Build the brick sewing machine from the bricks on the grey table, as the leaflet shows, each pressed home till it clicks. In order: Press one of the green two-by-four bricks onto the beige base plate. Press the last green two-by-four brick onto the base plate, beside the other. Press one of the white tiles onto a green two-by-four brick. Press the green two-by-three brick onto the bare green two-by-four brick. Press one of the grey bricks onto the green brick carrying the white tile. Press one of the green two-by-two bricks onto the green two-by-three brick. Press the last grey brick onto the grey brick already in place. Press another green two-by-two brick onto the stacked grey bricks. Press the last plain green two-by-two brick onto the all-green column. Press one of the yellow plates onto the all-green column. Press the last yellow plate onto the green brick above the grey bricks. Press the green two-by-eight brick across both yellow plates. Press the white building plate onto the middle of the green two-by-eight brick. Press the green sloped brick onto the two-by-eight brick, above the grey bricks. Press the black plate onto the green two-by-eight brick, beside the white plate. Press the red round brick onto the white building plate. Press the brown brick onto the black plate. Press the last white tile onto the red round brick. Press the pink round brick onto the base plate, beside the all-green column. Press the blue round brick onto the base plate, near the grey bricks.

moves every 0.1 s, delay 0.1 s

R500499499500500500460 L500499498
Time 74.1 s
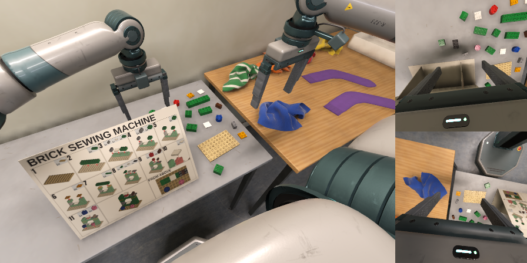C551 R557593356500600500413500450128e634544327 L457613361500600500587500550128e398553301

R495505504500500500460 L492496493
R487515513500501500467 L480490484
R478525523500502500500 L467484475
R471531529501503500500e476484526 L459481469
R469535532501503500500e471489530 L455480466
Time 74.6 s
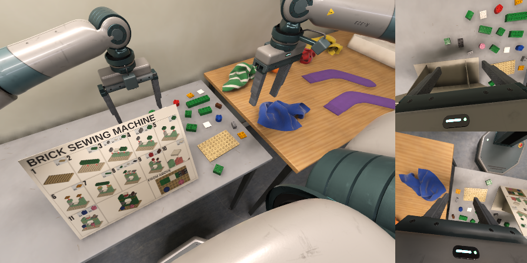C551 R550602364501600499412500452078e629538333 L447609354500600500587500550128e387552295

R469536533501503500500e468495532 L455479465
R469537534501503501500e466500532 L455478464
R469537534501503501500 L455478464
R469537534501503501500 L454478464e462481462
R468536535501503501500 L454479464e464474459
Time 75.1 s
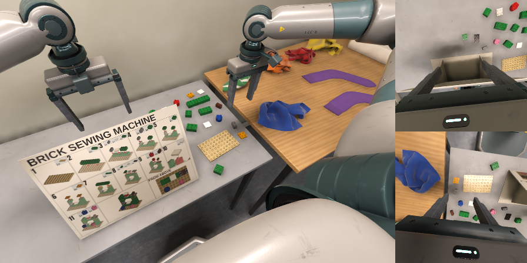C551 R537619380501600499410500456078e613537347 L427599339500600500587500550128e368547279

R468536535 L454478464e466476457
R469537534502503501500 L455479464
R469536535502503501500 L455478464
R469536535502503500500 L455479464e474490456
R469536535501503500500 L456481465e476483453
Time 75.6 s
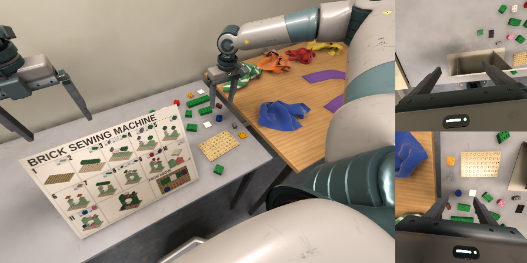C551 R524635395500600499409500460078e598539358 L408591325500600500587500550128e355540262

R469536534501503500500 L458483467500500500500e480483455
R471534531501503501500 L469488475e486491467
R475531527 L483494486e493497483
R483523519502502501500
R492513510
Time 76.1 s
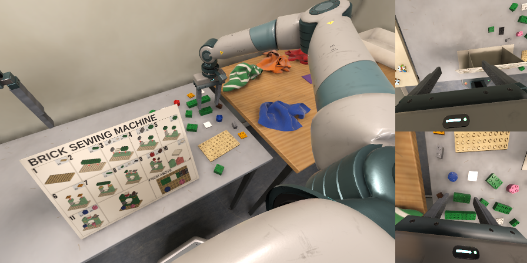C551 R511652410500600499407500464078e576548368 L394585314500600501587499550128e347534244

R498505503
hold
hold
R500499499
hold
hold
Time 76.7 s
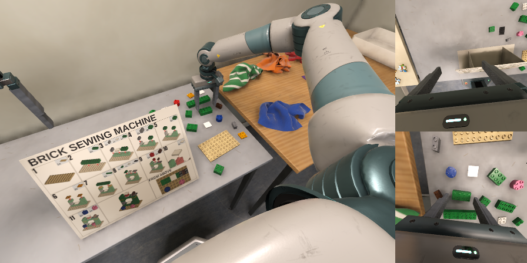C551 R510654411500600500407500464078e575549368 L394585314500600500587500550128e347534245

hold
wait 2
R501498498 L500498498
hold
hold
R500498499 L501499498
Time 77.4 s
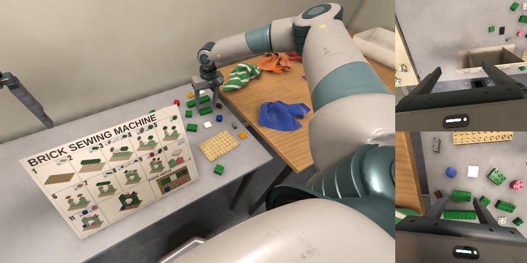C551 R510654410500600501407500464078e575549368 L394585314500600500587500550128e347534244

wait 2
R500500499
R499505498499499500500
R499512498
R499516498
R500516499
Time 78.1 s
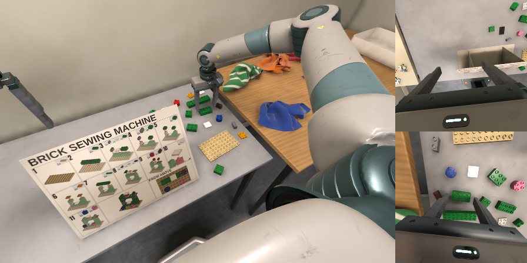C551 R510656410500600499407500463078e574551368 L394585314500600500587500550128e347534244

R500511499
R500506499
hold
hold
hold
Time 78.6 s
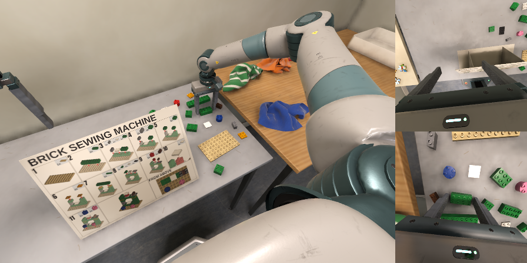C551 R510661410500600499407500463078e573553368 L394585314500600500587500550128e347534244

R500499499500500499460
R500499499500500499460
R500499499500500500460
R500499499500500500490
R501492495500500500490
R501480489501499500490
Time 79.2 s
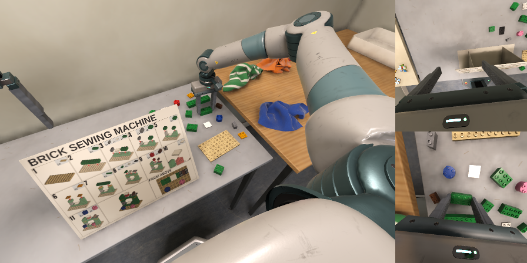C551 R510661410500600499407500463062e573553368 L394585314500600500587500550128e347534244

R502474477501498500500e514481496
R504477461500496500500e518483495 L500499498
R505487449499494500500e520489494
R506495443499493500500e519494494
R506501442499493500500e515498495
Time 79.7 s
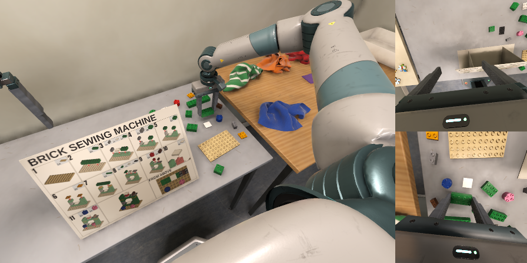C551 R511653396500600501409500458062e583546366 L394585314500600500587500550128e347534244

R506503442499493500500
R505503441499493500500e515510495
R505504441499493500500e515515495
R505504445499494500500e509512497
R505505453499495500500
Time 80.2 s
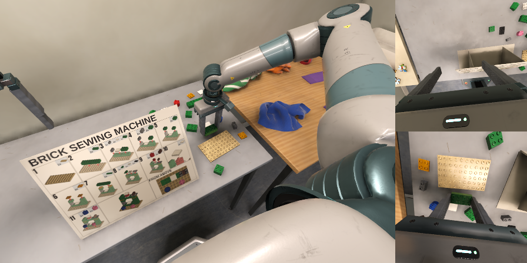C551 R514654369500600500414500448062e590549363 L394585314500600500587500550128e347534245

R503504466
R502505481500498500500
R500503493
R500502498
hold
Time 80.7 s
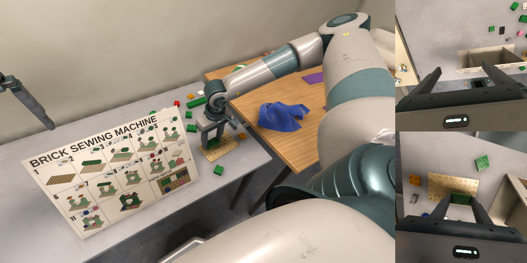C551 R515658358500600500417500445062e590552363 L394587314500600500587500550128e347535245

hold
hold
R500501500
R500503501
R500504501
R500503500
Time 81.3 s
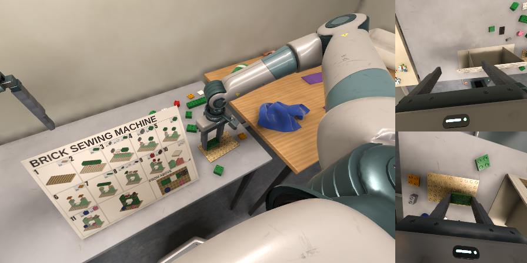C551 R514659359500600500417500445062e590553363 L394586314500600500587500550128e347535245

R500502499
R501503499
R502510498
R503516498
R504517498
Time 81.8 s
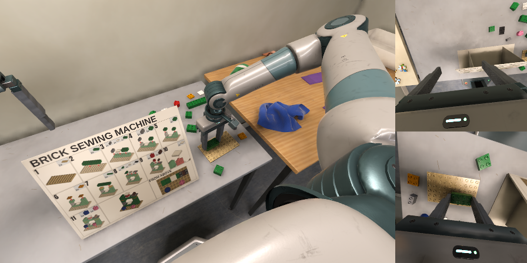C551 R514660359500600500417500445062e590554363 L394587314500600500587500550128e347535245

hold
hold
hold
hold
R502509499
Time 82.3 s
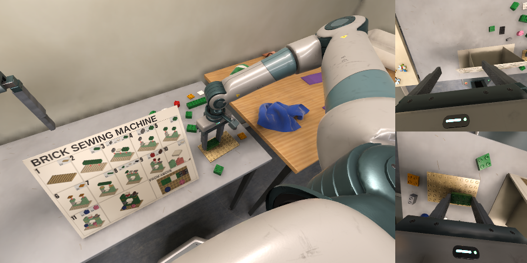C551 R514660360500600500417500445062e590554364 L393587315500600500587500550128e347535246

R501501499500500500500
R500498499
R500497499
R500496498
R500495498
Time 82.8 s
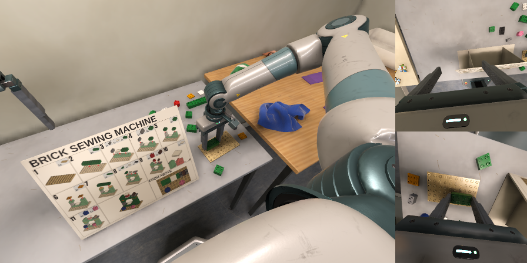C551 R514659359500600500417500445062e591553362 L394586314500600500587500550128e347535244

hold
hold
hold
hold
hold
R500501499
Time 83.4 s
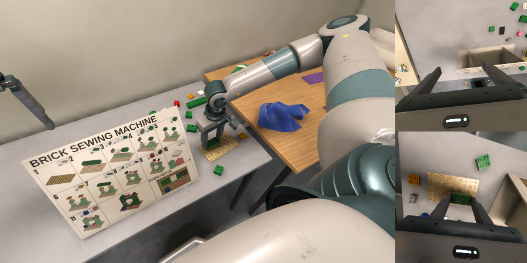C551 R514658359500600500417500445062e591553362 L394586314500600500587500550128e347535244

R500502499500501500500
R500503499
R500503499
hold
R501503499
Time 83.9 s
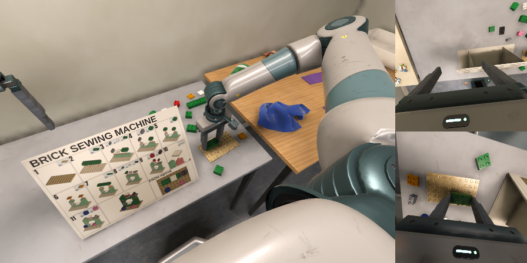C551 R514660359500600500416500445062e591554363 L394586314500600500587500550128e347535244

R502509499
R504515498
R504516498
hold
hold
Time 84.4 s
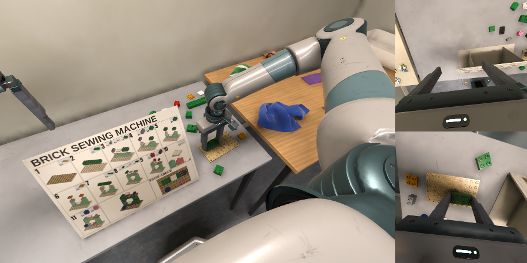C551 R514661360499600501416500445062e591555364 L394587314500600500587500550128e347535246

hold
hold
R502506499
R501501499500500500511e497498501 Le500500500
R500499499
hold
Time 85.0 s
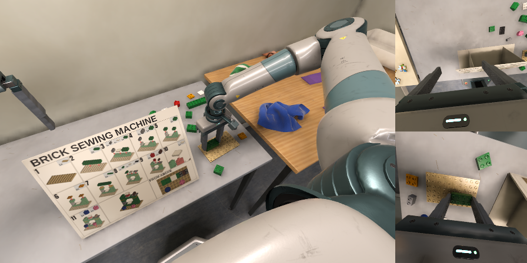C551 R515661359500600500416500445074e590554363 L394587314500600500587500550128e347535245

hold
R500496498
R500485499500502500500
R500473501500506500500
R499468504500512500500
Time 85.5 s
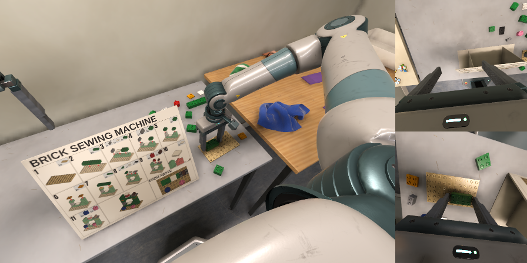C551 R514658359500600500416500447073e591552362 L394586314500600500587500550128e347535244

R498470507500517500473
R496475512500520500500
R494480517500521500500e495489502
R492486521500522500500
R491491524500521500500
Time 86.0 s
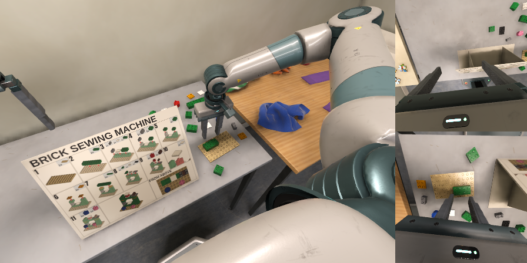C551 R513647363500600501405500469046e593548362 L394587314500600500587500550128e347535245

R491497525500521500500
R491500526500521500500
R491502526500522500500
R491503526500522500500
R490503525500521500500
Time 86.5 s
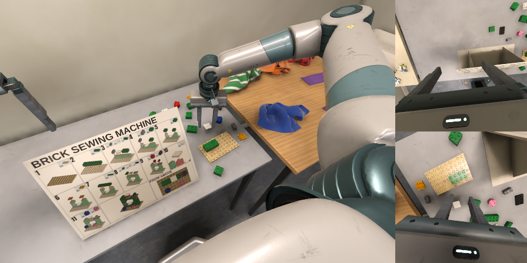C551 R509647375500600500400500503046e588548364 L394588314500600500587500550128e347536244

R489504524501521500500
R486504523501521501500e481502506
R484503522501522501500
R482503520500521500500
R480503518500521500500
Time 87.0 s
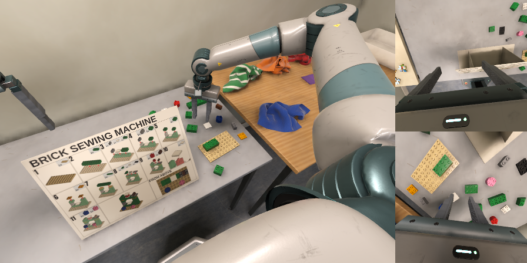C551 R502647387500600500408500540046e578548367 L394586314500600500587500550128e347534244

R478504515500521500500
R476504513501522500500
R475503510501521500500
R474503508501521500500
R473504506500521501500
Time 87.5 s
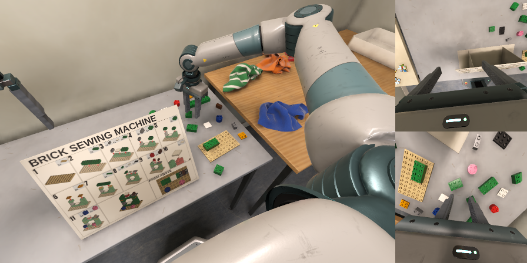C551 R493649394500600500425500566046e569550369 L394586314500600500587500550128e347534244

R473504505500522501500
R473503505501521500500e469502503
R473503505501521500500
R473503505501521500500
R473505505500521501500
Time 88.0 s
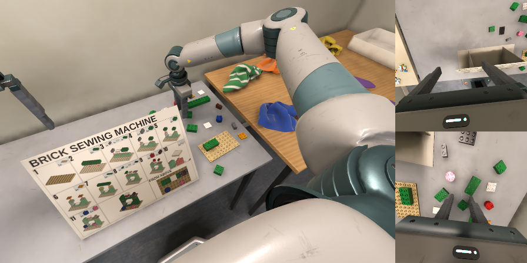C551 R480651397500600500452500587046e556552371 L394586314500600500587500550128e347535244

R474505505500520501500
R476506504500518501500
R484505502501512500500
R493504500
hold
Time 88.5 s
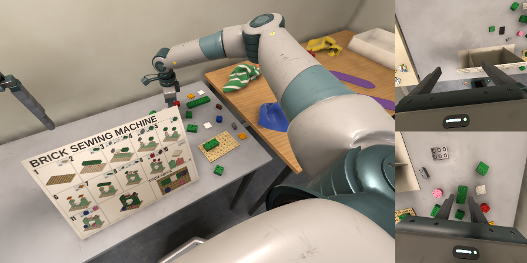C551 R469655399500600500480500598046e544555371 L394586314500600500587500550128e347535244

R501501499
hold
hold
hold
R501504500
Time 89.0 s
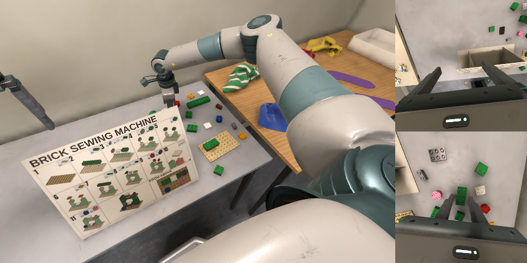C551 R469655399500600500480500598046e544555371 L394586314500600500587500550128e347535244

R501510500
R501515499
R501515499
R501511499499500500500
R501507499
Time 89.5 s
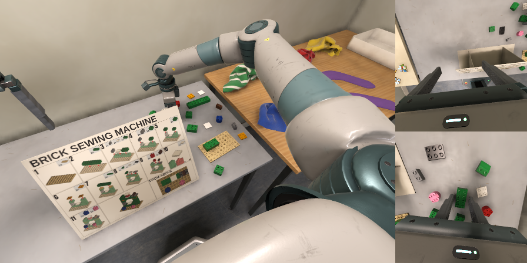C551 R469661399500600500480500598046e543559371 L394586314500600500587500550128e347535244

hold
hold
hold
R500499499501500500460
R500499499501500500460
R500499499500500501462
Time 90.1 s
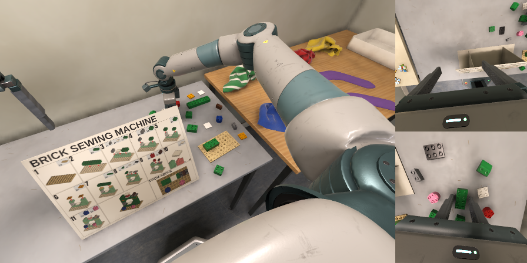C551 R469662399500600500480500598038e542560371 L394586314500600500587500550128e347535244

hold
R505491499500499500500
R511478497500498500500
R522469494500497500500
R538469489500494500500
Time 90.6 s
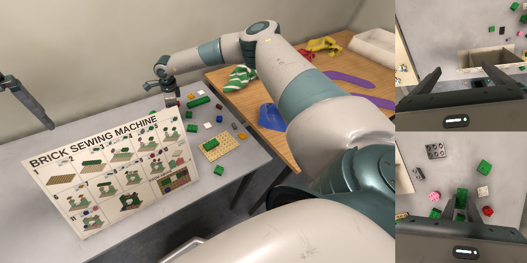C551 R471658399499600500479500598030e548556371 L394586314500600500587500550128e347535244

R550476485500492500500e550481499
R557483484499491500500e554485495
R557488481499491500500e555488492
R557491478499491499500
R554490473499491499500
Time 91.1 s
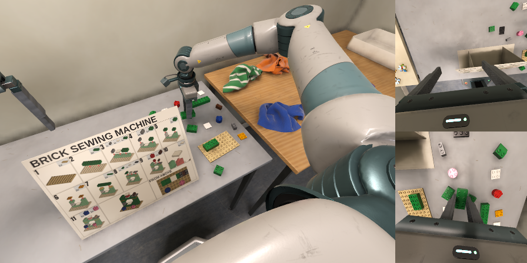C551 R494648392499600500467499594030e573548368 L394586314500600500587500550128e347535244

R553489469499491499500
R551490465500491499500
R549491462500491499500e549496480
R546499462499491500500e543499480
R542512465499492500500e537506481
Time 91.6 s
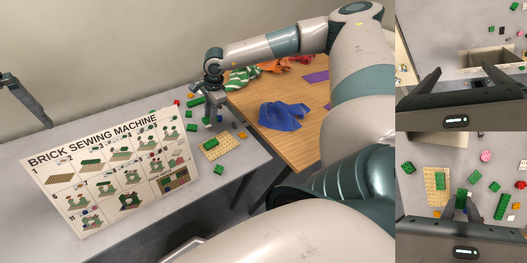C551 R517644377499600501453499588030e598546359 L394586314500600500587500550128e347534244

R533526472499493500500
R521535482500495499500
R509531491
R503520496
R500508498500499500500
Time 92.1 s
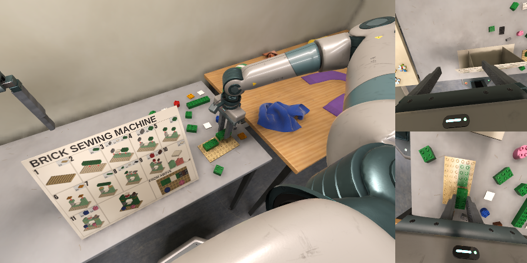C551 R528656368500600500446500584030e604552355 L394587314500600500587500550128e346535245

R500502499
hold
hold
R500499499
hold
hold
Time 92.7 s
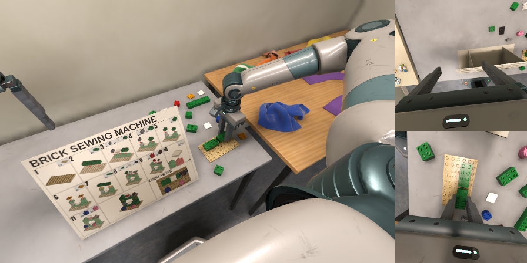C551 R529658368500600500445500584030e604553356 L394587314500600500587500550128e347535244

R498500497500501500500
R496501496
hold
R498501498
R500501499
R500502499
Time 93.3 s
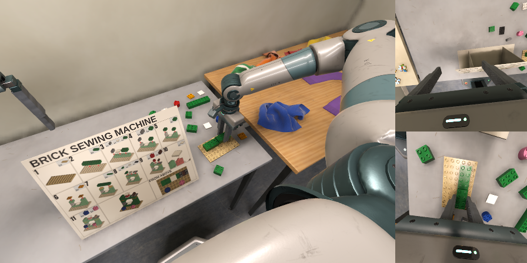C551 R528659367500600500446500584030e603554356 L394587314500600500587500550128e347535244

R500502499
R501503499
R502509498
R504515498
R504516498
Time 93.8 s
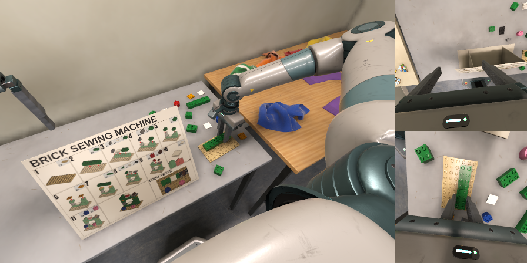C551 R528660368500600500446500584030e603555357 L394587314500600500587500550128e347535245

hold
hold
hold
hold
R502506498500500500500
R500500499500500500511
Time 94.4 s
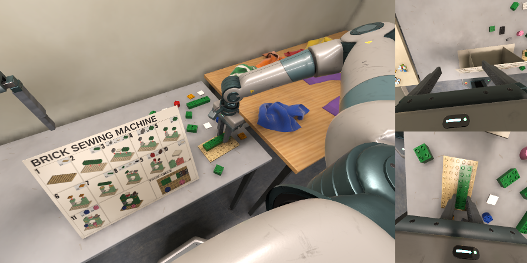C551 R528661368499600500446499584030e603555357 L393587314500600500587500550128e347535246

R500499499
hold
hold
R500494498
R499482499500501500500e500490501
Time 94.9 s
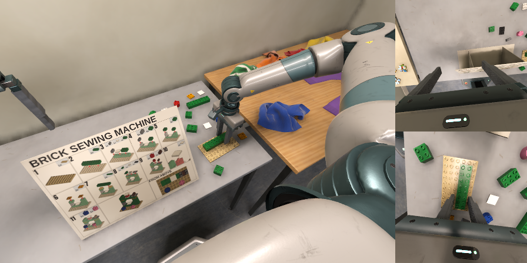C551 R528661367499600500446500584041e603555356 L394586314500600500587500550128e347535245

R497468503500502500500
R489463514500504500500
R479468526500506500505
R471486536500507499500
R467505541500507499500e458499521
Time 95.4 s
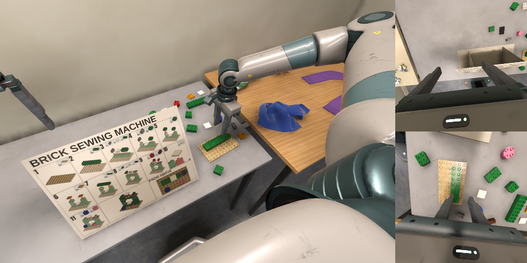C551 R523648374499600500451499587046e602549357 L394586314500600500587500550128e346535245

R470517538500506500500e456505520
R475518532500505500500
R485512519
R494507507
R499503501
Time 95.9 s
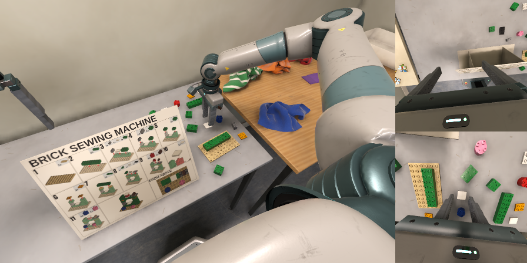C551 R512654388500600499458501591046e586550364 L394586314500600500587500550128e347534244

hold
hold
R500500499
hold
hold
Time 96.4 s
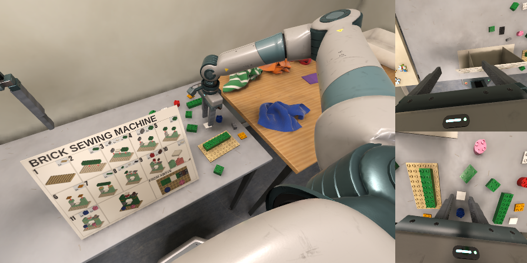C551 R512655388500600500458500591046e585551365 L394586314500600500587500550128e347535244

hold
R501507499
R501516499
R501520499
R500518499
R500512499
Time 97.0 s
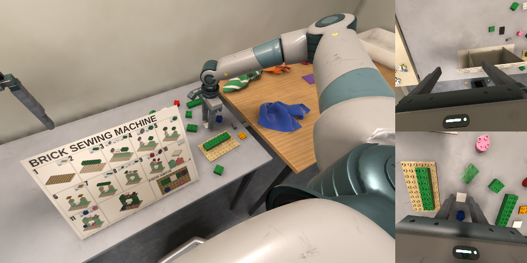C551 R512661388500600499458500591046e584554365 L394586314500600500587500550128e347535244

R501507499501500500500
hold
hold
hold
R500499499500500500460
R500499499500500500460
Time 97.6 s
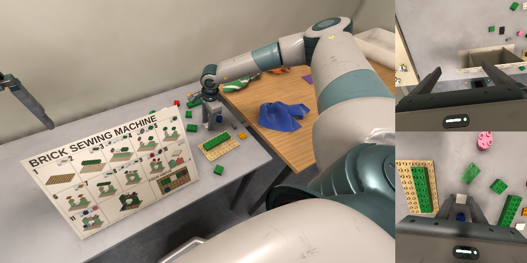C551 R512663388500600500458500591046e584555365 L394586314500600500587500550128e347535244

R500499499500500500460
R500499499500500500490
R500498497500500500490
R502490489500499500490
R504480479500498500500
R507474467500495500500
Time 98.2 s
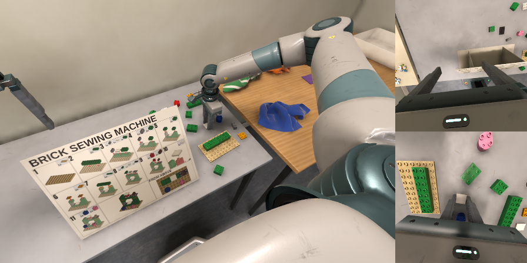C551 R512662387500600500457500590031e585555365 L394586314500600500587500550128e347535244

R509474457500494500500e517488493
R511477451500493500500e518488492
R510481450499493500500
R509494458499494500500
R507505468499496500500
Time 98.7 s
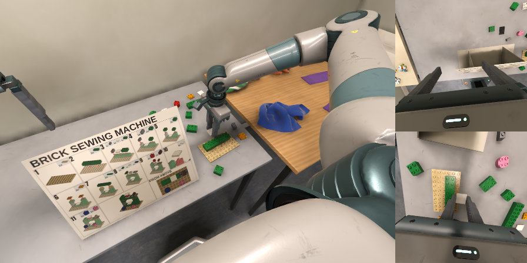C551 R516652367499600501448499586031e595550361 L394587314500600500587500550128e347535245

R504509482
R501507491
R500503498
hold
R500500499
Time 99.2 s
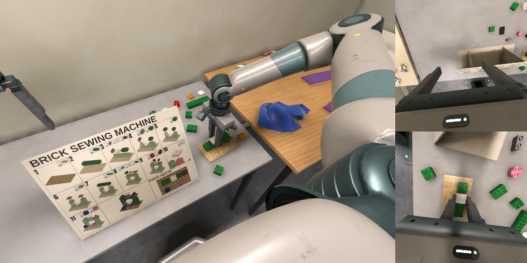C551 R518655361499600500446500584031e596552360 L394587314500600500587500550128e347535244

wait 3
R501501499
R501503499
R501504500
R500503500
R500502499
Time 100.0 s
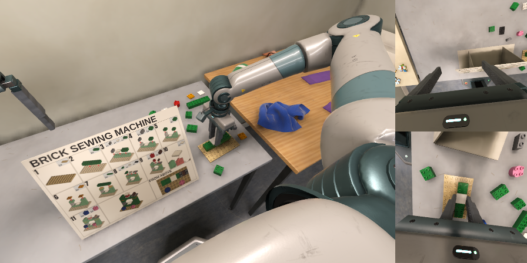C551 R518656361499600500446500584031e595553360 L394587314500600500587500550128e347535244

R501502499
R501507499
R502511498
R502511498
hold
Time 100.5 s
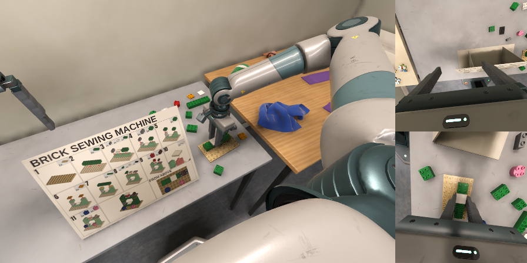C551 R518658361499600500446499584031e595553361 L394587314500600500587500550128e347535245

hold
R501504499
R501500499500500500510
R500499499
R499495500
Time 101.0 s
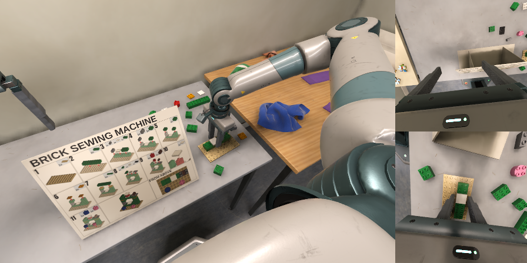C551 R518658361499600500446499584041e595553360 L394587314500600500587500550128e347535244

R499483505500503500500
R500473513500506500500e500484499
R500475525500512500500e499484500
R499485535500517499505e496492502
R496495541500521499500e487499506
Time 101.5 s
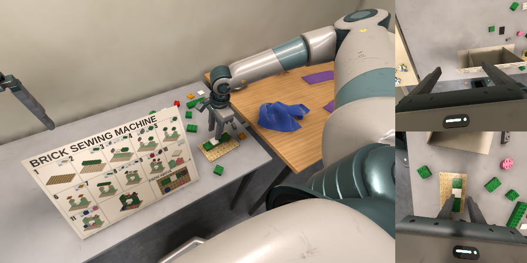C551 R518650368499600500455500589044e596549360 L394586314500600500587500550128e347535245

R490501541500522500500
R480504534500522500500
R469506524501522500500
R460505512501522500500
R457504503501522500500
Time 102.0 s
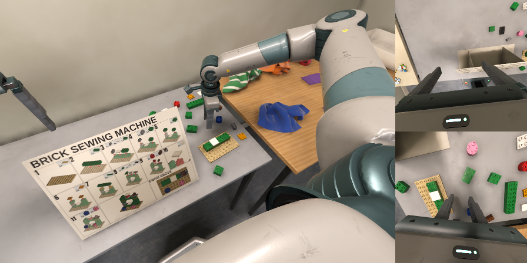C551 R507652383500600500492500600046e584551365 L394587314500600500587500550128e347535244

R459505497501520500500e458504512
R464506496501517500500e462504510
R476506497501511500500e474503506
R489504498
R498502499
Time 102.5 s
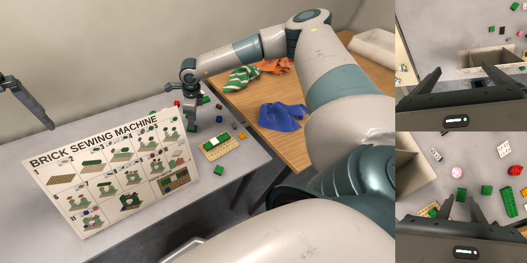C551 R494654383501600500515500599046e570552369 L394586314500600500587500550128e347535244

R501501499500500501500
hold
hold
hold
R500506499
R500513499
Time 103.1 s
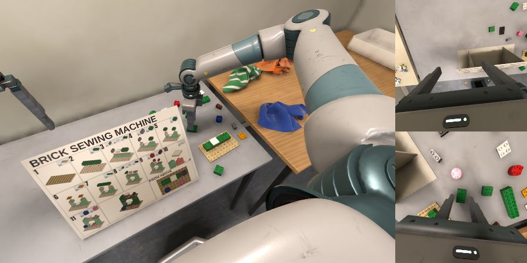C551 R494655383500600500515500599046e570552369 L394586314500600500587500550128e347535244

R501517499
R501516499
R500512499
R500507499
hold
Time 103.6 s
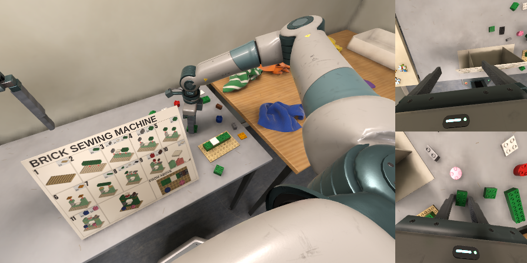C551 R494662383500600500515500599046e569556369 L394586314500600500587500550128e347535244

hold
R500499499500500500460
R500499499500500500460
R500499499500500500466
hold
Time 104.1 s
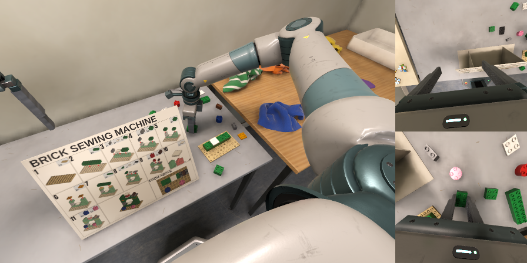C551 R494662383500600500515500599030e569556369 L394586314500600500587500550128e347535244

R502498499
R507489497500498500500
R514480494500496500500
R521478490500491500500
R527483488500486500500
R530488487500482500500
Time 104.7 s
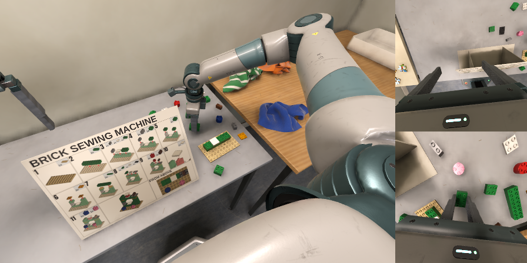C551 R499657381500600500508500600030e577553367 L394586314500600500587500550128e347535244

R531491487500481500500e527492492 Le501501503
R531492487500480499500
R531493487500480499500
R531494486499481500500
R531494487499481500500
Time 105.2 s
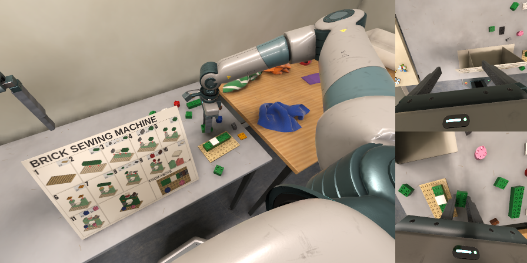C551 R513653375500600501477499597030e592550362 L394587314500600500587500550128e347535244

R531495487500481500500
R531496487500481499500
R529500487500484499500
R525504489500487500500
R516505493500492500500
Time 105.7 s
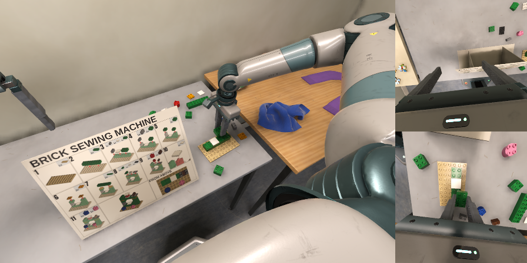C551 R525652370500600500452500588030e603550357 L394587314500600500587500550128e347535245

R507504496
R501503498
hold
R500500499
hold
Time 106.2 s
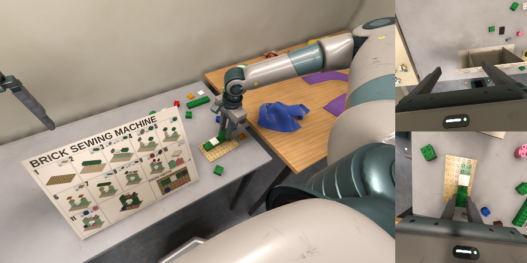C551 R529654368500600500446500584030e606551354 L394587314500600500587500550128e347535245

hold
R500501499
R500502499
R500503499
R500503499
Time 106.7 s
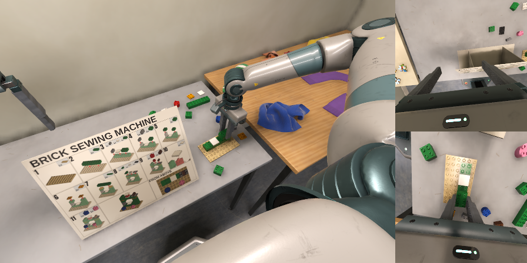C551 R530655368500600500446500584030e606552355 L394587314500600500587500550128e347535245

R500502499
R501503499
R502508499
R503513498e495504503
R503514498e495503503
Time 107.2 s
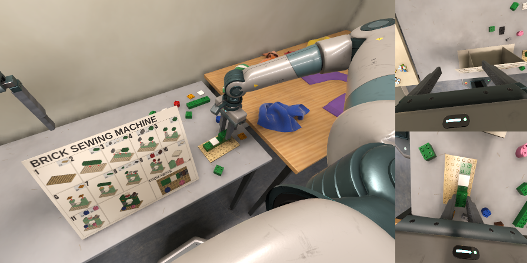C551 R530656369499600500446499584030e606552355 L394587314500600500587500550128e347535245

hold
hold
hold
R502505499
R501500499500500500511
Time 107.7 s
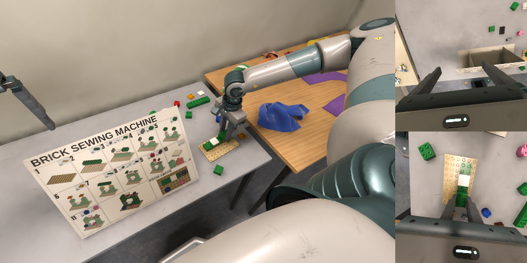C551 R530656369499600501446499584030e606552356 L393587314500600500587500550128e347535245

R500499499
hold
hold
R500495498
R500483499500502500500
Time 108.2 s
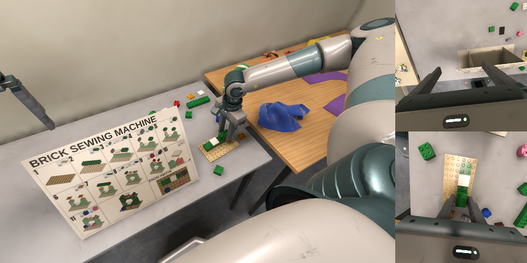C551 R530656368499600501446499584041e606552355 L394586314500600500587500550128e347535245

R498469501500505499500
R492461505500511499500
R485461510500516498505e486482508
R476470517500519498500
R469480522500521498500
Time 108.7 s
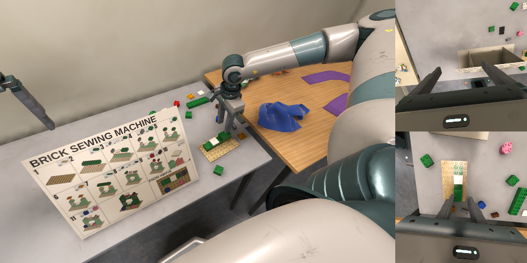C551 R525642372501600500462500593046e603546356 L394587314500600500587500550128e346535245

R465491525501521498500
R464498526501521498500
R463501526501520498500e454498519
R463502525501520499500e453499517
R461501522501520499500e453500515
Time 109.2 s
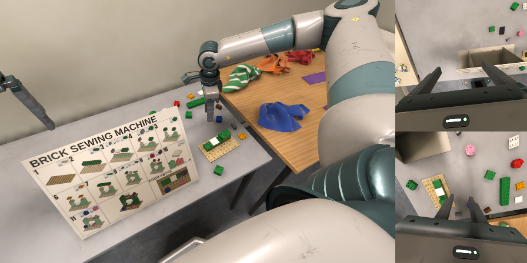C551 R510640383505600500491501600046e588544363 L394587314500600500587500550128e347535244

R460502517501521499500e452501513
R457503508501521498500
R457503498500521498500
R458502486500520499500
R461502477500520499500
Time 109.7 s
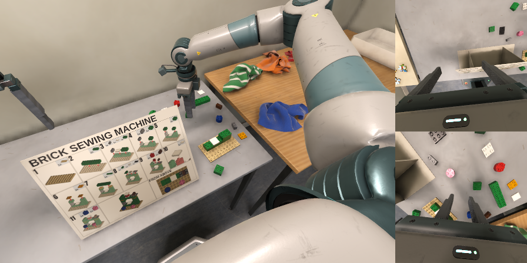C551 R489641387507600498528500596046e563544370 L394586314500600500587500550128e347535244

R464502471500520499500
R466502469500521498500
R466503468499521499500
R466504468499521499500e464503500
R468509469499521499500e464505499
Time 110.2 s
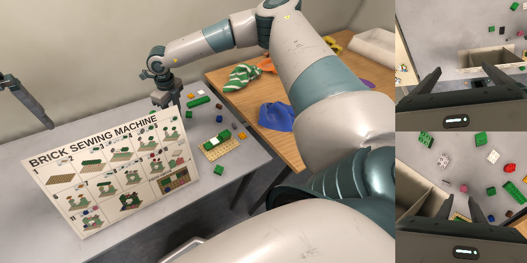C551 R473643374509599494557500582046e547545371 L394586314500600500587500550128e347535244

R471515471499519499500
R478524477499515499500
R485528485499510500500
R493522493
R498513497
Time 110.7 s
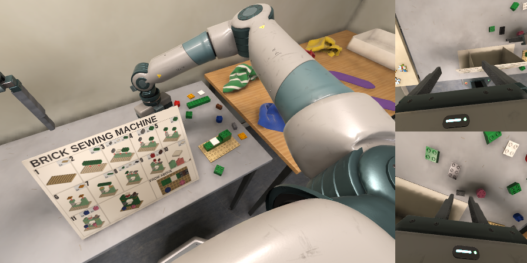C551 R464652365509599491573499568046e537550370 L394587314500600500587500550128e347535244

hold
R501502499
hold
hold
R501499500
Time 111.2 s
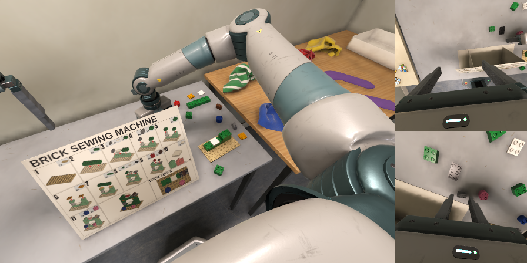C551 R463655365508599491574500568046e536552370 L394587314500600500587500550128e347535244

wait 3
R501506499
R501513499
R501517499
R501516500
R501512500
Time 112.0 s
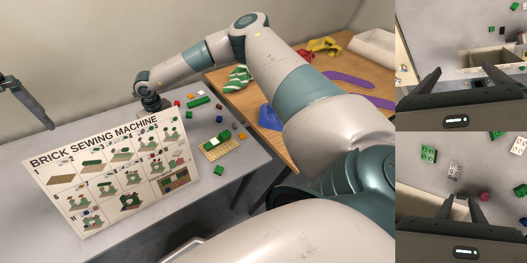C551 R463659365508599491574500568046e535555370 L394587314500600500587500550128e347535244

R501507499
R501502499
hold
hold
R501499500500500500460
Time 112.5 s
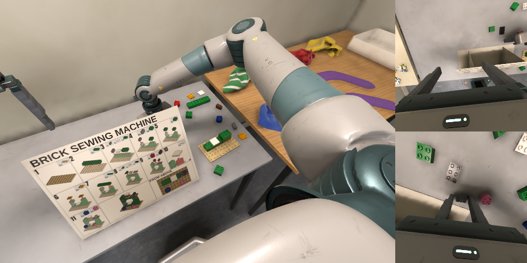C551 R463662365508599491574500568046e534557370 L394587314500600500587500550128e347535244

R501499500500500500460
R501499500500500500460
R500499499500500500490
R501497499500501500490
R503487502500503500490
R507476505501506500500
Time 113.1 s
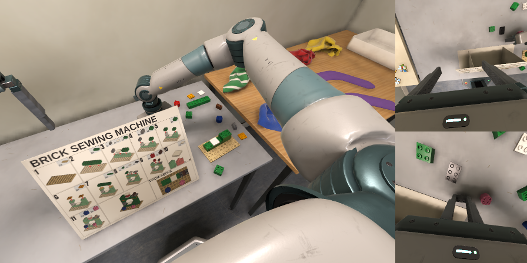C551 R463662365509599491574500567030e534557370 L394587314500600500587500550128e347535244

R511474509500512500500
R514480511500517500500
R517488515500521500500e519493502
R518493516500522500500e519496502
R519496516500522500500e521498501
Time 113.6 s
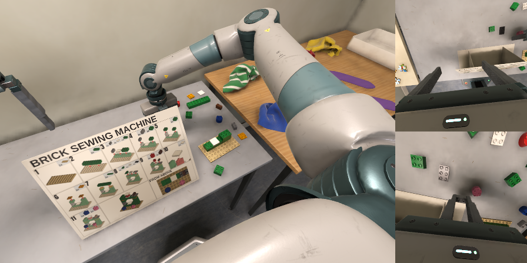C551 R468654369506599490586500551030e542552371 L394587314500600500587500550128e347535244

R520498513500522500500e521499501 Le501501502
R523498509500522500500e524498500
R525499505500522500500
R525498500500522500500
R524498496500522500500
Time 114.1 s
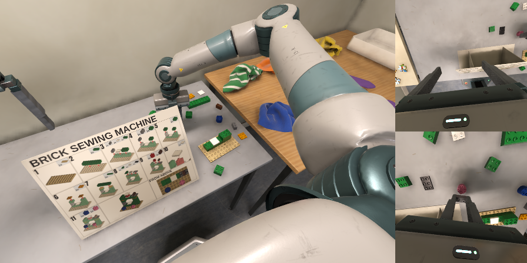C551 R479652375502599488599500514030e556550371 L394586314500600500587500550128e347535244

R524498491500522500500
R523499488500522500500
R522499486499522500500
R521498485499522499500
R521498484499522499500
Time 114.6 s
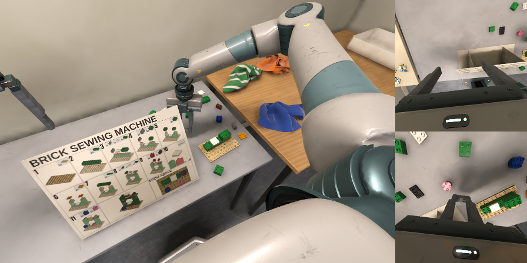C551 R489652371498599488598500479030e569549369 L394586314500600500587500550128e347535244

R520498484500522500500e523497495
R520499484500522500500e522497495
R520499484500522500500e524498494
R520499484500522500500e522500494
R521499483499522500500 Le501502502
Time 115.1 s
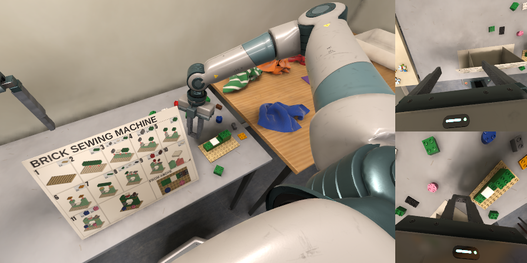C551 R498652364494599490584500446030e581548366 L394587314500600500587500550128e347535244

R520498484499522500500e524502492
R521500484499522500500e521501492
R519500485500521500500e522499492
R518502485500519499500e519503493
R512503489500512499500
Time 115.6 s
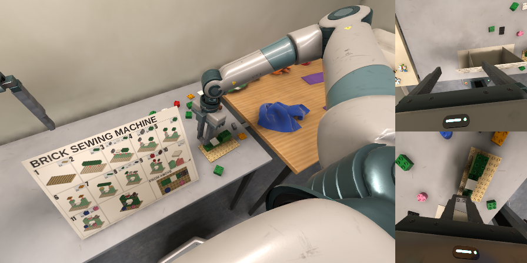C551 R507653357490599492561500421030e592549362 L394587314500600500587500550128e347535244

R506502495
R501502498
R500502499500500500500
hold
hold
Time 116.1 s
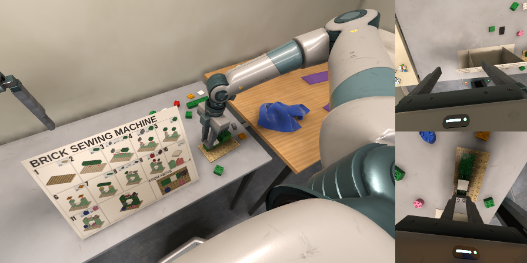C551 R510654355491599493554499416030e593550362 L394587314500600500587500550128e347535244

hold
R500500499
R500502500
R500503500
R500503499
R501502499
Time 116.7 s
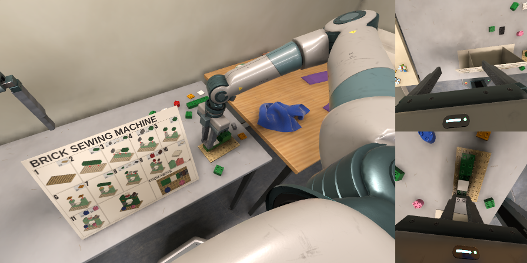C551 R510655355491599493554499416030e593551362 L394587314500600500587500550128e347535244

R501502499
R502506499
R502509499
R502508499
R502507499
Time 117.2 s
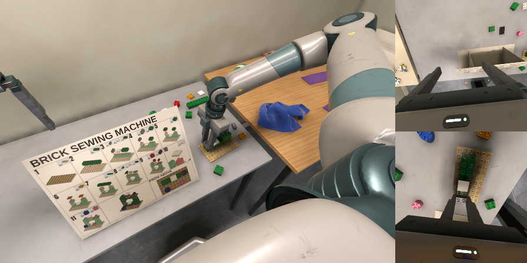C551 R510656356490599493555499416030e593551362 L394587314500600500587500550128e347535245

hold
hold
R501503499
R501500499500500500511
R501499499
hold
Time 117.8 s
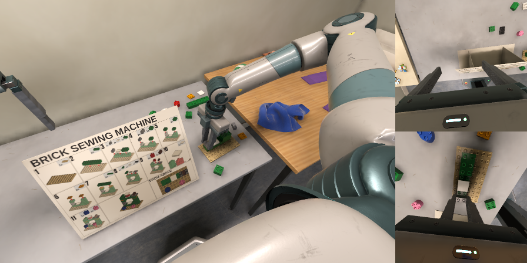C551 R510656356490599493555499416032e593551362 L394587314500600500587500550128e347535245

hold
R500495498
R500483498501498500500
R501470496501495500500e506485497
R505465488501490501500e508480495
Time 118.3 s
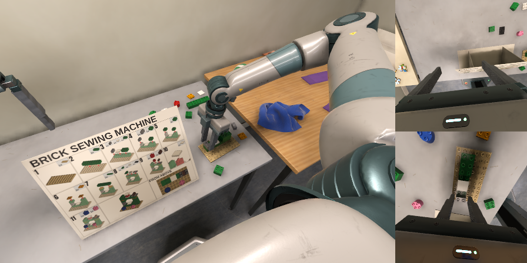C551 R510653355490599493556500417041e594549361 L394587314500600500587500550128e347535244

R510470477500484500505e512486494
R513485467500480500500e510495495
R516503461500479499500e506504498
R517515459500479500500e502508499
R517520460500480500500e503517499
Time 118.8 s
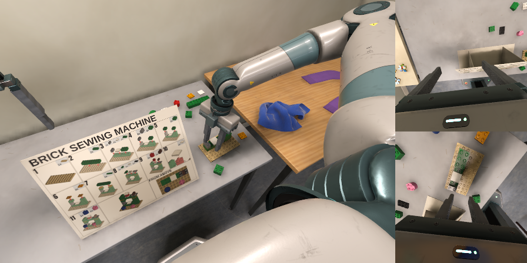C551 R515645343492599492576501435046e599546359 L394586314500600500587500550128e347534245

R516522463500482500500e503523499
R513520469500484500500e501523499 Le500502501
R508514480500490500500
R504508490
hold
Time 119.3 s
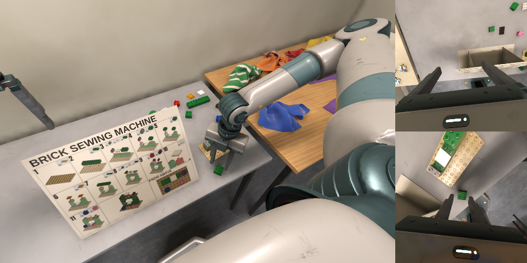C551 R520654330494599490589501455046e600555358 L394586314500600500587500550128e347535245

R500502499
hold
hold
hold
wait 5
R500506500
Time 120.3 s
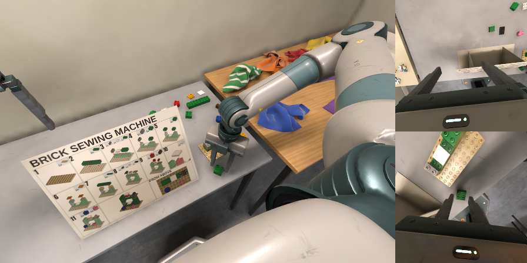C551 R521655330494599490589501455046e600555358 L394586314500600500587500550128e347535245

R500513500499500499500
R500517499
R500516499
R500512499
R500507499
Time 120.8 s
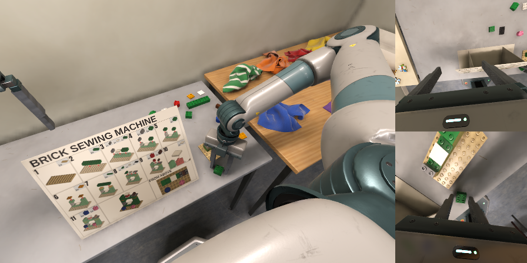C551 R521661330495599489589499455046e598559359 L394587314500600500587500550128e347535245

hold
R500500499
hold
R500499499500500500460
R500499499500500500460
R500499499500500500462
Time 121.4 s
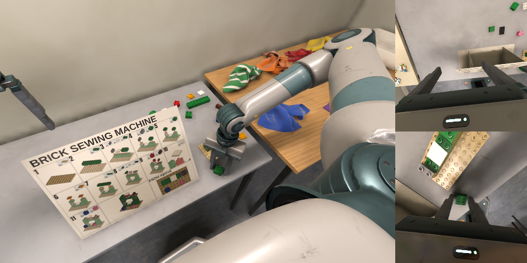C551 R521662330495599489589499455031e598559359 L394586314500600500587500550128e347535245

hold
R501492504501501501500
R504479513501503501500e513485494
R508471526500508500500e520479490
R511470538500515500500e525480486
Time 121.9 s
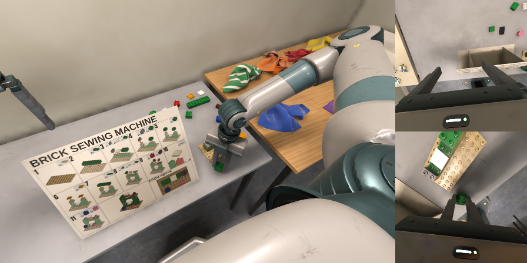C551 R522657334494599490587500451030e602555357 L394587314500600500587500550128e347535245

R513474547500520500500
R514477551500522500500
R514480553500522500500
R514482553500522499500
R513489549501520499500
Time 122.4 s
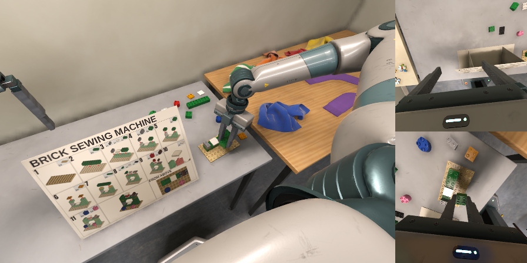C551 R528647358491599491567500425030e613550350 L394587314500600500587500550128e347535245

R512501541501515499500
R509509529501510500500
R504509515
R501505504e495499503
hold
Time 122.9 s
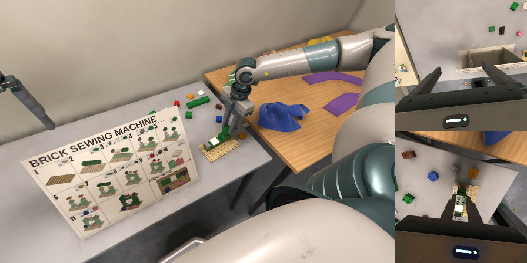C551 R531649370490599493554500416030e614551349 L394587314500600500587500550128e347535244

R500500499
hold
hold
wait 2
R500500498
R500502498
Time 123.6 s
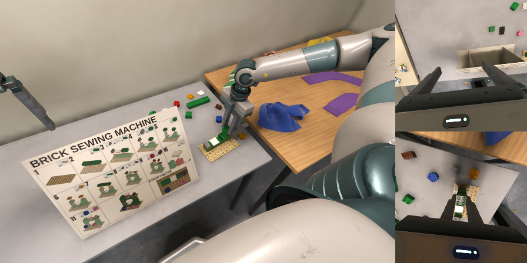C551 R531649370490599493554500416030e614551349 L394587314500600500587500550128e347535244

R500503498
R500503499
R500502499
R500502499
R501507499
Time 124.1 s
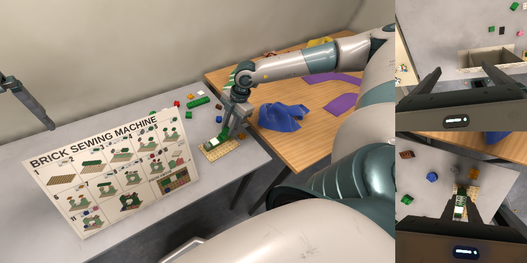C551 R532651370490599493554500416030e613551349 L394587314500600500587500550128e347535245

R502511498
R502511498
hold
hold
hold
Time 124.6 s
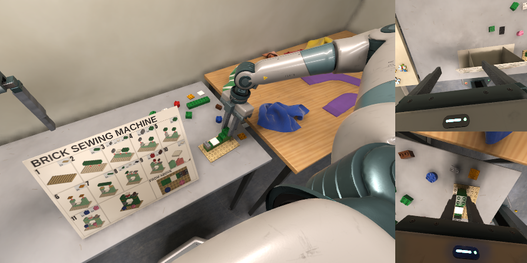C551 R532652370490599493554500416030e613552350 L393587314500600500587500550128e347535245

R501504499
R500500499500500500511
R500499499
hold
hold
R500496498
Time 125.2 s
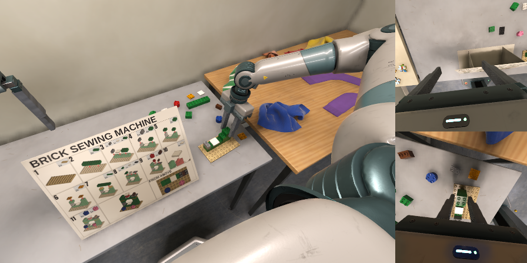C551 R532652370490599493554500416041e613552349 L394587314500600500587500550128e347535244

R500486499501498500500
R500476500501495500500
R501473501501489499500
R502476501501483498489
R504482504501480498500
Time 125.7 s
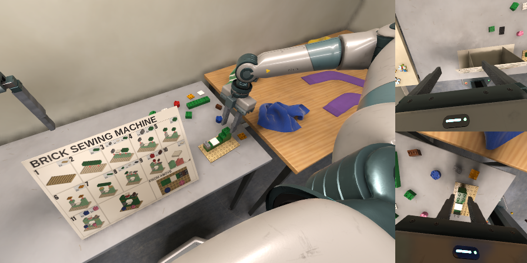C551 R532644370491599493562500421039e615550348 L394587314500600500587500550128e347535245

R506486507501479498500e495492503
R508493510502479498500
R509499512502479499500
R509504512502479499500
R509508512502479499500
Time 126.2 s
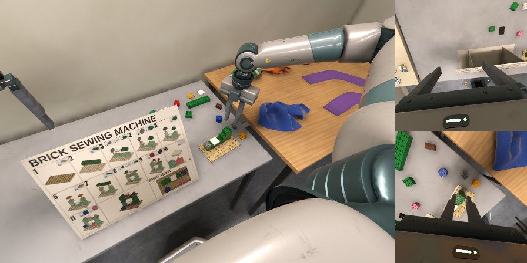C551 R536640375496600493586500449030e614547349 L394586314500600500587500550128e347535245

R509510511502479499500
R508511510502479499500
R508511510503479499500
R507512510503479499500
R507512510503479499500e495501504
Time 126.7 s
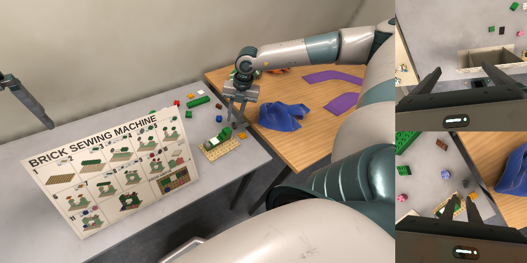C551 R539645380499600496598500481030e613549350 L394586314500600500587500550128e347535245

R507512510503479500500e494501504
R507512510503479500500
R506512510503479500500
R506512510502480500500
R505512508502482500500
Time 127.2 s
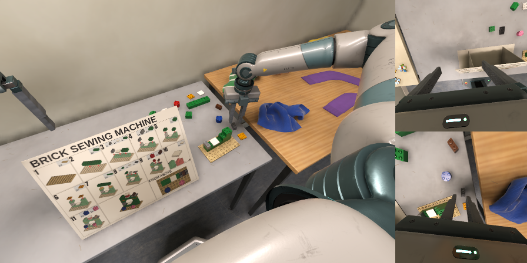C551 R542652385500600499599500511030e612550350 L394587314500600500587500550128e347535244

R504509505501488500500
R502505501
R500502500501499500500
hold
R500500499
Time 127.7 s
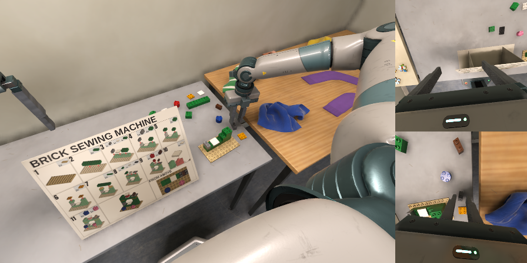C551 R543656387500600500597500525030e612551351 L394587314500600500587500550128e347535244

hold
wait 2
R499505498
R499512497500501500500
R499516498
R500516499
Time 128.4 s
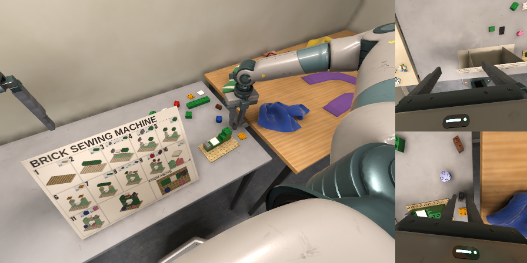C551 R543659387500600500597500524030e611552351 L394587314500600500587500550128e347535245

R500511499
R500506498
R499502499
hold
hold
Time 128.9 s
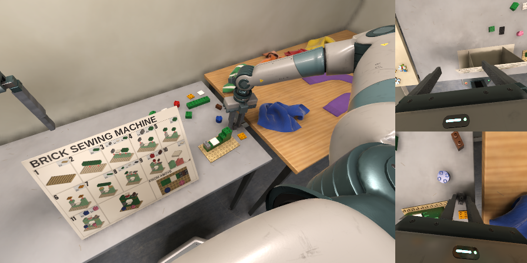C551 R543663387500600500597500524030e610554352 L394587314500600500587500550128e347535244

R500498499500500500470
hold
hold
hold
R500496499
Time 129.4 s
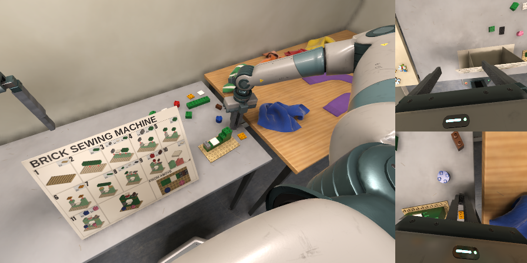C551 R543663387500600500597500524014e610554352 L394587314500600500587500550128e347535244

R500481499500499500500e502492500
R499464498500497500500e505487496
R494449493500494500500e508483494
R487446487500492500500e505483496
R475458475500490500500e495486503
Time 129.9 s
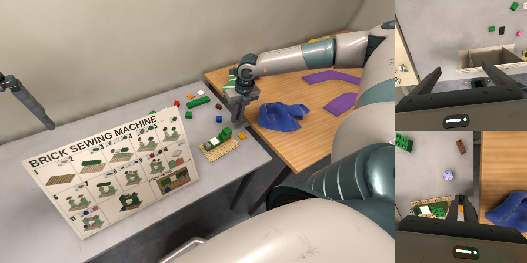C551 R541647385500600501595500530014e613548349 L394586314500600500587500550128e347535244

R464475465499489499500e483489512
R456492458499489499500e472494519
R453502456499489500500e466496522
R453508454499489501500
R454510455500489501500
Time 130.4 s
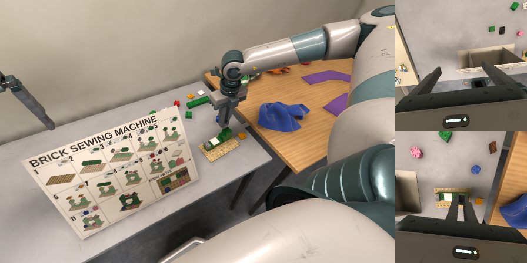C551 R525642370501600500590499544014e605546355 L394587314500600500587500550128e347535245

R460513460500491501500
R468515468500493500500
R481513481e475506511
R492508491e487502506
R499503498
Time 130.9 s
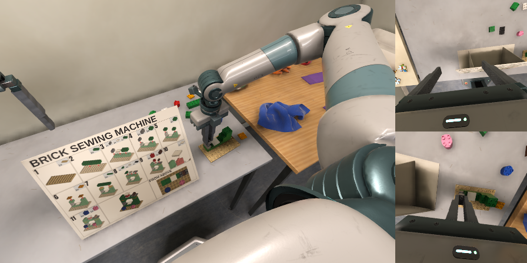C551 R510649355501600500584499554014e588548364 L394587314500600500587500550128e347535244

R501501499
hold
R500500499
hold
hold
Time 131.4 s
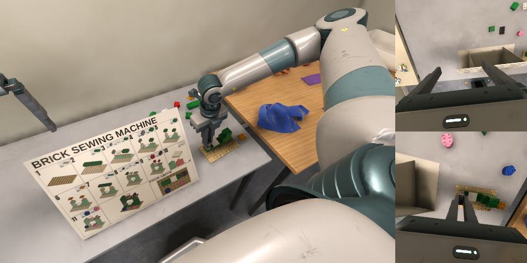C551 R510651355500600500584500554014e587550364 L394588314500600500587500550128e347536244

hold
R501501500
R501502500
R501503500
R500503500
R500503499
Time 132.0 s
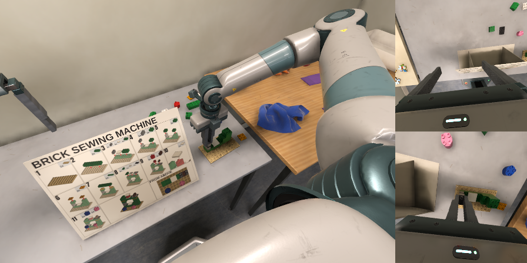C551 R510652356500600500584500554014e587551364 L394588314500600500587500550128e347536244

R500503499
R501505499
R502508499
R502508498
hold
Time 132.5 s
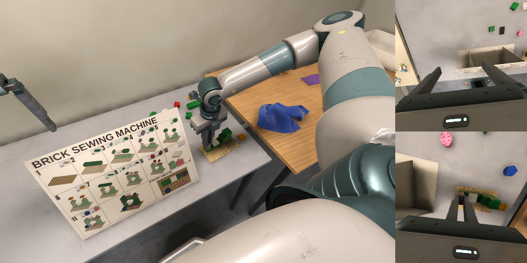C551 R510653356500600501584500554014e587551364 L394588314500600500587500550128e347536245

hold
R501503499
R500500499500500500511
R500499499
hold
hold
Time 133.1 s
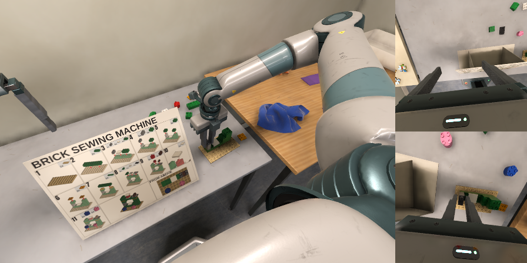C551 R510653355500600500584500554025e587551364 L394588314500600500587500550128e347536244

R500495499
R499482501
R498466504
R492459517e498477500
R484462530500500500521e489478503
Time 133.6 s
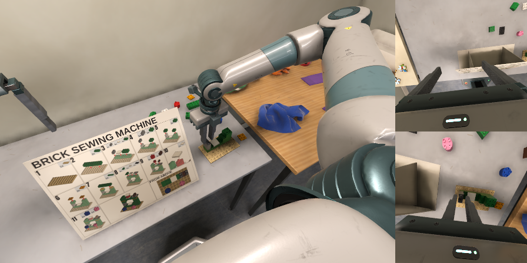C551 R509644358500600501584500554025e589547363 L394588314500600500587500550128e347536244

R477478544e478487507
R471495550e469497510
R464507547e458505513
R456512538e451506513
R448513521501501501500
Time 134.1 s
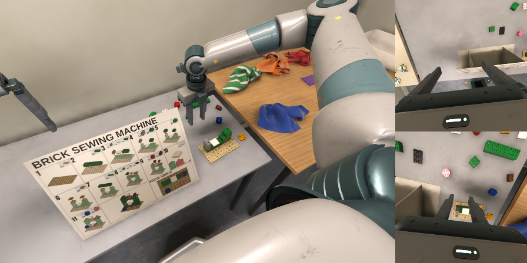C551 R495641378500600499584500554046e574545368 L394588314500600500587500550128e347536244

R442513506
R438511494
R438512487501500500500
R438511485
R439512484e437512498
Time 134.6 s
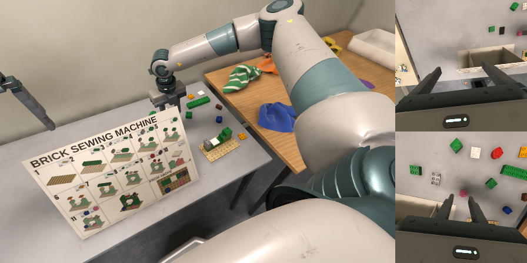C551 R467646378501600500584499554046e547548371 L394587314500600500587500550128e347535244

R439511485e438511494
R440511484500501501500
R440512484
R441511485
R446511487
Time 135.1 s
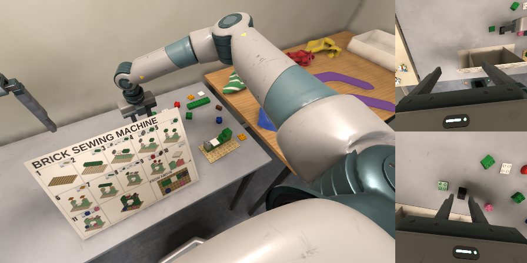C551 R442652372501600500585500553046e524554368 L394588314500600500587500550128e347536244

R456511489
R474509493
R490506496
R499502499
R501501500
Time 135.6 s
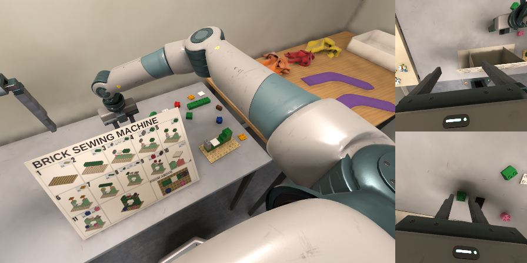C551 R427657368500600500585500553046e507560362 L394588314500600500587500550128e347536244

hold
hold
hold
hold
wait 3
R503498500
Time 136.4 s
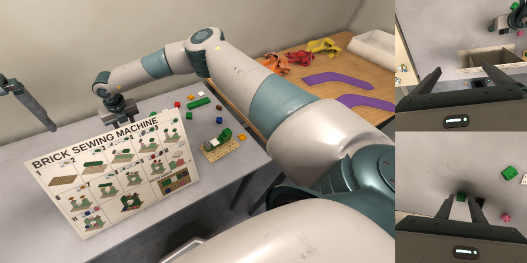C551 R427657368500600500585500553046e507560362 L394588314500600500587500550128e347536244

hold
hold
hold
R501506498
R501512498
R501517498
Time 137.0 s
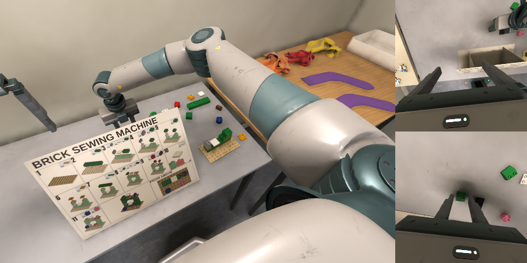C551 R427658368500600500585500553046e507561362 L394588314500600500587500550128e347536244

R501516499
R501512499
R501507499
hold
hold
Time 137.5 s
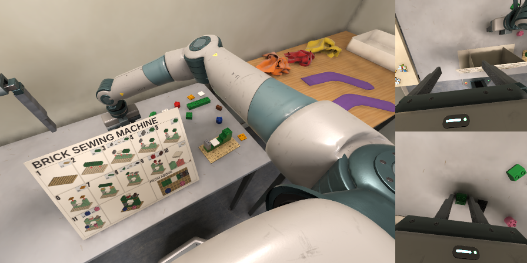C551 R427664368500600500585500553046e507564362 L394588314500600500587500550128e347536244

hold
R501499499500500500460
R501499499500500500460
R501499499500500500465
hold
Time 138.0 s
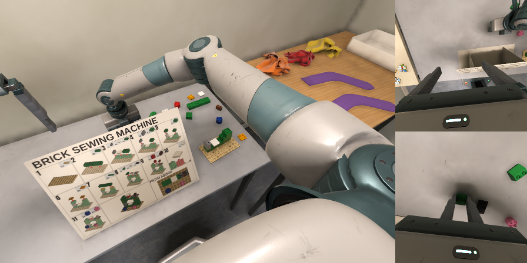C551 R427664368500600500585500553030e507565362 L394588314500600500587500550128e347536244

R507493501
R516482503
R529475507
R543477510e539480516
R554483512
R558487513
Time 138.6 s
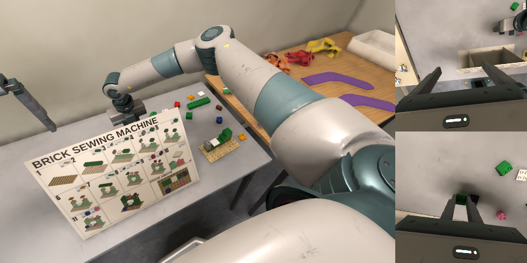C551 R439656371500600501585500553030e521556367 L394588314500600500587500550128e347536244

R559488513
R559490513
R558490514500499499500
R558490514e552489503
R558490513
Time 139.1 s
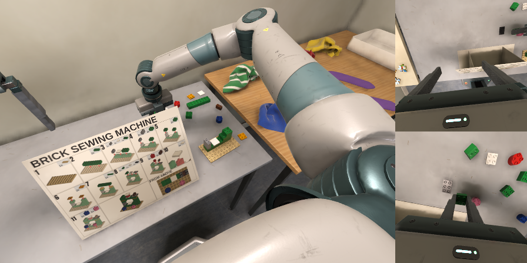C551 R465651377500600500585500553030e547550371 L394587314500600500587500550128e347535244

R558489512
R558490508
R558489501
R555488488
R549488473e547491489
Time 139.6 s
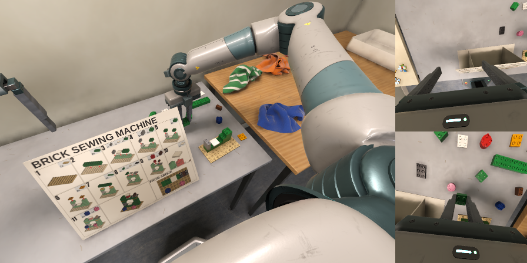C551 R491647380500600500584500554030e573548368 L394588314500600500587500550128e347536244

R542489461e540492489
R536490453e534494489
R529494453499499500500e527499490
R524501458
R516504470
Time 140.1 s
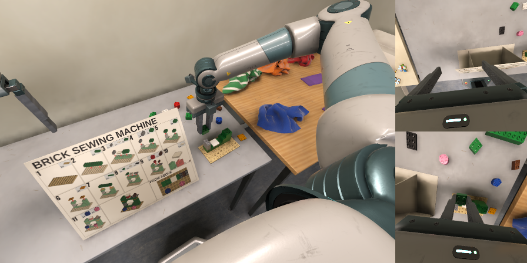C551 R509644362500600501584500554030e590546363 L394588314500600500587500550128e347536244

R509505484
R503504494
hold
R500501499
R500500499
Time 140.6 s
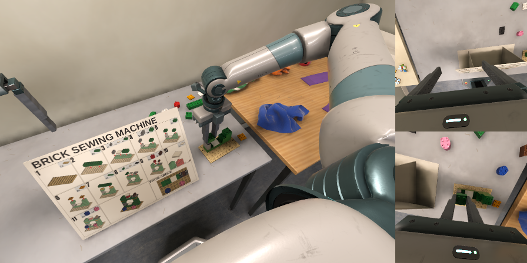C551 R512646357500600500584500554030e591547362 L394588314500600500587500550128e347536244

hold
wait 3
R499499498
hold
R499499498
hold
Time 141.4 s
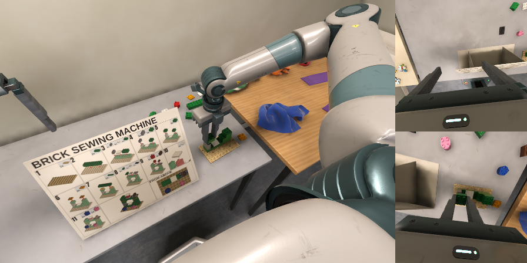C551 R512646357500600500584500554030e591547362 L394588314500600500587500550128e347536244

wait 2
R500501499
R500502500
R500503500
R500503499
R501503499
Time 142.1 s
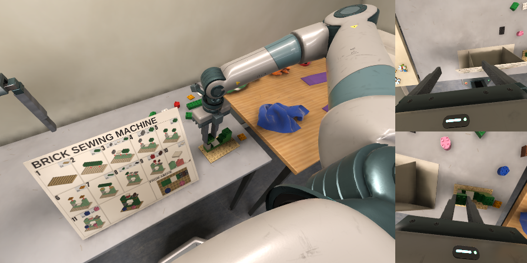C551 R511647357500600500584500554030e591548363 L394588314500600500587500550128e347536244

R501502499
R501505499
R502509499
hold
R502507499
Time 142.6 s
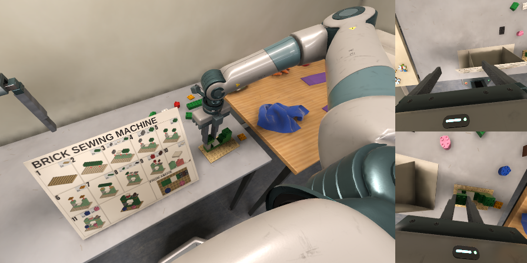C551 R511648357499600500584500554030e591549363 L394588314500600500587500550128e347536245

hold
hold
R501503499
R500500499500500500511
R500499499
hold
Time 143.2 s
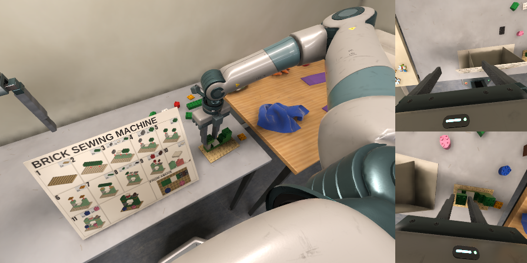C551 R511649357500600500584501554041e590549363 L394588314500600500587500550128e347536244

hold
R500495499
R500484500501501500500
R498470503501503500500e499482499
R493464514500508500500e496480500
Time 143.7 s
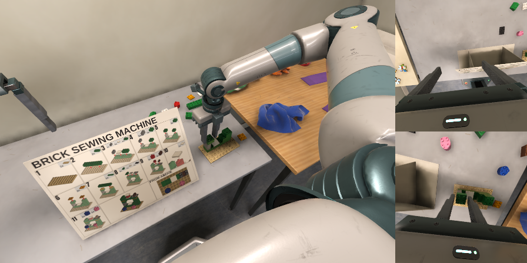C551 R511644357499600500585500553041e591546362 L394588314500600500587500550128e347536244

R487468527500513499505e491483503
R482486538500516500500e480494507
R479505544500517500500e473502510
R478518547500516500500
R479523548500516500500
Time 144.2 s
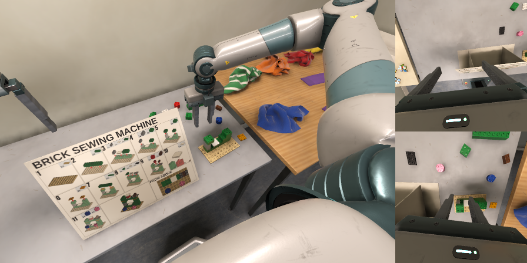C551 R504639372500600500594500534046e586543364 L394589314500600500587500550128e347536245

R478522547501517500500
R479523547501517500500
R478524547501517500500
R478524546501516500500e461517508
R481523541501514500500e462515506
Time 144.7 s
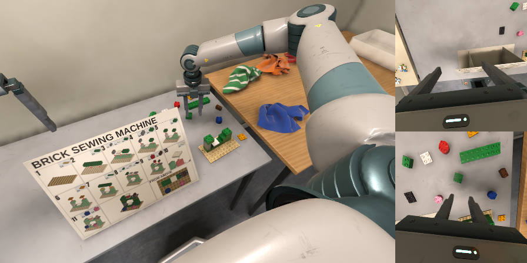C551 R494649394501600499600500508046e571549369 L394588314500600500587500550128e347536244

R485520532501511500500e468516504
R491514520502507501500e481513502
R496508508
hold
R501501499
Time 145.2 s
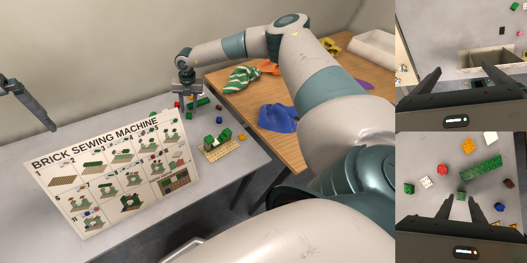C551 R489657405500600500600500495046e560555370 L394588314500600500587500550128e347536244

hold
hold
hold
hold
R500506499
R500512499
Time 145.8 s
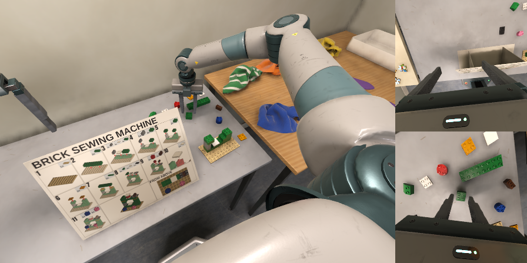C551 R489657405500600500600500495046e560555370 L394588314500600500587500550128e347536244

R500517499
R499516499
R500512499
R500507499
R501502499500501500500
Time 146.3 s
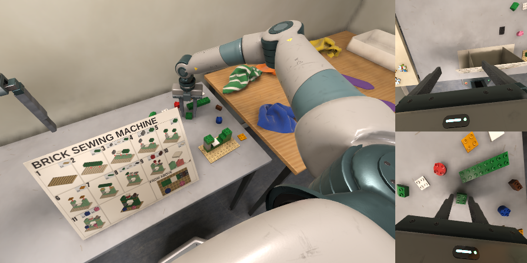C551 R489664405500600500600500495046e559559370 L394588314500600500587500550128e347536244

hold
hold
R500499499500500500460
R500499500500500500460
R500499499500500500465
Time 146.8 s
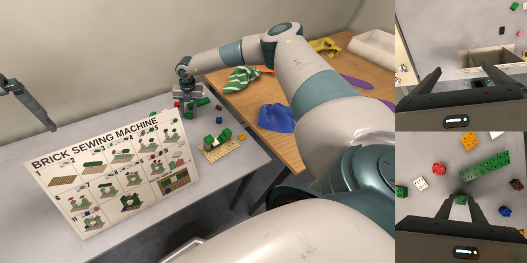C551 R489665405500600500600500494035e558560370 L394588314500600500587500550128e347536244

hold
R502497498500499500500
R510488491500496500500
R520479483500492500500
R532473473500487500500
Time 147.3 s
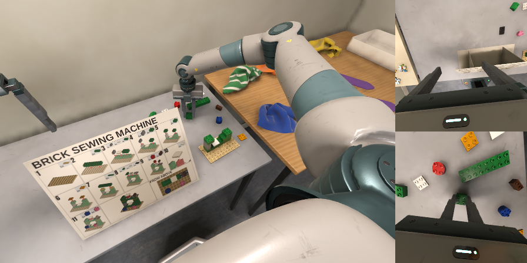C551 R491662403500600500600500497030e563557370 L394588314500600500587500550128e347536244

R540473466500483500500
R544474463500481500500e550481489 Le501500502
R545475461499480499500
R545476461499480499500
R546476461499480499500
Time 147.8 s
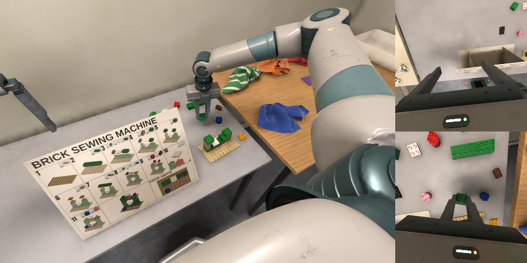C551 R509651388500600501597500525030e587549364 L394588314500600500587500550128e347535244

R546477461499480499500
R545480462499481499500
R539492467499484500500e538498478
R531504474499489500500
R518509484
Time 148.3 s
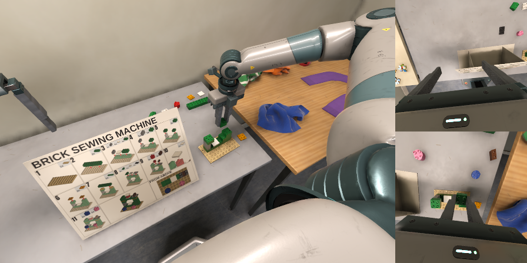C551 R528643372500600501586500551030e608547353 L394588314500600500587500550128e346535244

R507507492499498499500
R501504498
hold
R500500499
hold
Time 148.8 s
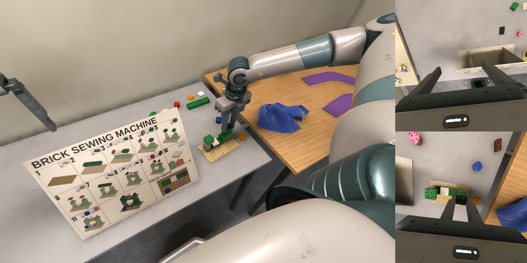C551 R532646370500600500584500554030e609548352 L394588314500600500587500550128e347535244

hold
hold
R500501499
R500502499
R500503499
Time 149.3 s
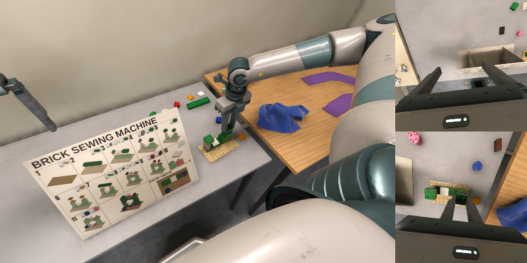C551 R532647370500600500584500554030e609548352 L394588314500600500587500550128e347535244

R500503498
R500502498
R500502498
R501506498
R502511498
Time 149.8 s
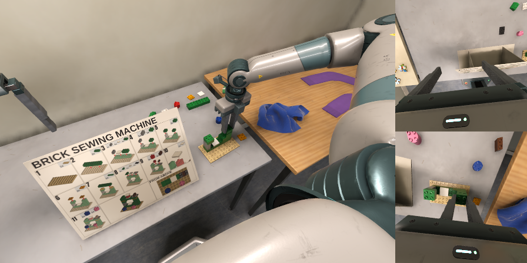C551 R532648370500600500584500554030e609549353 L394588314500600500587500550128e347535244

R502511498
hold
hold
hold
R501504499500500500500
R500500499500500500511
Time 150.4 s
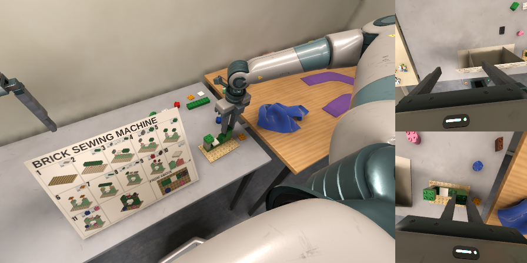C551 R532649370500600500584500554030e609549353 L393588314500600500587500550128e347536245

R500499499
hold
R500497499501500500500
R500495499
R499482500
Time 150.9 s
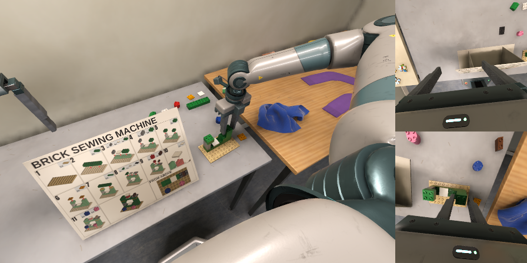C551 R532648370500600501584500554041e609549352 L394588314500600500587500550128e347535244

R497467504500499501500
R490460516501498501500
R483465528501498501505e485484509
R475482541502498501500e472486517
R471499548502498501500
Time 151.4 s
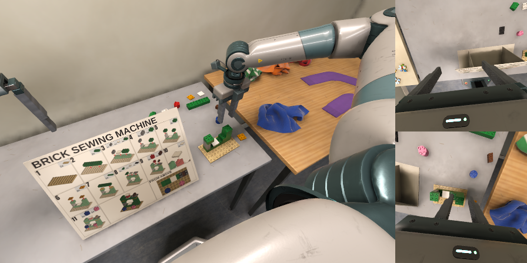C551 R526635379498600502583500556046e606544354 L393588314500600500587500550128e346535245

R470511551502498501500
R470515552502497501500
R471517551503497501500
R471517551503497502500
R470516551503498502500e454511517
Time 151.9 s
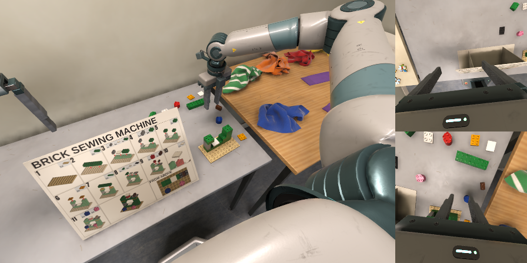C551 R513641403497600504581500559046e587546364 L394588314500600500587500550128e347535244

R470516552503498502500e451513516
R470516552504498502500e450515514
R471517552504497501500
R471517552503497501500
R471517550503497502500
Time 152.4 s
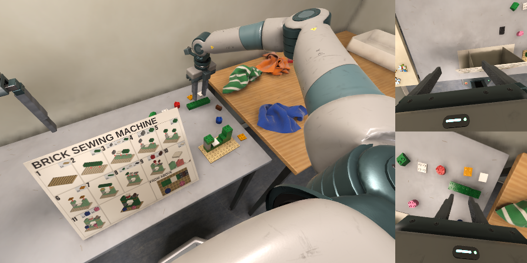C551 R499649427494600507578500562046e565554370 L394588314500600500587500550128e347535244

R474517545
R479516537503499501500
R488512522
R495507509
R500503502
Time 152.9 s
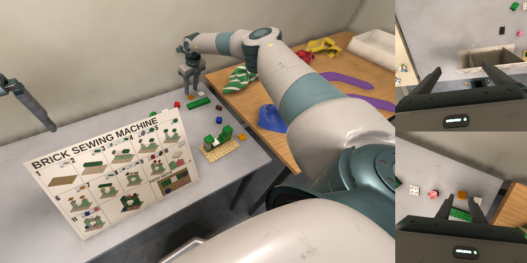C551 R491656442493599508577500564046e545563370 L394588314500600500587500550128e347535244

R501502499
hold
hold
hold
hold
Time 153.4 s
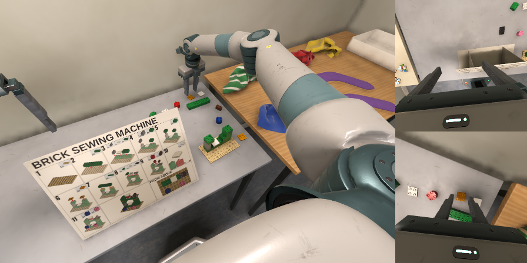C551 R491657442493599509577500564046e545564370 L394588314500600500587500550128e347535244

hold
hold
hold
R502498498
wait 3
R500507498500499500500
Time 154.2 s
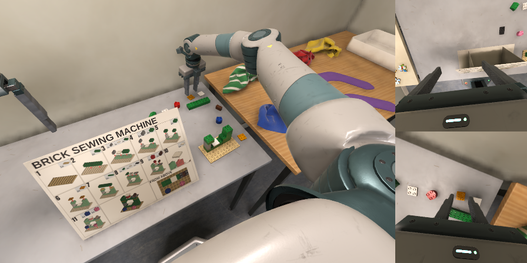C551 R491657442493599509577500564046e546563370 L394588314500600500587500550128e347535244

R499516498
R499521498
R500518499
R501512499
R501506499
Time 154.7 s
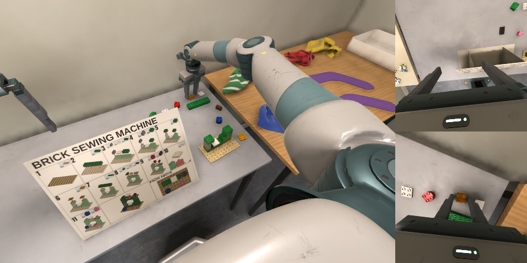C551 R491664442492599509576500564046e543569369 L394588314500600500587500550128e347535244

hold
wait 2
R500499498500500500460
R500498498500500500460
R500498498500500500460
hold
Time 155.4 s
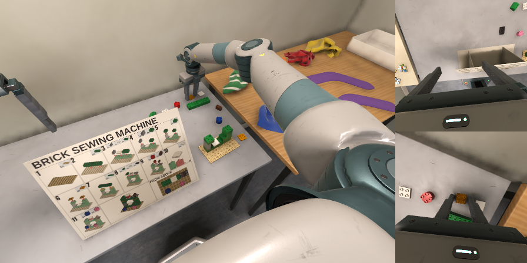C551 R491665442492599509576500565046e542569369 L394588314500600500587500550128e347535244

hold
R501499498500500500460
R501499498501500500490
R501499498501500500490
R502491496500500500490
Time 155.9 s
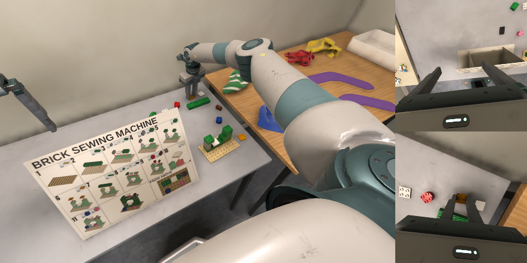C551 R491665442493599509576500565031e542569369 L394588314500600500587500550128e347535244

R505478491
R510468482500501501500
R518468469500502501500
R524473458e554469499
R527480451499502500500
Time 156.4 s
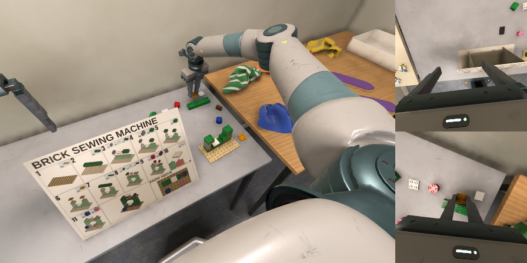C551 R496654433492599511577499563031e561558370 L394588314500600500587500550128e347535244

R528484449499503500500
R529487448
R529487448498503500500
R529487448
R529487448499503500500
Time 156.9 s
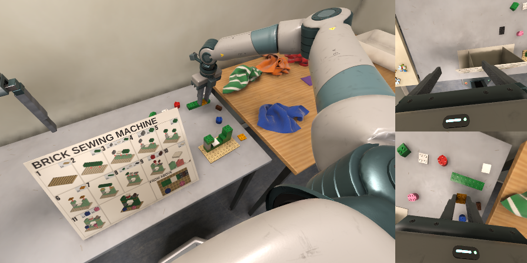C551 R508649412492599511580500560031e580550366 L394589314500600500587500550128e347536244

R529487448e541491483
R530487448499503499500e539491482
R529486448499503499500
R529487448
R529488448499502500500
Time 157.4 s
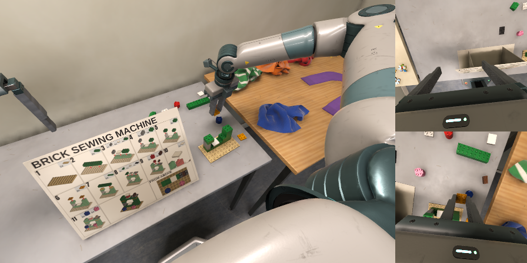C551 R521642389493599511582500557031e600546358 L394588314500600500587500550128e347535244

R527491451499502500500
R524497458499502500500
R517502469499502499500e517503488
R509505483e506500496
R503504493
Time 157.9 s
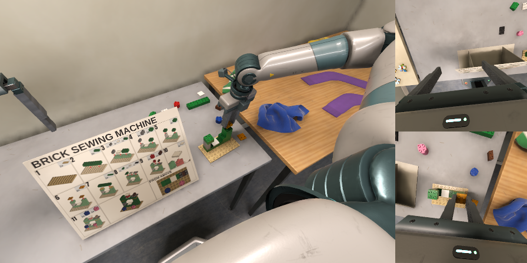C551 R531641370493599511584500554031e616548348 L393588314500600500587500550128e346535245

hold
R500501499
hold
hold
hold
hold
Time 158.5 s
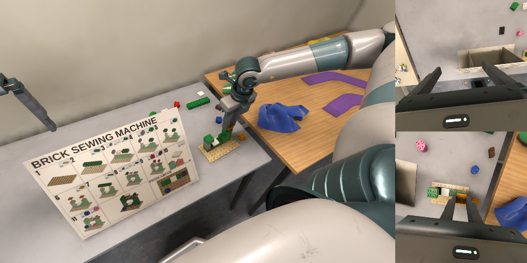C551 R532642370494599510584500554031e616548348 L394588314500600500587500550128e347535244

hold
hold
R499499499
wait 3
R500501499
R500502500
R500503500
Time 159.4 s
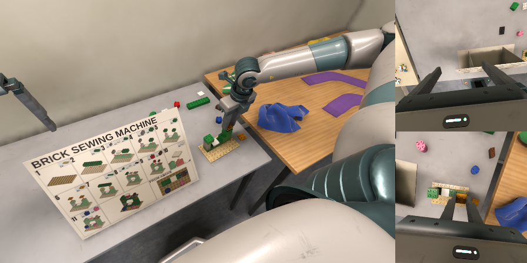C551 R531642370494599510584500554031e615548348 L394588314500600500587500550128e346535244

R500503499
hold
R501503498
R501508498
R502513498
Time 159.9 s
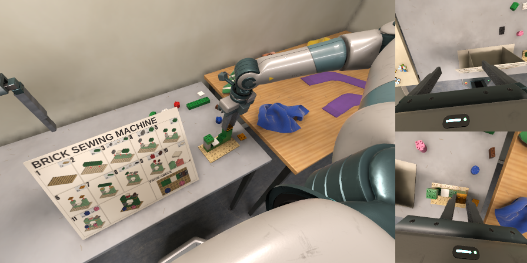C551 R531643370494599511584500554031e615548348 L394588314500600500587500550128e347535245

hold
R503514498
hold
hold
hold
R501506498499500500500
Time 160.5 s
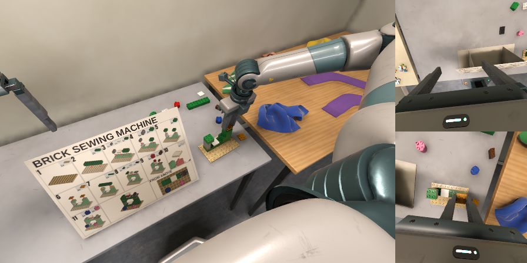C551 R532643371493599512584499554031e615549349 L393588315500600500587500550128e347536246

R500500499500500500500
R500498499499500499500
R500496498498500499500
R500495498
hold
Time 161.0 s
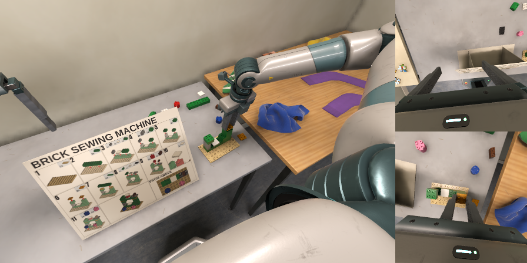C551 R531642370494599510584500554031e615549348 L394588314500600500587500550128e347535244

hold
hold
R500499499
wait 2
R500500499
R500502499
R500504499
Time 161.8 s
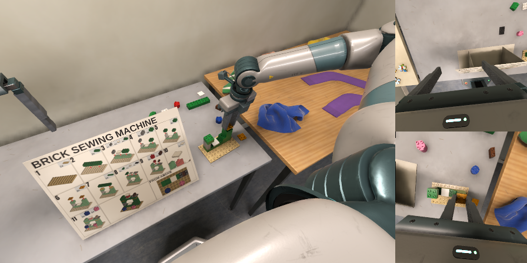C551 R531642370494599510584500554031e615548348 L394588314500600500587500550128e347535244

R500504499
hold
R500502499
R501507498
R502511498
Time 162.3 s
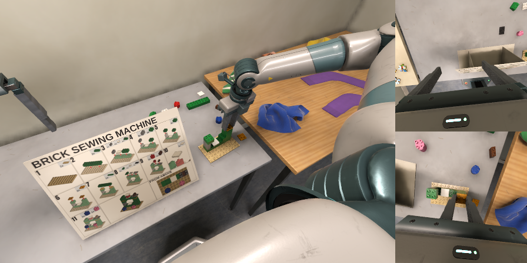C551 R531644370494599510584499554031e615549349 L394588314500600500587500550128e346535245

R502511498
hold
hold
hold
R501504498500500500500
R500500499500500500510
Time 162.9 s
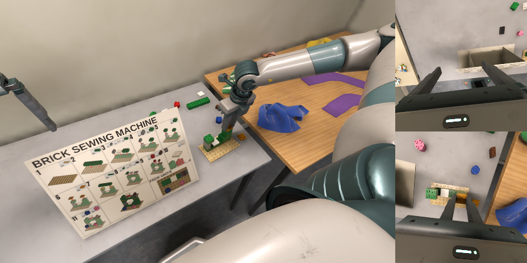C551 R532644371494599511584499554031e615549349 L393588314500600500587500550128e347536245

R500499499
hold
hold
R500495498
R502484499e502493498
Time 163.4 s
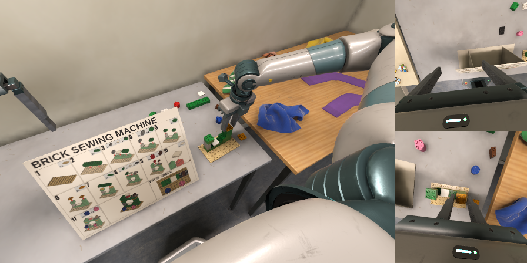C551 R531644370494599511584499554041e615549348 L394588314500600500587500550128e347535244

R506472500499501500500e509491493
R520469503498503499500e516492486
R534476505496505498505e523498480
R543496506495506497500e523503479
R543517506495507497500
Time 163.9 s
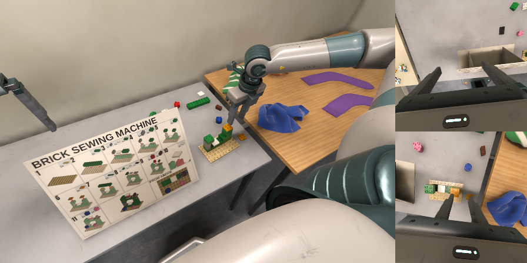C551 R542635372496600507587500550046e624548341 L394588314500600500587500550128e346535245

R532536504495506497500
R520546502495506497500
R509546500496504497500
R503539499498503498500
R501525498
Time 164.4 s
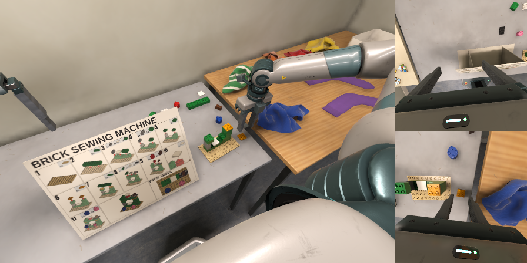C551 R551653373500600500590500543046e623552341 L393588314500600500587500550128e347535244

R501512498
R500503498
R499501499
R499500499
hold
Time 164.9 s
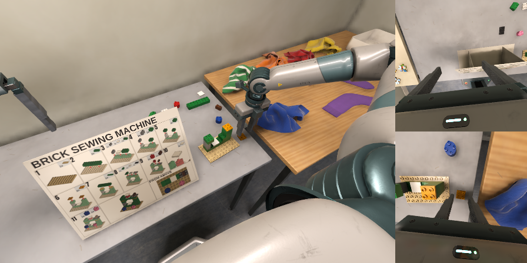C551 R551657373500600500591500542046e622553342 L393588314500600500587500550128e346535244

hold
hold
R499507499
R498516499
R499520499
R500518499
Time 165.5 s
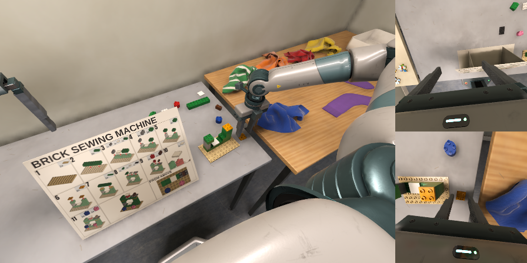C551 R551660373500600500591500542046e620554344 L394588314500600500587500550128e346535245

R500512499
R500507498
hold
hold
hold
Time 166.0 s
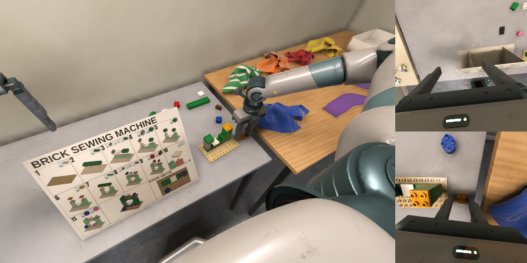C551 R551665373500600500591500542046e619555344 L394588314500600500587500550128e346535244

R500499499500500500460
R500499499500500500460
R500499499500500500460
R499498499500500500490
R499489499500500500490
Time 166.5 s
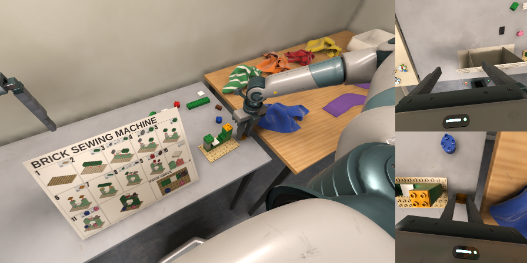C551 R551665373500600500591500542031e619555345 L394588314500600500587500550128e346535244

R500471499501499500490
R499453499
R498441498500497500500
R488441494500496500500
R473448488499496500500
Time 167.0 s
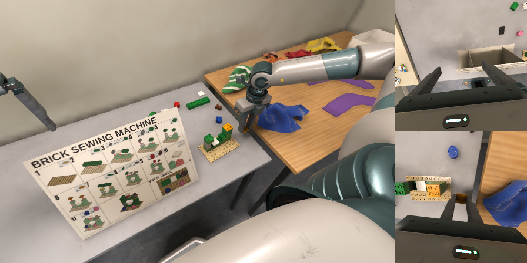C551 R550648373500600501590500544031e624552341 L394588314500600500587500550128e346535244

R458464482499496500500
R446483477499495499500
R441498474500495499500e449492539
R438506473500496500500e445494539
R442508475500496501500e445497534
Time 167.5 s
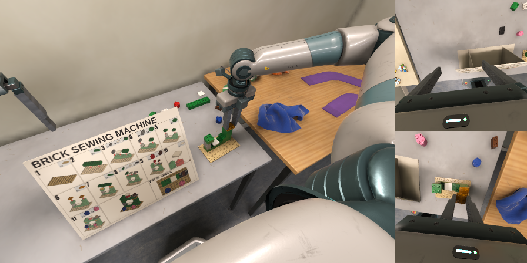C551 R526638363501600500586499551031e607547354 L394588314500600500587500550128e347535244

R449509477e447499529
R463508483500497501500
R481506490
R494504496
R500502498
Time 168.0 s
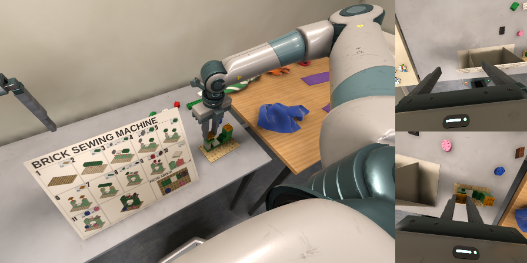C551 R512642357500600500584500554031e592548362 L394588314500600500587500550128e347535244

hold
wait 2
R500501500
R500503500
R501503499
R501503499
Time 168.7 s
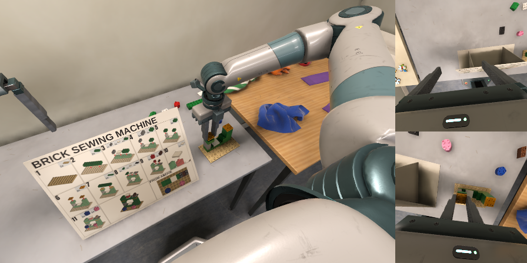C551 R511643357500600500584500554031e592548362 L394588314500600500587500550128e347535244

R501502499
R501503499
R501506499
R502510499
R502510499
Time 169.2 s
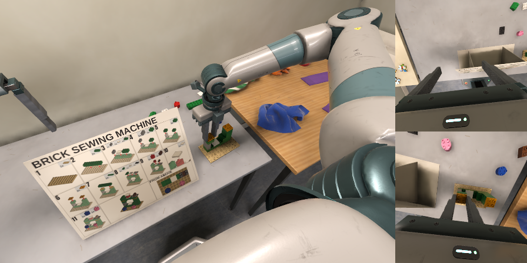C551 R512644357500600501584500554031e592549362 L394588314500600500587500550128e347535245

R502508499
hold
hold
R501503499
R500500499500500500510
R500499499
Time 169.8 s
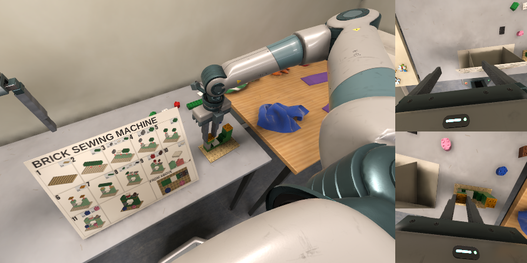C551 R512645357500600500584500554031e592549362 L394588314500600500587500550128e347535245

hold
hold
R500495499
R500485502500498500500
R499474507500495500500
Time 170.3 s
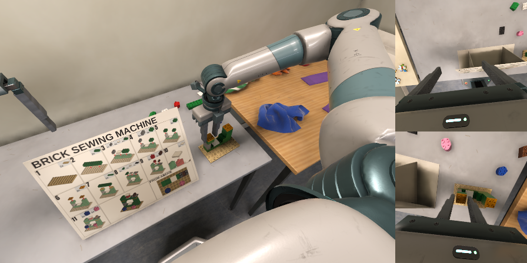C551 R512643357500600500584500555041e592549362 L394588314500600500587500550128e347535244

R497472516501489500500
R496479524500484500505
R495491531500481500500e492492503
R495500535500480500500
R495506535501479500500
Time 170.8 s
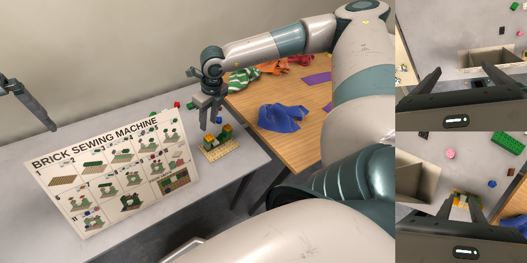C551 R510636367500600500570500571046e593545362 L394589314500600500587500550128e347536244

R495510534501479500500
R495510534501479500500
R495510534501479500500
R495510534501479500500
R495510534501479500500
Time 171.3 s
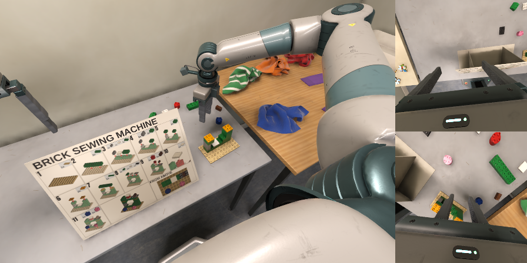C551 R507642385500600500540500592046e586548364 L394589314500600500587500550128e347536244

R495510534501479500500
R495510534501479500500
R495510535501480500500
R495510534501480500500e477506506
R495510534501479500500
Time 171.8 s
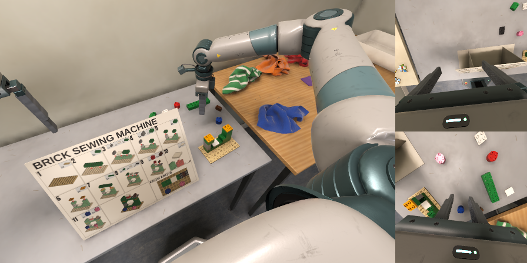C551 R505647401500600500508500600046e579551367 L394589314500600500587500550128e347536244

R495509534501479500500
R495510534501479500500
R495510534501479500500
R495511534501479500500
R495511534501479500500
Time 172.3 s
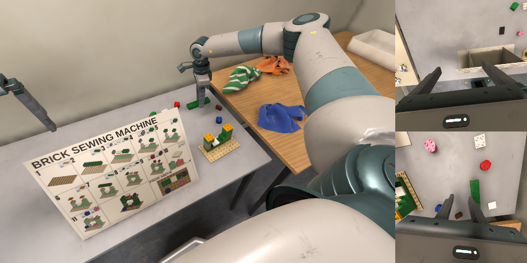C551 R503651417500600500475500597046e568555369 L394588314500600500587500550128e347535244

R495512531501481500500
R496511528501483500500
R498509518501489500500
R499505508
R500503501
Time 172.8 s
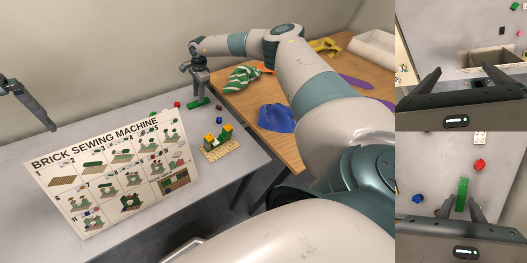C551 R501656428500600499454500589046e559561370 L394588314500600500587500550128e347535244

hold
hold
hold
R501506498
R501513498
R501517498
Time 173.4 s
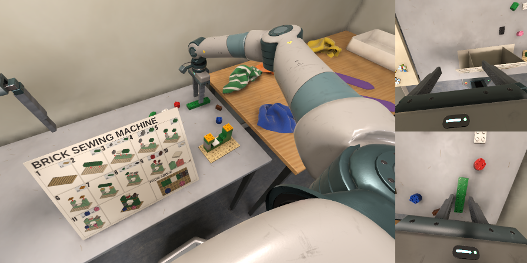C551 R501657428500600500454500589046e558561370 L394588314500600500587500550128e347535244

R500516499
R500512499
R500506499
R500502498
hold
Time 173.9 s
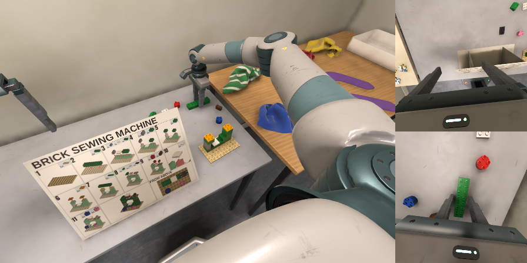C551 R501664428500600500454500589046e557565370 L394588314500600500587500550128e347535244

hold
R501499499500500500460
R501499499500500500460
R500499499500500500460
R500499499500500500490
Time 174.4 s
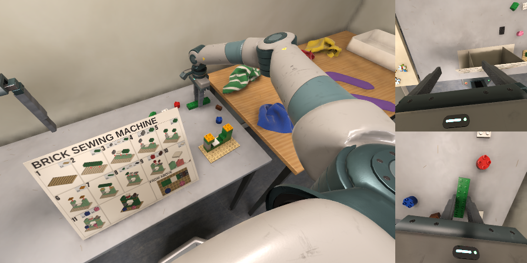C551 R501665428500600500454500589030e557565370 L394588314500600500587500550128e347535244

R501497497500500500490
R504488486500499500490
R508477473
R513471459500499500500e539473497
R517470449500498500500
R518472443499498500500
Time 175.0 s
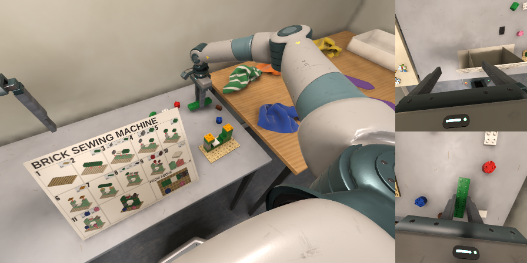C551 R504657418500600501453499588030e571557368 L394588314500600500587500550128e347535244

R518473441499498500500
R519474441498498500500
R519473442498497500500
R519473442e533487487
R518473441499498499500e530487487
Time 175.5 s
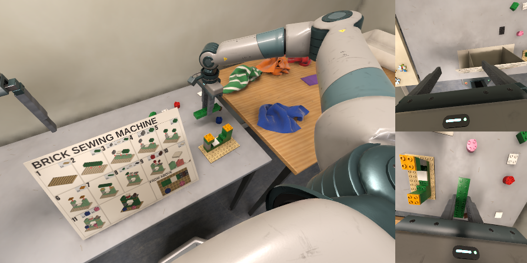C551 R512647395499600501450499586030e587551364 L394588314500600500587500550128e347535244

R519475441499498499500e530489486
R518478442499497499500e528493486
R516490450499498500500e520497489
R513503460e513502493
R508508476e506504497
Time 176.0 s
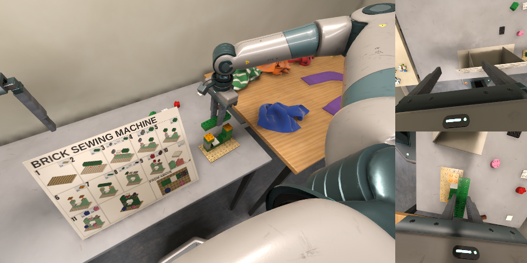C551 R520636369500600501446499584030e601545357 L394588314500600500587500550128e347535244

R504507489e500504500
R501503497e498503501
R500501499
hold
hold
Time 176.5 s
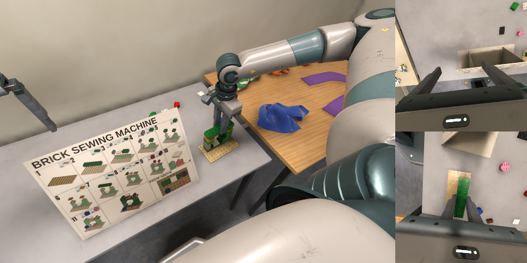C551 R522640363500600500446500584030e603547356 L394588314500600500587500550128e347535244

hold
hold
R499501499
R499503499
R500504499
R500503499
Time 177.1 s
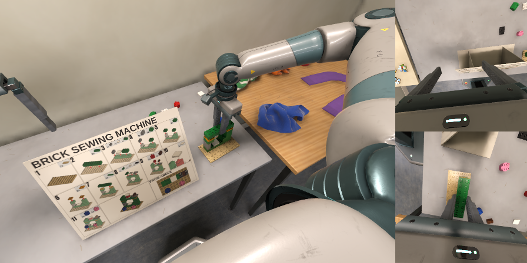C551 R522640363500600500446500584030e603548356 L394588314500600500587500550128e347535244

R501502499
R501503499
hold
hold
hold
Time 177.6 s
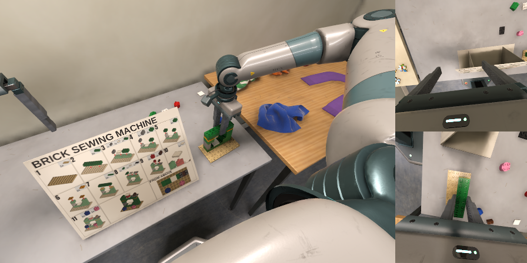C551 R522641364500600500446500584030e603548357 L394588314500600500587500550128e347535245

R501506499
R502510499
R502513499
R503516499
hold
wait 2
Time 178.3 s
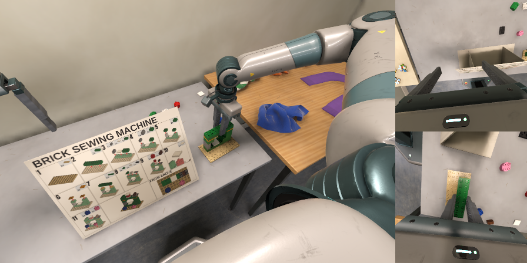C551 R522642364499600500446499584030e603549357 L393588315500600500587500550128e347536246

R502507499
R500500499500500500511
R500499499
hold
hold
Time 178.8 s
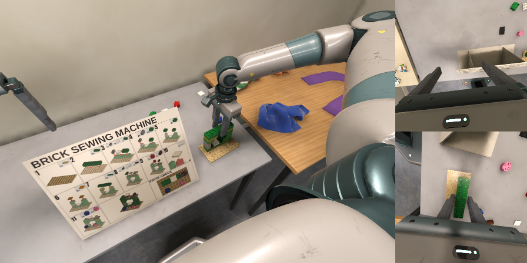C551 R522642363499600500446500584041e603549356 L394588314500600500587500550128e347535244

R500494498
R500482499
R499467500
R496453504e499479499
R491450510499499499505
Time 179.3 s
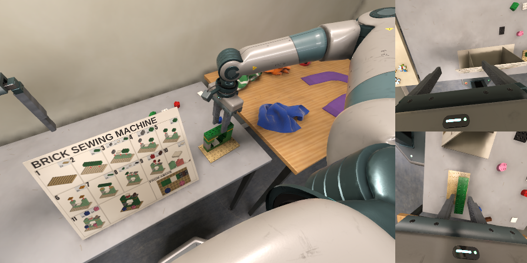C551 R521634364499600500446499584041e604547355 L394588314500600500587500550128e347535244

R481465523
R472487535
R467507543500499500500
R465518544e456504520
R464523541
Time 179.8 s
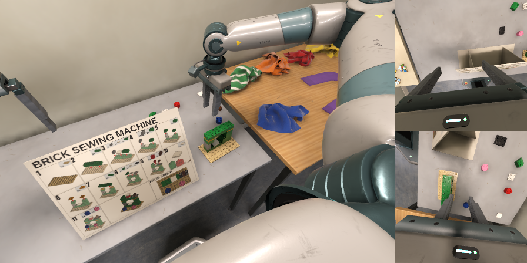C551 R509627379500600499445501583046e591542362 L394588314500600500587500550128e347535244

R462524539
R459525536
R456525534502499500500
R454526530
R452526528e440518510
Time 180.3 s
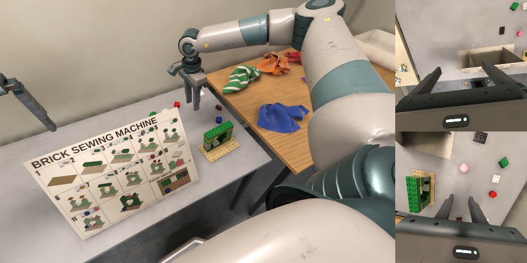C551 R490638396500600499444501583046e568547369 L394588314500600500587500550128e347535244

R451525526e439518507
R451524526e438520503
R451525525501499501500e438523499
R452525525
R457523522
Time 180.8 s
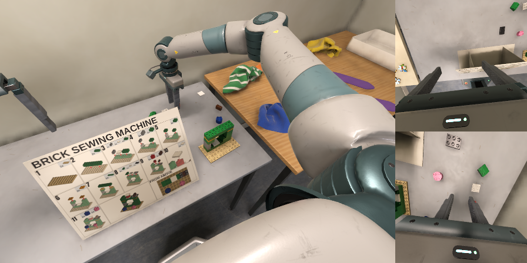C551 R470648407500600499444501583046e546554371 L394588314500600500587500550128e347535244

R466521518
R480516511
R492509505
R499504501
hold
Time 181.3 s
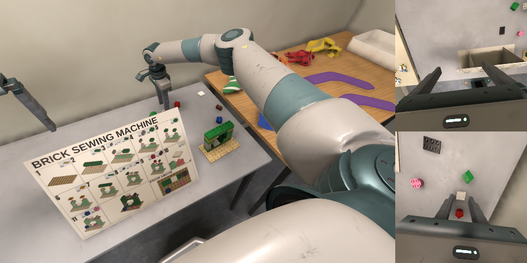C551 R459656414500600499444501583046e527562368 L394588314500600500587500550128e347535244

hold
hold
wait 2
R502499499
hold
hold
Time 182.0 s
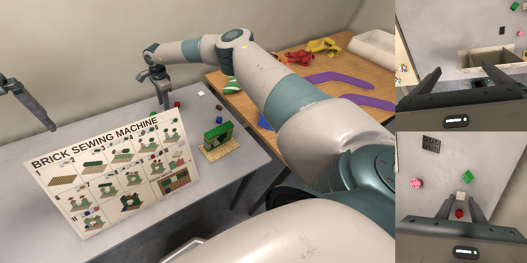C551 R459657414500600500444500583046e527563368 L394588314500600500587500550128e347535244

R501499499
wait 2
R502508499
R502517499501499500500
R502521499
R501518499
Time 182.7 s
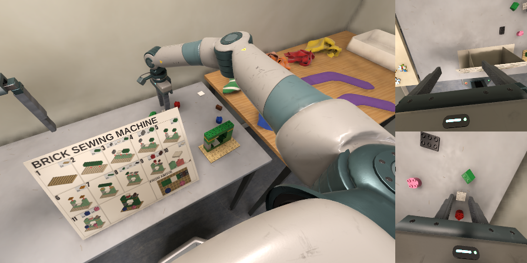C551 R459662414500600500443500582046e526566368 L394588314500600500587500550128e347535244

R501512499
R501507498
hold
hold
R501499499
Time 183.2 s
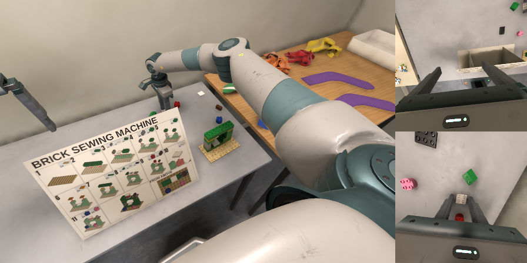C551 R459665414500600500443499582046e526568367 L394588314500600500587500550128e347535244

R500499499500500500460
R500499499500500500460
R501499499500500500460
R501499499500500500490
R507493496500500500490
R516484491500500500490
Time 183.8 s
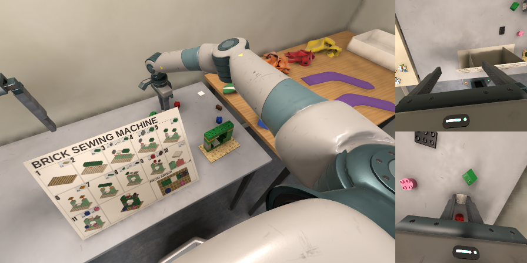C551 R459665414500600500443500582031e526568367 L394588314500600500587500550128e347535244

R529476485500501500500
R540474479
R546474475
R548475473
R549476472
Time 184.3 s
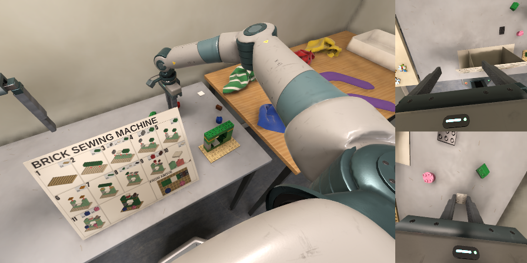C551 R474655406500600501443499582031e550557371 L394588314500600500587500550128e347535244

R549477472499501499500e553480497
R549477471e551482494
R548477470e550483492 Le501500502
R546477467499501500500
R543476464
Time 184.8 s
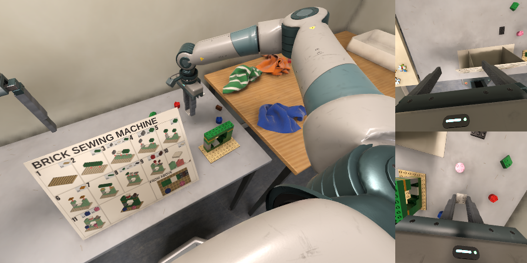C551 R496645393500600501444499583031e576549368 L394588314500600500587500550128e347535244

R540476461
R537476458499501499500
R535477456e538491484
R535479455e536492483
R531487459e532497484
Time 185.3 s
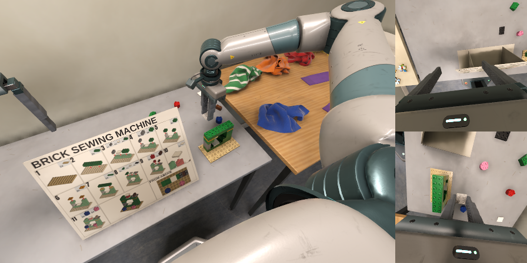C551 R513635375500600501445499584031e596544360 L394588314500600500587500550128e347535244

R526500466e525503487
R518509476e515507492
R509508488e507503497
R502504496e499502501
R500502498
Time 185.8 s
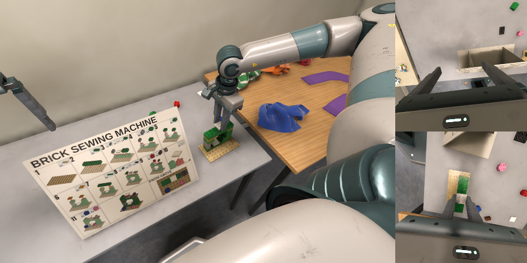C551 R522635363500600501445499584031e604545356 L393588314500600500587500550128e347535244

hold
R500500499
hold
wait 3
R499499499
hold
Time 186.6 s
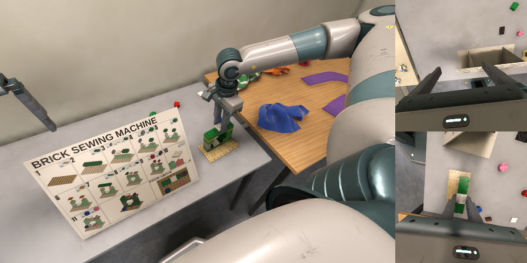C551 R522636363500600500445500584031e604546356 L394588314500600500587500550128e347535244

hold
hold
R499500499500501500500
R499502499
R499503499
R500503499
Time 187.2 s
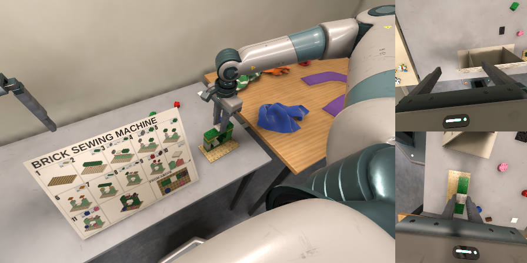C551 R521637363500600500446500584031e603546356 L394588314500600500587500550128e347535244

R501502499
R501502499
R501506499
R502510499
R502510499
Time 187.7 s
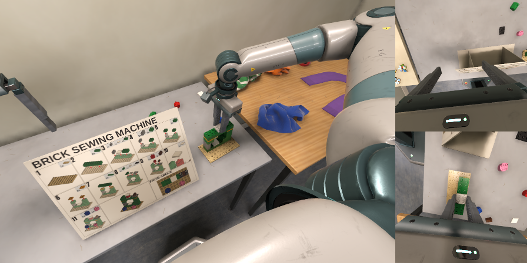C551 R522638364500600501446500584031e603547356 L394588314500600500587500550128e347535245

hold
hold
R501503499500500500500
R500500499500500500510
R500499499
hold
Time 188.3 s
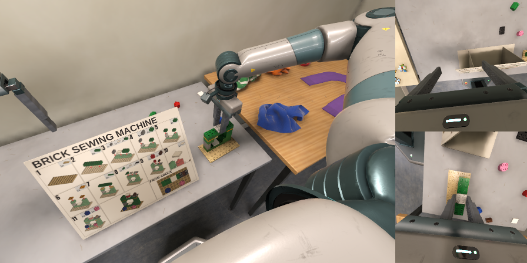C551 R521639364500600500446500584041e603547356 L394588314500600500587500550128e347535244

hold
R500495498
R499482499500501500500
R495468501500503500500
R483462508500507500500e484482507
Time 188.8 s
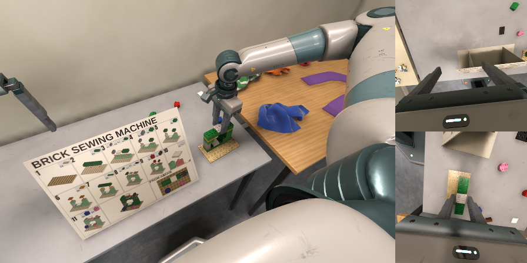C551 R521636363500600500446500584041e603546356 L394588314500600500587500550128e347535244

R470467515500510500505e470481514
R458485522500512500500e457487520
R452504525500512500500e447498523
R450516527500512500500e445503522
R450520527500513500500
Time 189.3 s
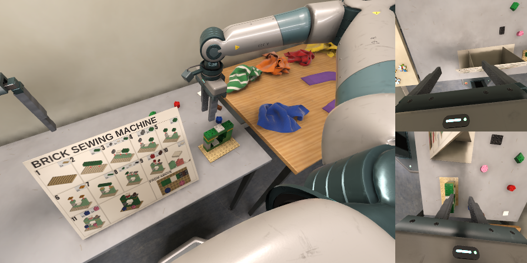C551 R508626371500600500460500591046e590540362 L394588314500600500587500550128e347535244

R450521526500513500500
R450521526501513501500
R450522526501512501500
R450522527501512501500
R450522527501513501500
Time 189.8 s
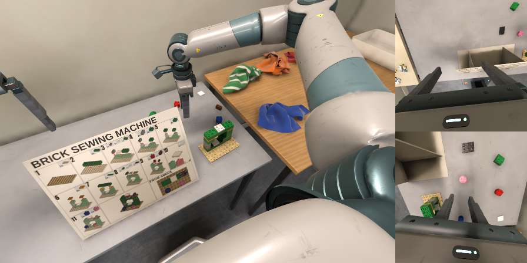C551 R485636384500600499479501598046e565544370 L394588314500600500587500550128e347535244

R450522527501513500500e441516502
R450522527501513500500
R450522527502512501500
R451522527502513501500
R452522526502512501500
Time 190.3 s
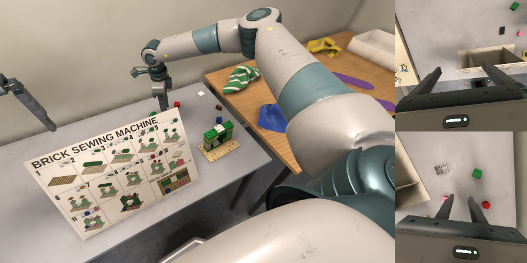C551 R459647397500600499501501600046e533555370 L394588314500600500587500550128e347535244

R458521524501511500500
R465519519501509500500
R479513512
R492508505
R501503502502501501500
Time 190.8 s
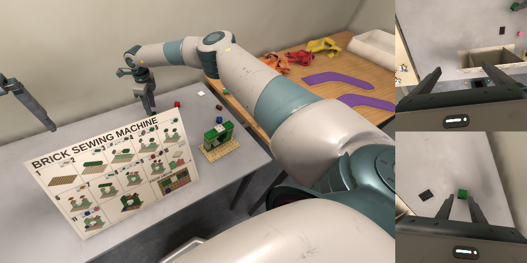C551 R443656406501600499515501599046e513564364 L394588314500600500587500550128e347535244

R502502500
hold
hold
hold
hold
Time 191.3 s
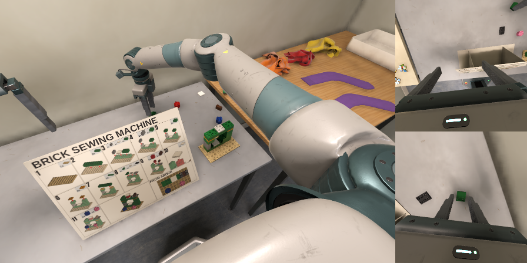C551 R443657407500600500516500599046e513564364 L394588314500600500587500550128e347535244

R502499499
hold
hold
R502499499
R503499499
hold
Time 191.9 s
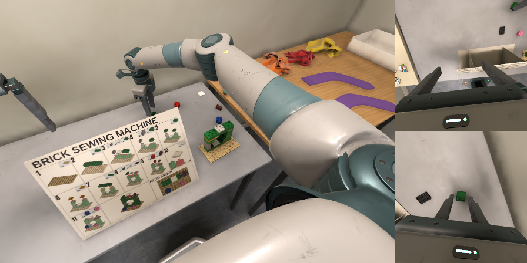C551 R443657407500600500516500599046e514564364 L394588314500600500587500550128e347535244

hold
hold
R501506499
R501514499
R501519498
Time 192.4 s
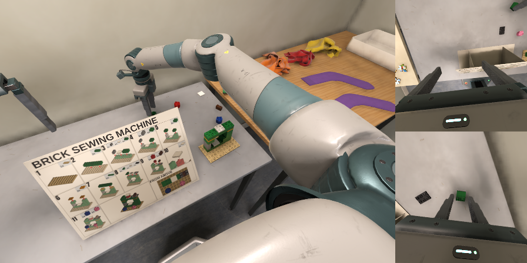C551 R443659407500600500516500599046e513566364 L394588314500600500587500550128e347535244

R501517499500500500500
R501512499
R501506499
R501501499
hold
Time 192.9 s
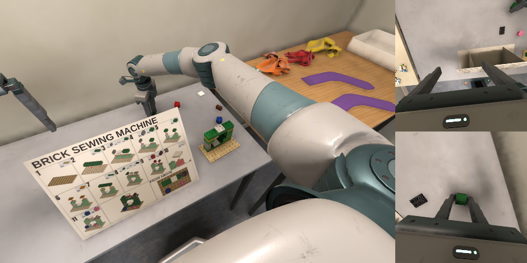C551 R443665407500600500516500599046e512569363 L394588314500600500587500550128e347535244

R502499499500500500460
R502499499500500500460
R501499499500500500460
R501499499500500500490
R503497498500500500490
R512489494500497500490
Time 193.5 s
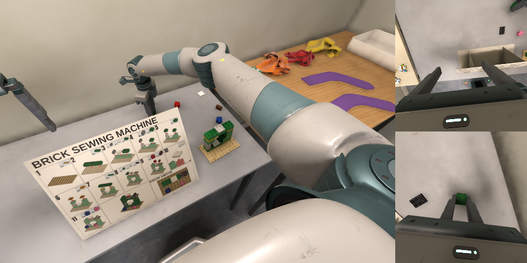C551 R444665407500600500516500599030e512569363 L394588314500600500587500550128e347535244

R524479489500495500500
R538474483500491501500
R548474478499488500500
R553475476499486500500
R554476475499486500500
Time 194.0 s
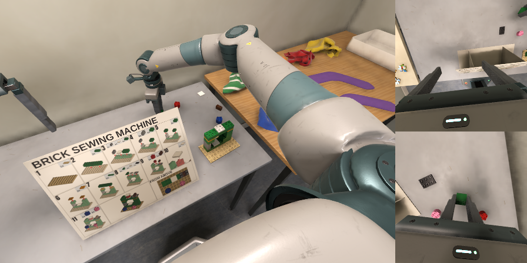C551 R459655399500600501501499600030e535558370 L394588314500600500587500550128e347535244

R554477474499486500500e557478505
R553477473499485499500
R551476470499485499500
R548476467499485499500
R546477463499486499500
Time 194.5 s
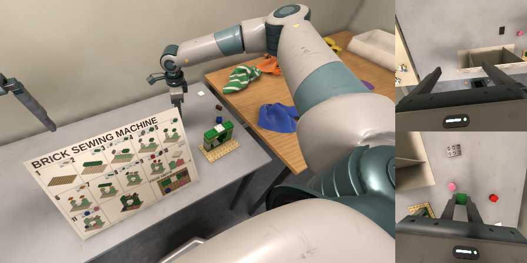C551 R483644387499600501478499598030e563548370 L394588314500600500587500550128e347535244

R544477460499486499500
R542477458499485499500
R540477457499485499500e542486488
R540478456499485499500e540488487
R539482457499486499500e539491486
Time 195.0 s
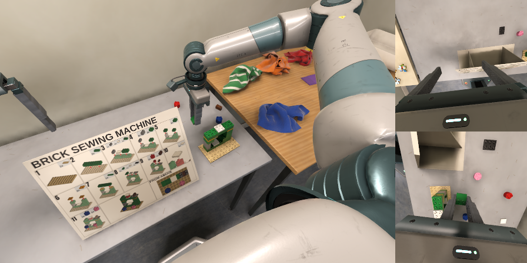C551 R501633368499600501456499590030e584542365 L394588314500600500587500550128e347535244

R534493463499489499500
R526506471499493499500
R515509482499496499500
R506507492
R501504497
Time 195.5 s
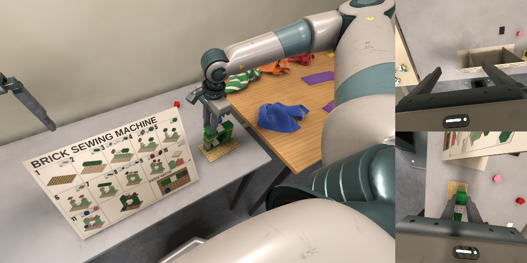C551 R512634357500600500446500584030e593543361 L394588314500600500587500550128e347535244

hold
hold
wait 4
R499499499
hold
hold
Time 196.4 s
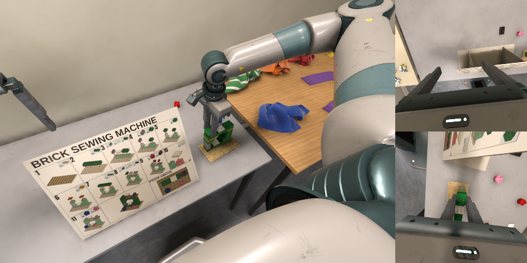C551 R512635357500600500446500584030e593544361 L394588314500600500587500550128e347535244

hold
R500501499
R500503500
R501503500
R501503499
R501502499
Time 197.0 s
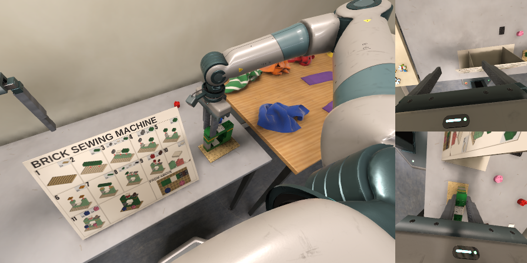C551 R512636357500600500446500584030e593544361 L394588314500600500587500550128e347535244

R501503499
R501506499
R502510499
R502511499
hold
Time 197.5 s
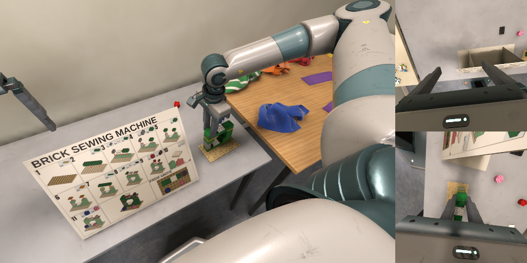C551 R512637357500600500446500584030e593545362 L394588314500600500587500550128e347535245

hold
R501504499
R500500499500500500511
R500499499
hold
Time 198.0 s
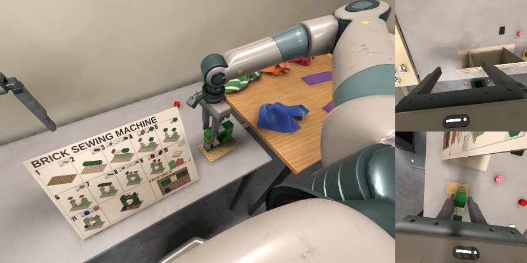C551 R511637357500600500446500584041e593545361 L394588314500600500587500550128e347535244

hold
R501495498
R500483499500502500500
R500469500500505500500e501484498
R499459501500511500500e502479497
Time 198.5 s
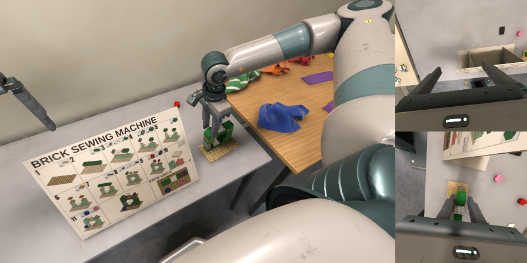C551 R511632357500600500448500586041e594543361 L394588314500600500587500550128e347535244

R497457504500517500505e499479498
R491464513500520500500e493484501
R486475524500521500500e487486504
R482492531500522500500e478496508
R480506534500522500500e475501510
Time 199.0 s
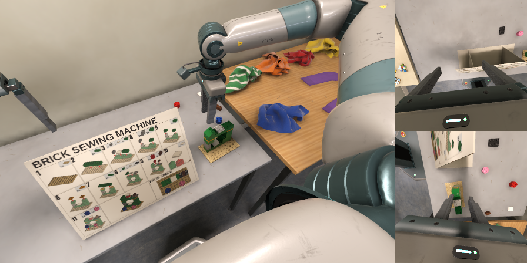C551 R507619365500600500476500597046e591536361 L394588314500600500587500550128e347535244

R478515534500521500500
R477519533501521500500
R474520528501521500500
R471522523501521500500
R467522515501521500500
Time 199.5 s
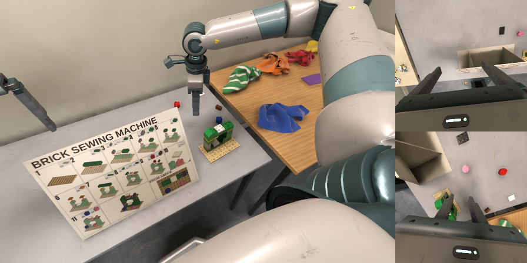C551 R496627379501600499510501599046e577539366 L394588314500600500587500550128e347535244

R464522509501521501500
R462521501501521501500
R461520496501521501500e458508507
R460519492501521500500
R460519491501521500500
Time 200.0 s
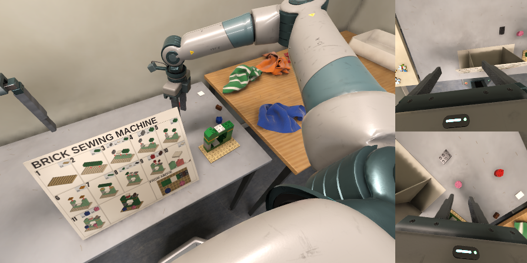C551 R478638380500600500543500590046e559544370 L394588314500600500587500550128e347535244

R461519490500521500500
R461519490500521501500
R461519490500521501500
R461519491501521501500
R461519491501521500500
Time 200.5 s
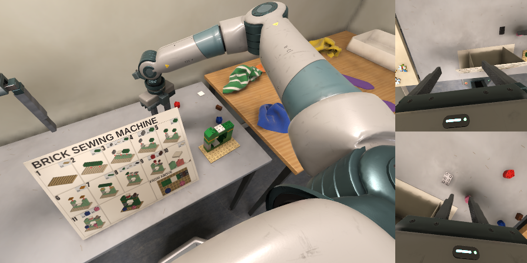C551 R462646377501600499568500573046e544549371 L394588314500600500587500550128e347535244

R462519491501521500500
R464519491500519501500
R469518493500517501500
R481513495500511501500
R492507497
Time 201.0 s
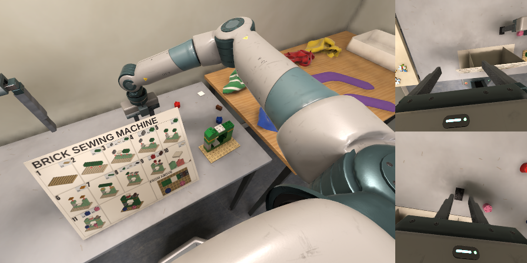C551 R445656373501600499588500548046e525557368 L394588314500600500587500550128e347535244

R499503499
hold
hold
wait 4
R502499500
hold
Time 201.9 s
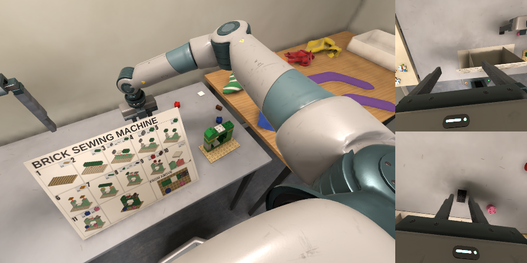C551 R444657373500600500588500547046e524558368 L394588314500600500587500550128e347535244

hold
hold
R501508499
R502517500e494509498
R502521499e492512497
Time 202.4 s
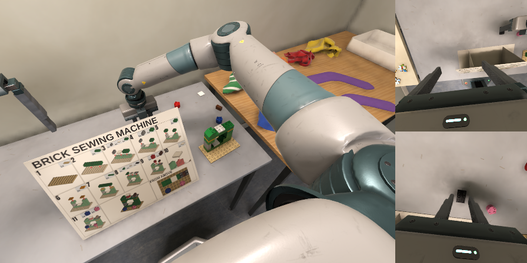C551 R445660373500600500588500547046e524559368 L394588314500600500587500550128e347535244

R501518500501500500500 Le500504502
R501512499
R501508499
hold
hold
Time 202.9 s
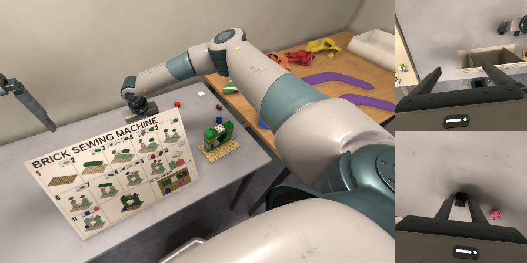C551 R445665373500600500588499547046e523563367 L394588314500600500587500550128e347536244

hold
R501499499500500500460
R501499499500500500460
R501499499500500500465
hold
R504491500500499500500
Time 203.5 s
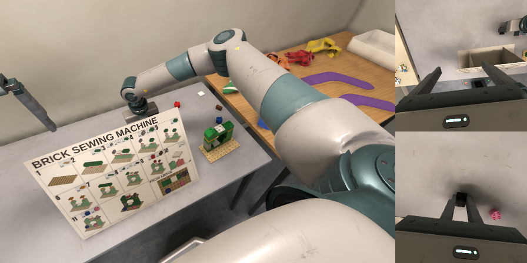C551 R445665373501600500588499547031e523563367 L394588314500600500587500550128e347536244

R509478501500496500500
R517469503500491501500
R527469505500485500500
R534474507500481500500
R538480507499479500500
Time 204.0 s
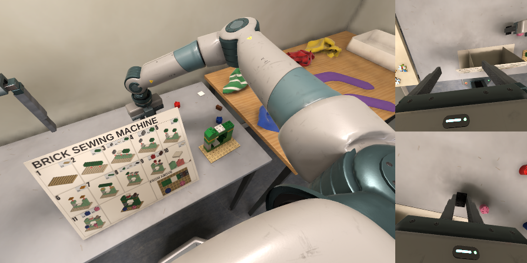C551 R453654375500600501579500561031e533555370 L394588314500600500587500550128e347536244

R540484508499478500500
R542486508500478499500e537488503 Le501500502
R542486508500478499500e536489502
R541487507500479499500e537490500 Le501502503
R541487507500479500500e536492499
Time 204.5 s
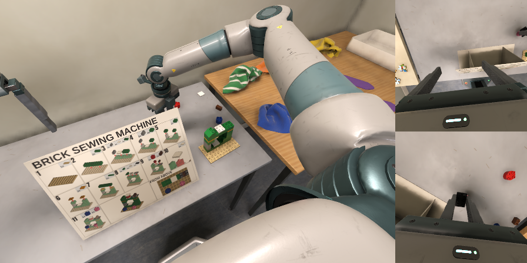C551 R470649379500600500556500583031e548551371 L394589314500600500587500550128e347536244

R541488508500478500500
R541486507500478500500
R542486505500478499500
R542487502500479499500
R542487500500479499500
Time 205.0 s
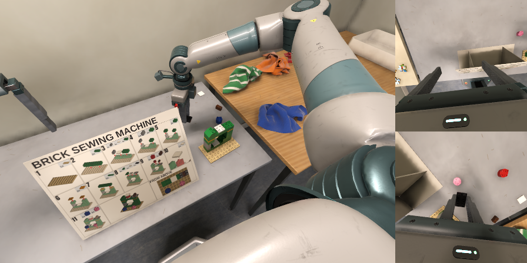C551 R490642382500600501521499598031e570546369 L394588314500600500587500550128e347536244

R542487497500478500500
R541486493500478500500
R541486490500478500500
R540486487500478499500e536494486
R539487486499478499500e535495485
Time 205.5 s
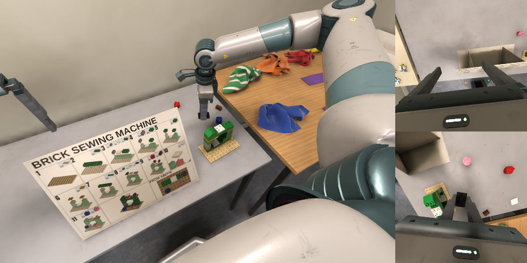C551 R507637380499600501489499599031e586544364 L394588314500600500587500550128e347536244

R538487485499479499500e536495483
R539488484499479499500
R540490484500478499500
R537496485500481500500
R532506487500485500500
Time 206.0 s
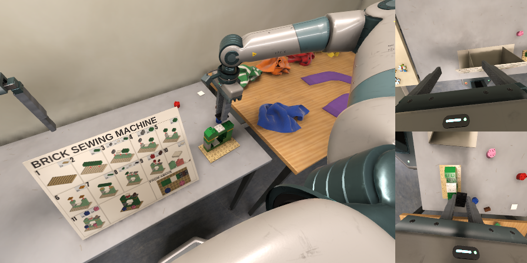C551 R527631373499600500454499589031e608543353 L394588314500600500587500550128e347536244

R523512490500491500500
R512510495500495499500
R503505497
R500502499
hold
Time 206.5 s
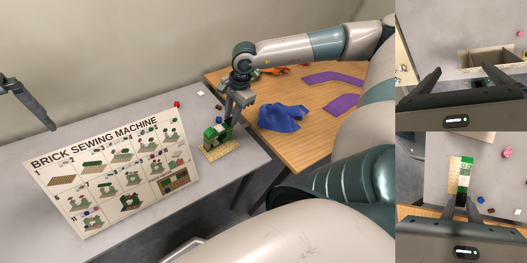C551 R533635370500600500446500584031e613546350 L394588314500600500587500550128e347536244

hold
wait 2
R499499499
R498499498
hold
hold
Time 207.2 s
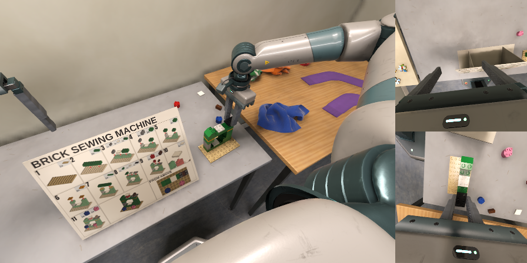C551 R533636370500600500446500584031e613546350 L394588314500600500587500550128e347536244

hold
R500500499
R500502499
R500503499
R500503499
R500502499
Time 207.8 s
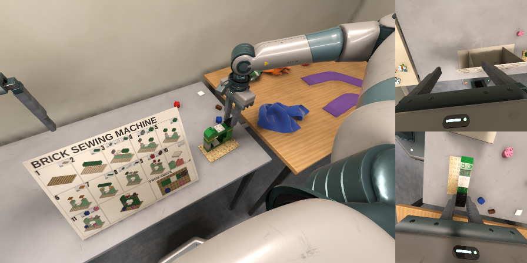C551 R533637370500600500446500584031e612546350 L394588314500600500587500550128e347536244

R500503499
R501506498
R502511498
R502511498
hold
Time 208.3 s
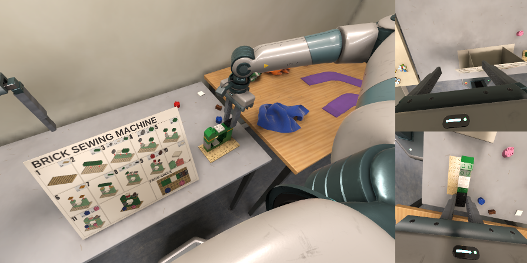C551 R533638371500600501446499584031e612547351 L394588314500600500587500550128e347536245

hold
hold
R501504499
R500500499500500500510
R500499499
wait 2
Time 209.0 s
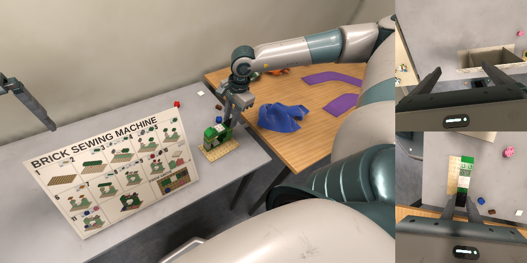C551 R533638370500600501446499584031e612547350 L393588314500600500587500550128e347536245

hold
hold
R500496499
R499481500500502500500e500491500
R495467502499504500500e498485501
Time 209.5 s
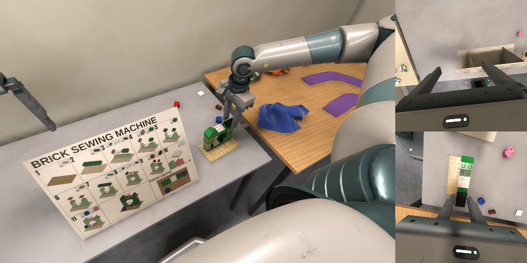C551 R533637370500600500446499584041e613546350 L394588314500600500587500550128e347536244

R484462512499507500500
R473470523500511500505
R463489532500513500500
R458508536500514500500
R457520538500514500500e446501528
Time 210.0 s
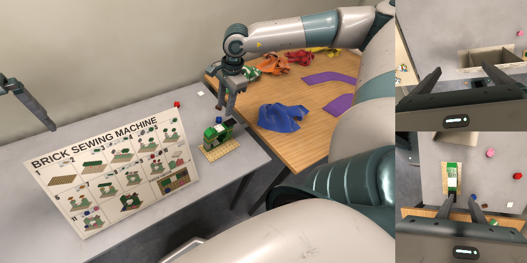C551 R522626380500600500459500591046e600541357 L394588314500600500587500550128e347536245

R457523538501514500500
R458524538501514500500
R457524537501514500500
R457524538501514500500
R457524538501514500500
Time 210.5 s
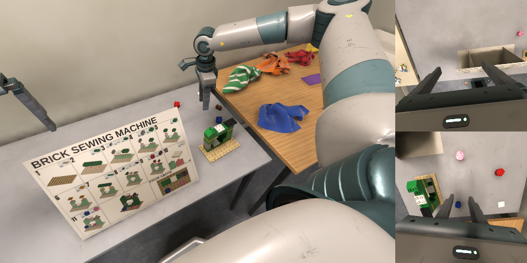C551 R503637397500600499481501598046e576545367 L394588314500600500587500550128e347536244

R458525539502514501500e440519512
R458524538502514501500e438519509
R458524539502515500500
R458524537501514500500
R463524533501513500500
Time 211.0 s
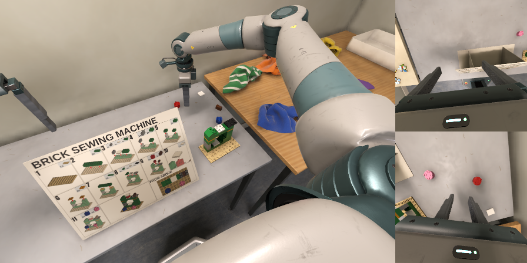C551 R483649415500600499504501600046e547554371 L394588314500600500587500550128e347536244

R470521528502510500500
R482515517502506501500
R493508508
R501504502
R502501500501500500500
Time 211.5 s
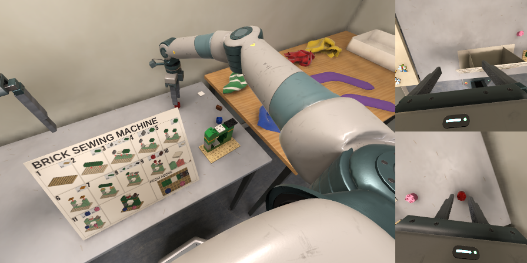C551 R473657425500600499515501599046e533562369 L394588314500600500587500550128e347536244

hold
hold
hold
hold
hold
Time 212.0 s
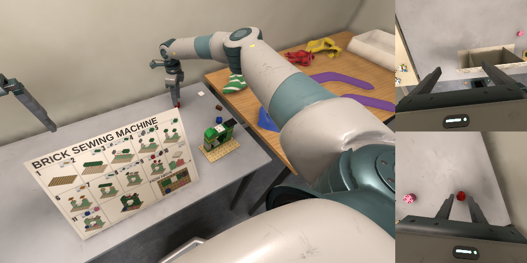C551 R473657425500600500515500599046e533562369 L394588314500600500587500550128e347536244

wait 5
R501505498
R501512498
R501517498
R500517499
R501512499
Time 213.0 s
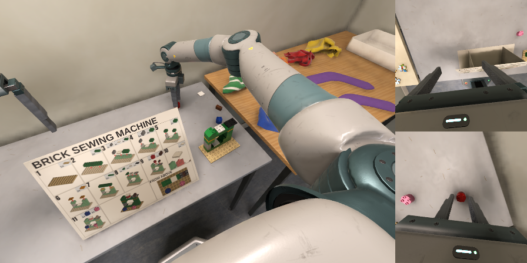C551 R473662425500600500515500599046e531566369 L394588314500600500587500550128e347536244

R501506499
R501502498
hold
hold
R501499499500500500460
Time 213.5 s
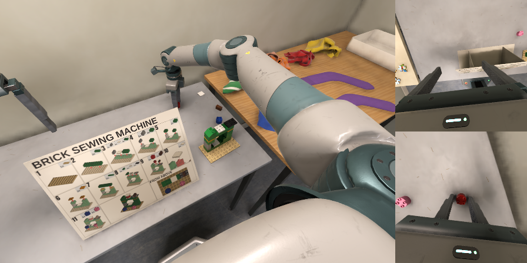C551 R473664425500600500515500599046e531567368 L394588314500600500587500550128e347536244

R501499499500500500460
R501499499500500500469
hold
R502497497
R509488489501497500500
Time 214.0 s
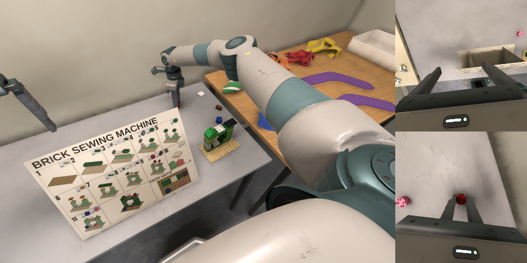C551 R473664424500600500515500599030e531567368 L394588314500600500587500550128e347536244

R517477479501494500500
R527470466500489501500
R533469457499486501500
R537471453499484500500
R538472452498484499500e553474497 Le501500502
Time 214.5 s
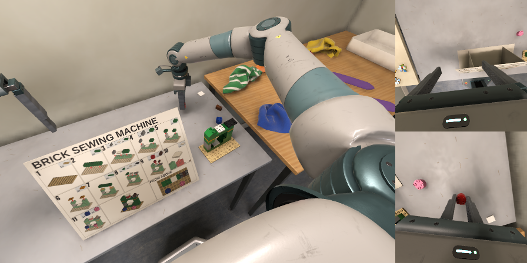C551 R485653410499600502498498600030e555554371 L394588314500600500587500550128e347536244

R538472452498484499500e550475494
R537472452498483500500
R537472451499483500500
R538472452499483499500
R538472452499484499500
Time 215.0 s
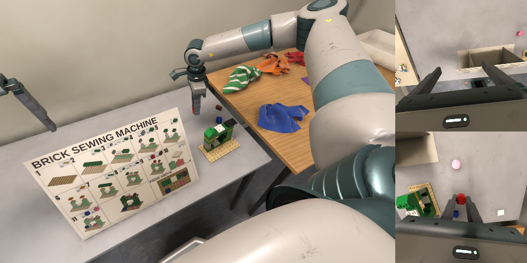C551 R500642391499600501475499597030e575546368 L394588314500600500587500550128e347535244

R538472452499484499500
R538473451499484499500e545488481
R537477453499484499500
R532489459499487499500
R526502467499490499500
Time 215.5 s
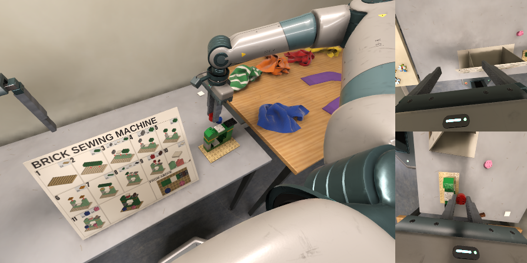C551 R518630368499600501450499587030e600541357 L394588314500600500587500550128e347535244

R516507480
R507506491
R501503497
hold
R500500499
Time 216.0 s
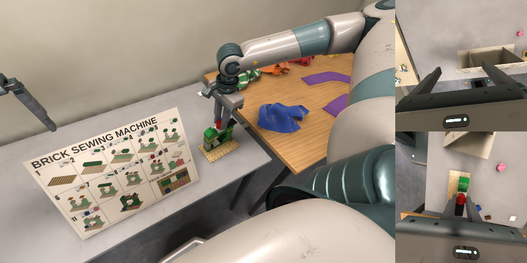C551 R522633363500600500446500584030e604543355 L394588314500600500587500550128e347535244

hold
hold
R500501499
R500502500
R500503500
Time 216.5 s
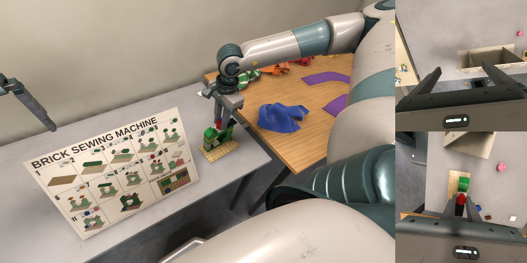C551 R522633363500600500446500584030e604543356 L394588314500600500587500550128e347535244

R500503499
R500502499
R501503499
R501506499
R502511499
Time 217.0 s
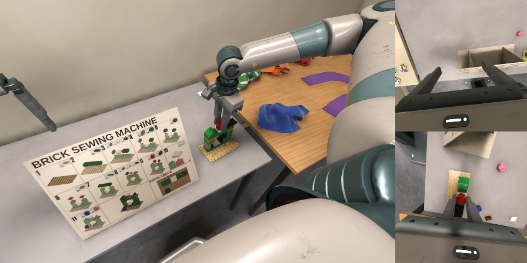C551 R522635364500600500446500584030e604544356 L394588314500600500587500550128e347535245

R502511499
hold
hold
hold
R502504499
R501500499500500500511
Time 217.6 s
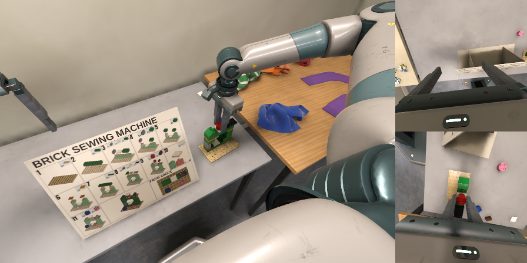C551 R522635364500600501446499584030e604544356 L393588314500600500587500550128e347536245

R501499499
hold
R500497498
R500495498
R500483498500502500500e501490499
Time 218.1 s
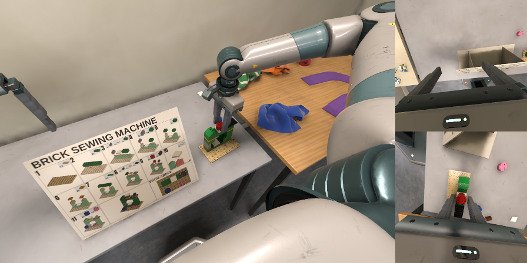C551 R522635363500600500446500584041e604544355 L394588314500600500587500550128e347535244

R500468499500505500500
R500457502500511500500
R501456506499516500489
R502469519499520500500
R503486531500521500500
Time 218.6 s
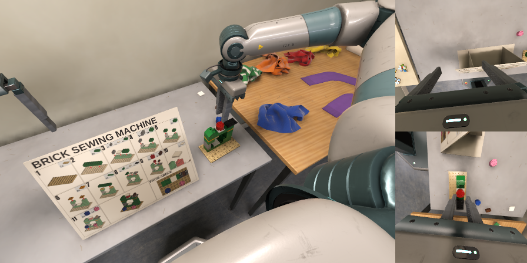C551 R522620365500600500459500591030e606539354 L394588314500600500587500550128e347535244

R503506538500521500500e491500505
R504519538500521499500
R504526538500521499500
R504528537501521500500
R504529537501521500500
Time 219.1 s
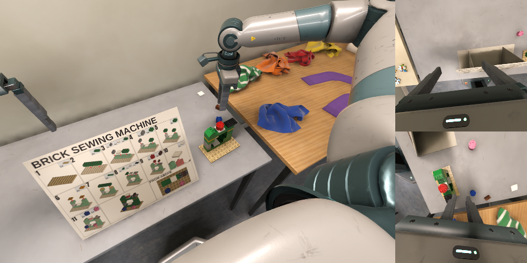C551 R524627384500600499496501600030e602540356 L394588314500600500587500550128e347535244

R505528537501521500500
R504528537501521500500
R504528537502521500500
R504528537502521500500e479509511
R503528537501521500500e478512511
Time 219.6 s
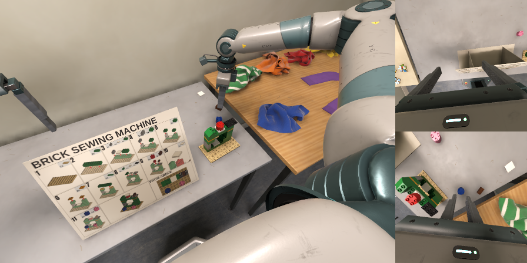C551 R526639400500600499526501597030e597545359 L394588314500600500587500550128e347535244

R503528537501521500500e476512511
R504528535501521500500e476518511
R504527533501519500500e476517510
R503524528501516500500
R501517518501510500500
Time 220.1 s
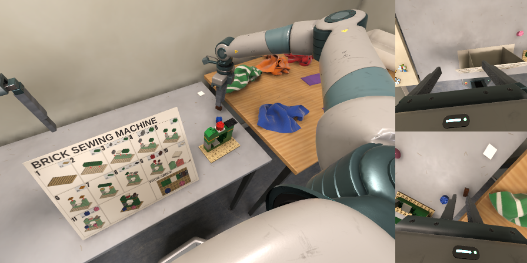C551 R528654417500600499557501582030e586552364 L394588314500600500587500550128e347535244

R501509507
R500503501
hold
R500500498501500500500
hold
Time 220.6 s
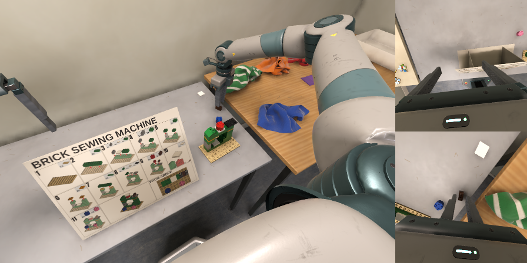C551 R528657420500600500561500580030e584554365 L394588314500600500587500550128e347535244

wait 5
R499498499
hold
hold
R500506499
R500512499
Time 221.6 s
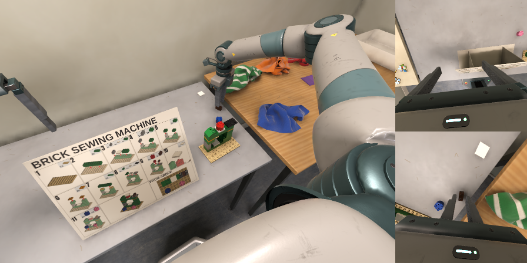C551 R528657420500600500561500580030e584554365 L394588314500600500587500550128e347535244

R500517499
R500516499
R500512498
R500506498
hold
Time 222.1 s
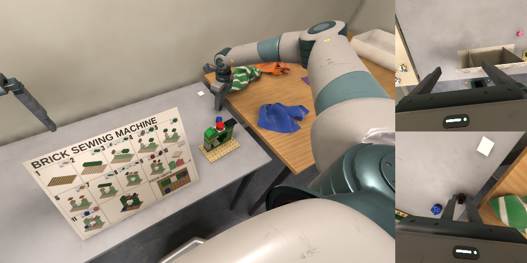C551 R528664419500600500561500579030e582557365 L394588314500600500587500550128e347535244

R500500499
R500499499500501500470
hold
hold
hold
R500496497
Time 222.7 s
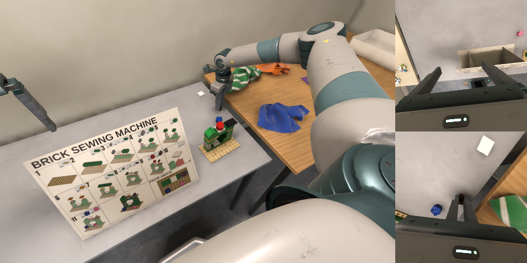C551 R528664419500600500561500579014e582558365 L394588314500600500587500550128e347535244

R501485488500502500500
R503471477500504500500
R505461463500507500500
R506457453500509500500
R506457448499511500500e534477484
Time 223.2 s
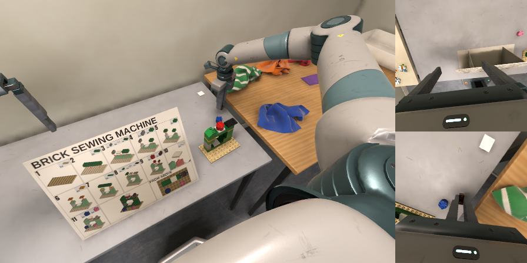C551 R529654410500600501566499575014e593550361 L394588314500600500587500550128e347535244

R506457447499511500500e530478484
R506458447499511500500
R507458446499511500500
R507459445498512500500
R507464446498511500500
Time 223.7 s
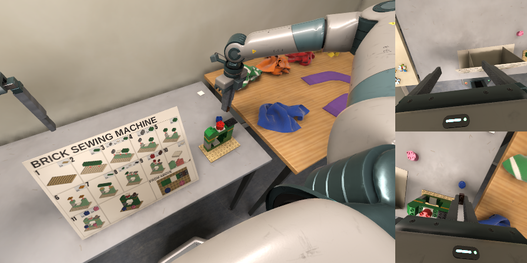C551 R531636389500600501577499564014e606543354 L394588314500600500587500550128e347535244

R506485454499508499500
R504505465499505499500
R502513480499503500500
R501510491
hold
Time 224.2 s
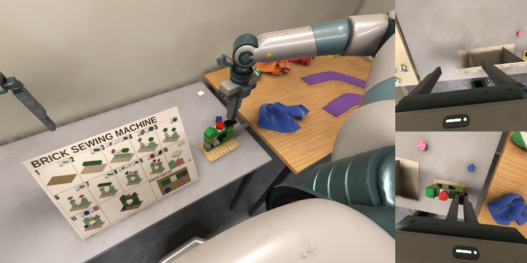C551 R534632371500600500584500554014e614544349 L394588314500600500587500550128e347535244

R500501498
hold
R500500499
hold
hold
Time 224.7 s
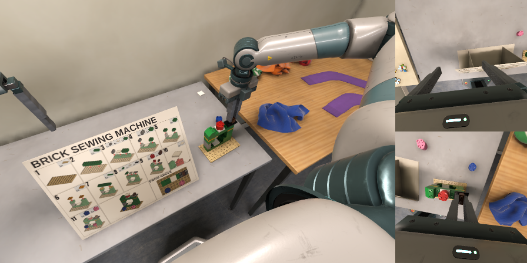C551 R534633371500600500584500554014e614544349 L394588314500600500587500550128e347535244

hold
R500500499
R500502498
R500503498
R500503498
R500502499
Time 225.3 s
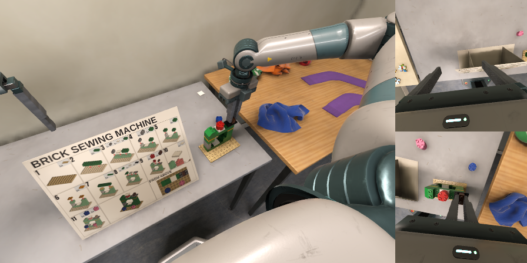C551 R534633371500600500584500554014e614544349 L394588314500600500587500550128e347535244

R500502499e498497502
R501505499
R502509499
R502509499
hold
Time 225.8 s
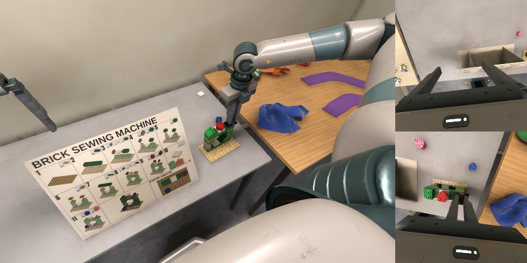C551 R534636371499600500584500554014e614545349 L394588314500600500587500550128e347536245

hold
hold
R501503499
R500499499500500500511
R500498499
hold
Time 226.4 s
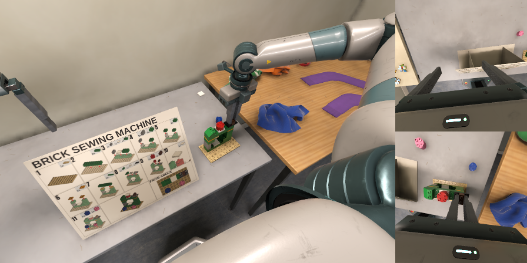C551 R534635371500600500584500554025e613545349 L393588314500600500587500550128e347536244

hold
R500495498
R499481500501500500500
R497467505
R492463520502499501500
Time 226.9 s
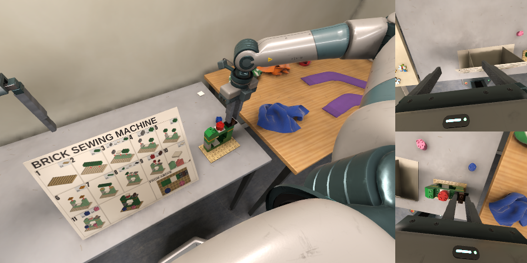C551 R534630371499600501584500554025e614543348 L394588314500600500587500550128e346535244

R486472536503499502521e486486509
R481492548504499502500
R479509554504499502500
R479521555504499502500
R479525556505499503500
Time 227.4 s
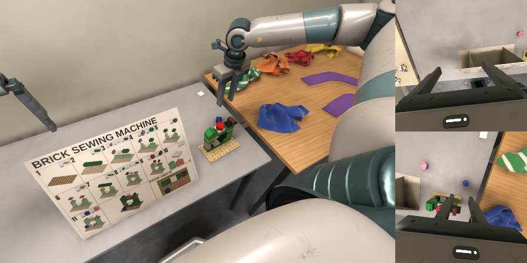C551 R527626390497600505583500555046e607540353 L394588314500600500587500550128e347536244

R479526556505499503500e464507520
R479526556505499503500
R479525556505499503500
R479526556505499503500
R479526556505499503500
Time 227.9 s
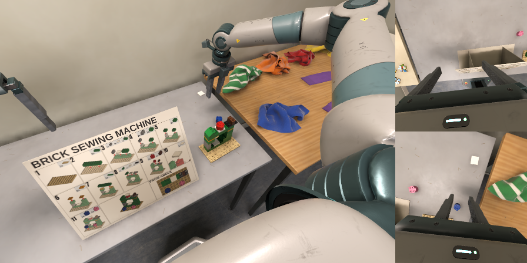C551 R516639418492599511582501557046e588545363 L394588314500600500587500550128e347535244

R479526556506499502500
R479526555506500502500
R479526554506499503500
R482525548
R485522540504499502500
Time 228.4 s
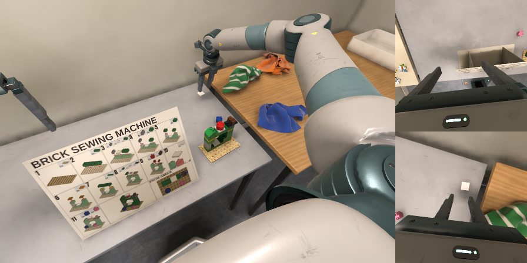C551 R507651444488598517582501558046e567557369 L394588314500600500587500550128e347535244

R490515525
R496509511
R500504502
hold
hold
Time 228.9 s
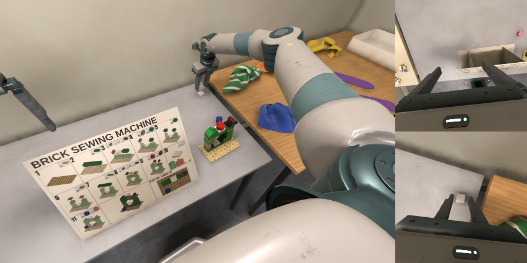C551 R504655450486597519581500558046e559562370 L394588314500600500587500550128e347535244

hold
hold
hold
R500508498
R500516498
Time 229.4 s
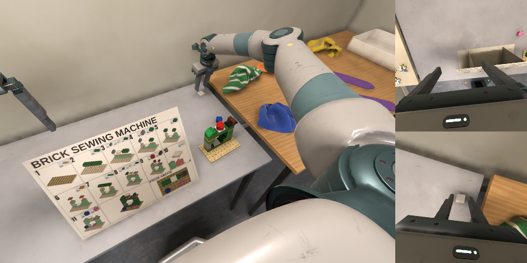C551 R504656450486597519581500558046e559563370 L394588314500600500587500550128e347535244

R500521498
R500518499
R501512498501500500500
R500506499
hold
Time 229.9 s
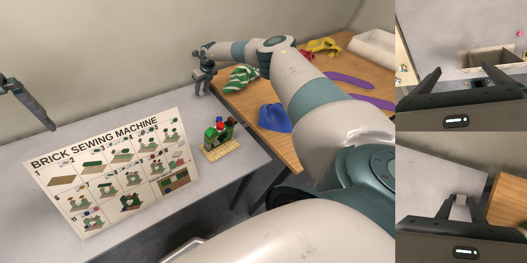C551 R504664450486597519581500558046e557567369 L394588314500600500587500550128e347535244

hold
hold
R500499498500500500460
R501499498500500500460
R501498498500500500462
hold
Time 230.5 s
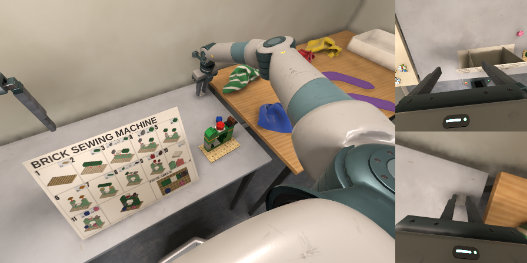C551 R504664450486597520581500558031e557568369 L394588314500600500587500550128e347535244

R501496497
R502488487e511486500
R505477473500501500500
R508470458
R511469447
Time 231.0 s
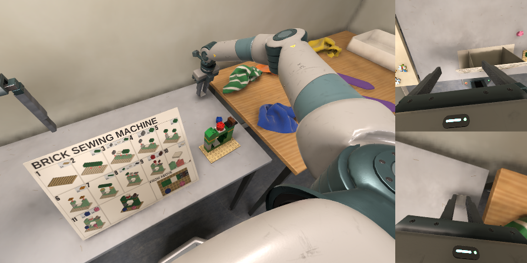C551 R506659442487597521582499557031e567560369 L394589314500600500587500550128e347536244

R512471442499501501500
R512472441
R512473441499501500500
R511472441
R511472441499501500500e533484486
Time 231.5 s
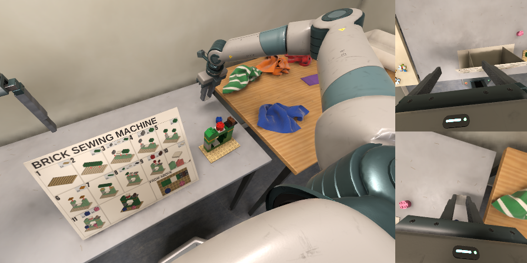C551 R511646417486597521583499556031e589549363 L394588314500600500587500550128e347536244

R512472441498501500500e529485486
R512473441e529488485
R512473441499501500500e526492485
R512472441e524492485
R512472441499501499500
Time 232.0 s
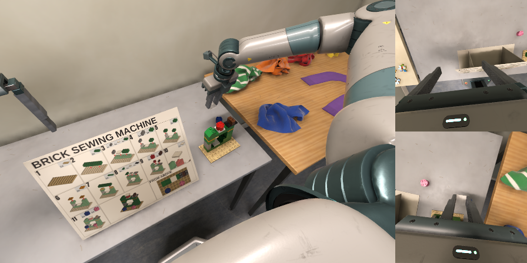C551 R516635393486597521584500555031e602544357 L394588314500600500587500550128e347535244

R512473441499501499500
R512477442
R510489450499501500500
R508502460
R505508476
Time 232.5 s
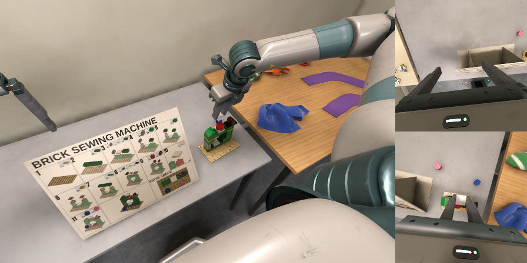C551 R521627367487597521584500554031e613543349 L394588314500600500587500550128e346536245

R502506489
R500503497
R500502498
Re496496502
R500499499
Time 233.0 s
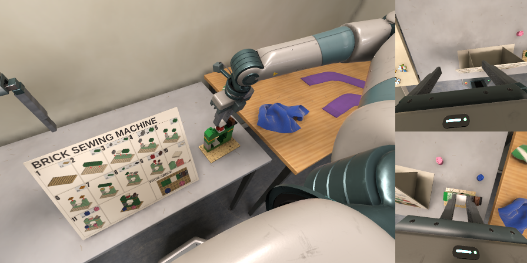C551 R522629364487597520584500553031e613544349 L394588314500600500587500550128e347536244

hold
hold
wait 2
R500501499
R500502500
R500503500
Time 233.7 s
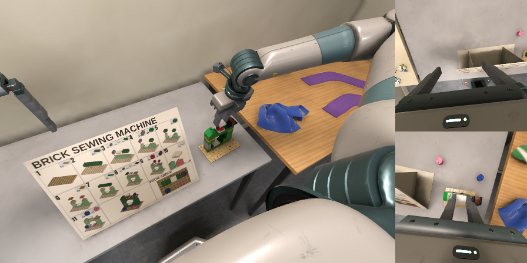C551 R521630364487597520584500554031e613543349 L394588314500600500587500550128e346536244

R500503499
R500503499
R500503499
R501506499
R502510499
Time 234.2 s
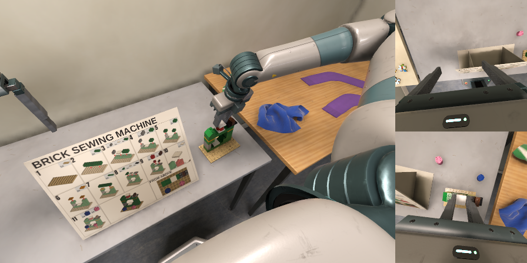C551 R521631365487597520584500554031e613544350 L394588314500600500587500550128e346536245

R502511499
hold
hold
hold
R501503499
R500499499500500500510
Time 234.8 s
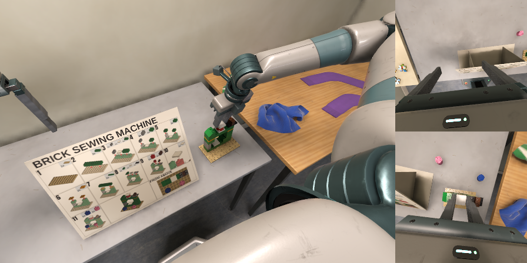C551 R521631365487597521584500554031e613544350 L393589314500600500587500550128e347536245

hold
R500498499
hold
R499495498
R496483501500499499500
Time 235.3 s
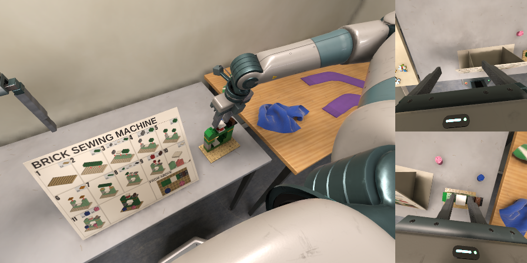C551 R521631364487597521584500554041e613544350 L394588314500600500587500550128e346536244

R490473506499497499500
R478479516497492498500
R466496525496488497505e459487524
R459513530495485496500e446492530
R457523530495485495500e442497530
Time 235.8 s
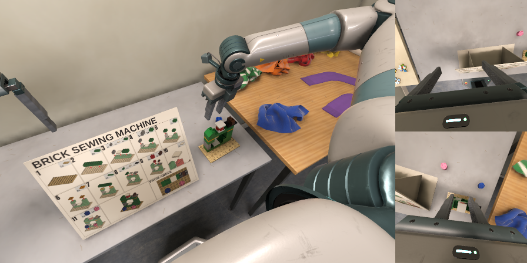C551 R510627373488598514576500565046e601539357 L393588314500600500587500550128e346536245

R457528527495485495500e442502527
R457530522496485495500
R454530514497484496500
R452531506497484495500
R451532497497485495500
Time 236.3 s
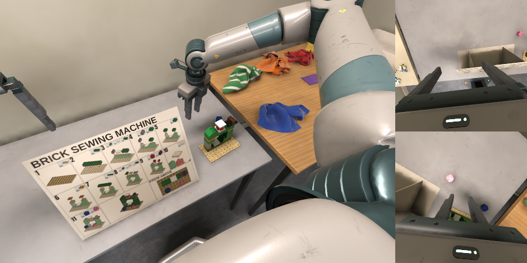C551 R492638382493600505560500580046e579540366 L394588314500600500587500550128e347535244

R454533491497486495500
R464534490498488496500
R476533492499492497500e461521504
R488524496500496499500e478514502
R496513498e489508501
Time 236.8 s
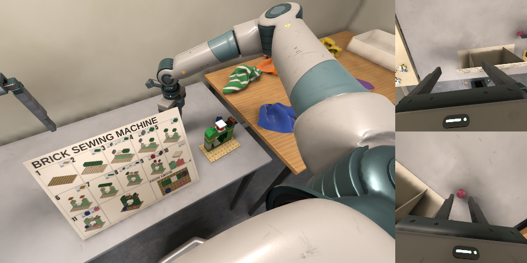C551 R475656379501600500544500590046e552551371 L394589314500600500587500550128e347536244

Re496504499
R501501499
hold
hold
R501499500
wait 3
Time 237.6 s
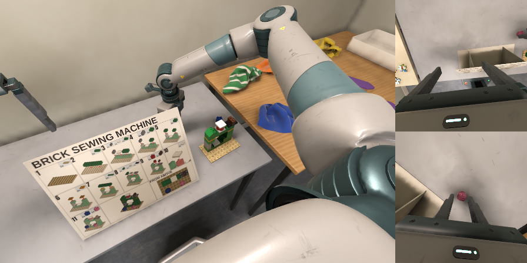C551 R475657379500600500544500590046e551551371 L394588314500600500587500550128e347535244

hold
hold
hold
R501500500
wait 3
R501504499
R501510500
R501515500
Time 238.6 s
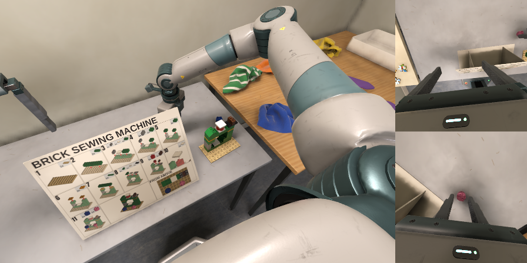C551 R475658379500600500544500590046e551552371 L394588314500600500587500550128e347535244

R501516499
R501512499
R500507499
hold
hold
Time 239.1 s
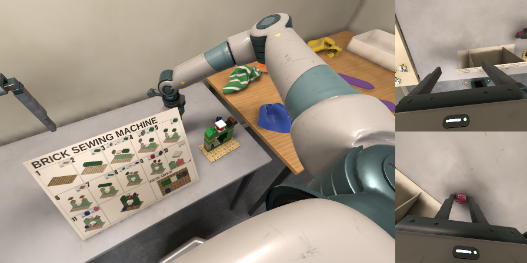C551 R475663380500600500544500590046e550555371 L394588314500600500587500550128e347535244

hold
R500499499500499500460
R501499499500499500460
R501499499500500500460
hold
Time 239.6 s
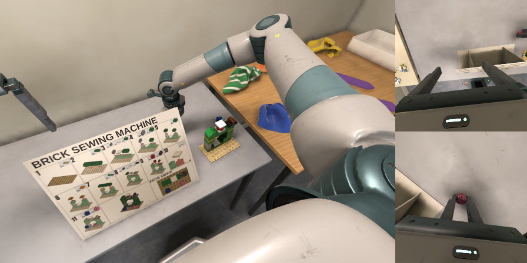C551 R475664379500600500543500590030e550556371 L394588314500600500587500550128e347535244

R500489499
R500472499
R503454500500502500500
R508442501500503500500e514468499
R519442503500504500500e524466497
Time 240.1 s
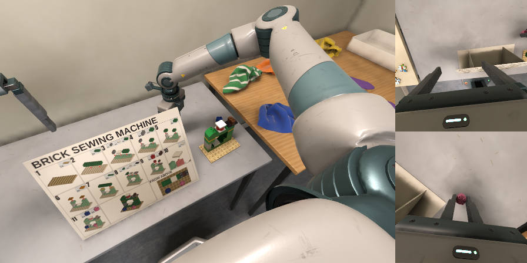C551 R476653380500600500545500589030e552551371 L394588314500600500587500550128e347535244

R533449506499505500500e536471495
R547460506499505500500
R556469502499505500500
R559475492500505499500
R559477482500505499500
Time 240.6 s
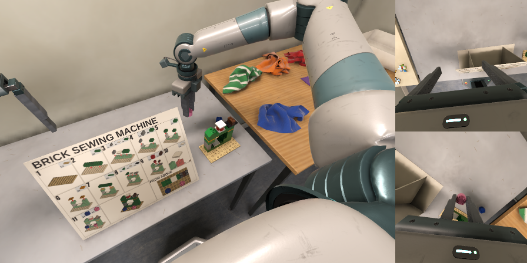C551 R496632381499600500552500585030e577538366 L394588314500600500587500550128e347536244

R556478473500505499500e555493480
R554478468499505499500e555494477
R553479465499505499500e554497474
R553480464499504499500e554502471
R551490465499504499500e549509471
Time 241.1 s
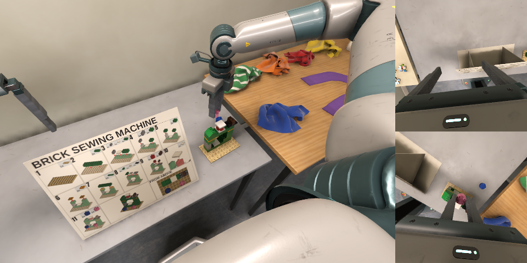C551 R519623369499600501558500581030e599536357 L394588314500600500587500550128e347535244

R546508467499505499500e544517473
R536530474499505499500e530520481
R521549485500505499500e511520494
R508559493500505500500e498519504
R502564497500505500500e488519511
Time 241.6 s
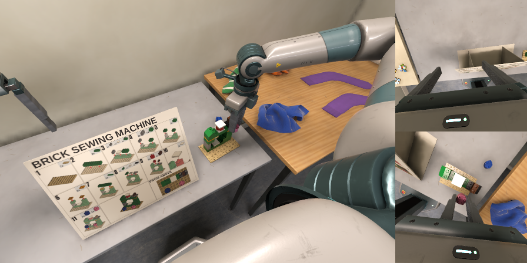C551 R535634358500600500564500577030e616543347 L393588314500600500587500550128e346535245

R500561498500504500500e487523512
R501554499e488526509 Le500502501
R500540499501501501500
R500522499501501501500
R500508499
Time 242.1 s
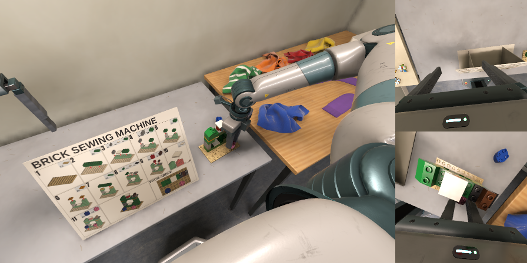C551 R535658357500600499567500574030e612553351 L394588314500600500587500550128e346536244

R500502499
hold
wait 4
R499499499
hold
R499499499
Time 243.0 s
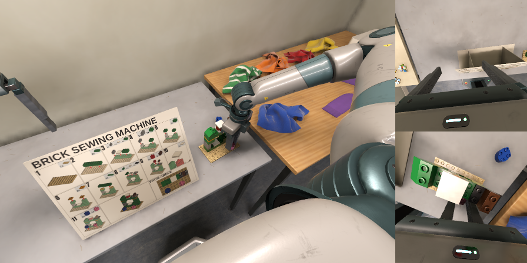C551 R535660358500600500568500574030e611554351 L394588314500600500587500550128e346536245

hold
hold
R500500499
R499502499500499500500
R499503499
R500503499
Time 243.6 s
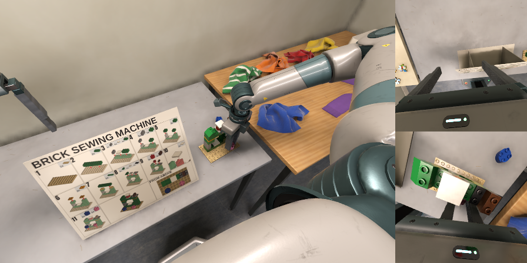C551 R535661358500600500567500574030e611554351 L394588314500600500587500550128e346536245

R500502499
R501502498
R501506498
R502510498
R502510498
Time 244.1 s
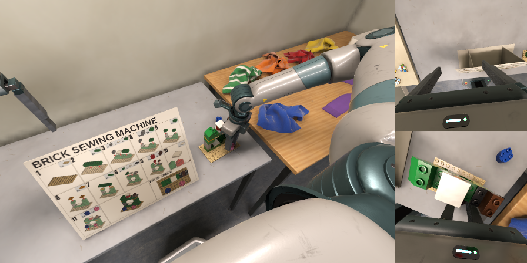C551 R535662358500600500567500574030e611555352 L394588314500600500587500550128e347536245

hold
hold
hold
R501503498
R500499499500500500511
hold
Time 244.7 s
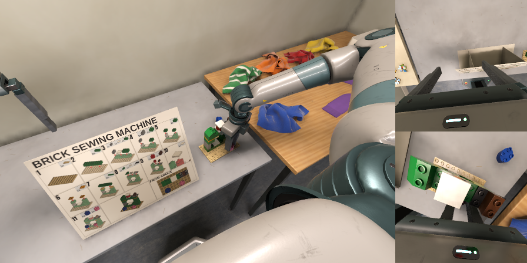C551 R535662358500600500567500574030e611555352 L394588314500600500587500550128e347536245

R500498499
hold
hold
hold
R500497499
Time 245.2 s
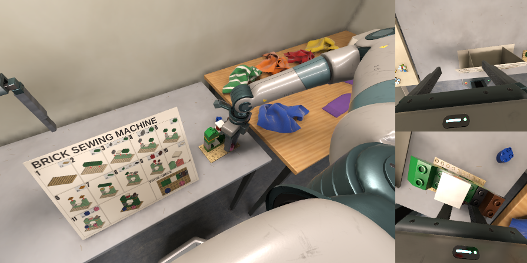C551 R535662358500600500567500574041e611555351 L394588314500600500587500550128e347536245

R500484499500497500500
R499470499500494500500
R500461499500488500500
R500460499500483500505e506484495 Le500502501
R500461499500479500500e506483495
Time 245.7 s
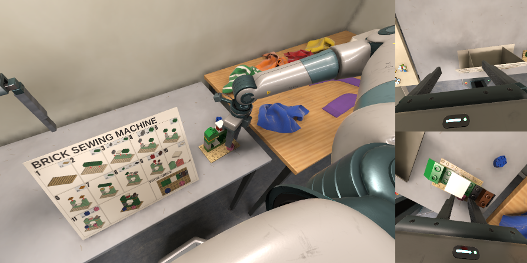C551 R535650358499600500557500582046e614551349 L394588314500600500587500550128e346536245

R499461499500478500500
R499461498500478499500
R500461499500478499500
R500462500500478500500
R500462502500479500500
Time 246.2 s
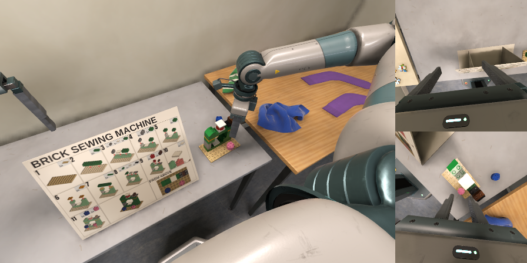C551 R535632358499600500525500597046e617545346 L394588314500600500587500550128e347536245

R498465509500479500500
R496471517500478499500
R494483526500478499500e488489509
R493495532500478500500e484490511
R492505534500478500500e485496512
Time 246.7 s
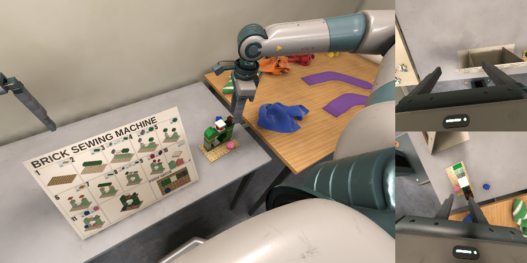C551 R533622367500600500490500600046e615541347 L394588314500600500587500550128e347536245

R493511534501478500500e482499513
R493513533501478500500
R493514533501478500500
R493515533501478500500
R493517532501478500500
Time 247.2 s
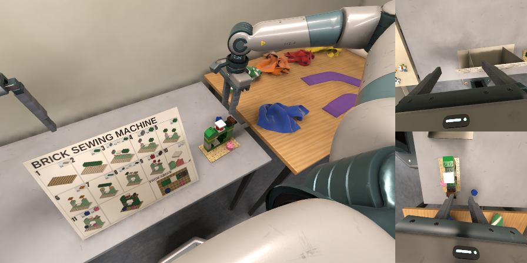C551 R530628383500600499456501590046e608541353 L394588314500600500587500550128e346536244

R494519530501478500500
R494522527501478500500
R495526523501479500500
R496530519501479500500
R497533512501478500500e484510509
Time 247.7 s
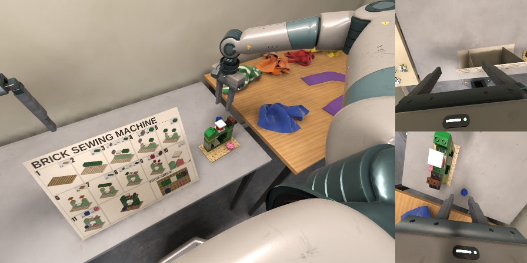C551 R527639395500600499428501570046e600545358 L394588314500600500587500550128e347536244

R499535507501479500500
R499536503501484500500
R500535501501489500500
R500525499
R500512499
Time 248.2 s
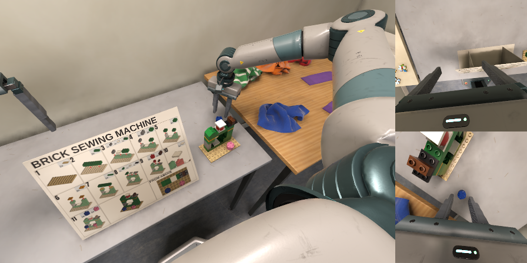C551 R527654397500600500414500551046e595550360 L394588314500600500587500550128e347536244

R500503499
R500500499
R500500499
hold
hold
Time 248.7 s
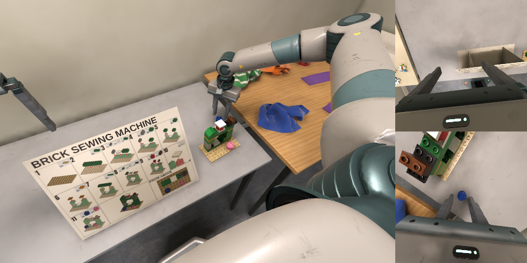C551 R527656397500600500414500551046e595551361 L394588314500600500587500550128e347536244

hold
R498504498
R497510498
R497515499
R499516499
R500512499
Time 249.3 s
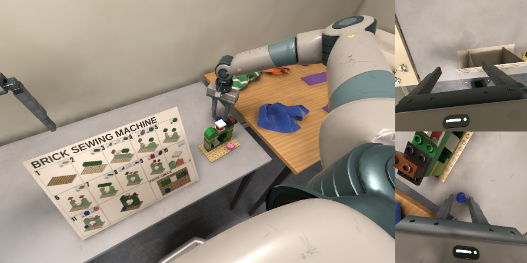C551 R526661397500600500414500551046e593553361 L394588314500600500587500550128e347536244

R501507499
hold
hold
hold
R500499499500500500460
R500499499500500500460
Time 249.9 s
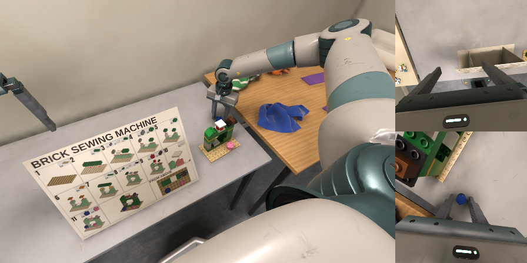C551 R526663397500600500414500551044e593555362 L394588314500600500587500550128e347536244

R500499499500500500469
hold
R500489499500499500500
R499471499500498500500
R499453498500496500500e508479496
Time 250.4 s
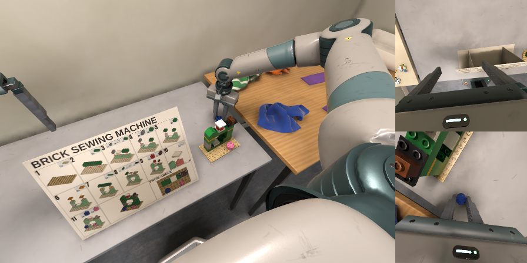C551 R526660397500600500413500550030e594553361 L394588314500600500587500550128e347536244

R500441496500493500500e510475495
R499438489500491500500e512473493
R497440479500490500500
R495448465499490500500
R492458452499490500500
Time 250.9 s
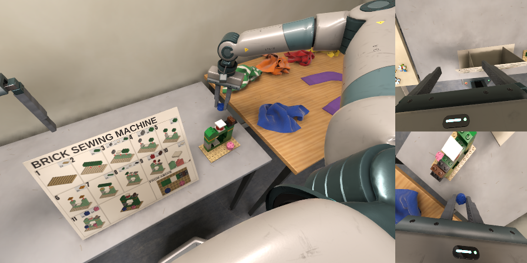C551 R525634391499600501407499538030e601542357 L394588314500600500587500550128e347536244

R491469443499490499500
R490476438499489499500
R490479436499489500500e501491498
R491480435499490500500e499489499
R491490437499490500500e493493503
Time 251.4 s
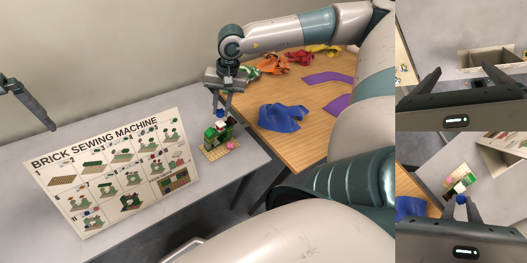C551 R521623367500600501403500523030e604539355 L394588314500600500587500550128e347536244

R491508442499490500500e489499507
R493530455499489500500
R496549473499489500500
R498560488499489500500
R500565496499490500500e487532510
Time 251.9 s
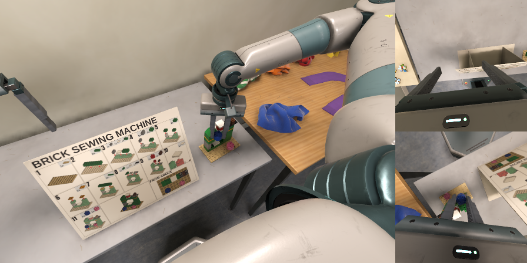C551 R518636347500600500400500505030e598543359 L394588314500600500587500550128e347536245

R500562498500491501500e486529508 Le500501501
R501555498501494501500e487526507 Le500501501
R501540498501496501500
R500522499
R500509499
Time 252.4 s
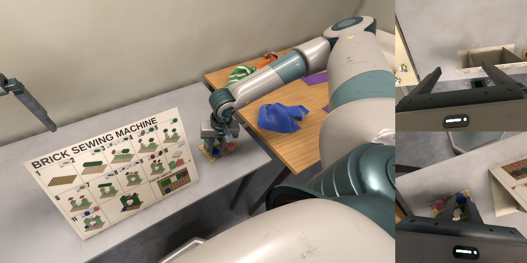C551 R518659347500600500400500496030e594554361 L394588314500600500587500550128e347536244

hold
R500501499
hold
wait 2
R501499500
R501500500500499500500
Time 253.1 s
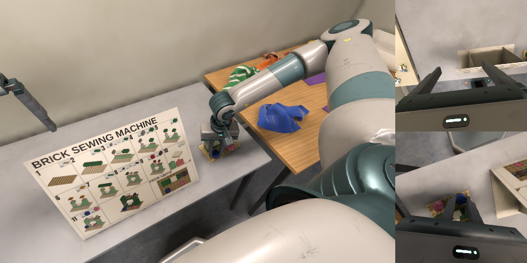C551 R518660347499600500400499496030e594555361 L394588314500600500587500550128e347536245

R501501500
hold
R501502499
R500502499
R500502499
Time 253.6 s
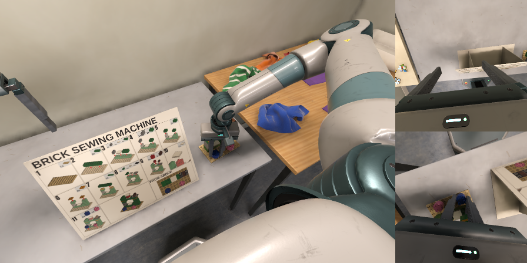C551 R518661347499600500400499495030e594555361 L394588314500600500587500550128e347536245

R501502499
R502506499
R502509499
R503509499
R503507499
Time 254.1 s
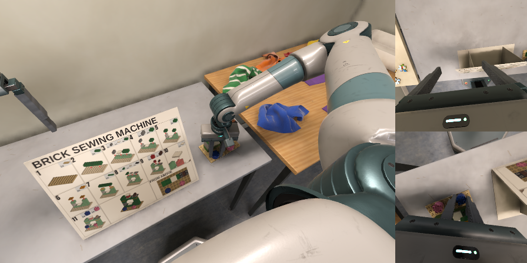C551 R518662347499600500400499495031e594556361 L394588314500600500587500550128e347536245

hold
hold
R501503499
R500499499500500500511
hold
hold
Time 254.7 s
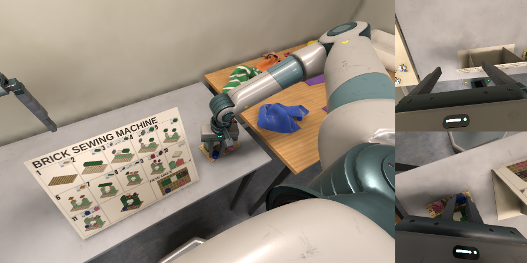C551 R518662347499600500400499495039e593556362 L394588314500600500587500550128e347536245

R500498498
R500495498
R497482497
R493467495500500499500e496482503
R489453493e492474503
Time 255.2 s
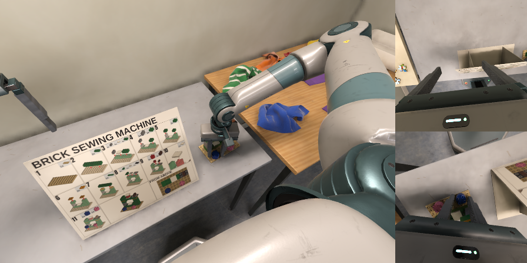C551 R518659347499600500400499495041e593554361 L394588314500600500587500550128e347536244

R485445490500500499519e489471504
R483442489e489468504
R483441489e487467503
R483441489e486467502
R483442488499500500540e487468501
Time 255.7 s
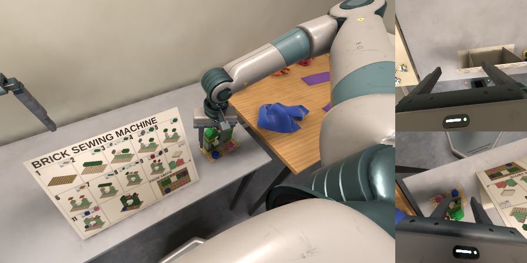C551 R511634343500600500400500495060e589539363 L394588314500600500587500550128e347536245

R483442488e486466500
R483442489e484464498
R483445489500500500500e485467498
R485451490e485470497
R490468493
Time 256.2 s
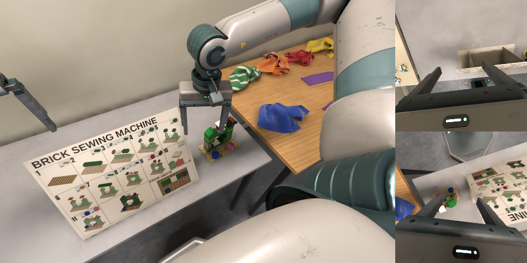C551 R503607338500600500400500495100e583523362 L394588314500600500587500550128e347536245

hold
R499497498
hold
hold
hold
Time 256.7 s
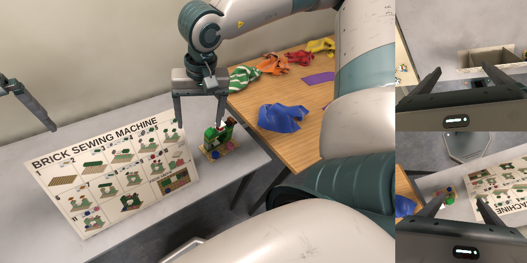C551 R501602337500600500400500495100e581521361 L394588314500600500587500550128e347536244

hold
R501500499
hold
hold
hold
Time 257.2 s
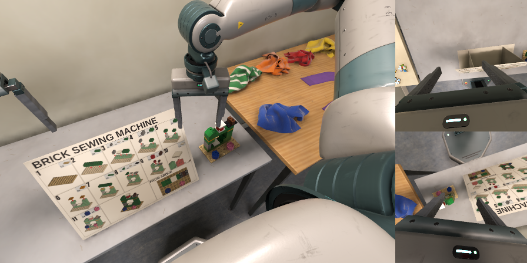C551 R501602337500600500400500495100e582521361 L394588314500600500587500550128e347536245

hold
hold
hold
hold
hold
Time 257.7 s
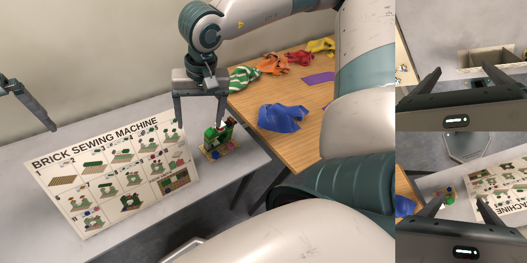C551 R501602337500600500400500495100e582521361 L394588314500600500587500550128e347536245

done
